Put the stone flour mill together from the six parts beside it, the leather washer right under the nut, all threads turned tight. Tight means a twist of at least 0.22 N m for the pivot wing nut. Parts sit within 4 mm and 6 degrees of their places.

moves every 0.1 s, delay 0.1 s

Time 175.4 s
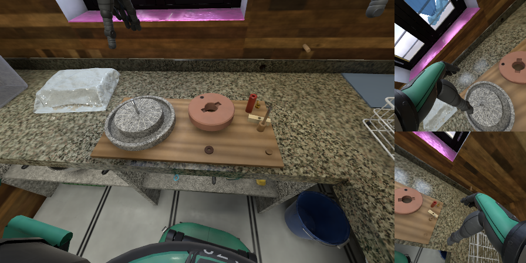C552 R559515322500600500523499597096t515488623i521606624m504606625r487607622l472604602e612505248 L455535355501600500476501403096t515512623i521394624m504394625r487393622l472396602e393537290

hold
B498503506
B495511521
B490520540
B486526551
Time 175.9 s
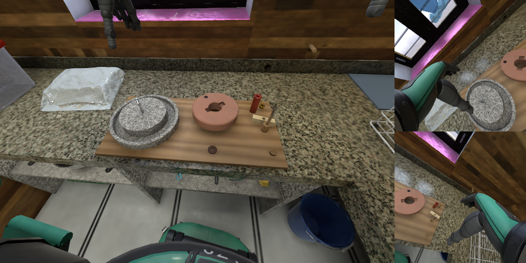C552 R559516322500600500523500597096t515488623i521606624m504606625r487607622l472604602e612505246 L455535355500600500476500403096t515512623i521394624m504394625r487393622l472396602e393537292

B485526552
B489521541
B495511522
hold
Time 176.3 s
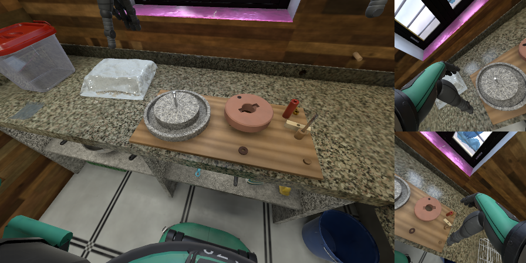C552 R559515322501600501523499597096t515488623i521606624m504606625r487607622l472604602e615505247 L455535355501600501476501403096t515512623i521394624m504394625r487393622l472396602e397537291

hold
hold
hold
hold
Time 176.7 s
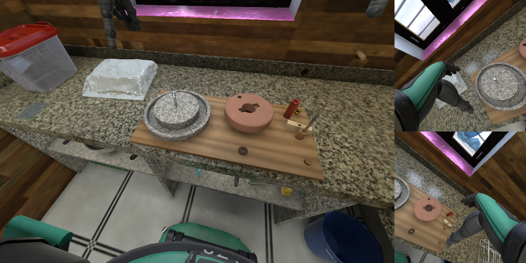C552 R559516322500600500523500597096t515488623i521606624m504606625r487607622l472604602e611505247 L455535355500600500476500403096t515512623i521394624m504394625r487393622l472396602e392537290

R498499499
hold
hold
hold
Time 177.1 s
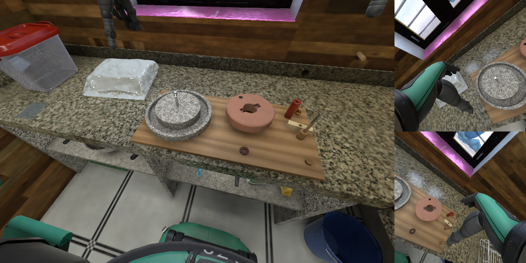C552 R559515322500600500523499597096t515488623i521606624m504606625r487607622l472604602e612505248 L455535355501600500476501403096t515512623i521394624m504394625r487393622l472396602e393537290

hold
Lt503498501i500498499
Lt530479502i501490496m500493499r500498499
Lt555449491i503474485m500482496r499488496l498497498
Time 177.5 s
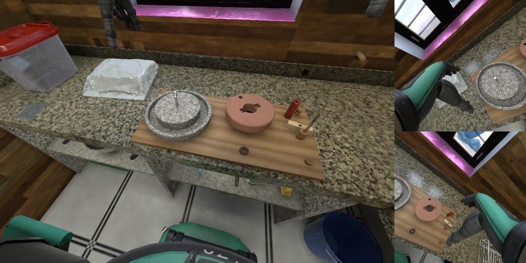C552 R559515322500600500523499597096t515488623i521606624m504606625r487607622l472604602e612505248 L455535355501600500476501403096t518511624i521394624m504393625r487393622l472396602e393537290

Lt554423470i505467478m500469489r497480491l494491493
Lt518414455i505473478m500469485r496469480l490483485
Lt488435462i503484484m500478486r496477483l491484485
Lt479465479i501495493m500488490r498487489l494490489
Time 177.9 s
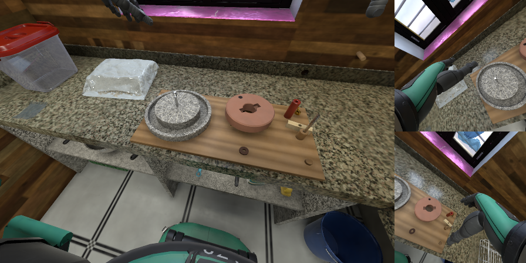C552 R559515322500600500523499597096t515488623i521606624m504606625r487607622l472604602e612505248 L455535355500600500476500403047t577420588i526360601m504358612r484364607l465384594e393537290

Lt486486492m501492493r499494494
Lt491494497m501495495l498497496
Rt504502501i500502499 Li500499499m500497497l499497497
Rt531521502i501510496m500507499r500502499 Lt497499500i500499499
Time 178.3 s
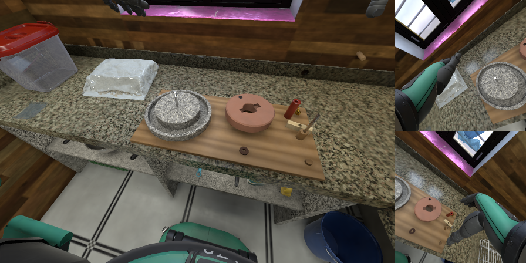C552 R559515322500600500523499597096t515488623i521606624m504606625r487607622l472604602e612505248 L455535355501600500476501403028t557397574i526360601m505347603r482355598l461379588e393537290

Rt555551491i503526485m500518496r499512496l498504498 Li500499498l499498497
Rt553577470i505533477m500531489r497520491l494509493 Li500497497
Rt517586455i504527478m500531485r496531480l491515487 Li500497496l500500499
Rt488565462i503517483m501522486r496524483l491515485 Li500498498
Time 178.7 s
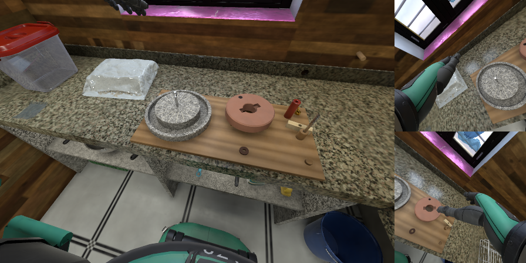C552 R559515322500600500523499597066t578552606i525633608m504633618r485624615l468609599e612505248 L455535355501600500476501403030t555396574i527357598m504346602r482355598l460377585e393537290

Rt480535478i501506493m501512490
Rt485514492i501502497m500508492r499505494
Rt492505498i500501499r500502497l498503496 Li500499498
R501504502500502502500i500501499m500503497 L506502500499498498500
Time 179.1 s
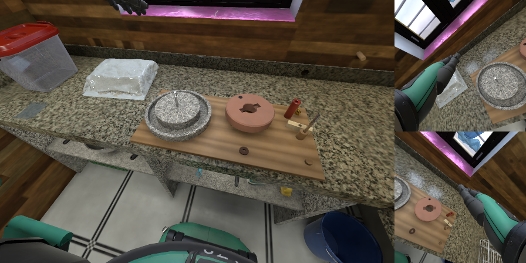C552 R559515322500600500523499597029t559602575i526641600m504651604r482644599l461620589e612505248 L455535355501600500476501403030t555396574i527356597m504346602r482355598l460377585e393537290

R503513507498505506500i500501498 L517505500496495495500
R506523512497510513500i500501498 L530510501491490490500i500499498
R509530515495516521500i500501499 L541514502486484484500i500499498
R510533516494520526500i500501499 L547517502483480480500
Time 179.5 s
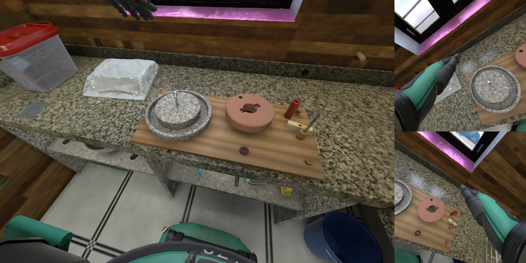C552 R560521325488599498532505595029t556603575i526641600m504653602r482645598l461620589e613508248 L463538355511599493485494401029t555396574i526358599m504346602r482355598l460377585e397539293

R510533516493521527500i500501499 L548517501482478479500
R510533516493522527500i500501498 L547517500482478478500
R509533515494522528500 L546517499482478478500
R508534515494522528500i500501499 L546518500482478478500
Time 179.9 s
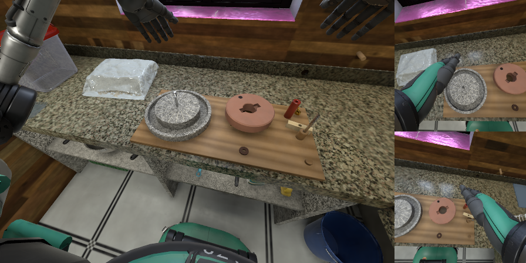C552 R563534332452587498551530580029t556603575i526641600m504653602r482645598l461620589e617517247 L484545354543587477509470405029t555396574i526359600m504346602r482355598l460377585e406544300

R508535514494522528500i500501499 L547518499482478478500e517518506
R508536513493522527500 L548519499482477478500
R508536512493522527500i500501498e508519486 L547519498482477478500
R507536510494522527500e507518486 L547521498482478478500
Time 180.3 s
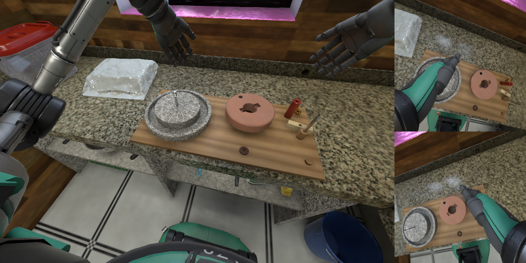C552 R564548338423563510555558560029t556603575i526642599m505653602r482645598l461620589e620526243 L504551354574563475523442422029t555396574i526359600m504346602r482355598l460377585e414551303

R506537509494522528500i501502497e507518484 L546525497482478478500
R504537507494521527500i500501499 L542529496482478479500
R503533505494519524500i500501499 L534531497484480481500
R502530503495515519500i500501499 L524531498488484484500
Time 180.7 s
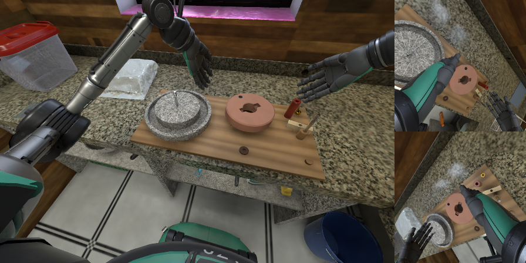C552 R566561343411532531543582538029t556603575i526641601m505653602r482645598l461620589e623534237 L522560353594533488522418447029t555396574i526359600m504346602r482355598l460377585e420563302

R501527502497510512500i500501498 L515529498492490490500
R500522501499505506500i501502497 L508523498496495495500
R500514501 L503515500
L501508500
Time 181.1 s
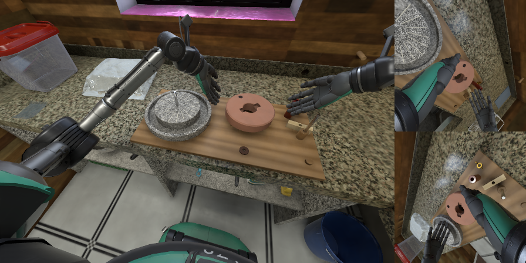C552 R567571344411520541534589531028t556603575i526640601m505653602r482645598l461620589e624538234 L529570353598520498517411458029t555396574i526359600m504346602r482355598l460377585e422572297

R500502500i500503496
hold
hold
hold
R496509499 L500509498
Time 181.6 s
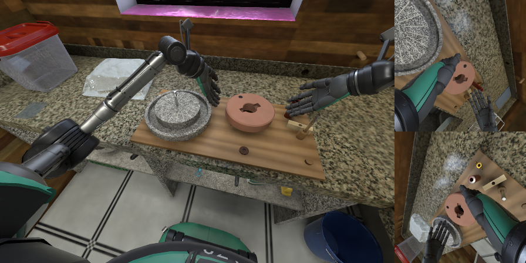C552 R567572344411520541534589531028t556603575i526640601m505653602r482645598l461620589e624539234 L529571353598520498517411458029t555396574i526359600m504346602r482355598l460377585e422573297

R491518499 L501518497
R489525500 L504525496
R490523502 L507523497
R487517503 L513517497
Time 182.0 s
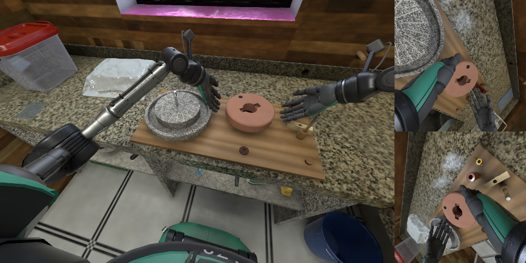C552 R564579344411520541534589531028t556603575i526640601m505653602r482645598l461620589e624541235 L530579352598520498517411458029t555396574i526359600m504346602r482355598l460377585e422575295

R482510504 L518510496
R476504505 L524504494
R473501506 L527501494
R469499507 L530500493e521499506
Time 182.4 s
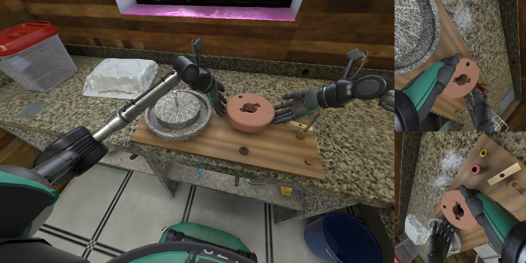C552 R557583346411521541535589530030t556603575i526641600m505656599r483647594l461620589e622543239 L537582351598521498518411458030t555396574i526358600m504344599r482352594l460377585e426578295

R465500507i500501498m499497504 L533500492r500503504
R469500507i500497504m498496506r499496506 L529501493i500501500m500504506r500504506
R474501505i499496504m498494509r499493510l500501499 Li500502503r500507509
Ri499495505m498491512r498491512 Li500504504m500509513r499509513l500501502
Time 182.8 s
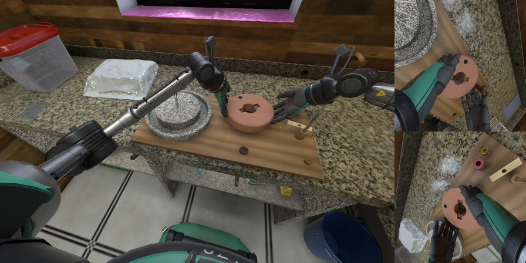C552 R553583348414529543543586527037t556603575i527648591m506662590r483654585l460625583e620541244 L542583351596529502527414457037t555396574i528351590m505337589r482346584l460375581e433576299

Ri500494506m498489515r499490514l500499501 Li499505505m499511515r499511515
Ri500493507m498488516r499488516 Li499505506m499512516r499513517l500502503
R479498503m498487516r499486518l500498502 L517498494i499506507m499513517r499514518l500504505
R479495503i499492508m497486517r499485519l501498502 L518495494i499507507m499515518r500515519l501504506
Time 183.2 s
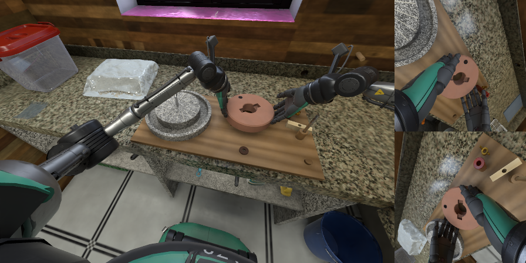C552 R552584348415530544544586527037t556603575i527648590m505662590r483654585l460625583e620541245 L542583351595530502528414457036t555396574i528352590m505338591r482347585l459375582e433576299

R479489503i499491509m497485518r499484520l501497502 L518489494m499516519r500516520l501505506
R479480502i499491510m497484519r499482521l501497502 L517480493m500518521r500518521l501504505
R476467502m498482520r499481522l501499500e499495503 L514466493i499506506m500520522r501519522
R471451501i500491511m498481521r500480523l502499500 L510450491i499507507m500521523r501520523l502504505
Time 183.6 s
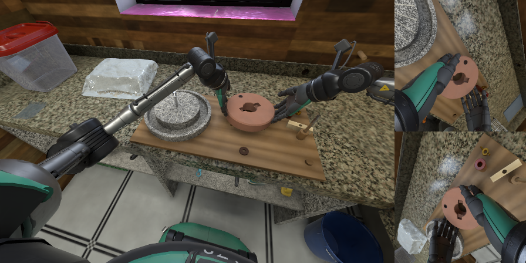C553 R552581347414530542543587526035t556603575i527647591m504661591r481653587l459624584e620540243 L541581350595530501528414458035t555396574i528353591m504339591r481347586l458375583e433575298

R464442500505500510500i500490511m499480522r501478524l502500498 L503442491499506488500i498508508m500522524r501522524l503504506
R457439499505505510500i500490512m499478523r501477524l502500498 L497439492499511488500i498508509m500524525r502523525l503505506
R448443500505509510500m499477524r501476525l502501497 L488443495499516488500i498508509m500525525r502524525
R439450502505511510500i500490511m498477524r501474526l502501497 L479450497498519488500i498508509m500526526r502525525
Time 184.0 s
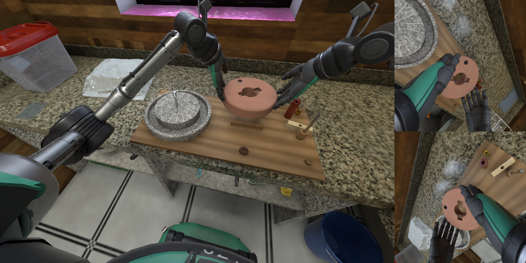C552 R547563348418530549545586523034t556603575i527646593m504660593r481652588l459624584e619534245 L535562351595530495525414456034t555396574i528355593m504340593r481348588l459377585e432568302

R430461503505512511500i499489511m498476524r501473526l502502495 L471462497497521488500i497508509m500527526r502526525l503504504
R424471503506512511500i500491510m498475524r501471527 L465471497498521488500i497508509m500528526r502527525l503504504
R421479503506512511500i500491510m498474525r501470527l501503494e465488543 L462480496497521488500i497508509m500529526r503528525
R420484504507512511500m498473525r501469528l500500501e457489545 L461487495497521488500i497508509m501530527r503528525
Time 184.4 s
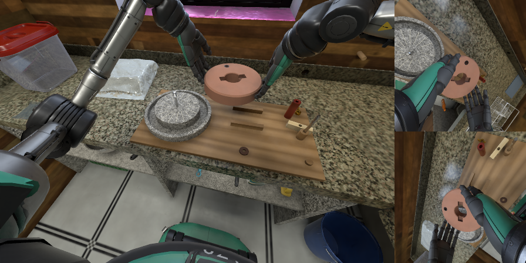C552 R528552348431531565550585513033t556603575i527644595m504658595r482651589l461626580e612526256 L516551354592530475516413453032t555396574i528356595m504342595r481350591l460380588e425561303

R421487506508513511500i500490510m498472525r501468528l499498504e450493545 L461491495496522488500i497509510m501531527r503529525l502502502
R422489507509513510500m498471526r501468528e443496543 L462493495496522489500i497508509m501532527r503528525l502501501
R423489508509513510500l500497504e436497539 L462494494495522489500i497509510m501533527
R424488509509513510500i500491510m499471525r502468527l500498503e432497533 L463495493494522489500i496508509l501500500e492491499
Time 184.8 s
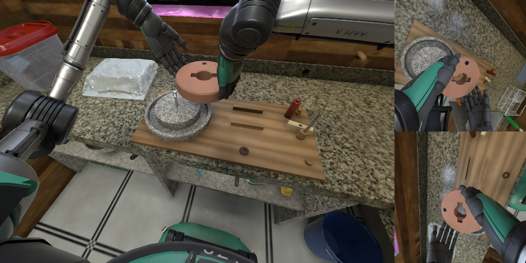C552 R505552348447531579553585502032t556603575i527643597m504657597r481650591l460625582e594520273 L493550358584531456505413450031t555396574i527357597m504343597r481352593l462381589e417558302

R429496510510510510500m499470526r502468527e436503525 L465503491493518489500i496507508m501530526r504528524l500499499e488493496
R437510511i500491509m499469526 L470515489493512489500m501532527e486504491
R453523512i500492508r502470525 L482528487m501530526l499499498e489516488
R471530512r502470525l500499501 L498536485i496508508m501531526l499498498e494522488
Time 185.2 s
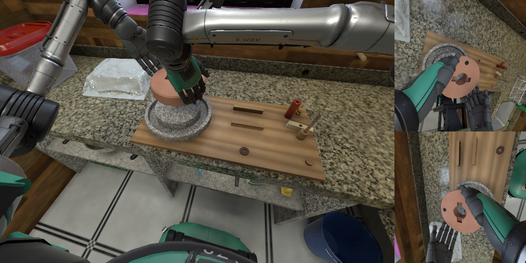C552 R484557349458532585553585494031t556603575i527643598m504656599r481649593l460623585e569519283 L474555360577531444498414450032t555396574i527357598m504343597r481352593l462380588e411553300

R485529511 L511536484i496508508r505529525l498498498
R490522511r503471524 L517529484m502531526
R490512510 L517519484i497506506l499499499
R489502511i500493507 L516510483m502531526r506530525
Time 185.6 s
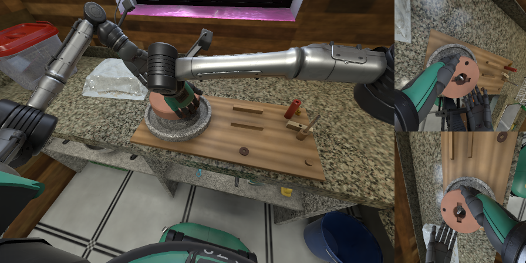C552 R480571349458531585552585494031t556603575i527643598m504656599r481648593l460623585e564526285 L470569361577530444497414449031t555396574i527357598m504343598r481352593l460378586e407558296

R489495511r503471524 L516503483
Ri500493506
Li496505505m501531526
Ri500494506m499469525r503471524
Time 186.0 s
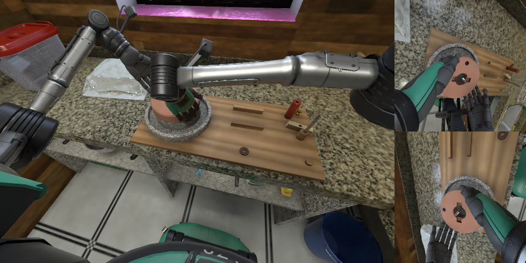C552 R481574348458531585552585495031t556603575i527642598m504656599r481648593l460623585e564528285 L470572361577530444497414449031t555396574i527358598m504344598r481352594l460377585e407560295

Ri500493507 Lm501532526
Rr504471524 L517496485
R489489514508498508500i500494506m499469525 L517497487490506490500i496504504
R490490516507499508500 L518499489488506489500r506530524
R490491516507499508500 L518500488
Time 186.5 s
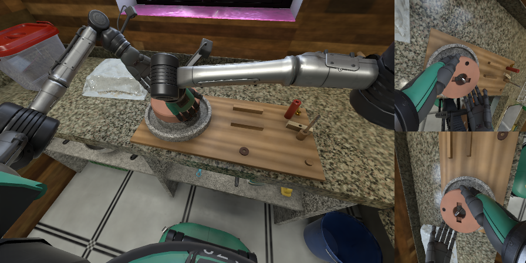C552 R481574349458532585552585494030t556603575i527642598m505656599r482648593l460622585e564528285 L470572361577530444497414450031t555396574i527358598m504344598r481352594l460377585e408560296

R490492514 L517500486490505490500i495503503
R489492512 L517498484
R489493511511498508500 L517498483
R489494511 L517499484
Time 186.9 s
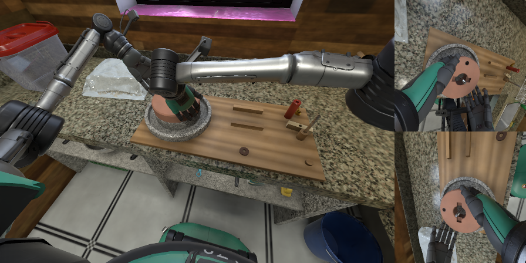C552 R481575350459535584552585490030t556603575i527642598m505656599r482648593l460622585e563528285 L471574362577528442496412452031t555396574i527357598m504344598r482352594l460377585e410560297

R489495512i499495506 L517501484
R490497512r502471524 L517503485i496503503r506530524
R490499513i498496505 L517505485i496502502
R490499514m496469524r501471524
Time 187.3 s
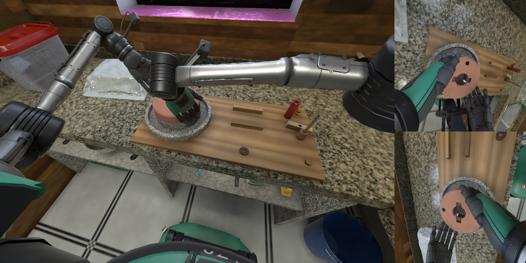C552 R481577350459535584553584491030t556603575i528642599m506655600r483648594l460622585e563529286 L471575362577528443496413451031t555396574i527358598m505344599r483353594l460377585e410560297

Ri497496504
Rm495470523 Lm498531524
Ri496497503m494471522r499472523 Lr503529523
Li498501501m497530524
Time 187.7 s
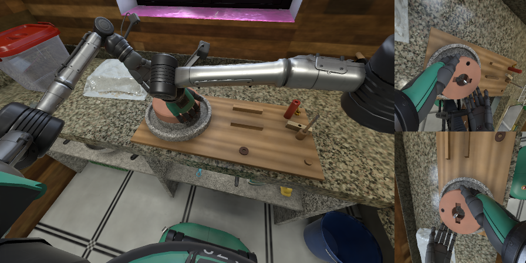C552 R481577350460536584554584490029t556603575i528641600m507653602r484646596l460622585e562529287 L470576363577530443497413451030t555396574i525358598m507345600r484354596l460377585e409560297

R491497513i496498502m493471522 L517502487r503528522
R493497511i496498502m493472522r499472522 L515503491
R496498508 L512504495i499501501m496529523r502528522
R499499505i497499501 L509505499i501500500r502526521
R501499503i499501498m493475519r499474520 L507505501i502498499r502525519
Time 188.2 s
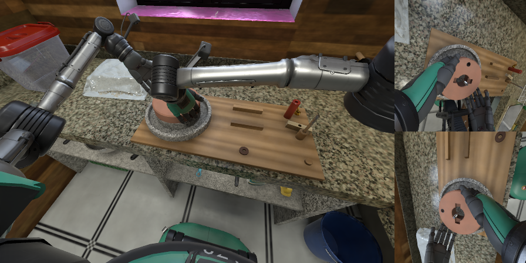C552 R482577349459535584554584491027t556603575i525640601m506651604r483644599l460622585e564529287 L470576364577529443497413451028t555396574i524358599m506348604r483357599l460377585e410560298

R503500502i502504496m493476517r499476517 L505506504i502498498
R504500500i503504496m493477516r499477516 L504505505i502499499m497524516r504522515
R505499498m494480513r500483512 L502504506r504517511
R505495496m495484510r500488508 L500500506m498514509r504512507
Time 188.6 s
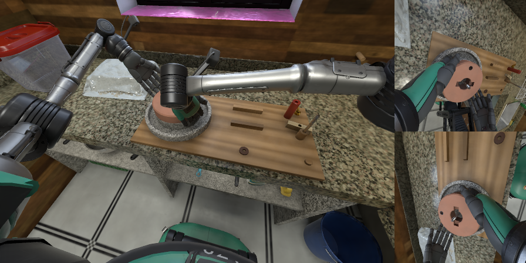C552 R485578346458531585551586494024t556603575i525643598m504642613r481634608l460622585e569530286 L467578368576525441494411454023t555396574i526357597m504360615r482369610l460377585e415558302

R505488493m496489506r501492505 L498492506m499509506r505508504
R506477491505497505500m497492505r502492504 L494479504496500495500m500504502r505502501
R508464492503494504500m498496502r502500500 L490466501497496496500m501501500r503498499
R510461496502491502500m498501499r502506497 L488462497498492498500m501496498r500492495
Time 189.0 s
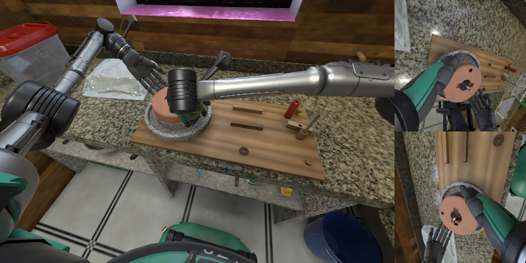C552 R487574343455526585548588498020t556603575i526644597m499634619r482625614l460622585e574528284 L465575371576519439489410458019t556396575i527356597m502369621r486378615l460377585e420553305

R510467500501490501500m502508495r500516488 L489467495499490499500m502487491r497485490
R508479502501491501500m505515489r500516486e519491491 L492479495500491500500m502485488r496486489
R505488503500494501500m506514489r499512489e512493494 L496489497500494499500m501487489r497490491
R503495502m503510491r500506494 L499495499m500490491r498494494
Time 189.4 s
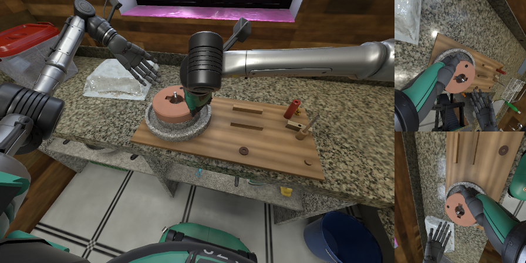C552 R490561342444524579546589505024t556603575i526644597m501641614r482639603l460622585e583524280 L462562370584518448493409458025t556396575i527356597m504358612r484363606l460377585e413553302

Rm501507492 Lm500493493r499495494
L500499500500500500500
Lm500499498
hold
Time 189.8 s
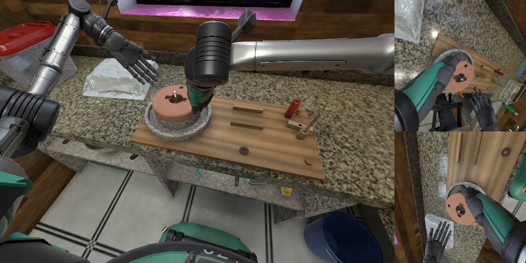C552 R491560342442524578545589506029t556604575i526644597m504652603r482645598l460622585e584522279 L461561370585517450494409458030t555396574i527356597m504347602r482356598l460377585e411553301

hold
Rt510493504i498495505m500493508r500498502
Rt522468520i494484515m499455524r500480515l501492507
Rt513438538i491474521m500409508r504429519l506462519
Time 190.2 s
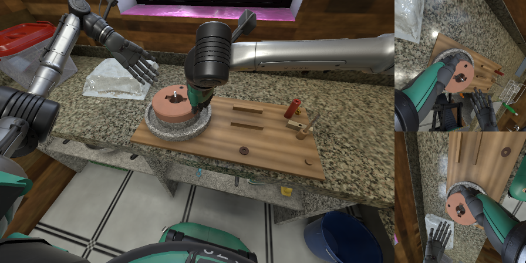C552 R491560342442524578545589506030t558602576i526642598m504651604r482644598l460622585e584522279 L461561370585517450494409458030t555396574i527356597m504347602r482355597l460377585e411553301

Rt479416544i492474518m502407468r507403485l515427502
Rt442416528i495478512m503443450r507426450l516430469
Rt447446511m502483465r503470453l505460459
Rt469472498r501496478l505491474
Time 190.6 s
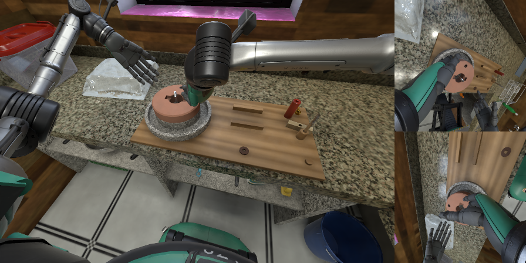C552 R491560342442524578545589506058t535504626i516609622m506545581r490541578l473540577e584522279 L461561370585517450494409458030t555396574i527356597m504347602r482355597l460377585e411553301

Rt490490498r500500494l504500491
Rt496496498m500500499r500500498l502500496
Rt498499499 Lt511507504i498505505m500507508r500501502
Lt523532520i494516515m499546524r501522517l501508508
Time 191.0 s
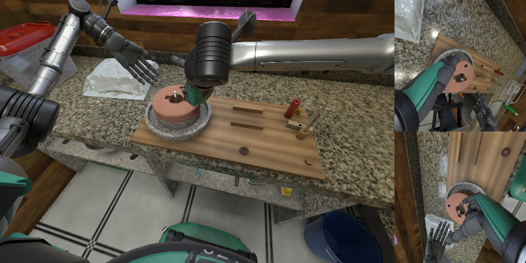C552 R491560342442524578545589506072t516488623i515606624m506544575r490540566l478539561e584522279 L461561370585517450494409458030t555396574i527356597m504347602r482355597l460377585e411553301

Lt514562538i490528522m500592508r504574519l506542520
Lt479584544i491529519m502594467r507598482l515575501
Lt442584529m503556449r506573453l517570467
Li498511505r503528456l505538459
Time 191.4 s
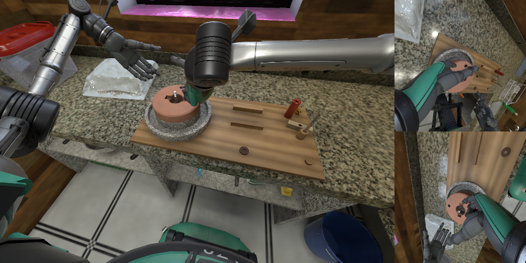C552 R491560342442524578545589506072t515488623i515606624m506544574r490540566l478539560e584522279 L461561370585517450494409458030t570456613i517383619m504441610r487433614l473424603e411553301

Lt473526499r501504481l506507474
Lt489510497r501501493l504500494
Lt494504499r500499496l502499496
Lr500499497
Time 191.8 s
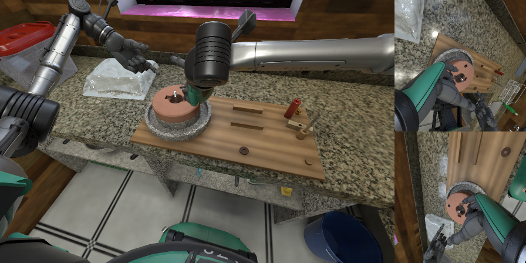C552 R491560342442524578545589506072t515488623i515606624m506544574r490540566l478539560e584522279 L461561370585517450494409458070t520510624i515394623m506457575r490461569l478461562e411553301

Rt500502501i500499500 Lt498497501i500501501
R504492500500498498500t500513502i500494502 L497496500503502501500t499489502i500506502
R510480500499495495500t500518502i500489502 L494490501507505503500t500487501i500511501
R525479499498490490500i500485501 L490490502514511506500t500489500i500515500
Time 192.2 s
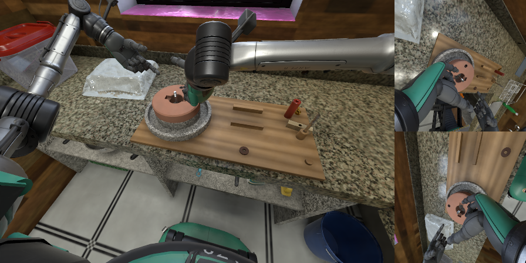C552 R492558342442525577547588507062t515496624i515602625m506544574r490540566l478539560e586520278 L461560370584519449494410456063t515505625i515398625m506457575r490460566l479461559e411552301

R543492498496485485500t500511500i500488500 L488496503520517509500t500492496i500512496
R556507499496481482500t500512500i500491500 L487501503525520510500t500491491i500511488
R560514500495480481500t500513500i500489500 L488503503527521511500t501488483i501511484e493491498
R559516499495480480500t500512500i500489500 L487503502527521511500i501510488
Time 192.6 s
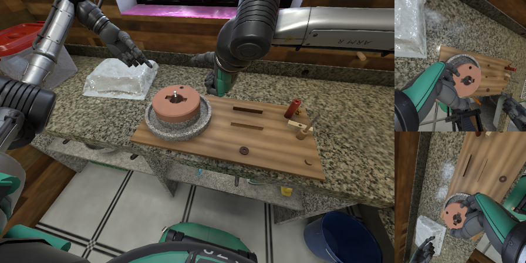C552 R506556342435539565560579513040t515510625i515587626m506544574r490540566l478539560e596519271 L456560371570540441492423437042t516493621i515415620m506457575r490460566l479461559e412548303

R557515499496480480500t500509500i500489500 L486503502527521511500t499496492i500503494
R557517499496480480500t500503500i500492500 L486503501527521511500t499497497i500502498
R557517499495481480500t501509498i501487498m500500499r500500499l501501499e520499476 L487504501527521511500t500497499m500500499
R557517499495481480500t500501500i500497500m501500500r501500500l501500500 L487505500527521511500t501492498i501507498m500500497r500500498l500500498
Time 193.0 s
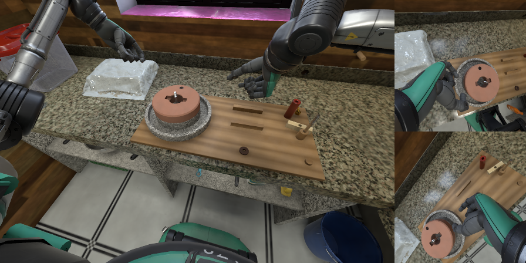C552 R532564341434563541575560529020t515523625i516572626m506544574r490540566l478539560e611520258 L449563372541574447478452415028t516483607i516424607m506457575r490460566l479461559e406547299

R556516499495480480500t500508498i500492498m500500499r500500499 L486505500527521511500t500498500i500502500m500500499r500500499l500501500
R556517499495480480500t501520494i502480494m500500497r500501498l500500498 L486505499526521511500t500501500i500499501m500500501r500500501
R556517498496480480500t499498500i499502500m500500501r500500501l500501500 L486505499526521511500r500500501l500500501
R555517498496480480500t499491502m500500502r500500501l500500501 L487505498525520510500
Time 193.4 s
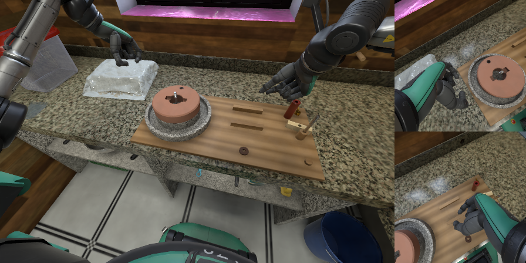C552 R553571340443580522578543545003t516534622i516560623m506544573r490540565l479539559e615521252 L443566373519593467460477411023t516480606i517427607m506457573r490460565l479461559e399549294

R555519498496480480500l500500501 L488505498523518509500
R552523499496481479500 L487505499518513507500
R549530498496481479500e504503493 L484508501510508504500
R540535499496482481500 L485507502504504501500
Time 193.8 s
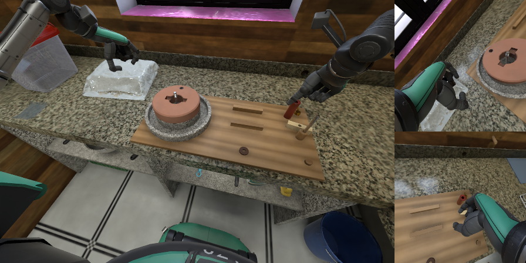C552 R575580339464593504573525564016t515525624i515569625m507544575r490540566l479539560e618524246 L437568374501600496440498420025t516481606i517426608m506457574r490460566l478461559e391550285

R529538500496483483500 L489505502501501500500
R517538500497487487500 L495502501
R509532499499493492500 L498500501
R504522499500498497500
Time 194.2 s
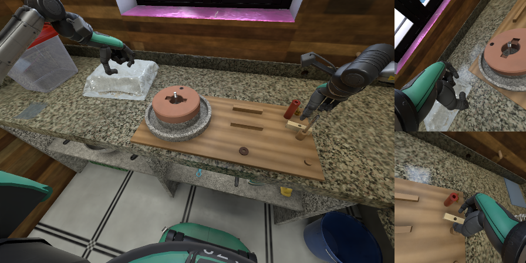C552 R589595338487599493561514578017t515524624i515569625m507544575r490540566l479539560e619526247 L433571375500600500438500422025t516481606i517426608m506457574r490460566l478461559e389549282

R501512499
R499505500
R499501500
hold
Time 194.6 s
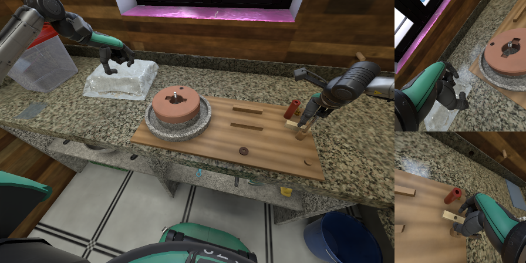C552 R590601338490599492560512579017t515524624i515569625m507544575r490540566l479539560e619528247 L433571375500600500438500422025t516481606i517426608m506457574r490460566l478461559e389549283

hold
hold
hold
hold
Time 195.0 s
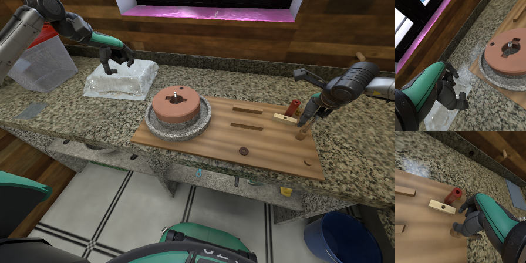C552 R590601338490599493560512579017t515524624i515569625m507544575r490540566l479539560e619528247 L433571375500600500438500422025t516481606i517426608m506457574r490460566l478461559e389549283

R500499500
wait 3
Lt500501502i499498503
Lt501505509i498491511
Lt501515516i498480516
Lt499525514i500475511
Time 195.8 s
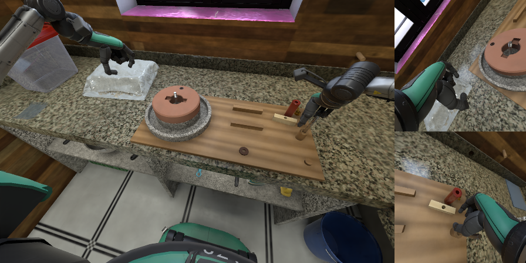C552 R590601338490599493560512579017t515524624i515569625m507544575r490540566l479539560e619528247 L433571375500600500438500422033t517485613i515418617m506457574r490460566l478461559e389549283

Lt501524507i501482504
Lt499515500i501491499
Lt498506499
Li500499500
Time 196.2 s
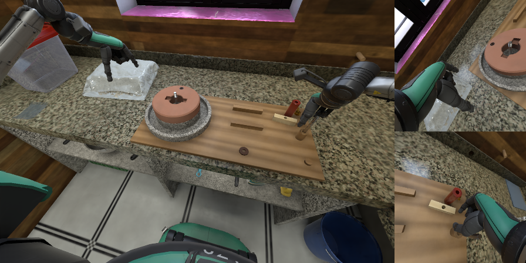C552 R590601338490599493560512579017t515524624i515569625m507544575r490540566l479539560e619528247 L433571375500600500438500422070t517511623i515395624m506457574r490460566l478461559e389549283

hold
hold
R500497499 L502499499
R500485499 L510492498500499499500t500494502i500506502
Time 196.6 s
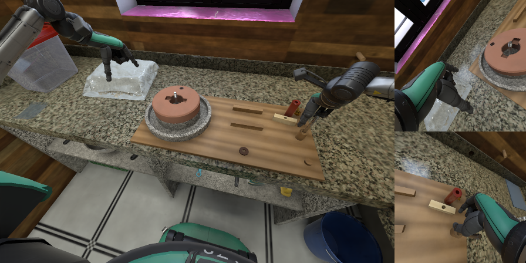C552 R590601338490599493560512579017t515524624i515569625m507544575r490540566l479539560e619528247 L433571375500600500438500422072t515512623i515394624m506457574r490460566l478461559e389549283

R500470500 L521487496500499498500t500489502i500511502
R501455500500499500500 L539493493499498497500t500489501i500512501
R504446499500497499500 L555505490498497496500t500489500i500511500
R512443497502489498500 L563512489498496495500t500491499i500510499e513511512
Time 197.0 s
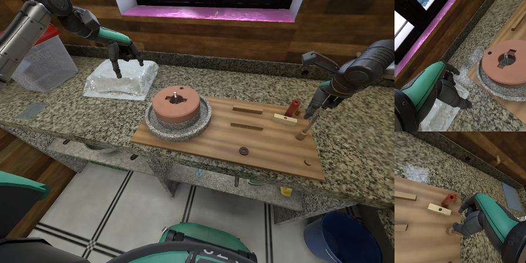C552 R591585338490599493559512580017t515524624i515569625m507544575r490540566l479539560e620524245 L447568372504600498440501420052t515499625i515409626m506457574r490460566l478461559e392551286

R521448494504481497500e510489471 L564514489498496494500t500490500i500511500e515512513
R531461490505478496500 L564513489498496494500t500489500i500512500e518513514
R536473489505480496500 L564513488498496494500t500489500i500512500
R535487490504484497500 L564513489498496495500t500490500i500511500
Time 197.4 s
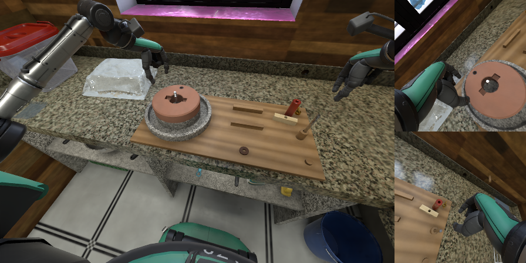C552 R600569335496600497539505592017t515524624i515569625m507544575r490540566l479539560e623521235 L470573368511599496445503417034t515488625i515422626m506457574r490460566l478461559e397555290

R528495492503487497500 L563514490498496495500t500491500i500505500
R518499495502492498500 L564513490499496495500t500502500
R509500498501496499500 L563513489499496494500t501491498i501513497m500500499r500500499l501500499
R503499499 L563513489499496494500t500498500i500502500m499500500r500500501l501500500
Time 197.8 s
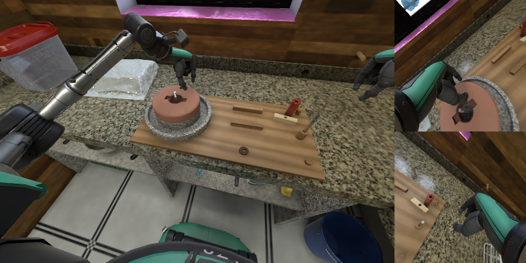C552 R610567332500600500524500597017t515524624i515569625m507544575r490540566l479539560e625524226 L499579363519598494450504414020t515480624i515432625m506457574r490460566l479461559e412563298

L563513489498496494500t500496500r500500501
L563513489498496495500t500488498i501509498m500500499r500500499l500500499
L563514489498496495500t500499500i500498500m501500500r500500499l500500501
L563514489499495495500l500500501e543508507
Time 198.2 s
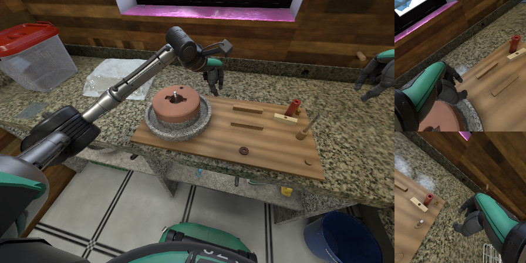C552 R610566332500600500523500597017t515524624i515569625m507544575r490540566l479539560e625524225 L521583359525596492454505411008t515470623i516438624m506457573r490460566l479461559e424567301

L563514489499495494500m500500501r500500501l500500501
L563513489499496494500
L563514488498496494500
L563513489499496495500
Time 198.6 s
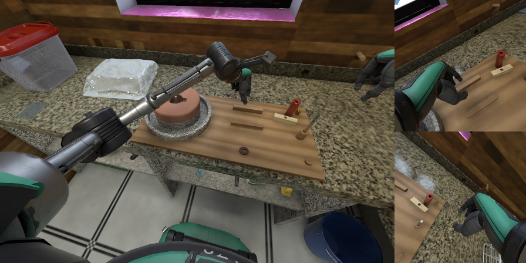C552 R610566332500600500524500597017t515524624i515569625m507544575r490540566l479539560e625524225 L550589354534594491461506408017t515475624i516431625m506457574r490460566l479461560e448571303

L562515489499496495500
L557516490499496495500e545499492
L549518491499496495500e539497491
L536519494e527495494
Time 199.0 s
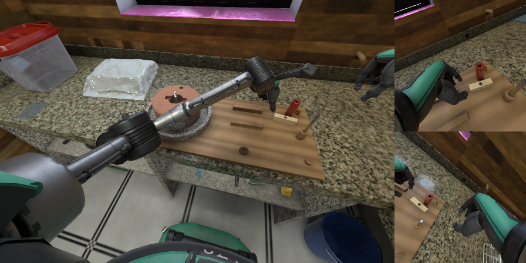C552 R610566332500600500524500597017t515524624i515569625m507544575r490540566l479539560e625524225 L571594350540591491465506406017t515475624i516431625m506457574r490460566l479461560e463571301

L524519496500498498500e517494497
L511515499e507495501
L503508500e501496502
L499503501e498497502
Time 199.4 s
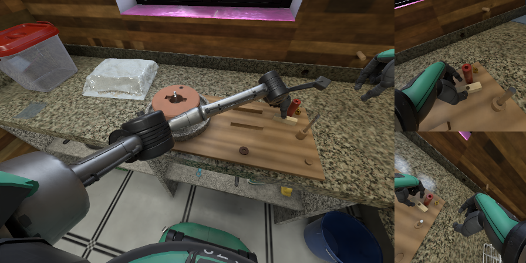C552 R610566332500600500524500597017t515524624i515569625m507544575r490540566l479539560e625524225 L580601348542591491467506406017t515475624i516431625m506457574r490460566l479461560e471568299

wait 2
L500500500
R500500500
L500502499
L500506498500501499500
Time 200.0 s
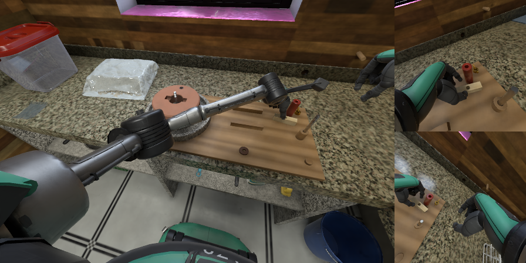C552 R610567332500600500524500597017t515524624i515569625m507544575r490540566l479539560e625524225 L580602348542590492468506406017t515475624i516431625m506457574r490460566l479461560e471568300

L501510498e497500501
L501512499e498497503
L500509500e499497502
L500507499
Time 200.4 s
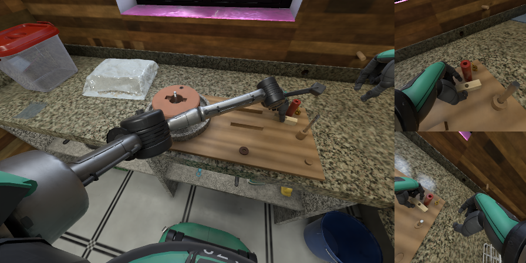C552 R610566332500600500524500597017t515524624i515569625m507544575r490540566l479539560e625524225 L581606348542590491467507406017t515475624i516431625m506457574r490460566l479461560e470568300

L500504499
hold
hold
L500500500
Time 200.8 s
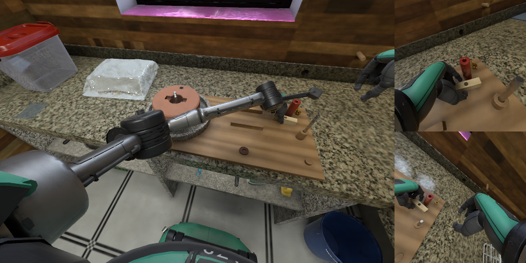C552 R610567332500600500524500597017t515524624i515569625m507544575r490540566l479539560e625524225 L581608348542590491467507406017t515475624i516431625m506457574r490460566l479461560e470568300

hold
Lt500497500i499502500
Lt500495500i500504500
Lt500495500i500504500
Lt500496500i500504500
Lt500496500i500504500
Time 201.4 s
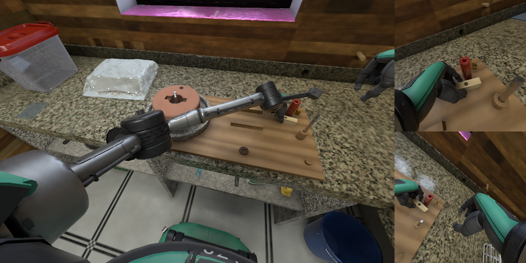C552 R610567332500600500524500597017t515524624i515569625m507544575r490540566l479539560e625524225 L581608348542590491467507406010t515470624i515435625m506457574r490460566l479461560e470568300

Lt500496500i500504500
Lt499500500i500501500
Lt500495498i500505498m500500499r500500499l500500499
Lt501490497i501511497m500500497r500500497l500500497
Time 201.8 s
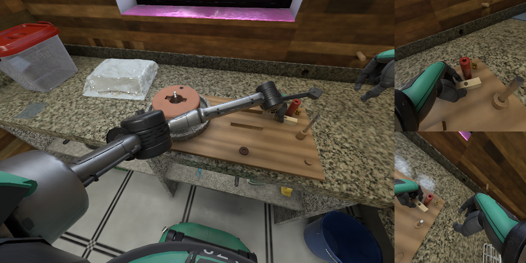C552 R610567332500600500524500597017t515524624i515569625m507544575r490540566l479539560e625524225 L581608348543590491467507406008t515469625i515436626m506457574r490460566l479461560e470568300

Lt502486496i502514496l501500497
Li502513496m500500497r500500497
Lt501485496i502513496m500500497r500500497l501499497
Lm500500497r500500497
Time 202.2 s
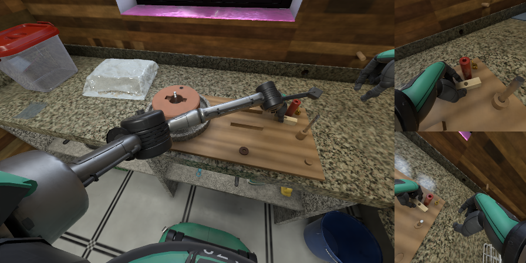C552 R610567332500600500524500597017t515524624i515569625m507544575r490540566l479539560e625524225 L581608348542590491467507406006t515468624i515438625m507456571r490460563l479461557e470568300

Lm500500497r500500497l500500498
Lm500500497r500500497l500500498
hold
L499496500m500500497r500499498l500499498
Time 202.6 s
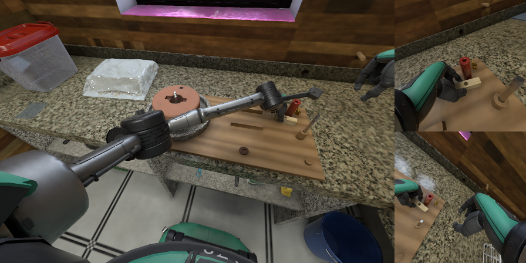C552 R610567332500600500524500597017t515524624i515569625m507544575r490540566l479539560e625524225 L581608348542590491467507406006t515468624i515438625m507456567r490460559l479460553e470568300

L499489500
L490482501501499500500
L475477502m500499498r499499499l500499499
L456476505500498500500
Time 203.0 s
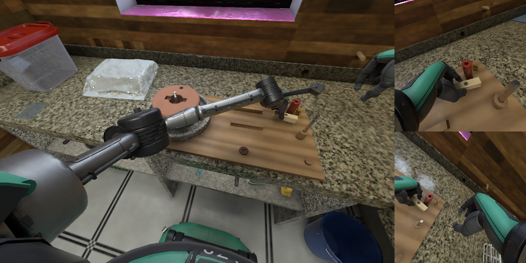C552 R610567332500600500524500597017t515524624i515569625m507544575r490540566l479539560e625524225 L578603348543590492467507406006t515468624i515438625m507456564r491459557l479459552e469568301

L443477506499497500500e446500511
L435479506499496500500r500498499e440499508
L433480506500497500500e439497503
L432480505499497501500e440495498
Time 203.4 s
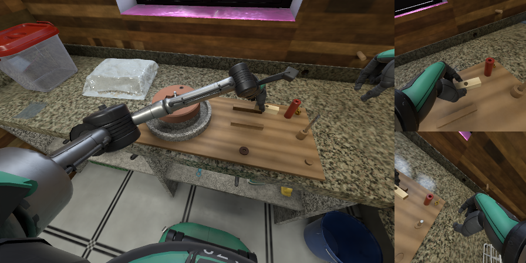C552 R610566332500600500523500597017t515524624i515569625m507544575r490540566l479539560e625524225 L556594350543590494472507404006t515468624i515438625m507455563r490458556l478458551e449568304

L432479505499497501500e442492494
L433479505499497501500e444490491
L433480506499497500500e445487487
L433480506499497501500
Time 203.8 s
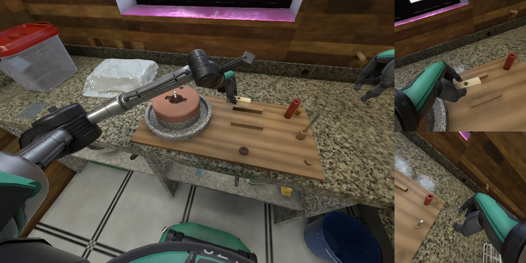C552 R610567332500600500524500597017t515524624i515569625m507544575r490540566l479539560e625524225 L526585353543590496477507403006t515468624i515438625m507455563r490457556l478458551e420564301

L432479506499497501500
L433479506500497501500
L432479506500497500500
L436481505499497500500
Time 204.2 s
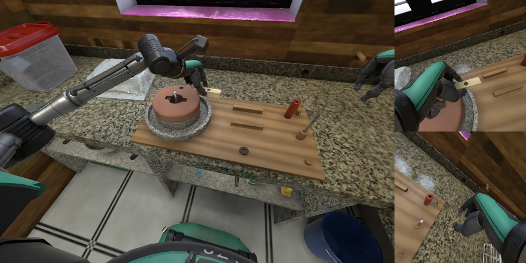C552 R610567332500600500524500597017t515524624i515569625m507544575r490540566l479539560e625524225 L502578355543590498481507402006t515468624i515438625m507455563r490457556l478458551e405559295

L440485505499497500500
L450491504e470477474
L461497503500499501500e478482478
L475502502e486487485
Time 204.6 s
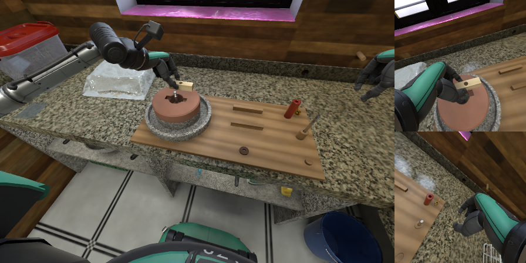C552 R610566332500600500524500597017t515524624i515569625m507544575r490540566l479539560e625524225 L480573357543590499485507401006t515468624i515438625m507455563r490457556l478458551e389550283

L487505502e493493492
L495505501499500500500e497498497
Le500501500
hold
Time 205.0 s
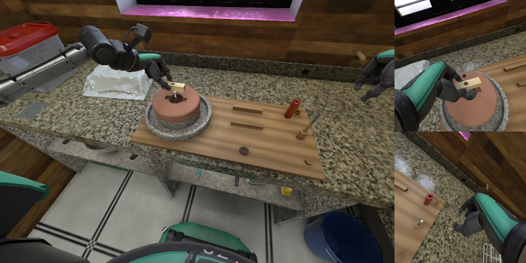C552 R610566332500600500524500597017t515524624i515569625m507544575r490540566l479539560e625524225 L475575358543590499485506401006t515468624i515438625m507455563r490457556l478458551e386547279

hold
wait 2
L500501500500500499500
L501503500499501498500
L501505500498501497500
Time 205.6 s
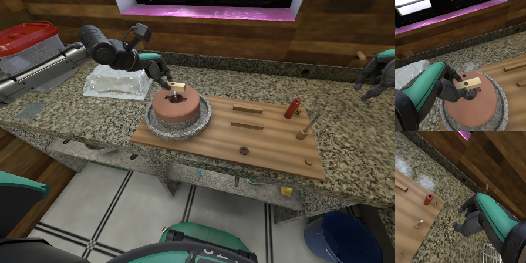C552 R610566332500600500524500597017t515524624i515569625m507544575r490540566l479539560e625524225 L475575358543590499485506401006t515468624i515438625m507455563r490457556l478458551e386547279

L501506500
L500506500
L500506499
L500506499
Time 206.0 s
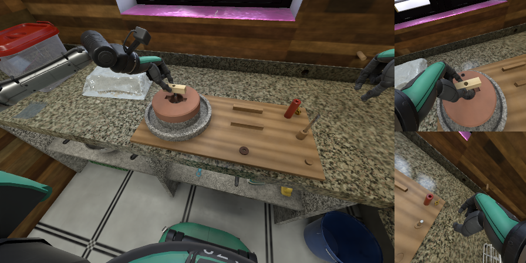C552 R610566332500600500524500597017t515524624i515569625m507544575r490540566l479539560e625524225 L476577358546589497484505401006t515468624i515438625m507455563r490457556l478458551e386547279

L500505499
L499505500
L499505500
L500506500
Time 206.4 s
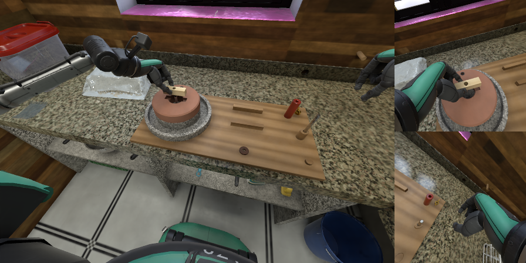C552 R610566332500600500524500597017t515524624i515569625m507544575r490540566l479539560e625524225 L475579358546589497484505401006t515468624i515438625m507455563r490457556l478458551e385548278

L500505500
L500505500
L500505500
L500505499
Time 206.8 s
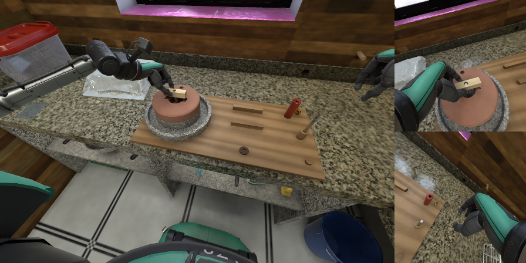C552 R610566332500600500524500597017t515524624i515569625m507544575r490540566l479539560e625524225 L475582358545589497484505401006t515468624i515438625m507455563r490457556l478458551e385548278

L500505499
L500505499
L499506500
L500506500
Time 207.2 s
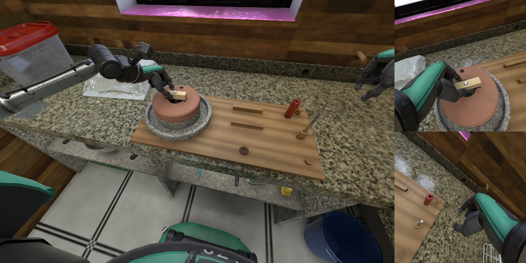C552 R610566332500600500524500597017t515524624i515569625m507544575r490540566l479539560e625524225 L475584358546589497484505401006t515467624i515438625m507455563r490457556l478458551e385549278

L500505500
L500505499
L500505499
L500505499
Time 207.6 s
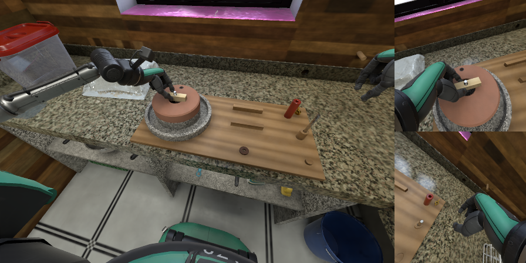C552 R610566332500600500524500597017t515524624i515569625m507544575r490540566l479539560e625524225 L475586358546589497484505401006t515467624i515438625m507455563r490457556l478458551e385549277

L500505500
L500505500
hold
L500499500
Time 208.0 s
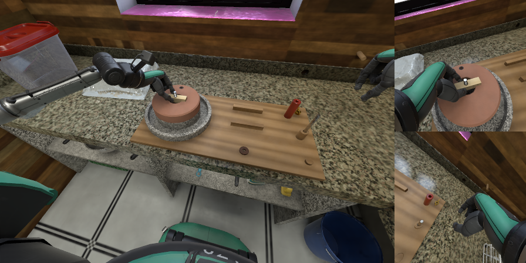C552 R610566332500600500524500597017t515524624i515569625m507544575r490540566l479539560e625524225 L475588358546589497484505401006t515468624i515438625m507455563r490457556l478458551e385550278

hold
hold
hold
hold
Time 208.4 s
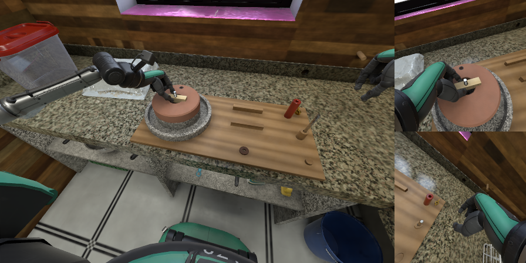C552 R610566332500600500524500597017t515524624i515569625m507544575r490540566l479539560e625524225 L475588358546589497484505401006t515468624i515438625m507455563r490457556l478458551e385550277

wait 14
Lt502486496
hold
hold
hold
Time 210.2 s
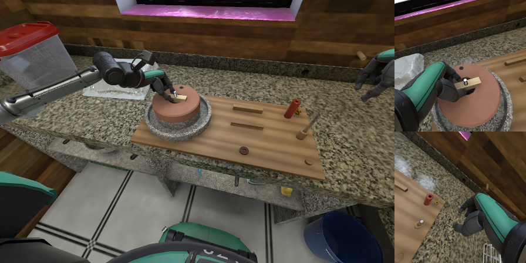C552 R610566332500600500524500597017t515524624i515569625m507544575r490540566l479539560e625524225 L475588358546589497484505401006t515468624i515438625m507455563r490457556l478458551e385550278

hold
hold
hold
hold
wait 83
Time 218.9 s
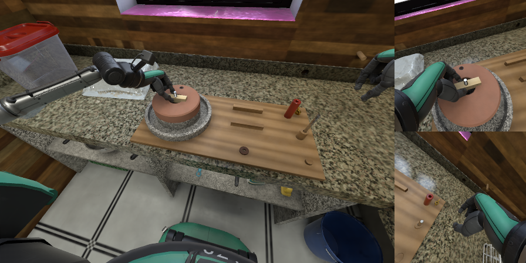C552 R610566332500600500524500597017t515524624i515569625m507544575r490540566l479539560e625524225 L475588358546589497484505401006t515468624i515438625m507455563r490457556l478458551e385550278

hold
hold
hold
Lt500486495
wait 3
L499500499
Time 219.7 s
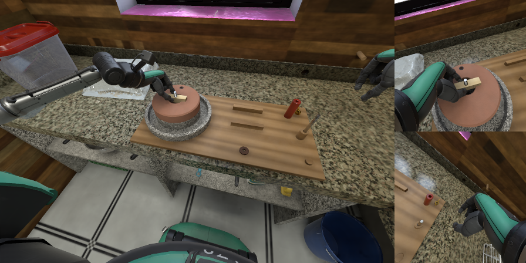C552 R610566332500600500524500597017t515524624i515569625m507544575r490540566l479539560e625524225 L475588358546589497484505401006t515468624i515438625m507455563r490457556l478458551e385550278

hold
hold
hold
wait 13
L500500500
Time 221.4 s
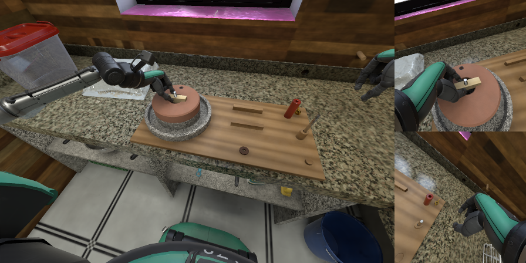C552 R610566332500600500524500597017t515524624i515569625m507544575r490540566l479539560e625524225 L475588358546589497484505401006t515467624i515438625m507455563r490457556l478458551e385549277

hold
hold
hold
hold
hold
hold
hold
hold
Lt501487496
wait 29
Lt501491497i501510497
Lt500497499i500503499
L499499500t500501500i500499500
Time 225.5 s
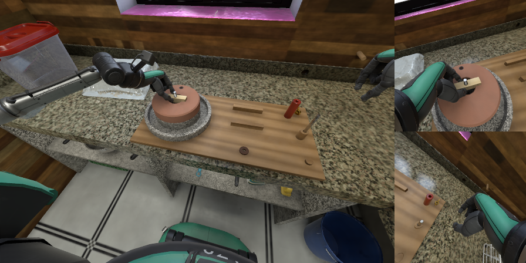C552 R610566332500600500524500597017t515524624i515569625m507544575r490540566l479539560e625524225 L475588358546589497484505401007t515468624i515438625m507455563r490457556l478458551e385550277

Lt500501500i500498500
Lt500502500i500498500
Lt500503500i500497500
Lt499504500i499497500
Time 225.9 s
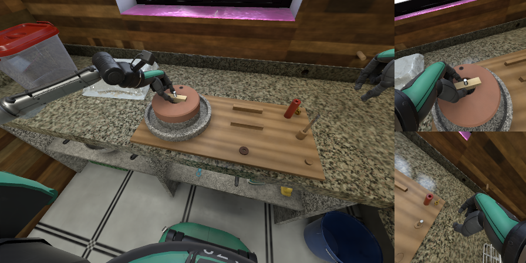C552 R610566332500600500524500597017t515524624i515569625m507544575r490540566l479539560e625524225 L475587358546589497484505401008t516469624i515436625m507455563r490457556l478458551e385549277

Li500496500
Lt498504500i499496500
Lt498504501i499496501
L499499500
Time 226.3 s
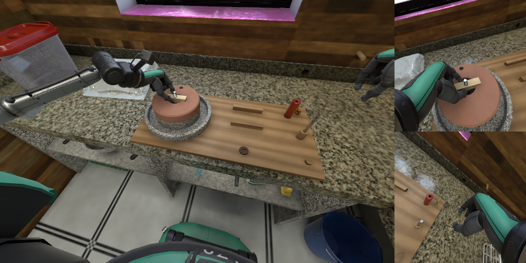C552 R610566332500600500524500597017t515524624i515569625m507544575r490540566l479539560e625524225 L475587358546589497484505401011t516470624i516434625m507455563r490457556l478458551e385549277

L499495500t498504501i499496501
L500491500
L500486500t498503500
L501483500t500500499i500501500m500501504r500501502l500501502
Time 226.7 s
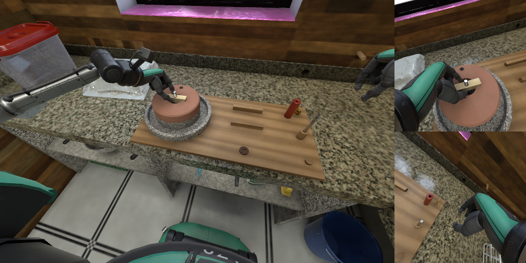C552 R610566332500600500524500597017t515524624i515569625m507544575r490540566l479539560e625524225 L475586358545589497484505401016t515474624i515431626m507455563r490457556l478458551e385549277

L500484500t501499500i501502500m500501506r500501504l500501503
L500488500m500500506r500503505l501503504
L500493500m500502504r500502506l501501505
Lm500501504r500500504
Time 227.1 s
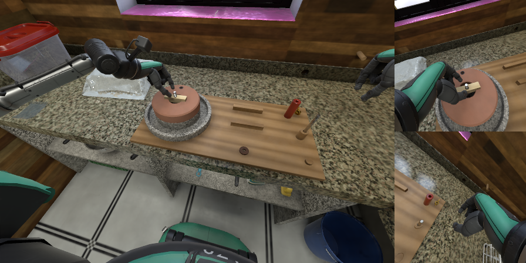C552 R610566332500600500524500597017t515524624i515569625m507544575r490540566l479539560e625524225 L475580358546589497484505401015t515474624i515432626m507456568r490459560l478460554e385548278

Lr500499503l500500503
Lm499499503r500500502
hold
Lt500501500i499498500l500500501
Lt500510502i499488502
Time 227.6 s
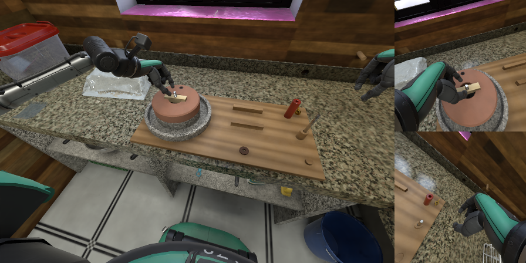C552 R610566332500600500524500597017t515524624i515569625m507544575r490540566l479539560e625524225 L475579358545589497484505401014t515473624i516432626m506457573r490460565l478461559e385548278

Lt500524502i499474501
Lt500533499i500470498r500500501
Lt501528497i501476496
hold
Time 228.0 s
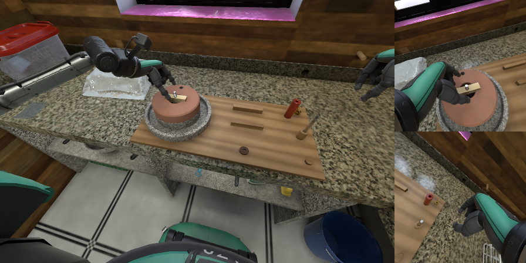C552 R610566332500600500524500597017t515524624i515569625m507544575r490540566l479539560e625524225 L475579358546589497484505401050t515496627i514407627m506457574r490460566l478461560e385548278

Lt500506498
hold
Ri500501500 Lt500498501
R499500504500505500500 L505500496500500501500t500490501i500506501
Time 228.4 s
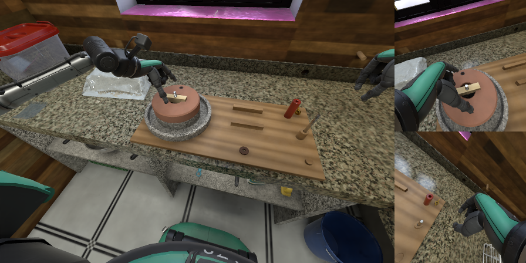C552 R610566332500600500524500597017t515524624i515569625m507544575r490540566l479539560e625524225 L475579358546589497484505401071t515512623i515394624m506457574r490460566l478461560e385548278

R496500509500514500500 L514501490500501502500t500485501i500511502
R493501516500524500500 L526506482501503505500i500511501
R491501522500531500500i500499500 L536511476502505507500i500512494
R491502526500535499500 L541515472502506509500i500511489
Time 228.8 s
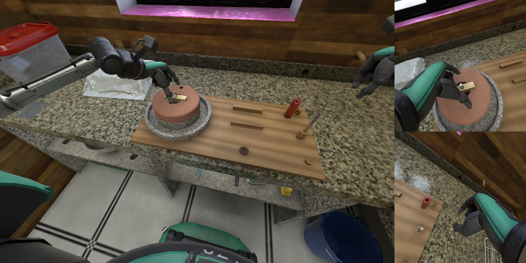C552 R608567337499600500545500589017t515524624i515570625m506544575r490540566l479539560e623521235 L482581353541591497481505402049t515496627i515407625m506457574r490460566l478461560e389551282

R490502527500537499500 L543516471502507509500t500500497i501512483
R490505526500538499500e471488552 L543516471502507509500t500496493i501510488
R490507524500538500500 L543516471502507509500t500490485i500504494e532517523
R491511522500537499500 L543515471502506509500t500490484i500503499e535516523
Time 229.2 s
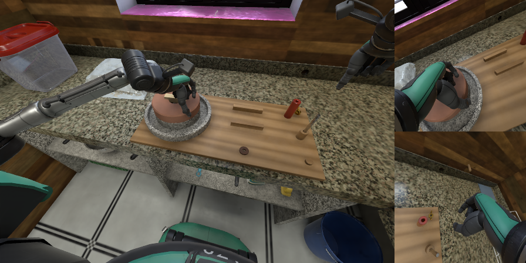C552 R605568346500600500579500561017t515524624i515569625m506544575r490540566l479539560e616518249 L497587343531595496473505404040t516494623i516422609m506457574r490460566l478461560e396558288

R492516520500537499500 L543516471502506509500t500492491i500501500e539516522
R494520517500537499500 L543516470502506509500t500495503i501508498m500500499r500500499l501500499
R495522513500537500500 L543516470502507510500t500500499i500501500m500500501r499500500l501500500
R496524509500537500500 L543516471502507510500t500498497i500503499m500500501r500500499
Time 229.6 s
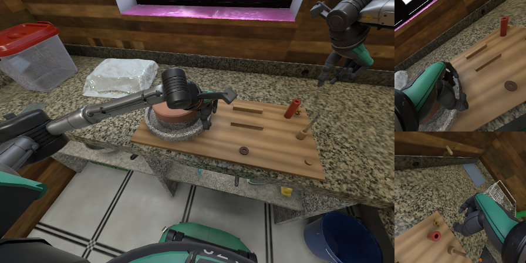C552 R602574354500600500599500514017t515524624i515569625m506544575r490540566l479539560e601519268 L513593331518598497464504407026t516482610i517426607m506457574r490460566l479461559e412564297

R498526506500536499500 L542518471502507509500t500490494i501508497m500500498r500500498l500500498
R499533503500528499500 L539519473502506508500t500500498i499498500m500499500r500500501l500500501
R499542501500516499500 L534520476502505507500t500502500i499494502m500500501r500500501l500500501e541506506
R500544500500506500500 L526519481502504506500i499493502
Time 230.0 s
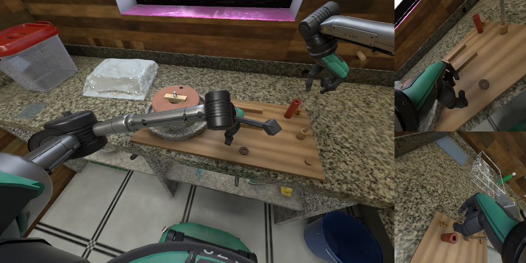C552 R601585357500600500594500467017t515524624i515569625m506544575r490540566l479539560e584529280 L529601319505600499456501410018t516477606i517432606m506457573r490460565l479461559e431570302

R501538499 L518519487
R501526499 L510515492
R500514500 L504509497
R499505501 L500504499
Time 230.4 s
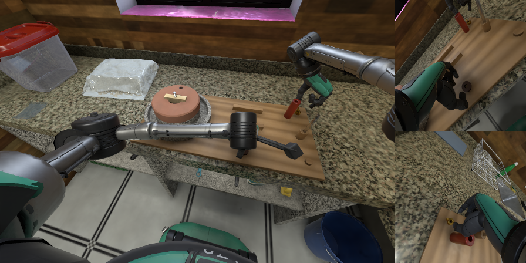C552 R601600357500600500592500462017t515524624i515569625m506544575r490540566l479539560e579537282 L537608314499600500452500412025t516481607i516425608m506457575r490460566l479461560e440572302

hold
hold
hold
L500504499
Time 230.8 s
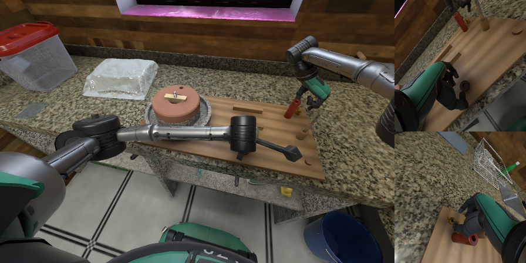C552 R601602357500600500593500462017t515524624i515569625m506544575r490540566l479539560e579538282 L537609314500600500452500412025t516481607i516425608m506457575r490460566l479461560e440573302

L500508499499500499500
L500509499
L500506499
L500504499
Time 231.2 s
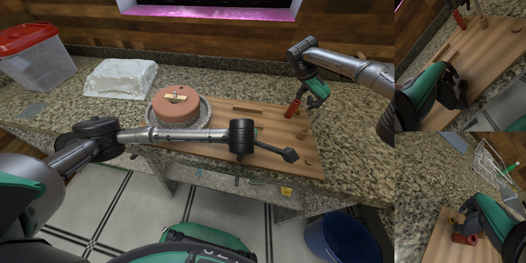C552 R601602357500600500593500462017t515524624i515569625m506544575r490540566l479539560e579538282 L538612313501600499452500412025t516481607i516425608m506457575r490460566l479461560e440574301

hold
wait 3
L500502500
L500503500
L500503500
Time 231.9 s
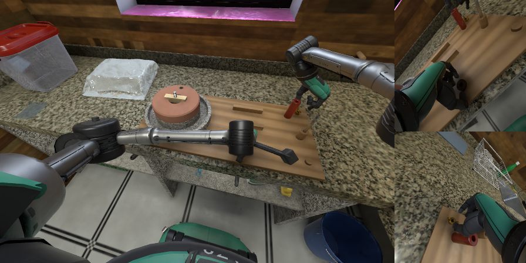C552 R601602357500600500593500462017t515524624i515569625m506544575r490540566l479539560e579538282 L538613313501600499452500412025t516481607i516425608m506457575r490460566l479461560e440574300

L500502500
L500503499
L500503499
L500500500
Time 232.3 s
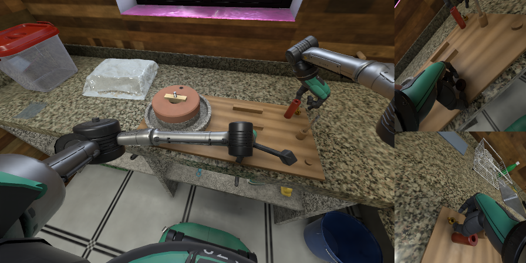C552 R601602357500600500593500462017t515524624i515569625m506544575r490540566l479539560e579538282 L538614313501600500452500412025t516481607i516425607m506457575r490460566l479461560e439575300

hold
Lt501501500
hold
hold
Li500500501
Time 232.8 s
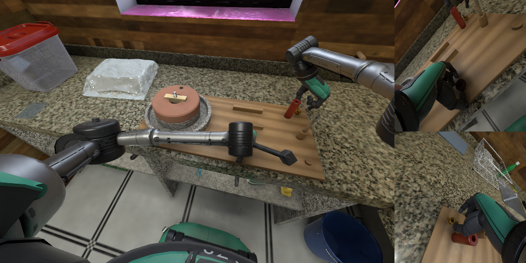C552 R601602357500600500593500462017t515524624i515569625m506544575r490540566l479539560e579538282 L538614314501600500452500412026t517482607i516425608m506457575r490460566l479461560e439575300

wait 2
L500500499
L499500499t500495500i500504501
Li500505500
Li501505500
Li501505500
Li501505500
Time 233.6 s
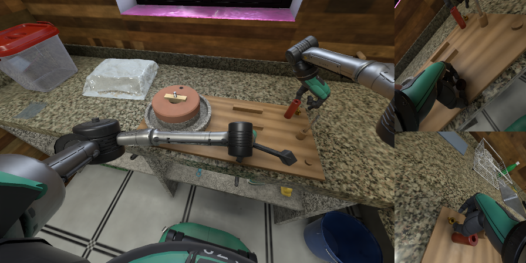C552 R601602357500600500593500462017t515524624i515569625m506544575r490540566l479539560e579538282 L537614313501600499452500412019t517477607i517430608m506457575r490460566l479461560e439575300

Lt500497500i500505500
Li500505500
Lt501499500i500501500
Lt500499499i500502499m500500499r500500499l500500499
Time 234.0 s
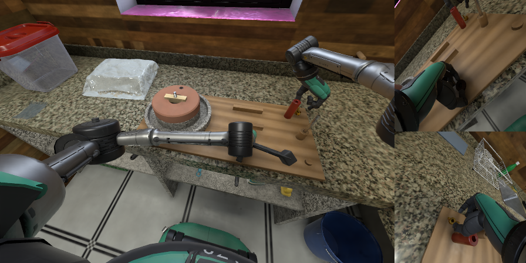C552 R601602357500600500593500462017t515524624i515569625m506544575r490540566l479539560e579538282 L537614313501600499452500412015t517475607i517434608m506457574r490460566l479461560e439575300

Lt501497498i501504498m500500497r500500497l500500497
Lt500497498l501500497
Lt500496498i501505498m500500497r500500497
Lt499497499m500500497r500500497l501499498
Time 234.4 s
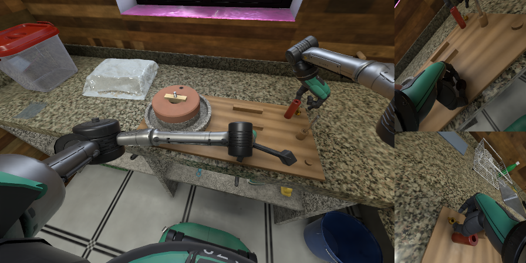C552 R601602357500600500593500462017t515524624i515569625m506544575r490540566l479539560e579538282 L537614313501600499452500412014t518474606i518434608m506457572r490460563l479461557e439575300

Lm500500497l500500498
Lm500500497r500500497l500500498
Lm500500497l500500498
hold
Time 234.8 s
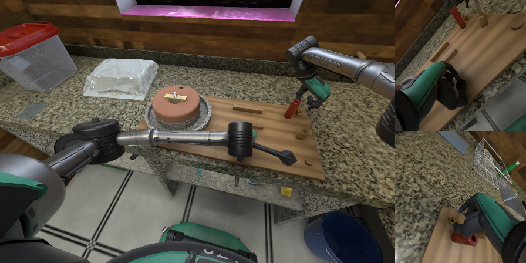C552 R601602357500600500593500462017t515524624i515569625m506544575r490540566l479539560e579538282 L537614313501600499452500412014t518474607i518434608m506457567r490460560l479460554e439575300

L500501500m500499498r500499498l500499498
L500497500
L501491500
L498481503500497500500m500500499r500498499l500499500
L490469508500490500500
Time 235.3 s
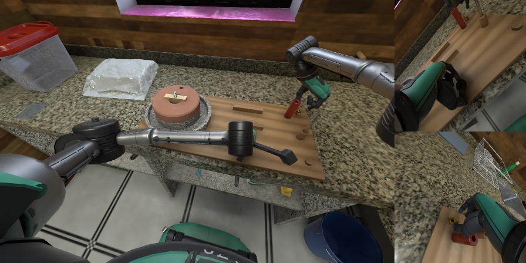C552 R601602357500600500593500462017t515524624i515569625m506544575r490540566l479539560e579538282 L537613313501600499452500412015t518474607i518434608m506456565r490459558l478460552e440574300

L477463517501483500500
L463465527501478501500
L452471535500474501500e478487504
L447474538500473501500e475486503
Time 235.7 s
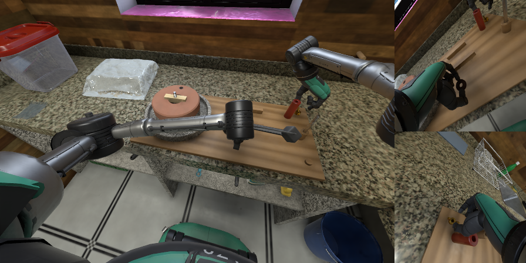C552 R601602357500600500593500462017t515524624i515569625m506544575r490540566l479539560e579538282 L529600320501600500471501404015t518474607i518434608m506456565r490457557l478459552e437571302

L446475539500473501500e475487502
L447476538500473501500e478488501
L447476538500473501500e480487500
L447476539500473501500e480482501
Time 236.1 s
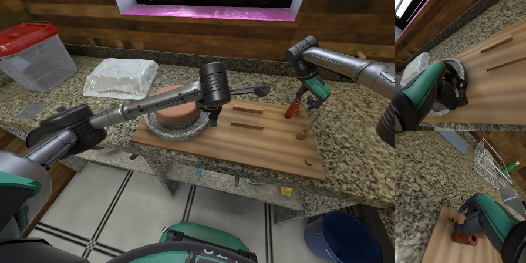C552 R601602357500600500593500462017t515524624i515569625m506544575r490540566l479539560e579538282 L506589337501600500512500401014t517474607i518434608m506456565r490457557l478459552e425565303

L448477537500474501500e478471504
L452480534501476501500e478464505
L459486529501480501500e480468503
L468494523500488501500e485482499
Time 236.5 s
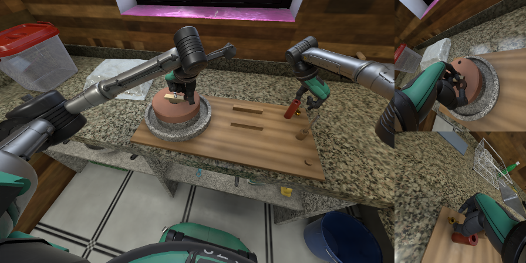C552 R601602357500600500593500462017t515524624i515569625m506544575r490540566l479539560e579538282 L488582350500600500542500409014t517474607i518434608m506456565r490457557l478459552e419556304

L478501516500494500500e489494497
L489504508500498500500
L496504503
hold
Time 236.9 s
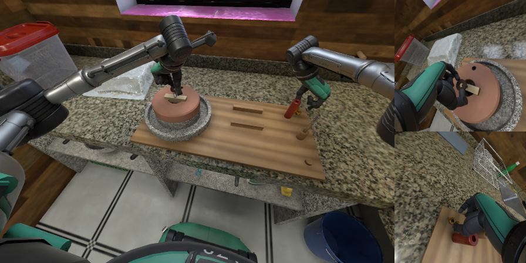C552 R601602357500600500593500462017t515524624i515569625m506544575r490540566l479539560e579538282 L479581357500600500552500415014t517474607i518434608m506456565r490457557l478459552e414551303

hold
hold
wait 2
L500501500500500498500
L499503500498500495500
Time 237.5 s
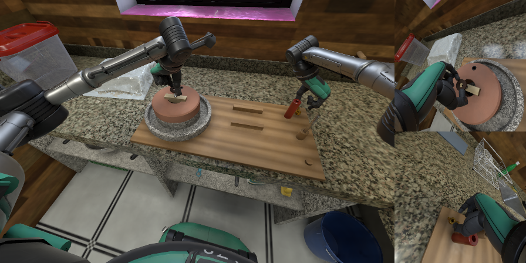C552 R601602357500600500593500462017t515524624i515569625m506544575r490540566l479539560e579538282 L479581357500600500552500415014t517474607i518434608m506456565r490457557l478459552e414551303

L498504500497500493500
L498505500
L499506500
L500506500
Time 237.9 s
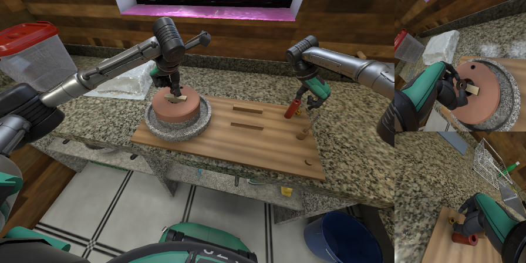C552 R601602357500600500593500462017t515524624i515569625m506544575r490540566l479539560e579538282 L478583357507600497552494415014t517474607i518434608m506456565r490457557l478459552e412552302

L500506500
L500505500
L500505500
L500505500
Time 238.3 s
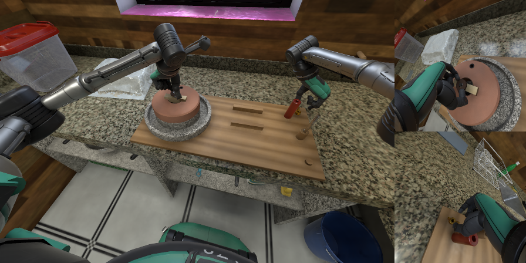C552 R601602357500600500593500462017t515524624i515569625m506544575r490540566l479539560e579538282 L478585357507600497552494415014t517474607i518434608m506456565r490457557l478459552e411553301

L500506499
L500506499t498497499i501506498
L500506499
L500505500
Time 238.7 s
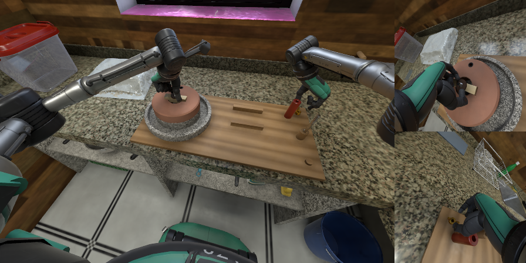C552 R601602357500600500593500462017t515524624i515569625m506544575r490540566l479539560e579538282 L478588357507600498552494415014t516474607i518434608m506456565r490457557l478459552e411554301

L500499500
hold
hold
hold
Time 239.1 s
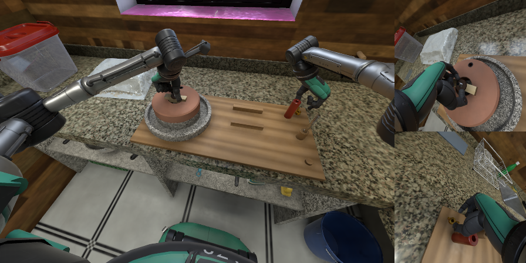C552 R601602357500600500593500462017t515524624i515569625m506544575r490540566l479539560e579538282 L478588357507600497552494415014t516474607i518434608m506456565r490457557l478459552e411554301

hold
hold
R499505500 L499500500t500498498i501504498
R498510500500499500500 Lt500499499i500502499
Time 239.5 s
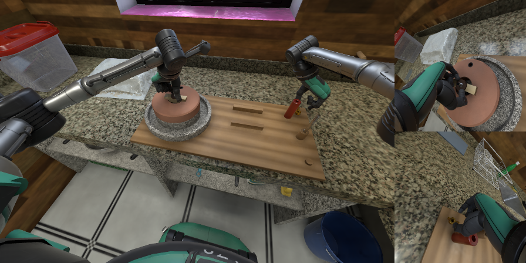C552 R601602357500600500593500462017t515524624i515569625m506544575r490540566l479539560e579538282 L478588357507600498552494415015t516474607i518434608m506456565r490457557l478459552e411554301

R497513500 Lt500501500i500499500
R498511500 L500498500
R499509500 L500494499t499503500i500498500
R500506500 L500489499t499504500i499495500m500500502r500501501l500501501
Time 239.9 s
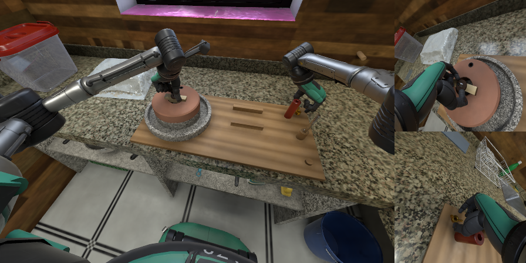C552 R600607357500600500593500463017t515524624i515569625m506544575r490540566l479539560e577541283 L478587357507600498552494415017t516476607i518433608m506456565r490457557l478459552e411554301

R500503500 L500485499t500507500i499492500m500501505r500501502l501502503
L501484500t500504499m500500506r500503504l500501502
L500485500m500500506r500501506l500500502
L500488500m500500504l500500502
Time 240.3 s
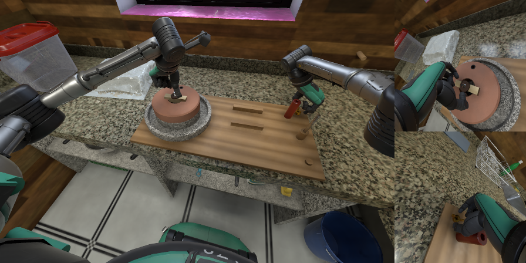C552 R600608357500600500593500463017t515524624i515569625m506544575r490540566l479539560e577542283 L478582357507600498552494415026t516481607i517425608m506456570r491460561l478460555e412553301

L500493500i500500499m500500503r500499503
Lr500500502l500500502
L500499500
Ll500500502
Ll501501502
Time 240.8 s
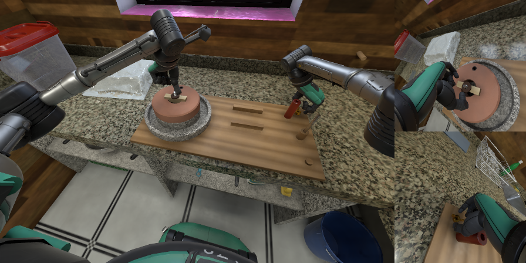C552 R600608357500600500593500463017t515524624i515569625m506544575r490540566l479539560e577542283 L478579357507600498552494415026t516481606i517425607m506456574r491460565l478460558e412552302

R500500499
R500502499
R500503500
R500503500
R500503500
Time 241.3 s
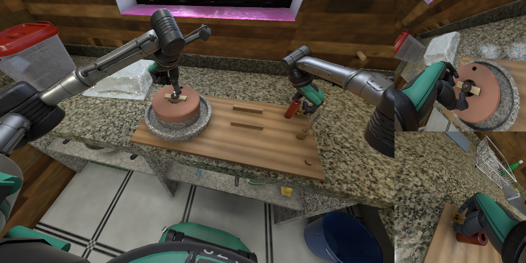C552 R600608357500600500593500463017t515524624i515569625m506544575r490540566l479539560e577542283 L478579357507600498552494415026t516481606i517425607m506456574r491460566l479461559e412552302

R500503500
R500503500
R500503500
R500500500
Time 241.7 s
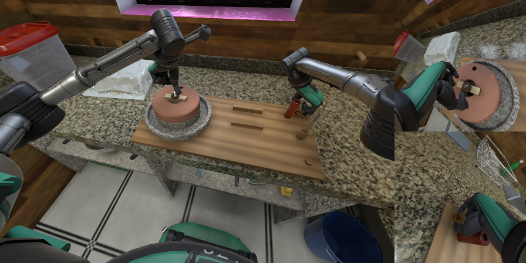C552 R600609357500600500593500463017t515524624i515569625m506544575r490540566l479539560e576543283 L478579357507600498552494415026t516481606i517425607m506456574r491460566l479461559e412552302

Ri500500501
hold
hold
Ri500501500
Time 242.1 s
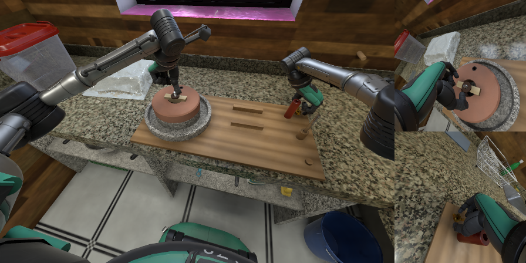C552 R600609357500600500593500463017t515524624i515569626m506544574r490540566l479539560e576543283 L478579357507600498552494415026t516481606i517425607m506456574r491460566l479461559e412552302

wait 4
R500500500
R500499500
hold
hold
Rt500502500i500497500 L491495503500505500500
Rt500504500i500495500 L482492507501512500500
Rt500504500i500494500 L471490511501521501500
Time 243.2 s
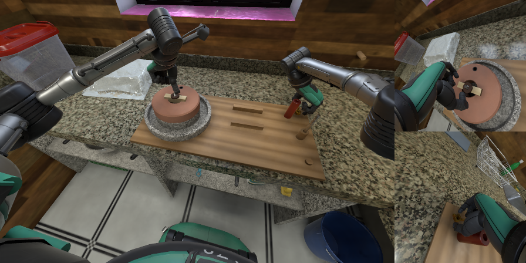C552 R600609357500600500593500463015t515526624i515568626m506544575r490540566l479539560e576543283 L476578358506600497548494413026t516481606i517425607m506456574r491460566l479461559e411551301

Rt500504500i500494500 L466492512501528501500
Rt500504500i500494500 L462493513502532501500
Rt500504500i501494500 L462493513502533500500
Rt500503499i501495498m500500499 L463492514502533501500
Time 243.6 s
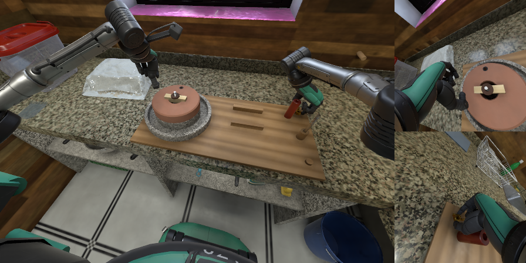C552 R600609357500600500593500463009t515529625i515562626m506544575r490540566l479539560e576543283 L463576363504600497512497401026t516481606i517425607m506456574r491460566l479461559e397548292

Rt501508497i502491496m500500497r500500498l500500498 L463492514502533501500
Rt501514496i502487495r500500497l501500497 L463493514502533500500
Rt502515496m500500497r500500497 L463493514502533500500
Rm500500497r500500497l501501497 L465493513502531500500
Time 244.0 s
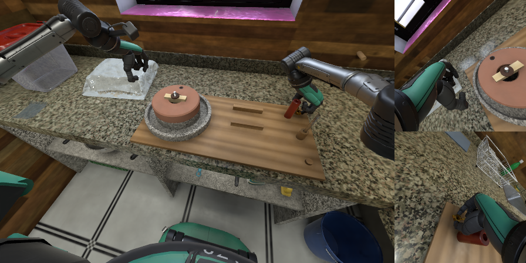C552 R600609357500600500593500463007t514530624i516560625m507544571r490540563l479539557e576543283 L446572369501600499462499408026t516481606i517425607m506456574r491460566l479461559e386543281

Ri502487496m500500497r500500497 L469494511501527501500
Rm500500497r500500497l500500498 L473495510501518501500
Rm500500497r500500497l500500498 L478496508501509500500
L484497505500503500500
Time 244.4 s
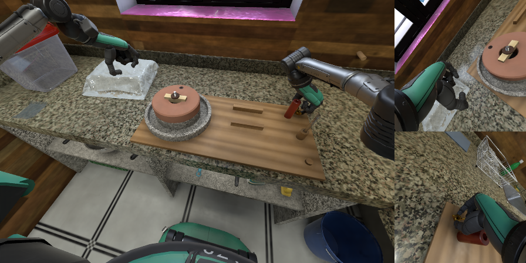C552 R600609357500600500593500463007t514530624i516560625m507544568r490540560l479540554e576543283 L436571373500600500439500421026t516481606i517425607m506456574r491460566l479461559e386542281

Rm500500497r500501498l500501498 L491498502
L497499501
Rt503513496m500500497r499501498l500501498
hold
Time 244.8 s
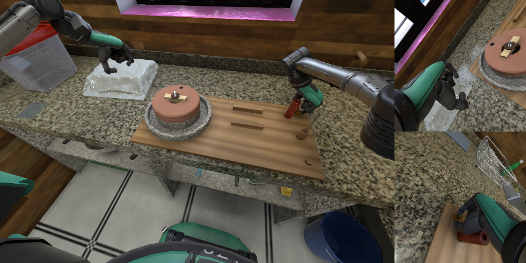C552 R600609357500600500593500463007t514530624i516560625m507544565r491541558l479541552e576543283 L433570375500600500438500422026t516481606i517425607m506456574r491460566l479461559e386542281

hold
R500493499m500501499r500502499
R500484499
R500468500
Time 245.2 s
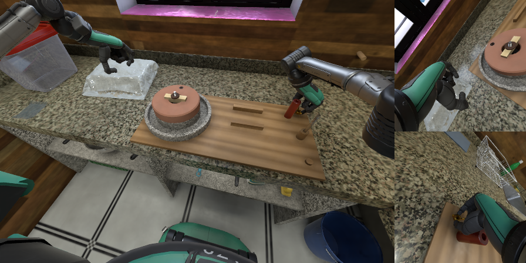C552 R600608357500600500593500463007t515530624i516560625m507545563r490542556l478541551e576542283 L433570375500600500438500422026t516481606i517425607m506456574r491460566l479461559e386542281

R499454500
R498440500
R495434500500497500500
R485436500500484500500
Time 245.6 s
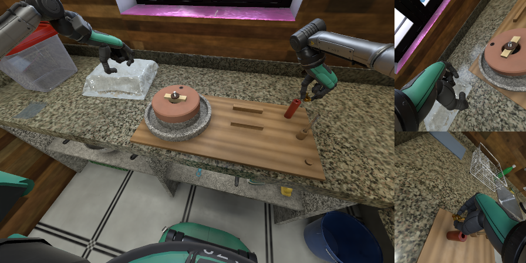C552 R599588357500600501593500463007t515530624i516560625m507545563r490543556l478541551e581533282 L433570375500600500438500422026t516481606i517425607m506456574r491460566l479461559e386542281

R472445500499471500500
R458461499499464500500
R447476500500463501500
R440490500500463501500
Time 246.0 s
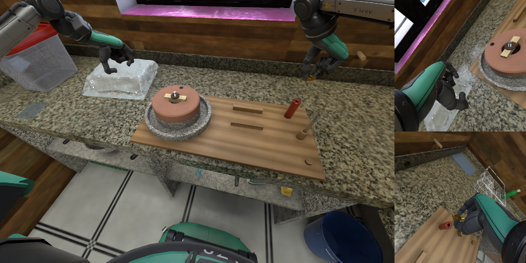C552 R584568357500600500600500508007t515531624i516560625m507545563r490543556l478541551e590517275 L433570375500600500438500422026t516481606i517425607m506456574r491460566l479461559e386542281

R438498501500463501500
R437502500500463500500
R437502500500463501500
R438502500500463501500
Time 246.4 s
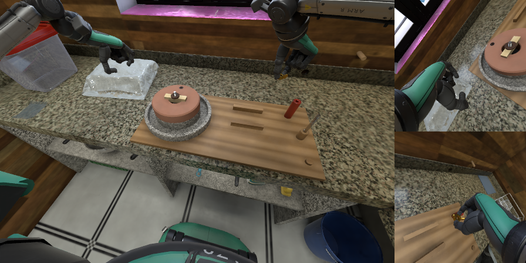C552 R562568357501600500586499551007t515531624i516560625m507545563r490543556l478541551e590515274 L433570375500600500438500422026t516481606i517425607m506456574r491460566l479461559e386542281

R438503500500463501500
R437503500500463501500
R437503501500463501500
R438503501500463501500
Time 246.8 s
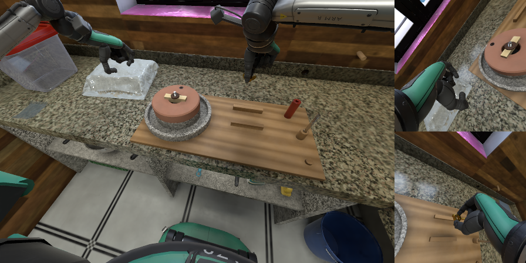C552 R537569357501600500550500587007t515531624i516560625m507545563r490543556l478541551e588515276 L433570375500600500438500422026t516481606i517425607m506456574r491460566l479461559e386542281

R438503500500462501500
R437503500500462501500
R437503501500463501500
R438504501500463502500
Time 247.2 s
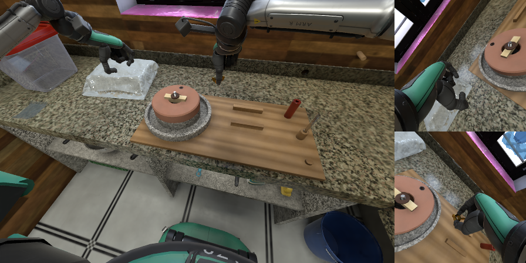C552 R512570357501600499500501600007t515531624i516560625m507545563r490543556l478541551e581517280 L433570375500600500438500422026t516481606i517425607m506456574r491460566l479461559e386542281

R439503501501464502500
R444505501501466502500
R449508501500470501500
R460511501500480501500
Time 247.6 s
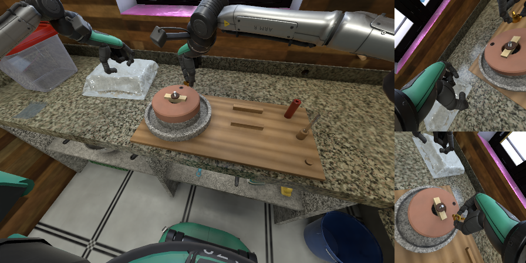C552 R489572357501600500453500588007t515531624i516560625m507545563r490543556l478541551e570523284 L433570375500600500438500422026t516481606i517425607m506456574r491460566l479461559e386542281

R471512501500489501500
R484510501
R494507500
R499504500
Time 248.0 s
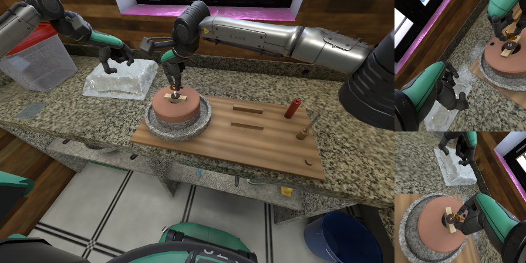C552 R478576357500600500440501580007t515531624i516560625m507545563r490543556l478541551e561527286 L433570375500600500438500422026t516481606i517425607m506456574r491460566l479461559e386542281

hold
R500500500t503513496i501488496
hold
hold
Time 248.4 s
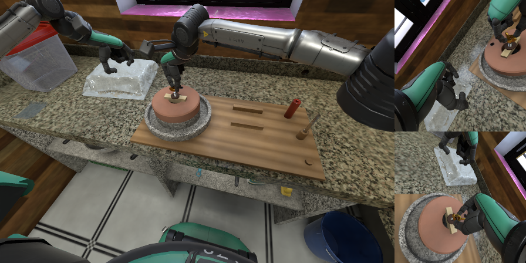C552 R478577357500600500441500580007t516531624i515560625m507545563r490543556l478541551e560528286 L433570375500600500438500422026t516481606i517425607m506456574r491460566l479461559e386542281

hold
R500500500501499500500
R499502500
R498504500
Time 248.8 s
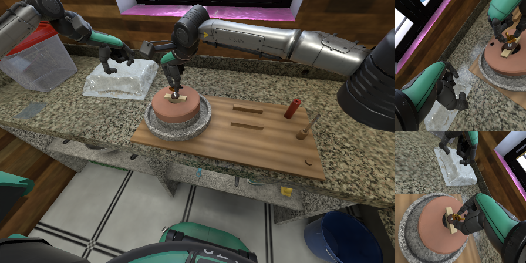C552 R478577357500600500440500580007t516531624i515560625m507545563r490543556l478541551e560528286 L433570375500600500438500422026t516481606i517425607m506456574r491460566l479461559e386542281

R499505500
R500506500
R501506500
R500505499
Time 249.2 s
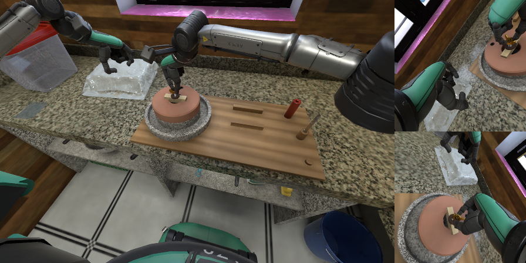C552 R477579358500600500440500580007t516531624i515560625m507545563r490543556l478541551e560529286 L433570375500600500438500422026t516481606i517425607m506456574r491460566l479461559e386542281

R500505499
R500505499
R500503500
R500499500
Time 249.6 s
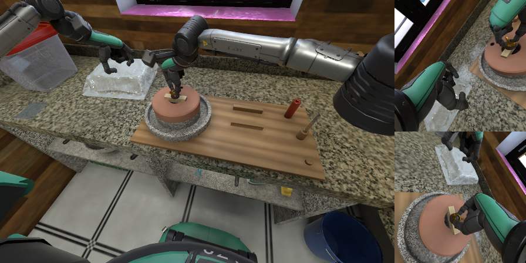C552 R477581358500600501440499580007t516531624i515560625m507545563r490543556l478541551e560530287 L433570375500600500438500422026t516481606i517425607m506456574r491460566l479461559e386542281

hold
hold
hold
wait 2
R501500500500513500500t500513496e498500500
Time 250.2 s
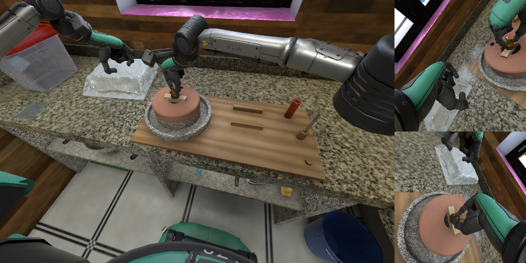C552 R477581358500600500440500580007t516531624i515560625m507545563r490543556l478541551e560530287 L433570375500600500438500422026t516481606i517425607m506456574r491460566l479461559e386542281

R501500500500528500500e492499501
R501500499500542499500e483502501
R501500500500550499500
R502500500500555499500
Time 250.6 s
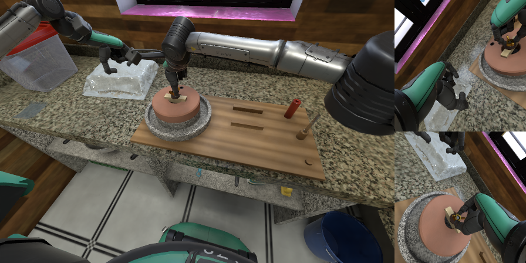C552 R478581357500600500477500597007t514531624i515561625m507545563r490543556l478541551e557530287 L433570375500600500438500422026t516481606i517425607m506456574r491460566l479461559e386542281

R502500499500554499500t503512497i502487496
R502500499500544499500
R501500499500531500500
R502500499500516500500
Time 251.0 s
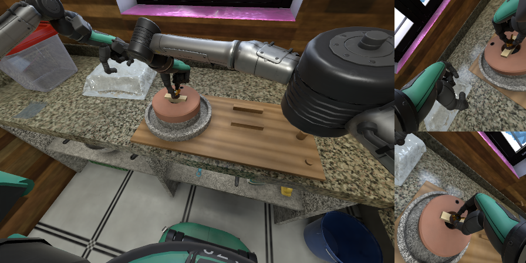C552 R478581357500600500542500591007t515530624i516560625m507545563r490543556l478541551e540529286 L433570375500600500438500422026t516481606i517425607m506456574r491460566l479461559e387542281

hold
R501500499500501499500
hold
hold
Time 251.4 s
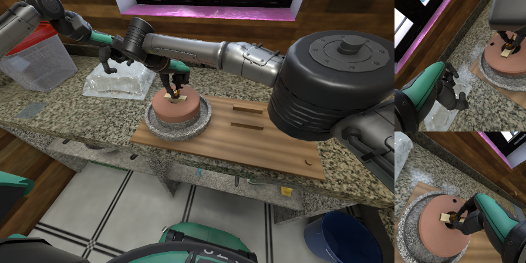C552 R478581357500600500551500586007t515530624i516560625m507545563r490543556l478541551e535529284 L433570375500600500438500422026t516481606i517425607m506456574r491460566l479461559e386542281

hold
Lt501500501i500499502
Lt502505508i498493510
Lt502514516i498481517
Lt501524515i499476513
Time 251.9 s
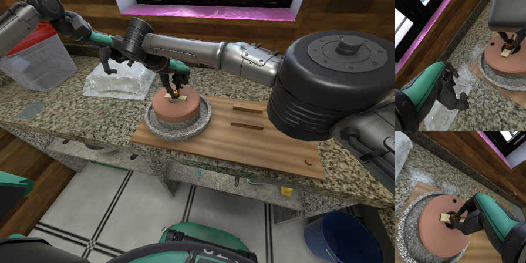C552 R478581357501600500551500586007t515530624i516560625m507545563r490543556l478541551e535529284 L433570375500600500438500422032t517484612i515419615m506456574r491460566l479461559e386542281

Lt498525508i501483505
Lt498516501i501490499
Lt498507499
hold
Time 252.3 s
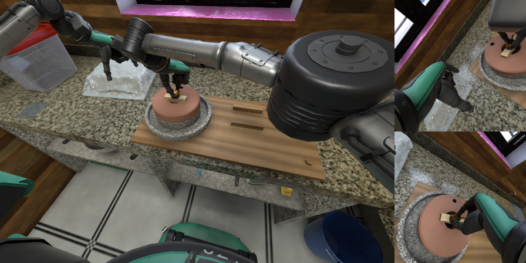C552 R478581357501600500551500586007t515530624i516560625m507545563r490543556l478541551e535529284 L433570375500600500438500422070t516511623i515396624m506456574r491460566l479461559e386542281

hold
hold
hold
hold
hold
Rt502514496
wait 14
Rt501509498i501492498 Lt500491501i500510502
Rt500502500i500498500 Lt500486502i500516502
Rt500499500i500501500 Lt500484501i500516501
Rt500499500i500501500 Lt500487500i500512500
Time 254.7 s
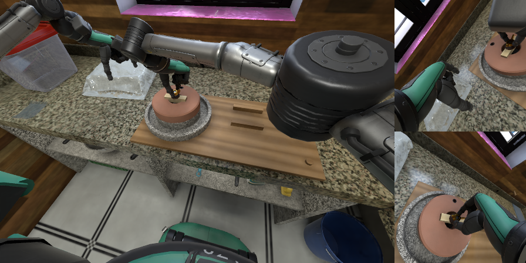C552 R478581357501600500551500586008t515530624i515560626m507545563r490543556l478541551e535529284 L433570375500600500438500422059t516504624i515404625m506456574r491460566l479461559e386542281

Rt500498500i500502500 Lt500489500i500512500
Rt500498500i500502500 Lt500488500i500512500
R500499500t500498500 Lt499493500i500506500
Ri500502500m500500501r500500501l500500501 Lt500502500i500501500
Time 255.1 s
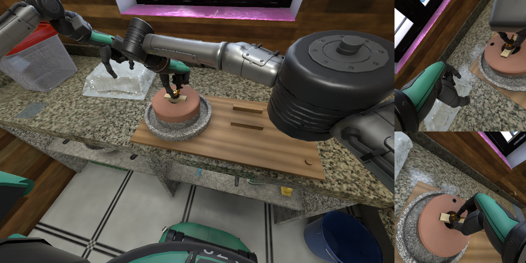C552 R478581357501600500551500586012t515527624i516563626m507545563r490543556l478541551e535529284 L433570375500600500438500422032t516486625i515423625m506456574r491460566l479461559e386542281

Rt500501500i500503500m500499505r500498504l500499503 Lt500499500i500502500
Rt500501500m500499504r500499503 Lt500497500
Rm499499507r500498506l501498505
Rm499500504l500500503 Lt500495499i500505499
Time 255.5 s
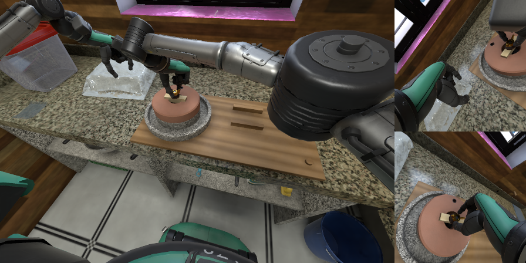C552 R478581357500600500551500586013t515527624i516566626m507544566r490541559l478540553e535529284 L433570375500600500438500422030t515485625i515424625m506456574r491460566l479461559e386542281

Rm500501504r500500504l500500503 Lt501480496i502520495m500500498r499500498l500500498
Rm500500502r500500502l500500502 Lt500498500i499500500m500500501r499500501l500500501
Rm500500502r500500502 Lm500500501r500500501l500500501
Rm500500502r500500502l501500501 Li499489502
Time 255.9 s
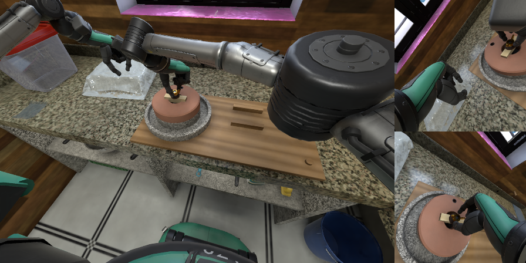C552 R478581357500600500551500586013t515527624i516566626m506544571r490541564l478540558e535529284 L433570375500600500438500422011t516472623i516436623m506456573r490460565l479461559e386542281

R503496499500500501500m500500502l501500501
R510485497501499502500m500500502r500500501e521494504 Li500499500
R523476494502498503500e540491507 L503499499500499500500t500501500
R542480489502497505500 L512498495500495500500
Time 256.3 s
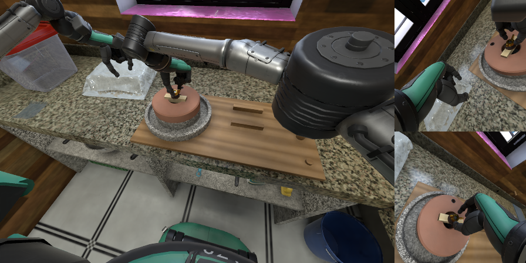C552 R480579357499600500550500586013t515527624i516566626m506544574r490540566l479539559e538528285 L433570375500600500438500422024t515480624i515426625m506456574r490460566l479461560e387542281

R559489484502497507500l500500501 L522498492500490500500
R569495481502497508500i499500500 L531498489500483501500
R570496480502496508500 L536498487500476501500
R569496480502496508500 L538497486500473500500
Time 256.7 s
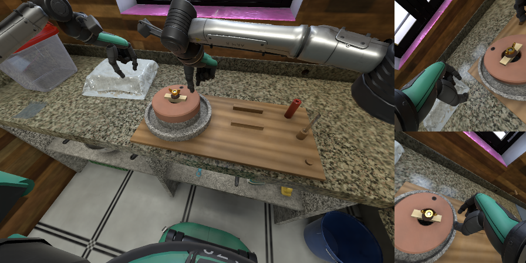C552 R500573351491599504547500588013t515527624i515566626m506544574r490540566l479539560e568526285 L440570372500600500449499414025t515481624i515426625m506456574r490460566l479461560e386542281

R569496480502496508500 L538497486501472499500
R570496480502496508500 L538497487501472500500
R570497481502496508500 L538498487500471500500
R570497481502496508500 L538498487500471500500
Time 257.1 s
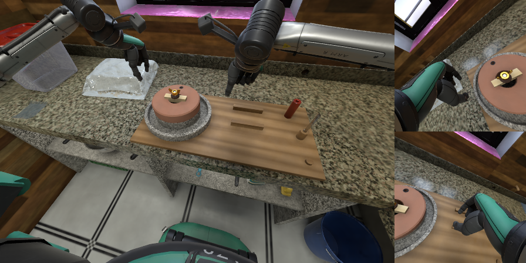C552 R527571344480598508542502591013t515527624i515567626m506544574r490540566l479539560e599528271 L455569366500600500484500401025t515481624i515426625m506456574r490460566l479461560e390544286

R569497481503496508500 L538498486500471500500e534505531
R569496480503496508500 L538499486500472500500
R569496480503496508500 L537500486500473500500
R569495481503496508500 L534503488499474500500e543502526
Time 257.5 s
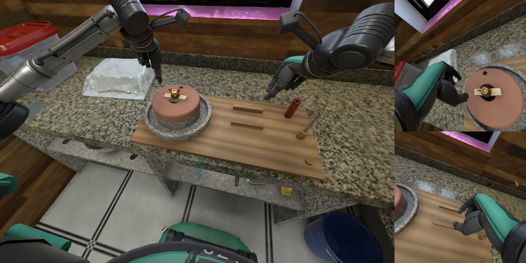C552 R554570336468594510536502593013t515527624i515567626m506544574r490540566l479539560e619532246 L470568361501600501524501403025t515481624i515426625m506456574r490460566l479461560e403547297

R569496481503496508500 L530506489499478501500e537494521
R569498481503496508500 L523510492499486501500e524491513
R567504482503496507500 L516512494e512492507
R559519483503496507500 L508510497e504494503
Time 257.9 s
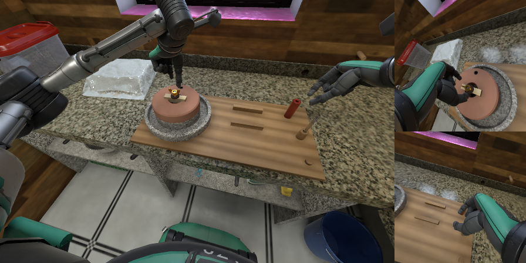C552 R581569329457590512531502595013t515527624i515567626m506544574r490540566l479539560e626534220 L482570357500600501551501414025t515481624i515426625m506456574r490460566l479461560e417546306

R547537486502496508500 L503506498500500500500e500495501
R528549492502496507500 L501502500
R510551497503497506500
R498544500
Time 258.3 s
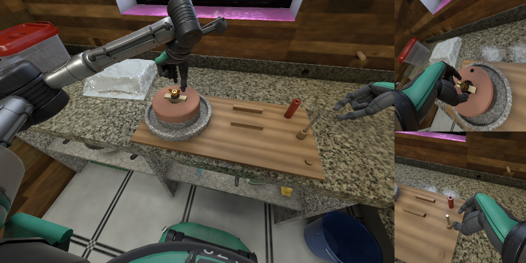C552 R600580324448584513525501597013t515527624i515567626m506544574r490540566l479539560e627535209 L484573356500600501552501415025t515481624i515426625m506456574r490460566l479461560e418544307

R495533500501499502500 L499500500
R495519501
R497510500
R499503500
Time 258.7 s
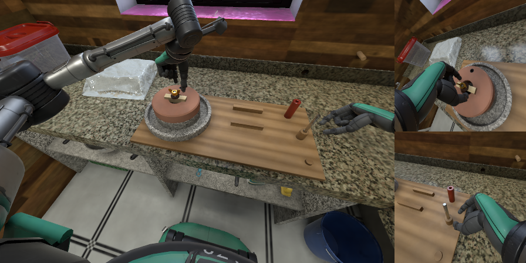C552 R599595324444582513523500597013t515527624i515567626m506544574r490540566l479539560e627538211 L484573356500600500552501415025t515481624i515426625m506456574r490460566l479461560e418544306

hold
hold
hold
L500504499
L501508499500500499500e497498499
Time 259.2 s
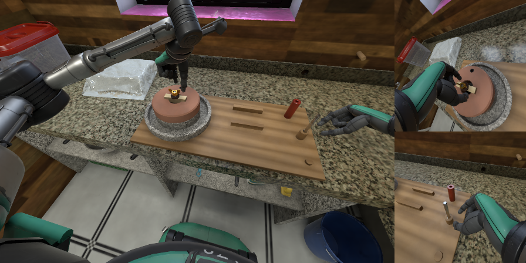C552 R599596324444582513523500597013t515527624i515567626m506544574r490540566l479539560e627538211 L484573356500600500552500415025t515481624i515426625m506456574r490460566l479461560e418544306

L501512499e496496499
L501511499e497496499
L503510497
L507506494
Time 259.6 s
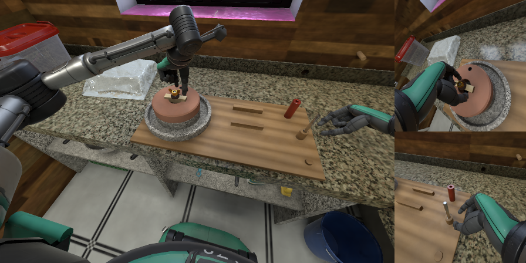C552 R599596324444582513523500597013t515527624i515567626m506544574r490540566l479539560e627538211 L485578355501600500552500415025t515481624i515426625m506456574r490460566l479461560e417543306

L508504487e503497502
L505501482e499490501
L497499481e491487498
L488499483e485487494
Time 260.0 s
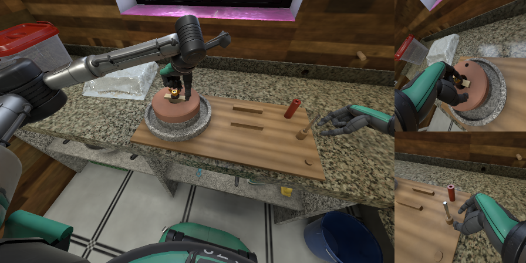C552 R599596324444582513523500597013t515527624i515567626m506544574r490540566l479539560e627538211 L487579351501600501552500415026t515481624i515423625m506456574r490460566l479461560e417542306

L481500490i500504500e480491491
L478499498i499504500
L480500508
L485500516
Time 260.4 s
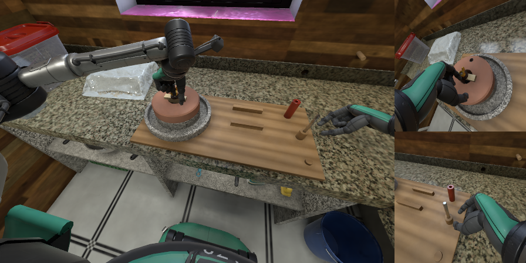C552 R599596324444582513523500597013t515527624i515567626m506544574r490540566l479539560e627538211 L481579347501600501552500414024t515481624i516428625m506456574r490460566l479461560e411538304

L494501521
L503501522i499495500
L513501517i499493501
L519501511i499491501
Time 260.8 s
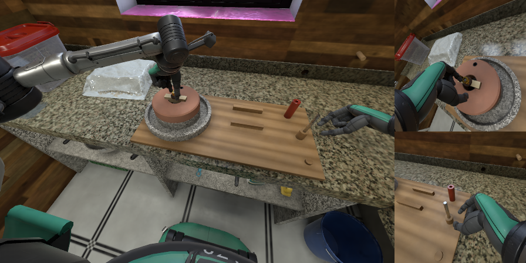C552 R599596324444582513523500597013t515527624i515567626m506544574r490540566l479539560e627538212 L479579354500600500552500415022t515481624i515432625m506456574r490460566l479461560e410538304

L521501501i499493501
L519500491i500498500
L513500482i501501500
L505500479i501504500e500499500
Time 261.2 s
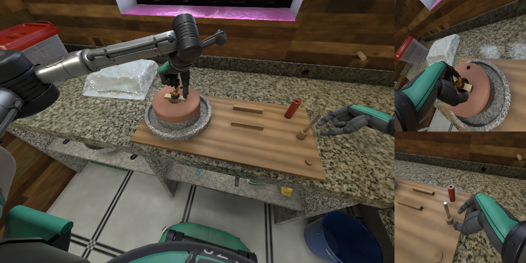C552 R599596324444582513523500597013t515527624i515567626m506544574r490540566l479539560e627538211 L486580354500600500552500415028t515481624i513420626m506456574r490460566l479461560e417539306

L494500480i502507500e490498496
L485500484i500509499
L479500492i499508499
L477499501
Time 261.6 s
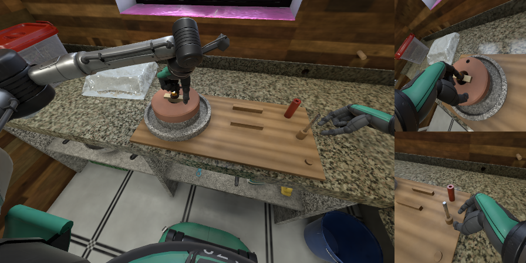C552 R599595324444582513523500597013t515527624i515567626m506544574r490540566l479539560e626538211 L485579347501600501552500414027t515481624i516423626m506456574r490460566l479461560e413538305

L481500511
L488500518
L498501520i499497500
L505501518i499494500
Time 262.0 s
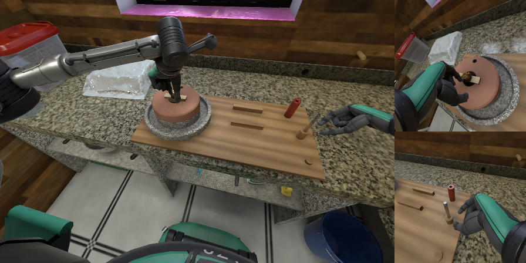C552 R599595324444582514523500597013t515527624i515567626m506544574r490540566l479539560e627538211 L478579350501600500552500414022t515481624i516432625m506456574r490460566l479461560e409538303

L508501513i499492501
L508501509500500500500i499492501
L506501505i500491501
Li500491501
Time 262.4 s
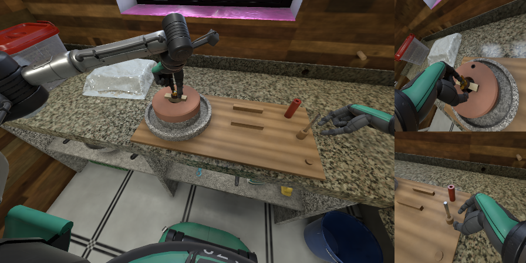C552 R599595324444582513523500597013t515527624i515567626m506544574r490540566l479539560e627538211 L481579355500600500552500415023t515481624i515431624m506456574r490460566l479461560e413539305

L502501502
hold
hold
Li501502501
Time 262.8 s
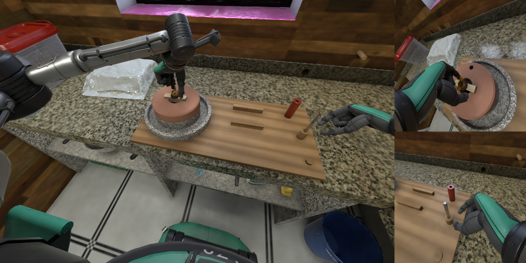C552 R599595324444582513523500597013t515527624i515567626m506544574r490540566l479539560e627538211 L481580355500600500552500415027t515481624i514421625m506456574r490460566l479461560e413539305

hold
L503499500i501504500
L509499500
L514499497i501505500
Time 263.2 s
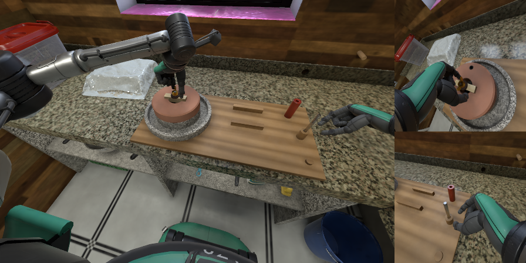C552 R599595324444582513523500597013t515527624i515567626m506544574r490540566l479539560e627538211 L482580355500600500552500415027t515481624i515422626m506456574r490460566l479461560e414539305

L517499491i501505500e512498505
L514499485e507498503
L507499480i501506499e501499500
L497500480i500507499e493501497
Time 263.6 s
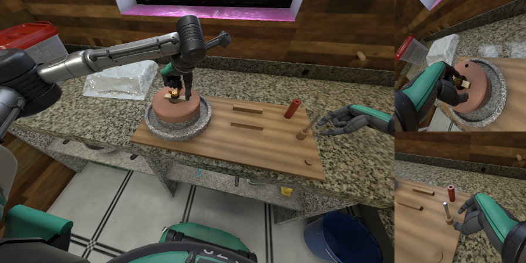C552 R599596324444582513523500597013t515527624i515567626m506544574r490540566l479539560e627538211 L487580352500600500552500415027t515481624i515422626m506456574r490460566l479461560e417539307

L488500483i500507499
L482500490
L478500499i499503499
L481500508
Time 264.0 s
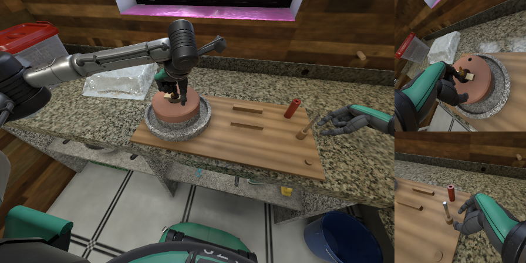C552 R599596324444582513523500597013t515527624i515567626m506544574r490540566l479539560e627538211 L483580346501600501552500414023t515481624i516430625m506456574r490460566l479461560e413539305

L486501516i499498500
L495501519i499496501
L503501518i499493501
L508501514i498492501
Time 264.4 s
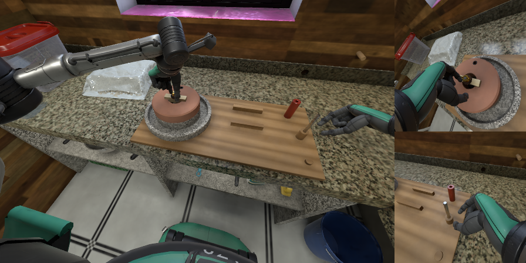C552 R599595324444582513523500597013t515527624i515567626m506544574r490540566l479539560e627538211 L478580352500600500552500415021t515481624i515433624m506456574r490460566l479461560e410539303

L509501510i499491501
L507501506i500492501
L505500504i500491501
L504501503i500491501
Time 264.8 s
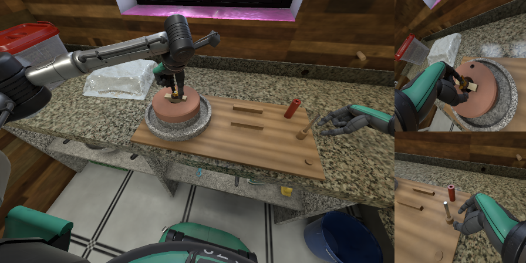C552 R599595324444582514523500597013t515527624i515567626m506544574r490540566l479539560e627538212 L481580355500600500552500415024t515481624i514428625m506456574r490460566l479461560e413539305

hold
L501500500
Li501501500
Li501502500
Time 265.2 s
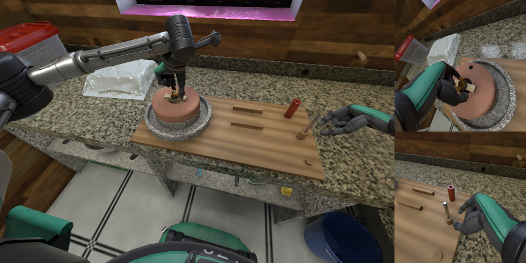C552 R599595324444582513523500597013t515527624i515567626m506544574r490540566l479539560e627538211 L482580355500600500552500415028t515481624i514420626m506456574r490460566l479461560e414539305

Li501503500
Li501504500
L503500500i501505500
L508500499i501506500
L513500496
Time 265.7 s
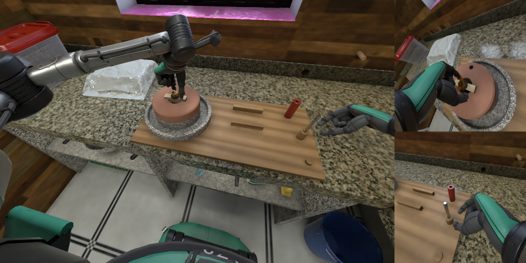C552 R599595324444582513523500597013t515527624i515567626m506544574r490540566l479539560e627538211 L482580355500600500552500415027t515481624i515422626m506456574r490460566l479461560e414539305

L516500491i501506499e511497505
L513500485i500506499
L507499480500501500500i500507499
L497499479
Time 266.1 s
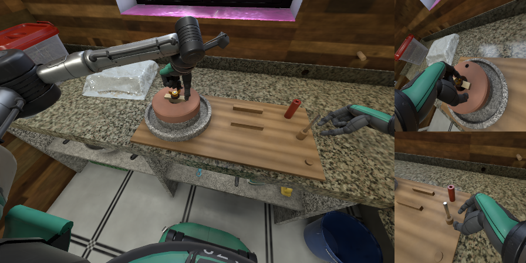C552 R599596324444582513523500597013t515527624i515567626m506544574r490540566l479539560e627538211 L487580352500600500552500415026t515481624i515424626m506456574r490460566l479461560e417539307

L488499483i500506499
L482500490
L479500499
L481500508i499499500
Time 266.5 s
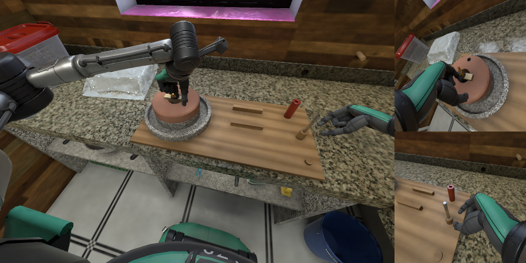C552 R599596324444582513523500597013t515527624i515567626m506544574r490540566l479539560e627538211 L483580346500600501551500414023t515481624i516430625m506456574r490460566l479461560e413539305

L487500516i499497501
L495501519i499495501
L503501518i499494501
L508501514i499493501
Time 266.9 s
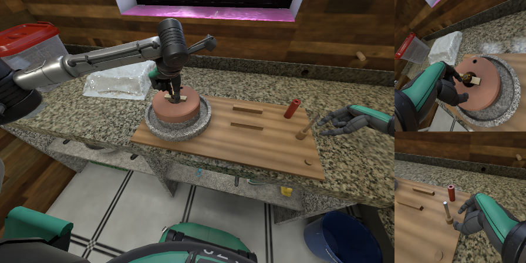C552 R599596324444582513523500597013t515527624i515567626m506544574r490540566l479539560e627538212 L478580351500600500552500414022t515481624i515432625m506456574r490460566l479461560e409539303

L509501509i500492501
L507501506i500492501
L505501503i500491501
L502502504
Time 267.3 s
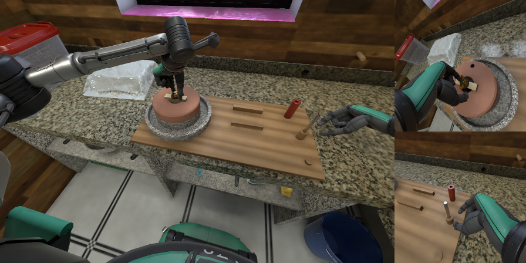C552 R599596324444582513523500597013t515527624i515567626m506544574r490540566l479539560e627538212 L481580355500600500552500415023t515481624i514429625m506456574r490460566l479461560e413539305

L498504505i501494500
L494504505i501499500
L493503504i500503500
L495501502i500505500
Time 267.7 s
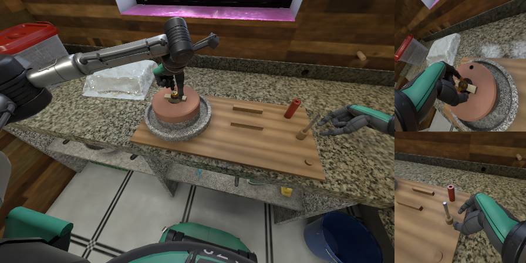C552 R599596324444582513523500597013t515527624i515567626m506544574r490540566l479539560e627538211 L480582356500600500552500414027t515481624i515421626m506456574r490460566l479461560e412540304

L498501501
hold
hold
hold
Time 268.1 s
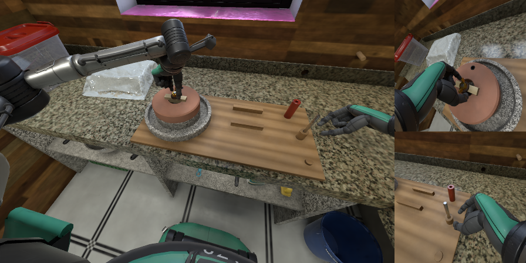C552 R599596324444582513523500597013t515527624i515567626m506544574r490540566l479539560e627538211 L479582357500600500552500414025t515481624i515425626m506456574r490460566l479461560e412540304

L499499500t500498500i500503500
Lt500495500i500506500
hold
Lt500496500i500506500
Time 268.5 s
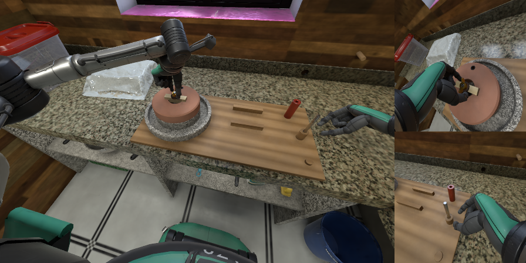C552 R599596324444582513523500597013t515527624i515567626m506544574r490540566l479539560e627538211 L479582357500600500552500414020t515478624i515429626m506456574r490460566l479461560e411540304

Lt500496500i500506500
Lt500496500i500506500
Lt500496500i500506500
Lt500495500i500506500
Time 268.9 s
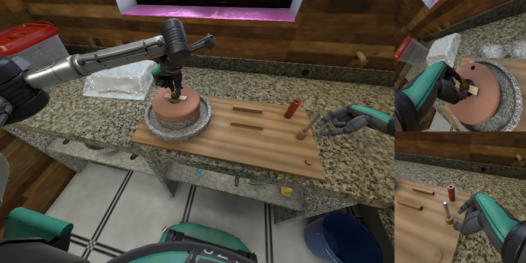C552 R599596324444582513523500597013t515527624i515567626m506544574r490540566l479539560e627538211 L479582357500600500552500414013t515473624i515436626m506456574r490460566l479461560e411540304

Lt500495500i500501499
Lt500495500
Lt500498500i501506499
Lt500494498i501512498m500500498r500500499l500500499
Lt501491497i502515496m500500497r500500497l501500497
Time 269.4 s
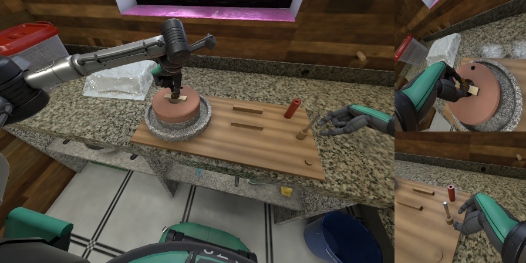C552 R599596324444582513523500597013t515527624i515567626m506544574r490540566l479539560e627538211 L479582357500600500552500414008t515469625i515436626m506456574r490460566l479461560e411540304

Lt501490497i502515496m500500497
Lt501489496i502515495m500500497r500500497l501499497
Lt502487496i503516495m500500497r500500497l501500497
Lt502486496i503517494m500500497r500500497l500500498
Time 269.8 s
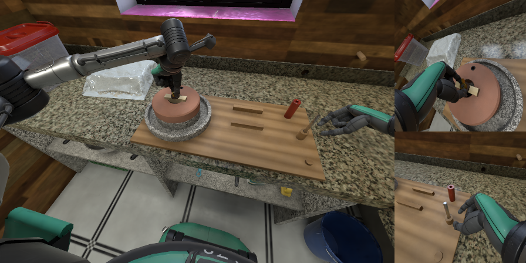C552 R599596324444582513523500597013t515527624i515567626m506544574r490540566l479539560e627538211 L479582357500600500552500414007t515469624i515439626m506456571r490460563l479461557e411540304

Lm500500497r500500497l500500498
Lm500500497r500500497l500500498
Li502516494m500500497l500499498
L501500499499507500500e495496498
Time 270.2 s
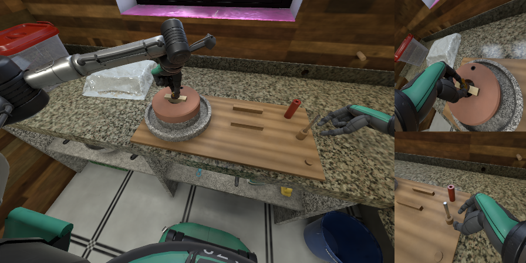C552 R599596324444582513523500597013t515527624i515567626m506544574r490540566l479539560e627538211 L479582357500600500552500414006t515469624i516439626m506456567r491460559l479461554e411540304

L502501499499519500500m500500497r499499498l500499499
L502501499500533500500
L501501499500544499500
L501501499500548499500t501487496m500499499r500498499l500499499
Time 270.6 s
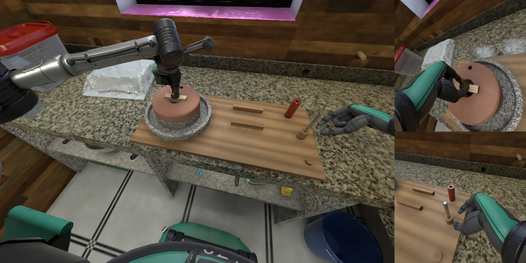C552 R599595324444582513523500597013t515527624i515567626m506544574r490540566l479539560e627538211 L479582357500600500531500405006t516468624i515439626m506456564r490459557l479459552e407539301

L501501499500546499500e472497477
L501501499500542499500
L501501499500541499500
L501501499500538499500
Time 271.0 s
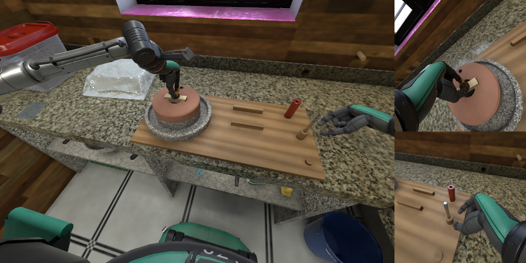C552 R599595324444582513523500597013t515527624i515567626m506544574r490540566l479539560e627538211 L479582357499600500469500405007t516468624i515439626m506455563r490458556l478458551e396538293

L501501500500533499500
L501501500499530499500
L501501499499528499500
L501501499499528499500t497487496r500499500
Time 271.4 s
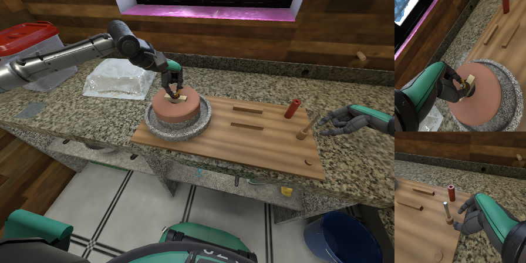C552 R599596324444582513523500597013t515527624i515567626m506544574r490540566l479539560e627538211 L479582358500600500426500433007t518469624i515439626m506455563r490458556l478458551e394539290

L501501499500528499500
L501501499500529500500e508501508
L501501499500529500500
L501501499499525500500t494487496
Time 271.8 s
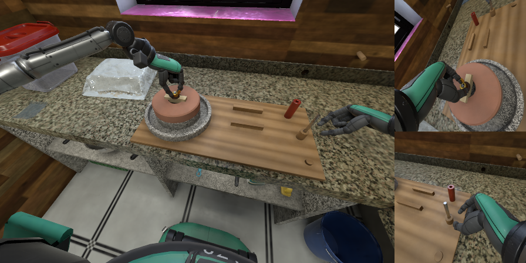C552 R599596324444582513523500597013t515527624i515567626m506544574r490540566l479539560e627538211 L479582358500600501408500461007t520469624i515439626m506455563r490457556l478458551e395540292

L501501499499518500500
L501500498499512500500t491487496i503516495
L500499499500497500500
hold
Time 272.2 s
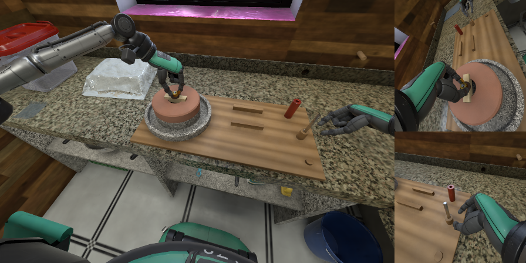C552 R599595324444582513523500597013t515527624i515567626m506544574r490540566l479539560e627538211 L479582358500600500401500486007t522469624i515439626m506455563r490457556l478458551e399540295

Lt490486495i503516494
hold
L500500500
R499500501 L500500500500499500500t494491498i502511497
R495501502 L500500500500494500500t498498500i500502500
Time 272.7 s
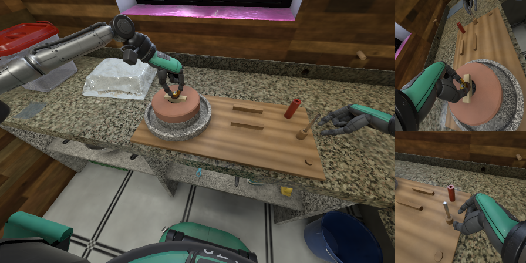C552 R599595324444582513523500597013t515527624i515567626m506544574r490540566l479539560e627538211 L479582358500600500402500480007t520469624i515440626m506455563r490457556l478458551e398540294

R491502504 L500499500500489500500t500501500i500499500
R488503505 L500499500500486500500i500499500
R488503506501500500500 L500498500500486500500t500502500i500498500
R489502505 L500495500500490500500t500502500i499497500
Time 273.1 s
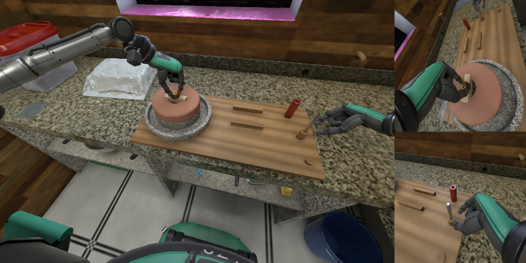C552 R596596325444582513523500597013t515527624i515567626m506544574r490540566l479539560e627538213 L479582358500600500406500467010t519471625i515438626m506455563r490457556l478458551e396540293

R491502503 L500492500500494500500t499506500i499492500m500500502r500501502l500501501
R492501501 L500490499500497500500t498507500i500492500m500503504r500500504l501503503
R494501501 L500488500t497504500m500500505r500501504l501502505
L500486500t497501500m500502505
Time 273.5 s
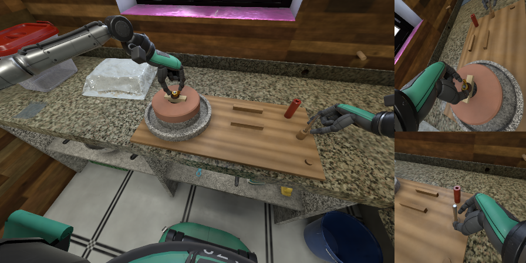C552 R592597327444582514523499597013t515527624i515567626m506544574r490540566l479539560e627539215 L479579358500600500410500457018t519476625i515431626m506456565r490458558l478460552e395539292

L500485500m500500506r500503504l500500502
L500487500i500500499m500500502r500502504l500500502
L500489500m500500502r500501504
Lm500500502l500500502
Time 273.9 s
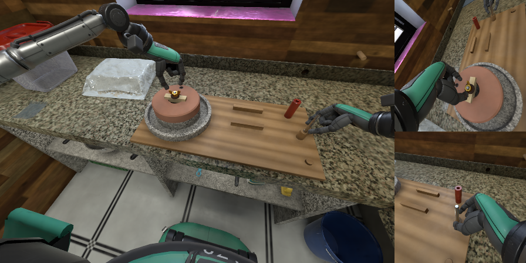C552 R591597327444582514523499597013t515527624i515567626m506544574r490540566l479539560e627539215 L479574358500600500410500457020t516478625i515429626m506457571r490460563l479461556e395537292

Lr500500502l500500502
Lm500500502
Lm500499502
Rt499501500i500497499
Rt500505500i501493500 L491498503500498500500
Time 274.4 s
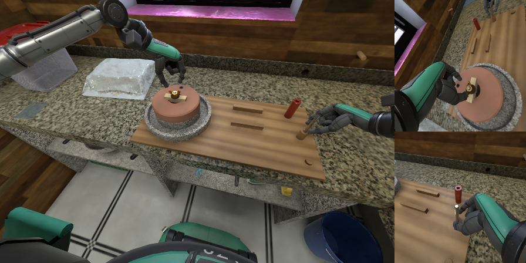C552 R591597327444582514523499597013t515527624i515567626m506544574r490540566l479539560e627539215 L479573358500600500410500457020t516478625i515429625m507457574r490460566l478461559e395537292

L478495507500495500500
Rt500504500i500495500 L461494514500489500500e486494486
Rt500504500i501494500 L448496518500484500500e483493482
Rt500504500i501494500 L441497521500481500500
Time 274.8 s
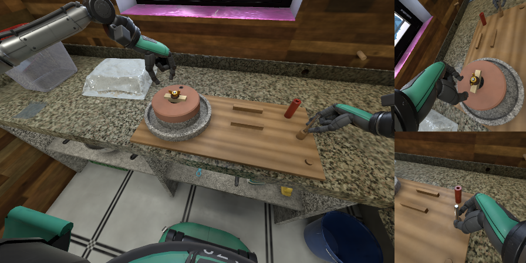C552 R591597327444582514523499597004t515532624i516559626m506544574r490540566l479539560e627539215 L469571362500600500414500448020t516478625i515428625m507456574r490460566l478461559e392536290

Rt500504500i501494500 L439498521500481500500
Rt500501500i500497499 L443498520500482501500
Rt500504498i501493497m500500499r500500499l500500499 L448499518500483501500
Rt501509497i502490496m500500497r500500497l500500497 L458498515500488500500
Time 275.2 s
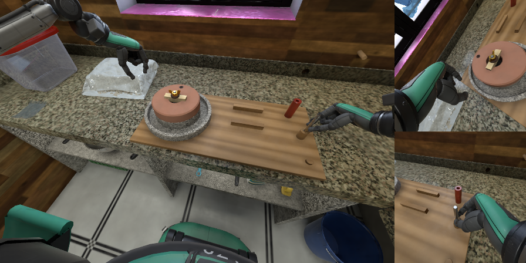C552 R591597327444582514523499597001t515534625i516556626m506544574r490540566l479539560e627539215 L445570370500600500431500428020t516478625i515428625m507456574r490460566l478461559e386535282

Rt501511496i502489496 L467498512500493500500
Rt501511497m500500497r500500497l501500497 L479499508
Rm500500497r500500497 L488500504
Rm500500497r500500497l501501498
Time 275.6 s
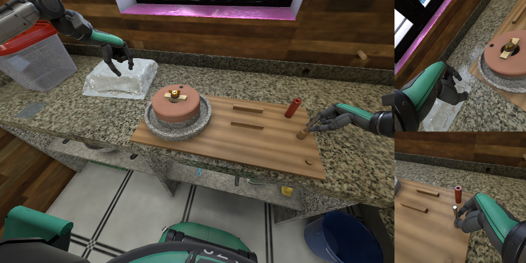C552 R591597327444582514523499597000t515535624i517555626m506544570r490540562l479540556e627539215 L433570375501600500437500422020t516478625i515428625m507456574r490460566l478461559e385535280

Rm500500497r500500497l500500498 L499499500
hold
Rm500500497r500501497l500500498
L500500500
Rm500500497l500501498
R500498500t502510497r499501498
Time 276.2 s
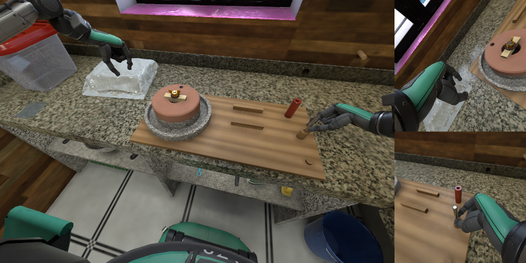C552 R591597327444582514523499597000t515535624i517555626m506544565r490541558l479540552e627539215 L433569375500600500437500422020t516478625i515428625m507456574r490460566l478461559e385535280

R500492500
R500482500m500501498r500501499l500501499
R500467500
R500453500500501500500m500501499r500501499
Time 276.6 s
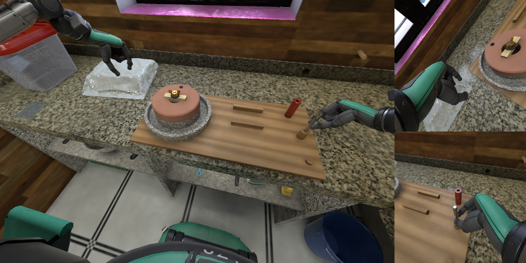C552 R591592327444582514523499597000t515535624i517555626m506545563r490542556l478541551e627538214 L433570375500600500437500422020t516478625i515429625m507456574r490460566l478461559e385535280

R498441500500505500500t501511496i501489496
R493437502499509500500
R481439506500511500500i502489496
R468448512500511500500e500491520
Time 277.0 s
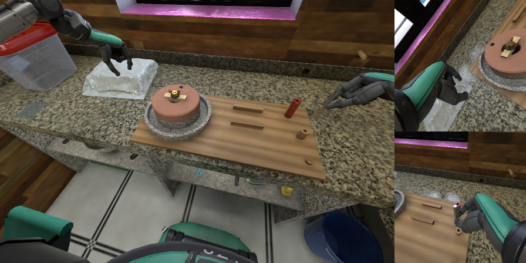C552 R588567328446582520533499594000t515536624i516555626m506545562r490543556l478542551e627534213 L433569375500600500437500422020t516478625i515428625m507456574r490460566l478461559e385535280

R453466519500511500500e498492535
R443483524499511500500e496494546
R437497525500511501500
R437503526500512501500
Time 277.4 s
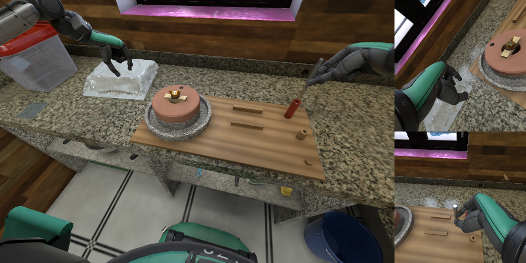C552 R571558336449582526546500589000t515536624i516555626m506545562r490543556l478542551e626532224 L433570375500600500437500422020t516478625i515428625m507456574r490460566l478461559e385535280

R437506525500512500500
R438506525500512500500
R437506525500512500500e464498563
R437506525500512500500e456496561
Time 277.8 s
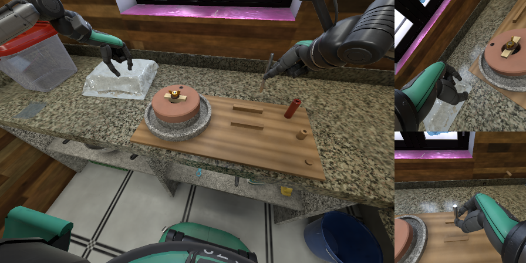C552 R546560346454582534559500581000t515536624i516555626m506545562r490543556l478542551e618533249 L433570375500600500437500422020t516478625i515428625m507456574r490460566l478461559e385535280

R437506525500511500500e447496558
R438506525500511500500
R438506525500512500500
R437506524501512500500
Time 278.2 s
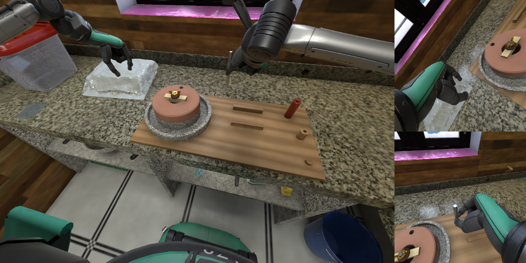C552 R518563358460582541573500569000t515536624i516555626m506545562r490543556l478542551e592531276 L433570375500600500437500422020t516478625i515429625m507456574r490460566l478461559e385535280

R437506525501512500500
R439508524500511500500
R445509522500510500500
R453511518500508500500
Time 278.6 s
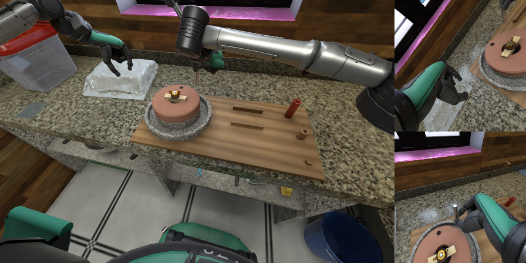C552 R496565367467582546581500558000t515536624i516555626m506545562r490543556l478542551e569531285 L433570375500600500437500422020t516478625i515429625m507456574r490460566l478461559e385535280

R465513514500506500500
R477513510
R489510506
R497506503
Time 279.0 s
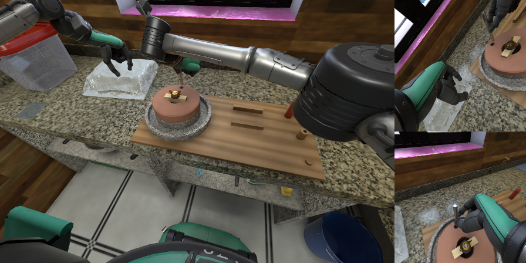C552 R483570372470582548585500552000t515536624i516555626m506545562r490543556l478542551e547533287 L433570375500600500437500422020t516478625i515428625m507456574r490460566l478461559e385535280

R501503501
hold
hold
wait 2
R500500499501500500500
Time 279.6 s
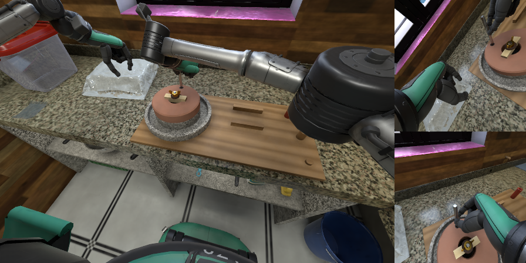C552 R483572372470582549585500552000t515536624i516555626m506545562r490543556l478542551e545534286 L433570375500600500437500422020t516478625i515428625m507456574r490460566l478461559e385535280

R500502498504500500500
R500504497506500500500
R500506498
R500506499
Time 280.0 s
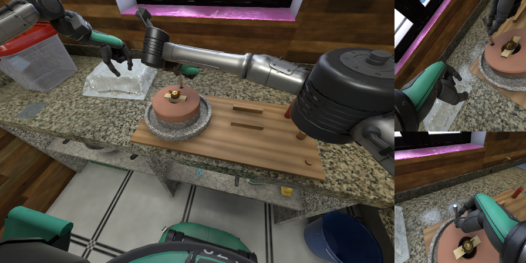C552 R483572372470580552585498552000t515536624i516555626m506545562r490543556l478542551e547534287 L433570375500600500437500422020t516478625i515428625m507456574r490460566l478461559e385535280

R500506500
R500505500
R500505500
R500505499
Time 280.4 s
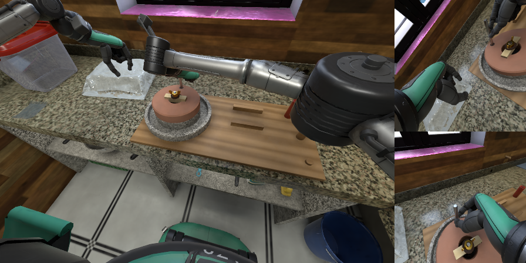C552 R483575372470579553585497552000t515536624i516555626m506545562r490543556l478542551e547536287 L433570375500600500437500422020t516478625i515428625m507456574r490460566l478461559e385535280

R500505499
R500505499
R500505500
R500506500
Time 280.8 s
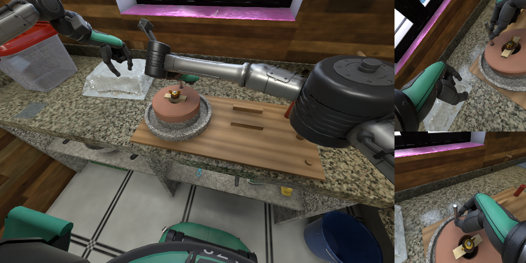C552 R483577372470579553585497552000t515536624i516555626m506545562r490543556l478542551e547537287 L433570375500600500437500422020t516478625i515429625m507456574r490460566l478461559e385535280

R501506500
R501505499
R500504499
R500505499
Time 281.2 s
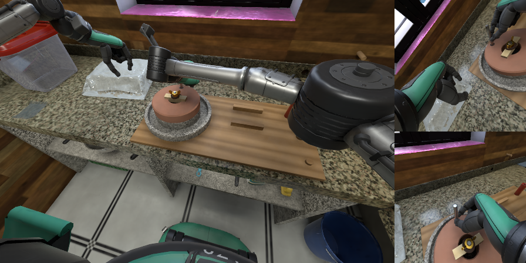C552 R483580372470579553585497552000t515536624i516555626m506545562r490543556l478542551e547538286 L433570375500600500437500422020t516478625i515428625m507456574r490460566l478461559e385535280

R500505500
hold
R500499500
hold
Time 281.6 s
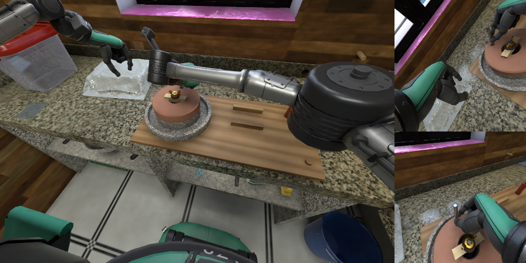C552 R483581372470579553585497552000t516536624i516555626m506545562r490543556l478542551e547538287 L433570375500600500437500422020t516478625i515428625m507456574r490460566l478461559e385535280

hold
hold
hold
hold
Rt501508498i501490497
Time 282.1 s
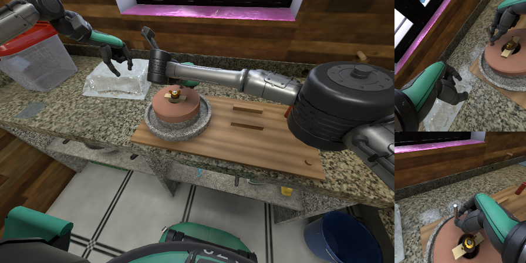C552 R483581372470579553585497552000t516536624i516555626m506545562r490543556l478542551e547538286 L433570375500600500437500422020t516478625i515428625m507456574r490460566l478461559e385535280

Rt500504499i500496499
R500500499t500499500i500501500
hold
Rt500499500i500502500
Rt500498500i500502500
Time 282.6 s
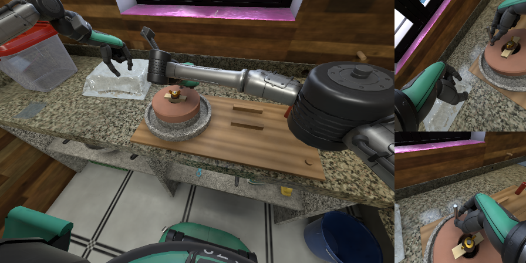C552 R483581372470579553585497552002t515534624i516556626m506545563r490543556l478542551e547538286 L433570375500600500437500422020t516478625i515428625m507456574r490460566l478461559e385535280

Rt500495500i499505500m500500501r500500501
Rt500493500i499509499m500501504r500497503l500499501
Rt500495500m500499505r500498506l501498505
Rt500498500m500498507r500499504l500499504
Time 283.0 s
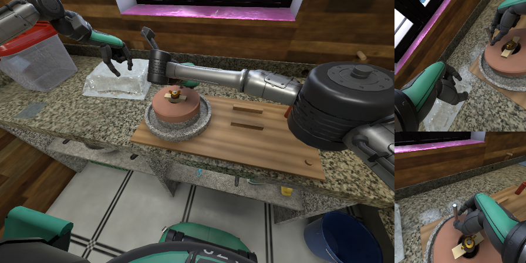C552 R483581372470579553585497552011t515528624i515563625m507546565r490541558l478541552e547538286 L433570375500600500437500422020t516478625i515428625m507456574r490460566l478461559e385535280

Rm500499504r500500506l500499503
Rm500501503r500501504l501498503
Rm500500502
R502497497m500500502r500500502l501499502
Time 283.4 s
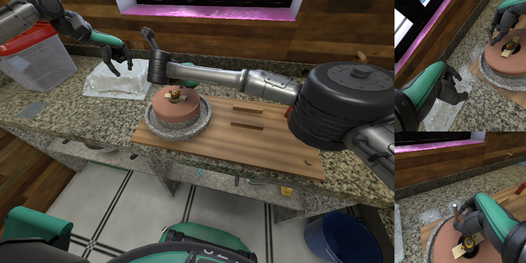C552 R483581372470579553585497552013t515527624i515566625m507545571r490541564l479538557e547538286 L433570375500600500437500422020t516478625i515428625m507456574r490460566l478461559e385535280

R504494493m500500502
R506492490m500500502l500501501
R507491488
R507491489l500501501
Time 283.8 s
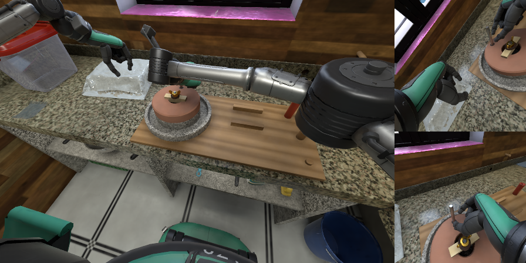C552 R484579369470579553585497552013t515527624i515566625m507544573r490540566l479538558e550537287 L433570375500600500437500422020t516478625i515429625m507456574r490460566l478461559e385535280

R506493491
R503496494
hold
hold
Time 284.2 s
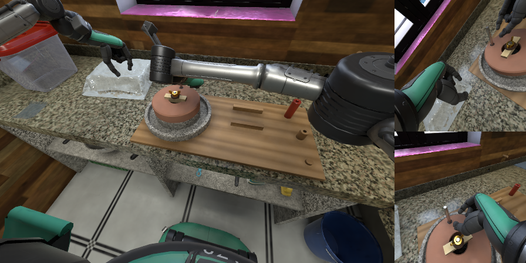C552 R486577366470579553585497552013t515527624i515566625m507544573r490540566l479539559e554536287 L433570375500600500437500422020t516478625i515428625m507456574r490460566l478461559e385535280

hold
Rt500499501i500501501m499500501
Rt499493502i500509502m499500509
Rt499480502i502522502m498506527
Rt500469500i506530500m498533545
Rt501469497i506525498m496556539
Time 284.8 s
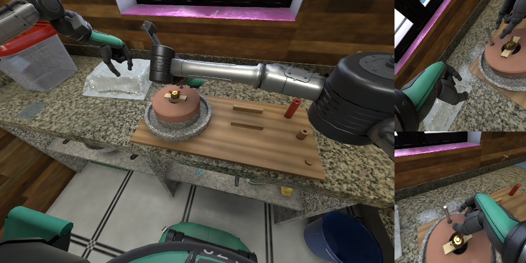C552 R486577366470579553585497552027t514519626i516577627m507544586r490540566l479539559e554536287 L433570375500600500437500422020t516478625i515428625m507456574r490460566l478461559e385535280

Ri506517496m499549520
Rm504528503
Rt500497499m504513500
Ri501504499
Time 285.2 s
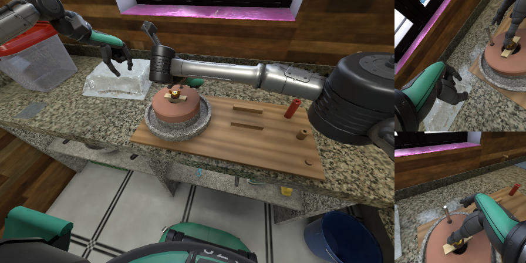C552 R486577366470579553585497552096t515489623i523602626m504600625r490540566l479539559e554536287 L433570375500600500437500422020t516478625i515428625m507456574r490460566l478461559e385535280

hold
hold
R509488499500498500500t500507502i500498501m500498500
R522479498499495499500t500512501i500491501m500492500
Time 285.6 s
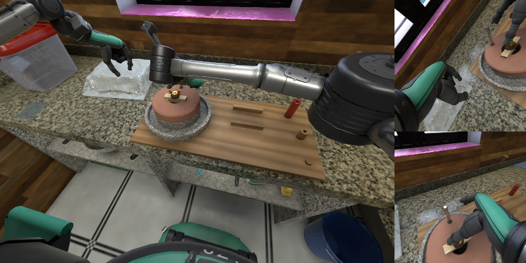C552 R486577366470579553585497553096t515488623i524605625m506606625r490540566l479539559e555535287 L433570375500600500437500422020t516478625i515428625m507456574r490460566l478461559e385535280

R543483496498490497500t500515501i500488501m500488500
R560497493496487496500t500511500i500489500m500488500
R570506492495485495500t500511500i500490500m500488500
R571507491495485496500t500513500i500490500m500488500
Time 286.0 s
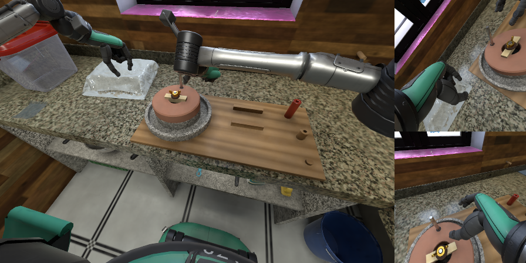C552 R501572364467582547578496562075t515503625i523592626m506595625r490540566l479539559e572532285 L433570375500600500437500422020t516478625i515429625m507456574r490460566l478461559e385535280

R570507491496485496500t500512500i500490500m500488500
R569506491496485495500t500504500i500490500m500489500
R569507491496485495500t500502500i500496500m500495500
R569506492496485495500t500502500i500496500m500496500
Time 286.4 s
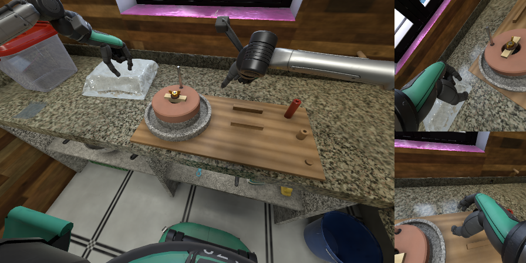C552 R529575360464586535563495577048t515516625i523579626m506579625r490540566l479539559e598531272 L433570375500600500437500422020t516478625i515428625m507456574r490460566l478461559e385535280

R570506492495485496500t500499500m500499500
R570506492495484496500t500508499i500493499m500495499r500500499l500500499
R569507492496484495500t500502500i500499500m500499500r500500501l500500501
R568508492496485495500i500501500l500500501
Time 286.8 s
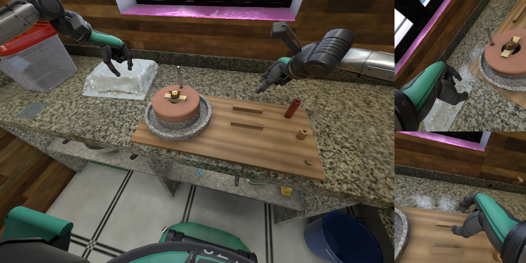C552 R560578356463591520543497590039t515520624i523573625m506574625r490540565l479539559e617532251 L433570375500600500437500422020t516478625i515428625m507456574r490460566l478461559e385535280

R562509492496486496500
R555511493497488496500
R541515495498491497500r500500499
R528517496
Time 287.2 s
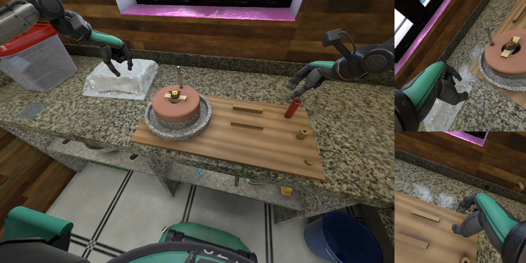C552 R582581353465593511528499596041t515519625i523575626m506575625r490540567l479539560e621533244 L433570375500600500437500422020t516478625i515429625m507456574r490460566l478461559e385535280

R514513498500498499500
R505509499
hold
R500501500
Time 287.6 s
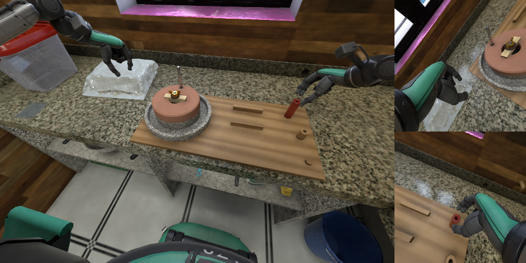C552 R589587352466594508523500597041t515519625i523575626m506575625r490540566l479539560e621535242 L433570375500600500437500422020t516478625i515428625m507456574r490460566l478461559e385535280

hold
hold
R499504501
R499508501
R499512501
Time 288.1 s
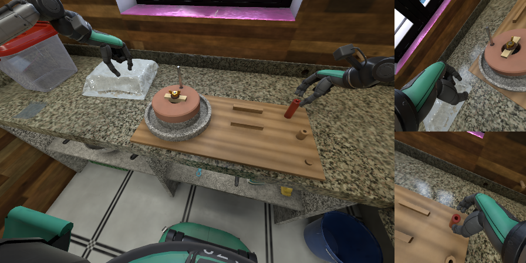C552 R589588352467594508523500597041t515519625i523575626m506575625r490540566l479539560e621535242 L433570375500600500437500422020t516478625i515429625m507456574r490460566l478461559e385535280

R499512501
R499512501
R500509500
R500507499
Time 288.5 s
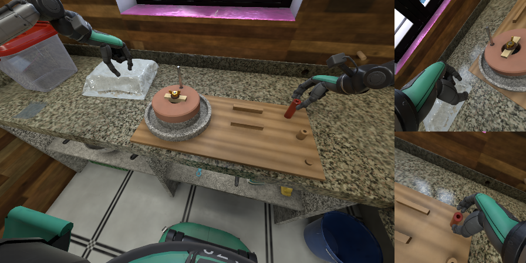C552 R589593353467594508523500597041t515519625i523575626m506575625r490540566l479539560e621537243 L433570375500600500437500422020t516478625i515428625m507456574r490460566l478461559e385535280

R500505499
R500503500
R500501500
hold
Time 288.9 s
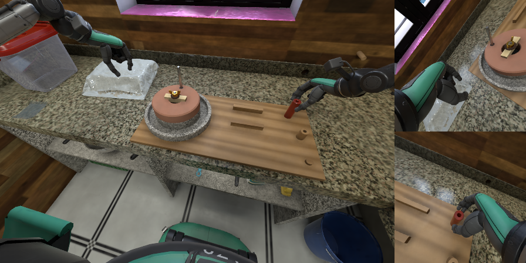C552 R589595353467594508523500597041t515519625i523575626m506575625r490540566l479539560e621538243 L433570375500600500437500422020t516478625i515428625m507456574r490460566l478461559e385535280

hold
Rt500506500i500494500m500495500
hold
Rt500506500i500494500m500495500
Rt500505500i500494500m500495500
Rt500505500i500494500m500495500
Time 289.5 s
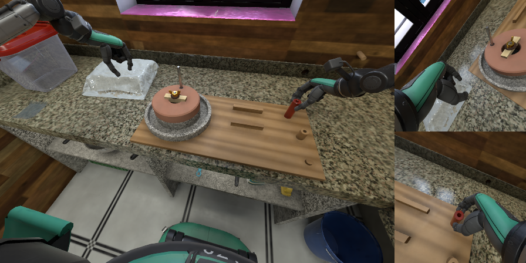C552 R589595353467594508523500597030t515525625i523569626m506570625r490540566l479539560e621538243 L433570375500600500437500422020t516478625i515428625m507456574r490460566l478461559e385535280

Rt500505500i500494500m500495500
Rt499500500i500499500m500495500
Rt500502499i500497499m500499499
Rt500507498i500495499m500498499l500500499
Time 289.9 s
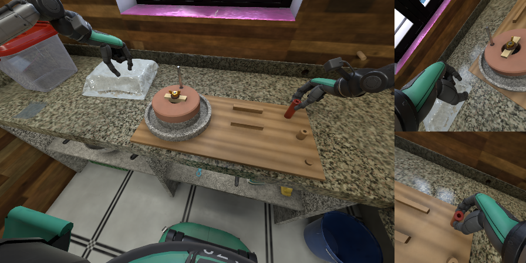C552 R589595353467594508523500597023t515527625i524565626m506565626r490540566l479539560e621538243 L433570375500600500437500422020t516478625i515428625m507456574r490460566l478461559e385535280

Rt501512497i499494498m500497498r500500497l500500497
Rt501513497i499494498m500496498l501500497
Rm500495498r500500497
Rr500500497l501501497
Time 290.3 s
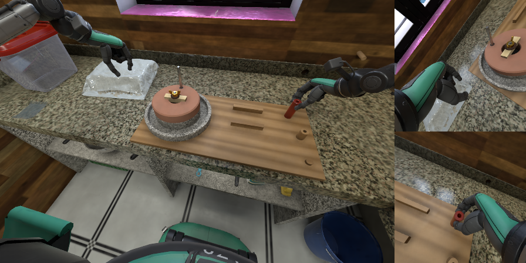C552 R589595353467594508523500597021t515528624i524564626m506565625r490540563l479539557e621538243 L433570375500600500437500422020t516478625i515429625m507456574r490460566l478461559e385535280

Ri499494498
Rt502512497r500500497l500500498
R500498500r500500497l500500498e500496501
R500493500i499493499l500500498
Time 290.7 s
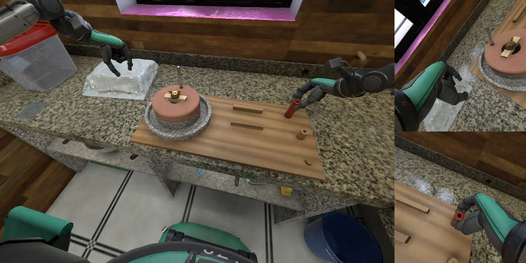C552 R589595353467594508523500597020t515529624i524564625m506565625r490540560l479540554e621537243 L433570375500600500437500422020t516478625i515428625m507456574r490460566l478461559e385535280

R500485500t502513497r500501498l500501498
R499470500
R496457501
R488445502i498493497r499501499l500501499
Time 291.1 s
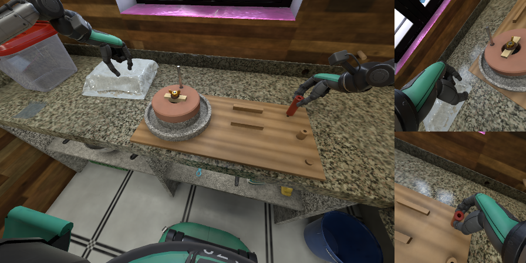C552 R589587353467594509523499597020t515529625i524564626m506565625r491541557l479541552e621534242 L433570375500600500437500422020t516478625i515428625m507456574r490460566l478461559e385535280

R477443504
R463448507
R452458510r500501499e486479524
R443469511
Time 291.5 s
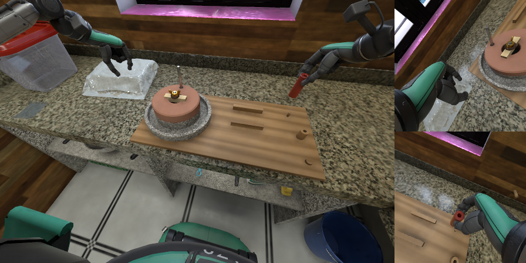C552 R580568354467594509523499597020t515529625i524564625m506565625r490542557l478542551e619529245 L433570375500600500437500422020t516478625i515428625m507456574r490460566l478461559e385535280

R439476512
R437482512
R437483513
R436483513
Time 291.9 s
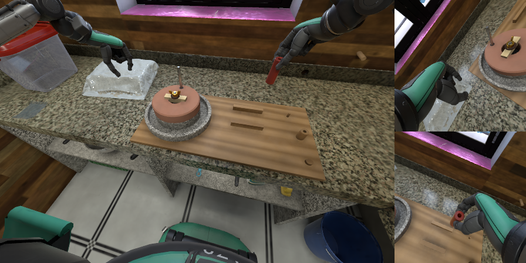C552 R557558359467594508523500597020t515529625i523564625m506565625r490542556l478542551e611523257 L433570375500600500437500422020t516478625i515428625m507456574r490460566l478461559e385535280

R436482512
R436482512e460483529
R437482512
R437483512
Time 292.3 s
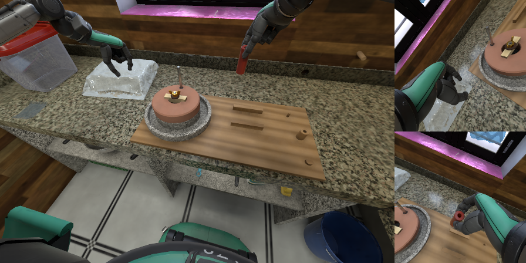C552 R531551364467594508523500597020t515529625i523564625m506565625r490542556l478542551e597517270 L433570375500600500437500422020t516478625i515428625m507456574r490460566l478461559e385535280

R437483512
R436484512
R437485512
R441491511
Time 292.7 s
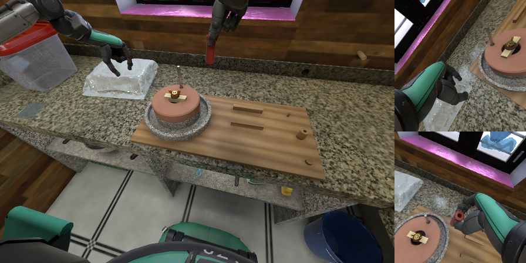C552 R506544369467594508523500597020t515529625i523564625m506565625r490542556l478542551e576512280 L433570375500600500437500422020t516478625i515428625m507456574r490460566l478461559e385535280

R449499510
R463509507
R478516505
R491515503
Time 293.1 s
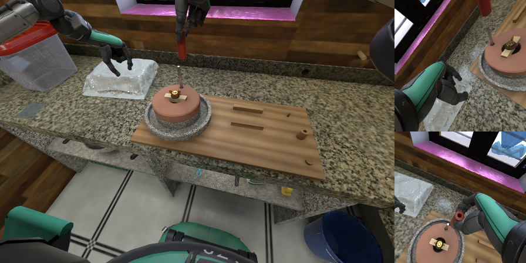C552 R485543372467594508523500597020t515529625i523564625m506565625r490542556l478542551e555512284 L433570375500600500437500422020t516478625i515429625m507456574r490460566l478461559e385535280

R497509501
hold
hold
hold
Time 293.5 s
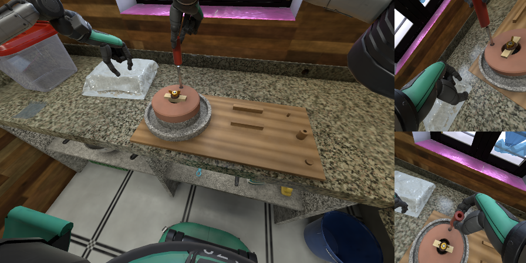C552 R482548373467594508523500597020t515529625i523564625m506565625r490542556l478542551e553514284 L433570375500600500437500422020t516478625i515429625m507456574r490460566l478461559e385535280

hold
R501500500
hold
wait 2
R499500499499500499500
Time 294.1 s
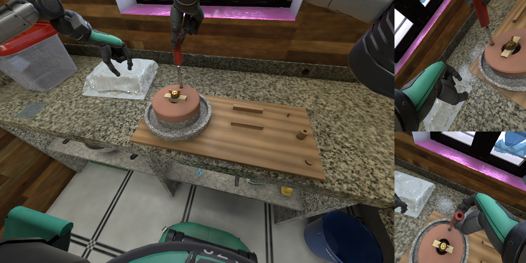C552 R483548373467594508523500597020t515529625i523564625m506565625r490542556l478542551e553514284 L433570375500600500437500422020t516478625i515429625m507456574r490460566l478461559e385535280

R497502499497500498500
R496503498497500497500
R497505498498500498500
R499505499
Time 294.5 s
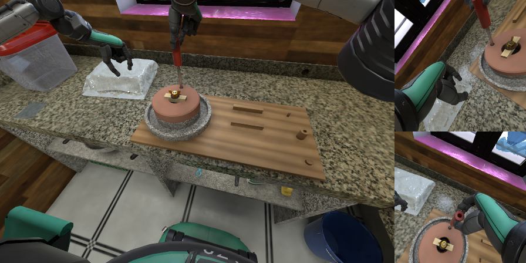C552 R482549373469595505523502597020t515529625i523564625m506565625r490542556l478542551e550515284 L433570375500600500437500422020t516478625i515428625m507456574r490460566l478461559e385535280

R501506500
R501506500
R501505500
R500505500
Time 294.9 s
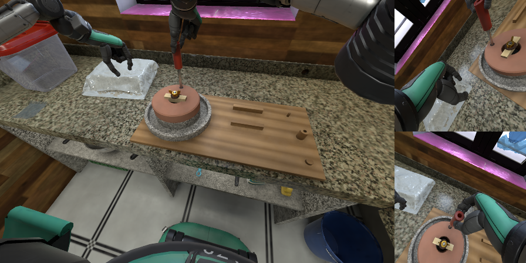C552 R482552373470595505523502597020t515529625i523564625m506565625r490542556l478542551e550516285 L433570375500600500437500422020t516478625i515428625m507456574r490460566l478461559e385535280

R500505500
R500504499
hold
hold
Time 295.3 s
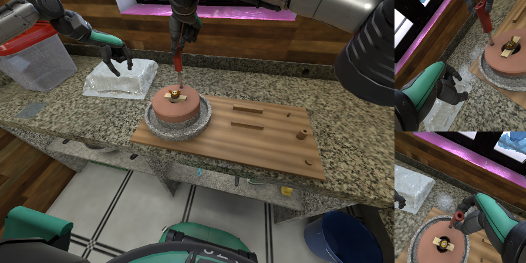C552 R482553373470595505523502597020t515529625i523564625m506565625r490542556l478542551e551516285 L433570375500600500437500422020t516478625i515428625m507456574r490460566l478461559e385535280

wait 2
R500508500
R500517500
R500525500
R500527500
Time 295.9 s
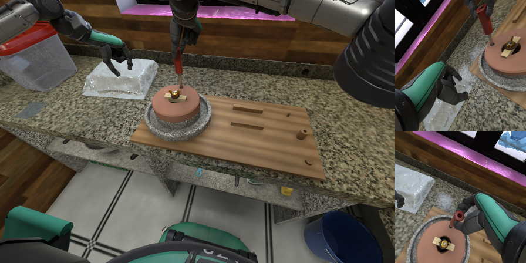C552 R482556373470595505523502597020t515529625i523564625m506565625r490542556l478542551e551518285 L433570375500600500437500422020t516478625i515428625m507456574r490460566l478461559e385535280

R500527500e504519503
R500525499
R500521499
R500516500
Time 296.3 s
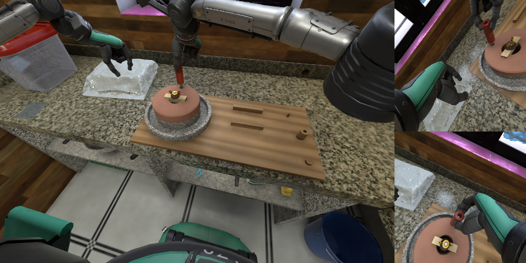C552 R482567373470595505523502597020t515529625i523564625m506565625r490542556l478542551e553524286 L433570375500600500437500422020t516478625i515429625m507456574r490460566l478461559e385535280

R500510500
R500505500
hold
Ri500494499
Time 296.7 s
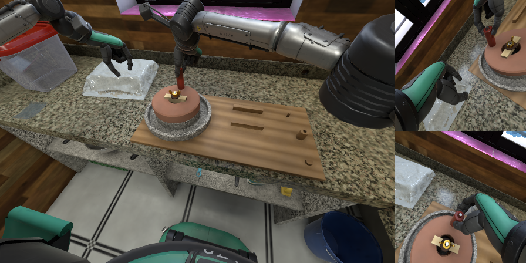C552 R482572373470595505523502597020t515529625i523564625m506565625r490542556l478542551e553526287 L433570375500600500437500422020t516478625i515428625m507456574r490460566l478461559e385535280

R500501499
hold
hold
R500500500t501506498i499497499m500497499
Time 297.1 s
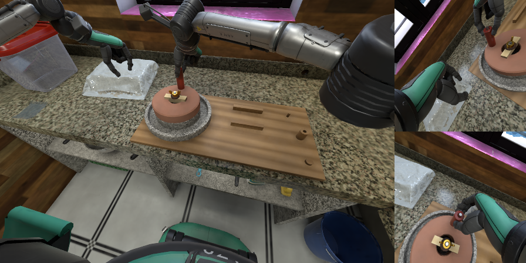C552 R482572373470595505523502597021t516528625i524564626m507565625r490542556l478542551e553526287 L433570375500600500437500422020t516478625i515428625m507456574r490460566l478461559e385535280

Rt499500500i499500500m500499500
R500499500t500499500i500501500m500501500
Rt500499500i500502500m500502500
R500498500t500498500i500502500m500503500
R500495500t500498500i500503500m500503500
R502481498t500492500i500508500m500508500r500500503l500499501
R506466495t500488500i500513500m500513500r500499504l501498505
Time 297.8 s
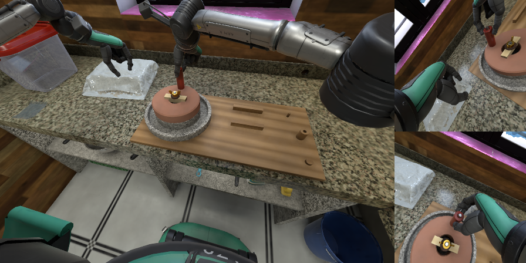C552 R482571373470595505523502597028t515525625i524568626m507569625r490542556l478542551e553526286 L433570375500600500437500422020t516478625i515429625m507456574r490460566l478461559e385535280

R519456486t500484500i500516500m500516500r500497504l500499504
R532456476t500485500i499515500m500515500r500499505l500499503
R546471466m500509500r500499505l500500502
R553487460i500504499r500500504
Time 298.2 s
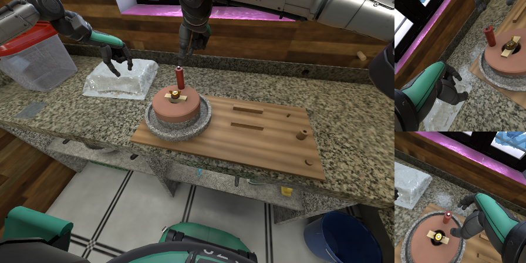C552 R490555366470595506524501597065t515507625i524587626m507588625r490540562l478540556e563518285 L433570375500600500437500422020t516478625i515428625m507456574r490460566l478461559e385535280

R553500460l500500502
R547504464r500500501
R537505471r500500501l500500502
R527504478l501500501
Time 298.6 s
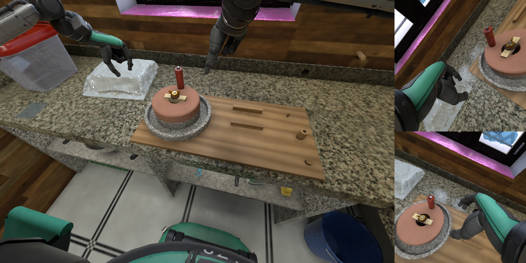C552 R510554352469595506524501597070t515504625i524589625m507590625r490540565l478540558e587516276 L433570375500600500437500422020t516478625i515428625m507456574r490460566l478461559e385535280

R517502487l501500501
R509502493
hold
hold
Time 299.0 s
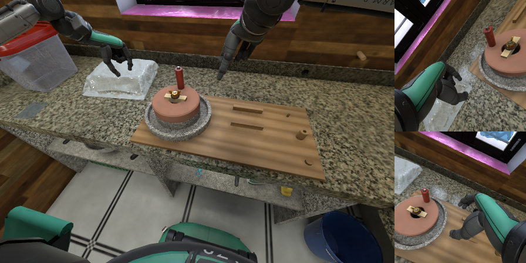C552 R516555347469595506523502597070t515504625i524589625m507590625r490540566l479540559e596517271 L433570375500600500437500422020t516478625i515429625m507456574r490460566l478461559e385535280

R500500500
hold
hold
hold
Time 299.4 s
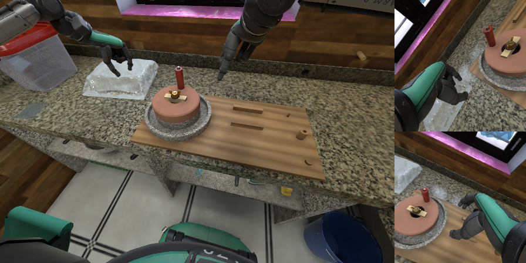C552 R516555347470595505523502597070t515504625i524589625m507590625r490540566l479540559e596517271 L433570375500600500437500422020t516478625i515429625m507456574r490460566l478461559e385535280

hold
hold
hold
hold
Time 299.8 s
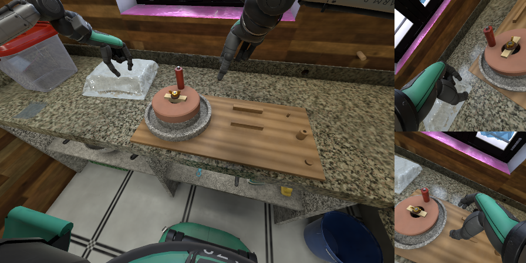C552 R516555347470595505523502597070t515504625i524589625m507590625r490540566l479540559e596517271 L433570375500600500437500422020t516478625i515428625m507456574r490460566l478461559e385535280

done
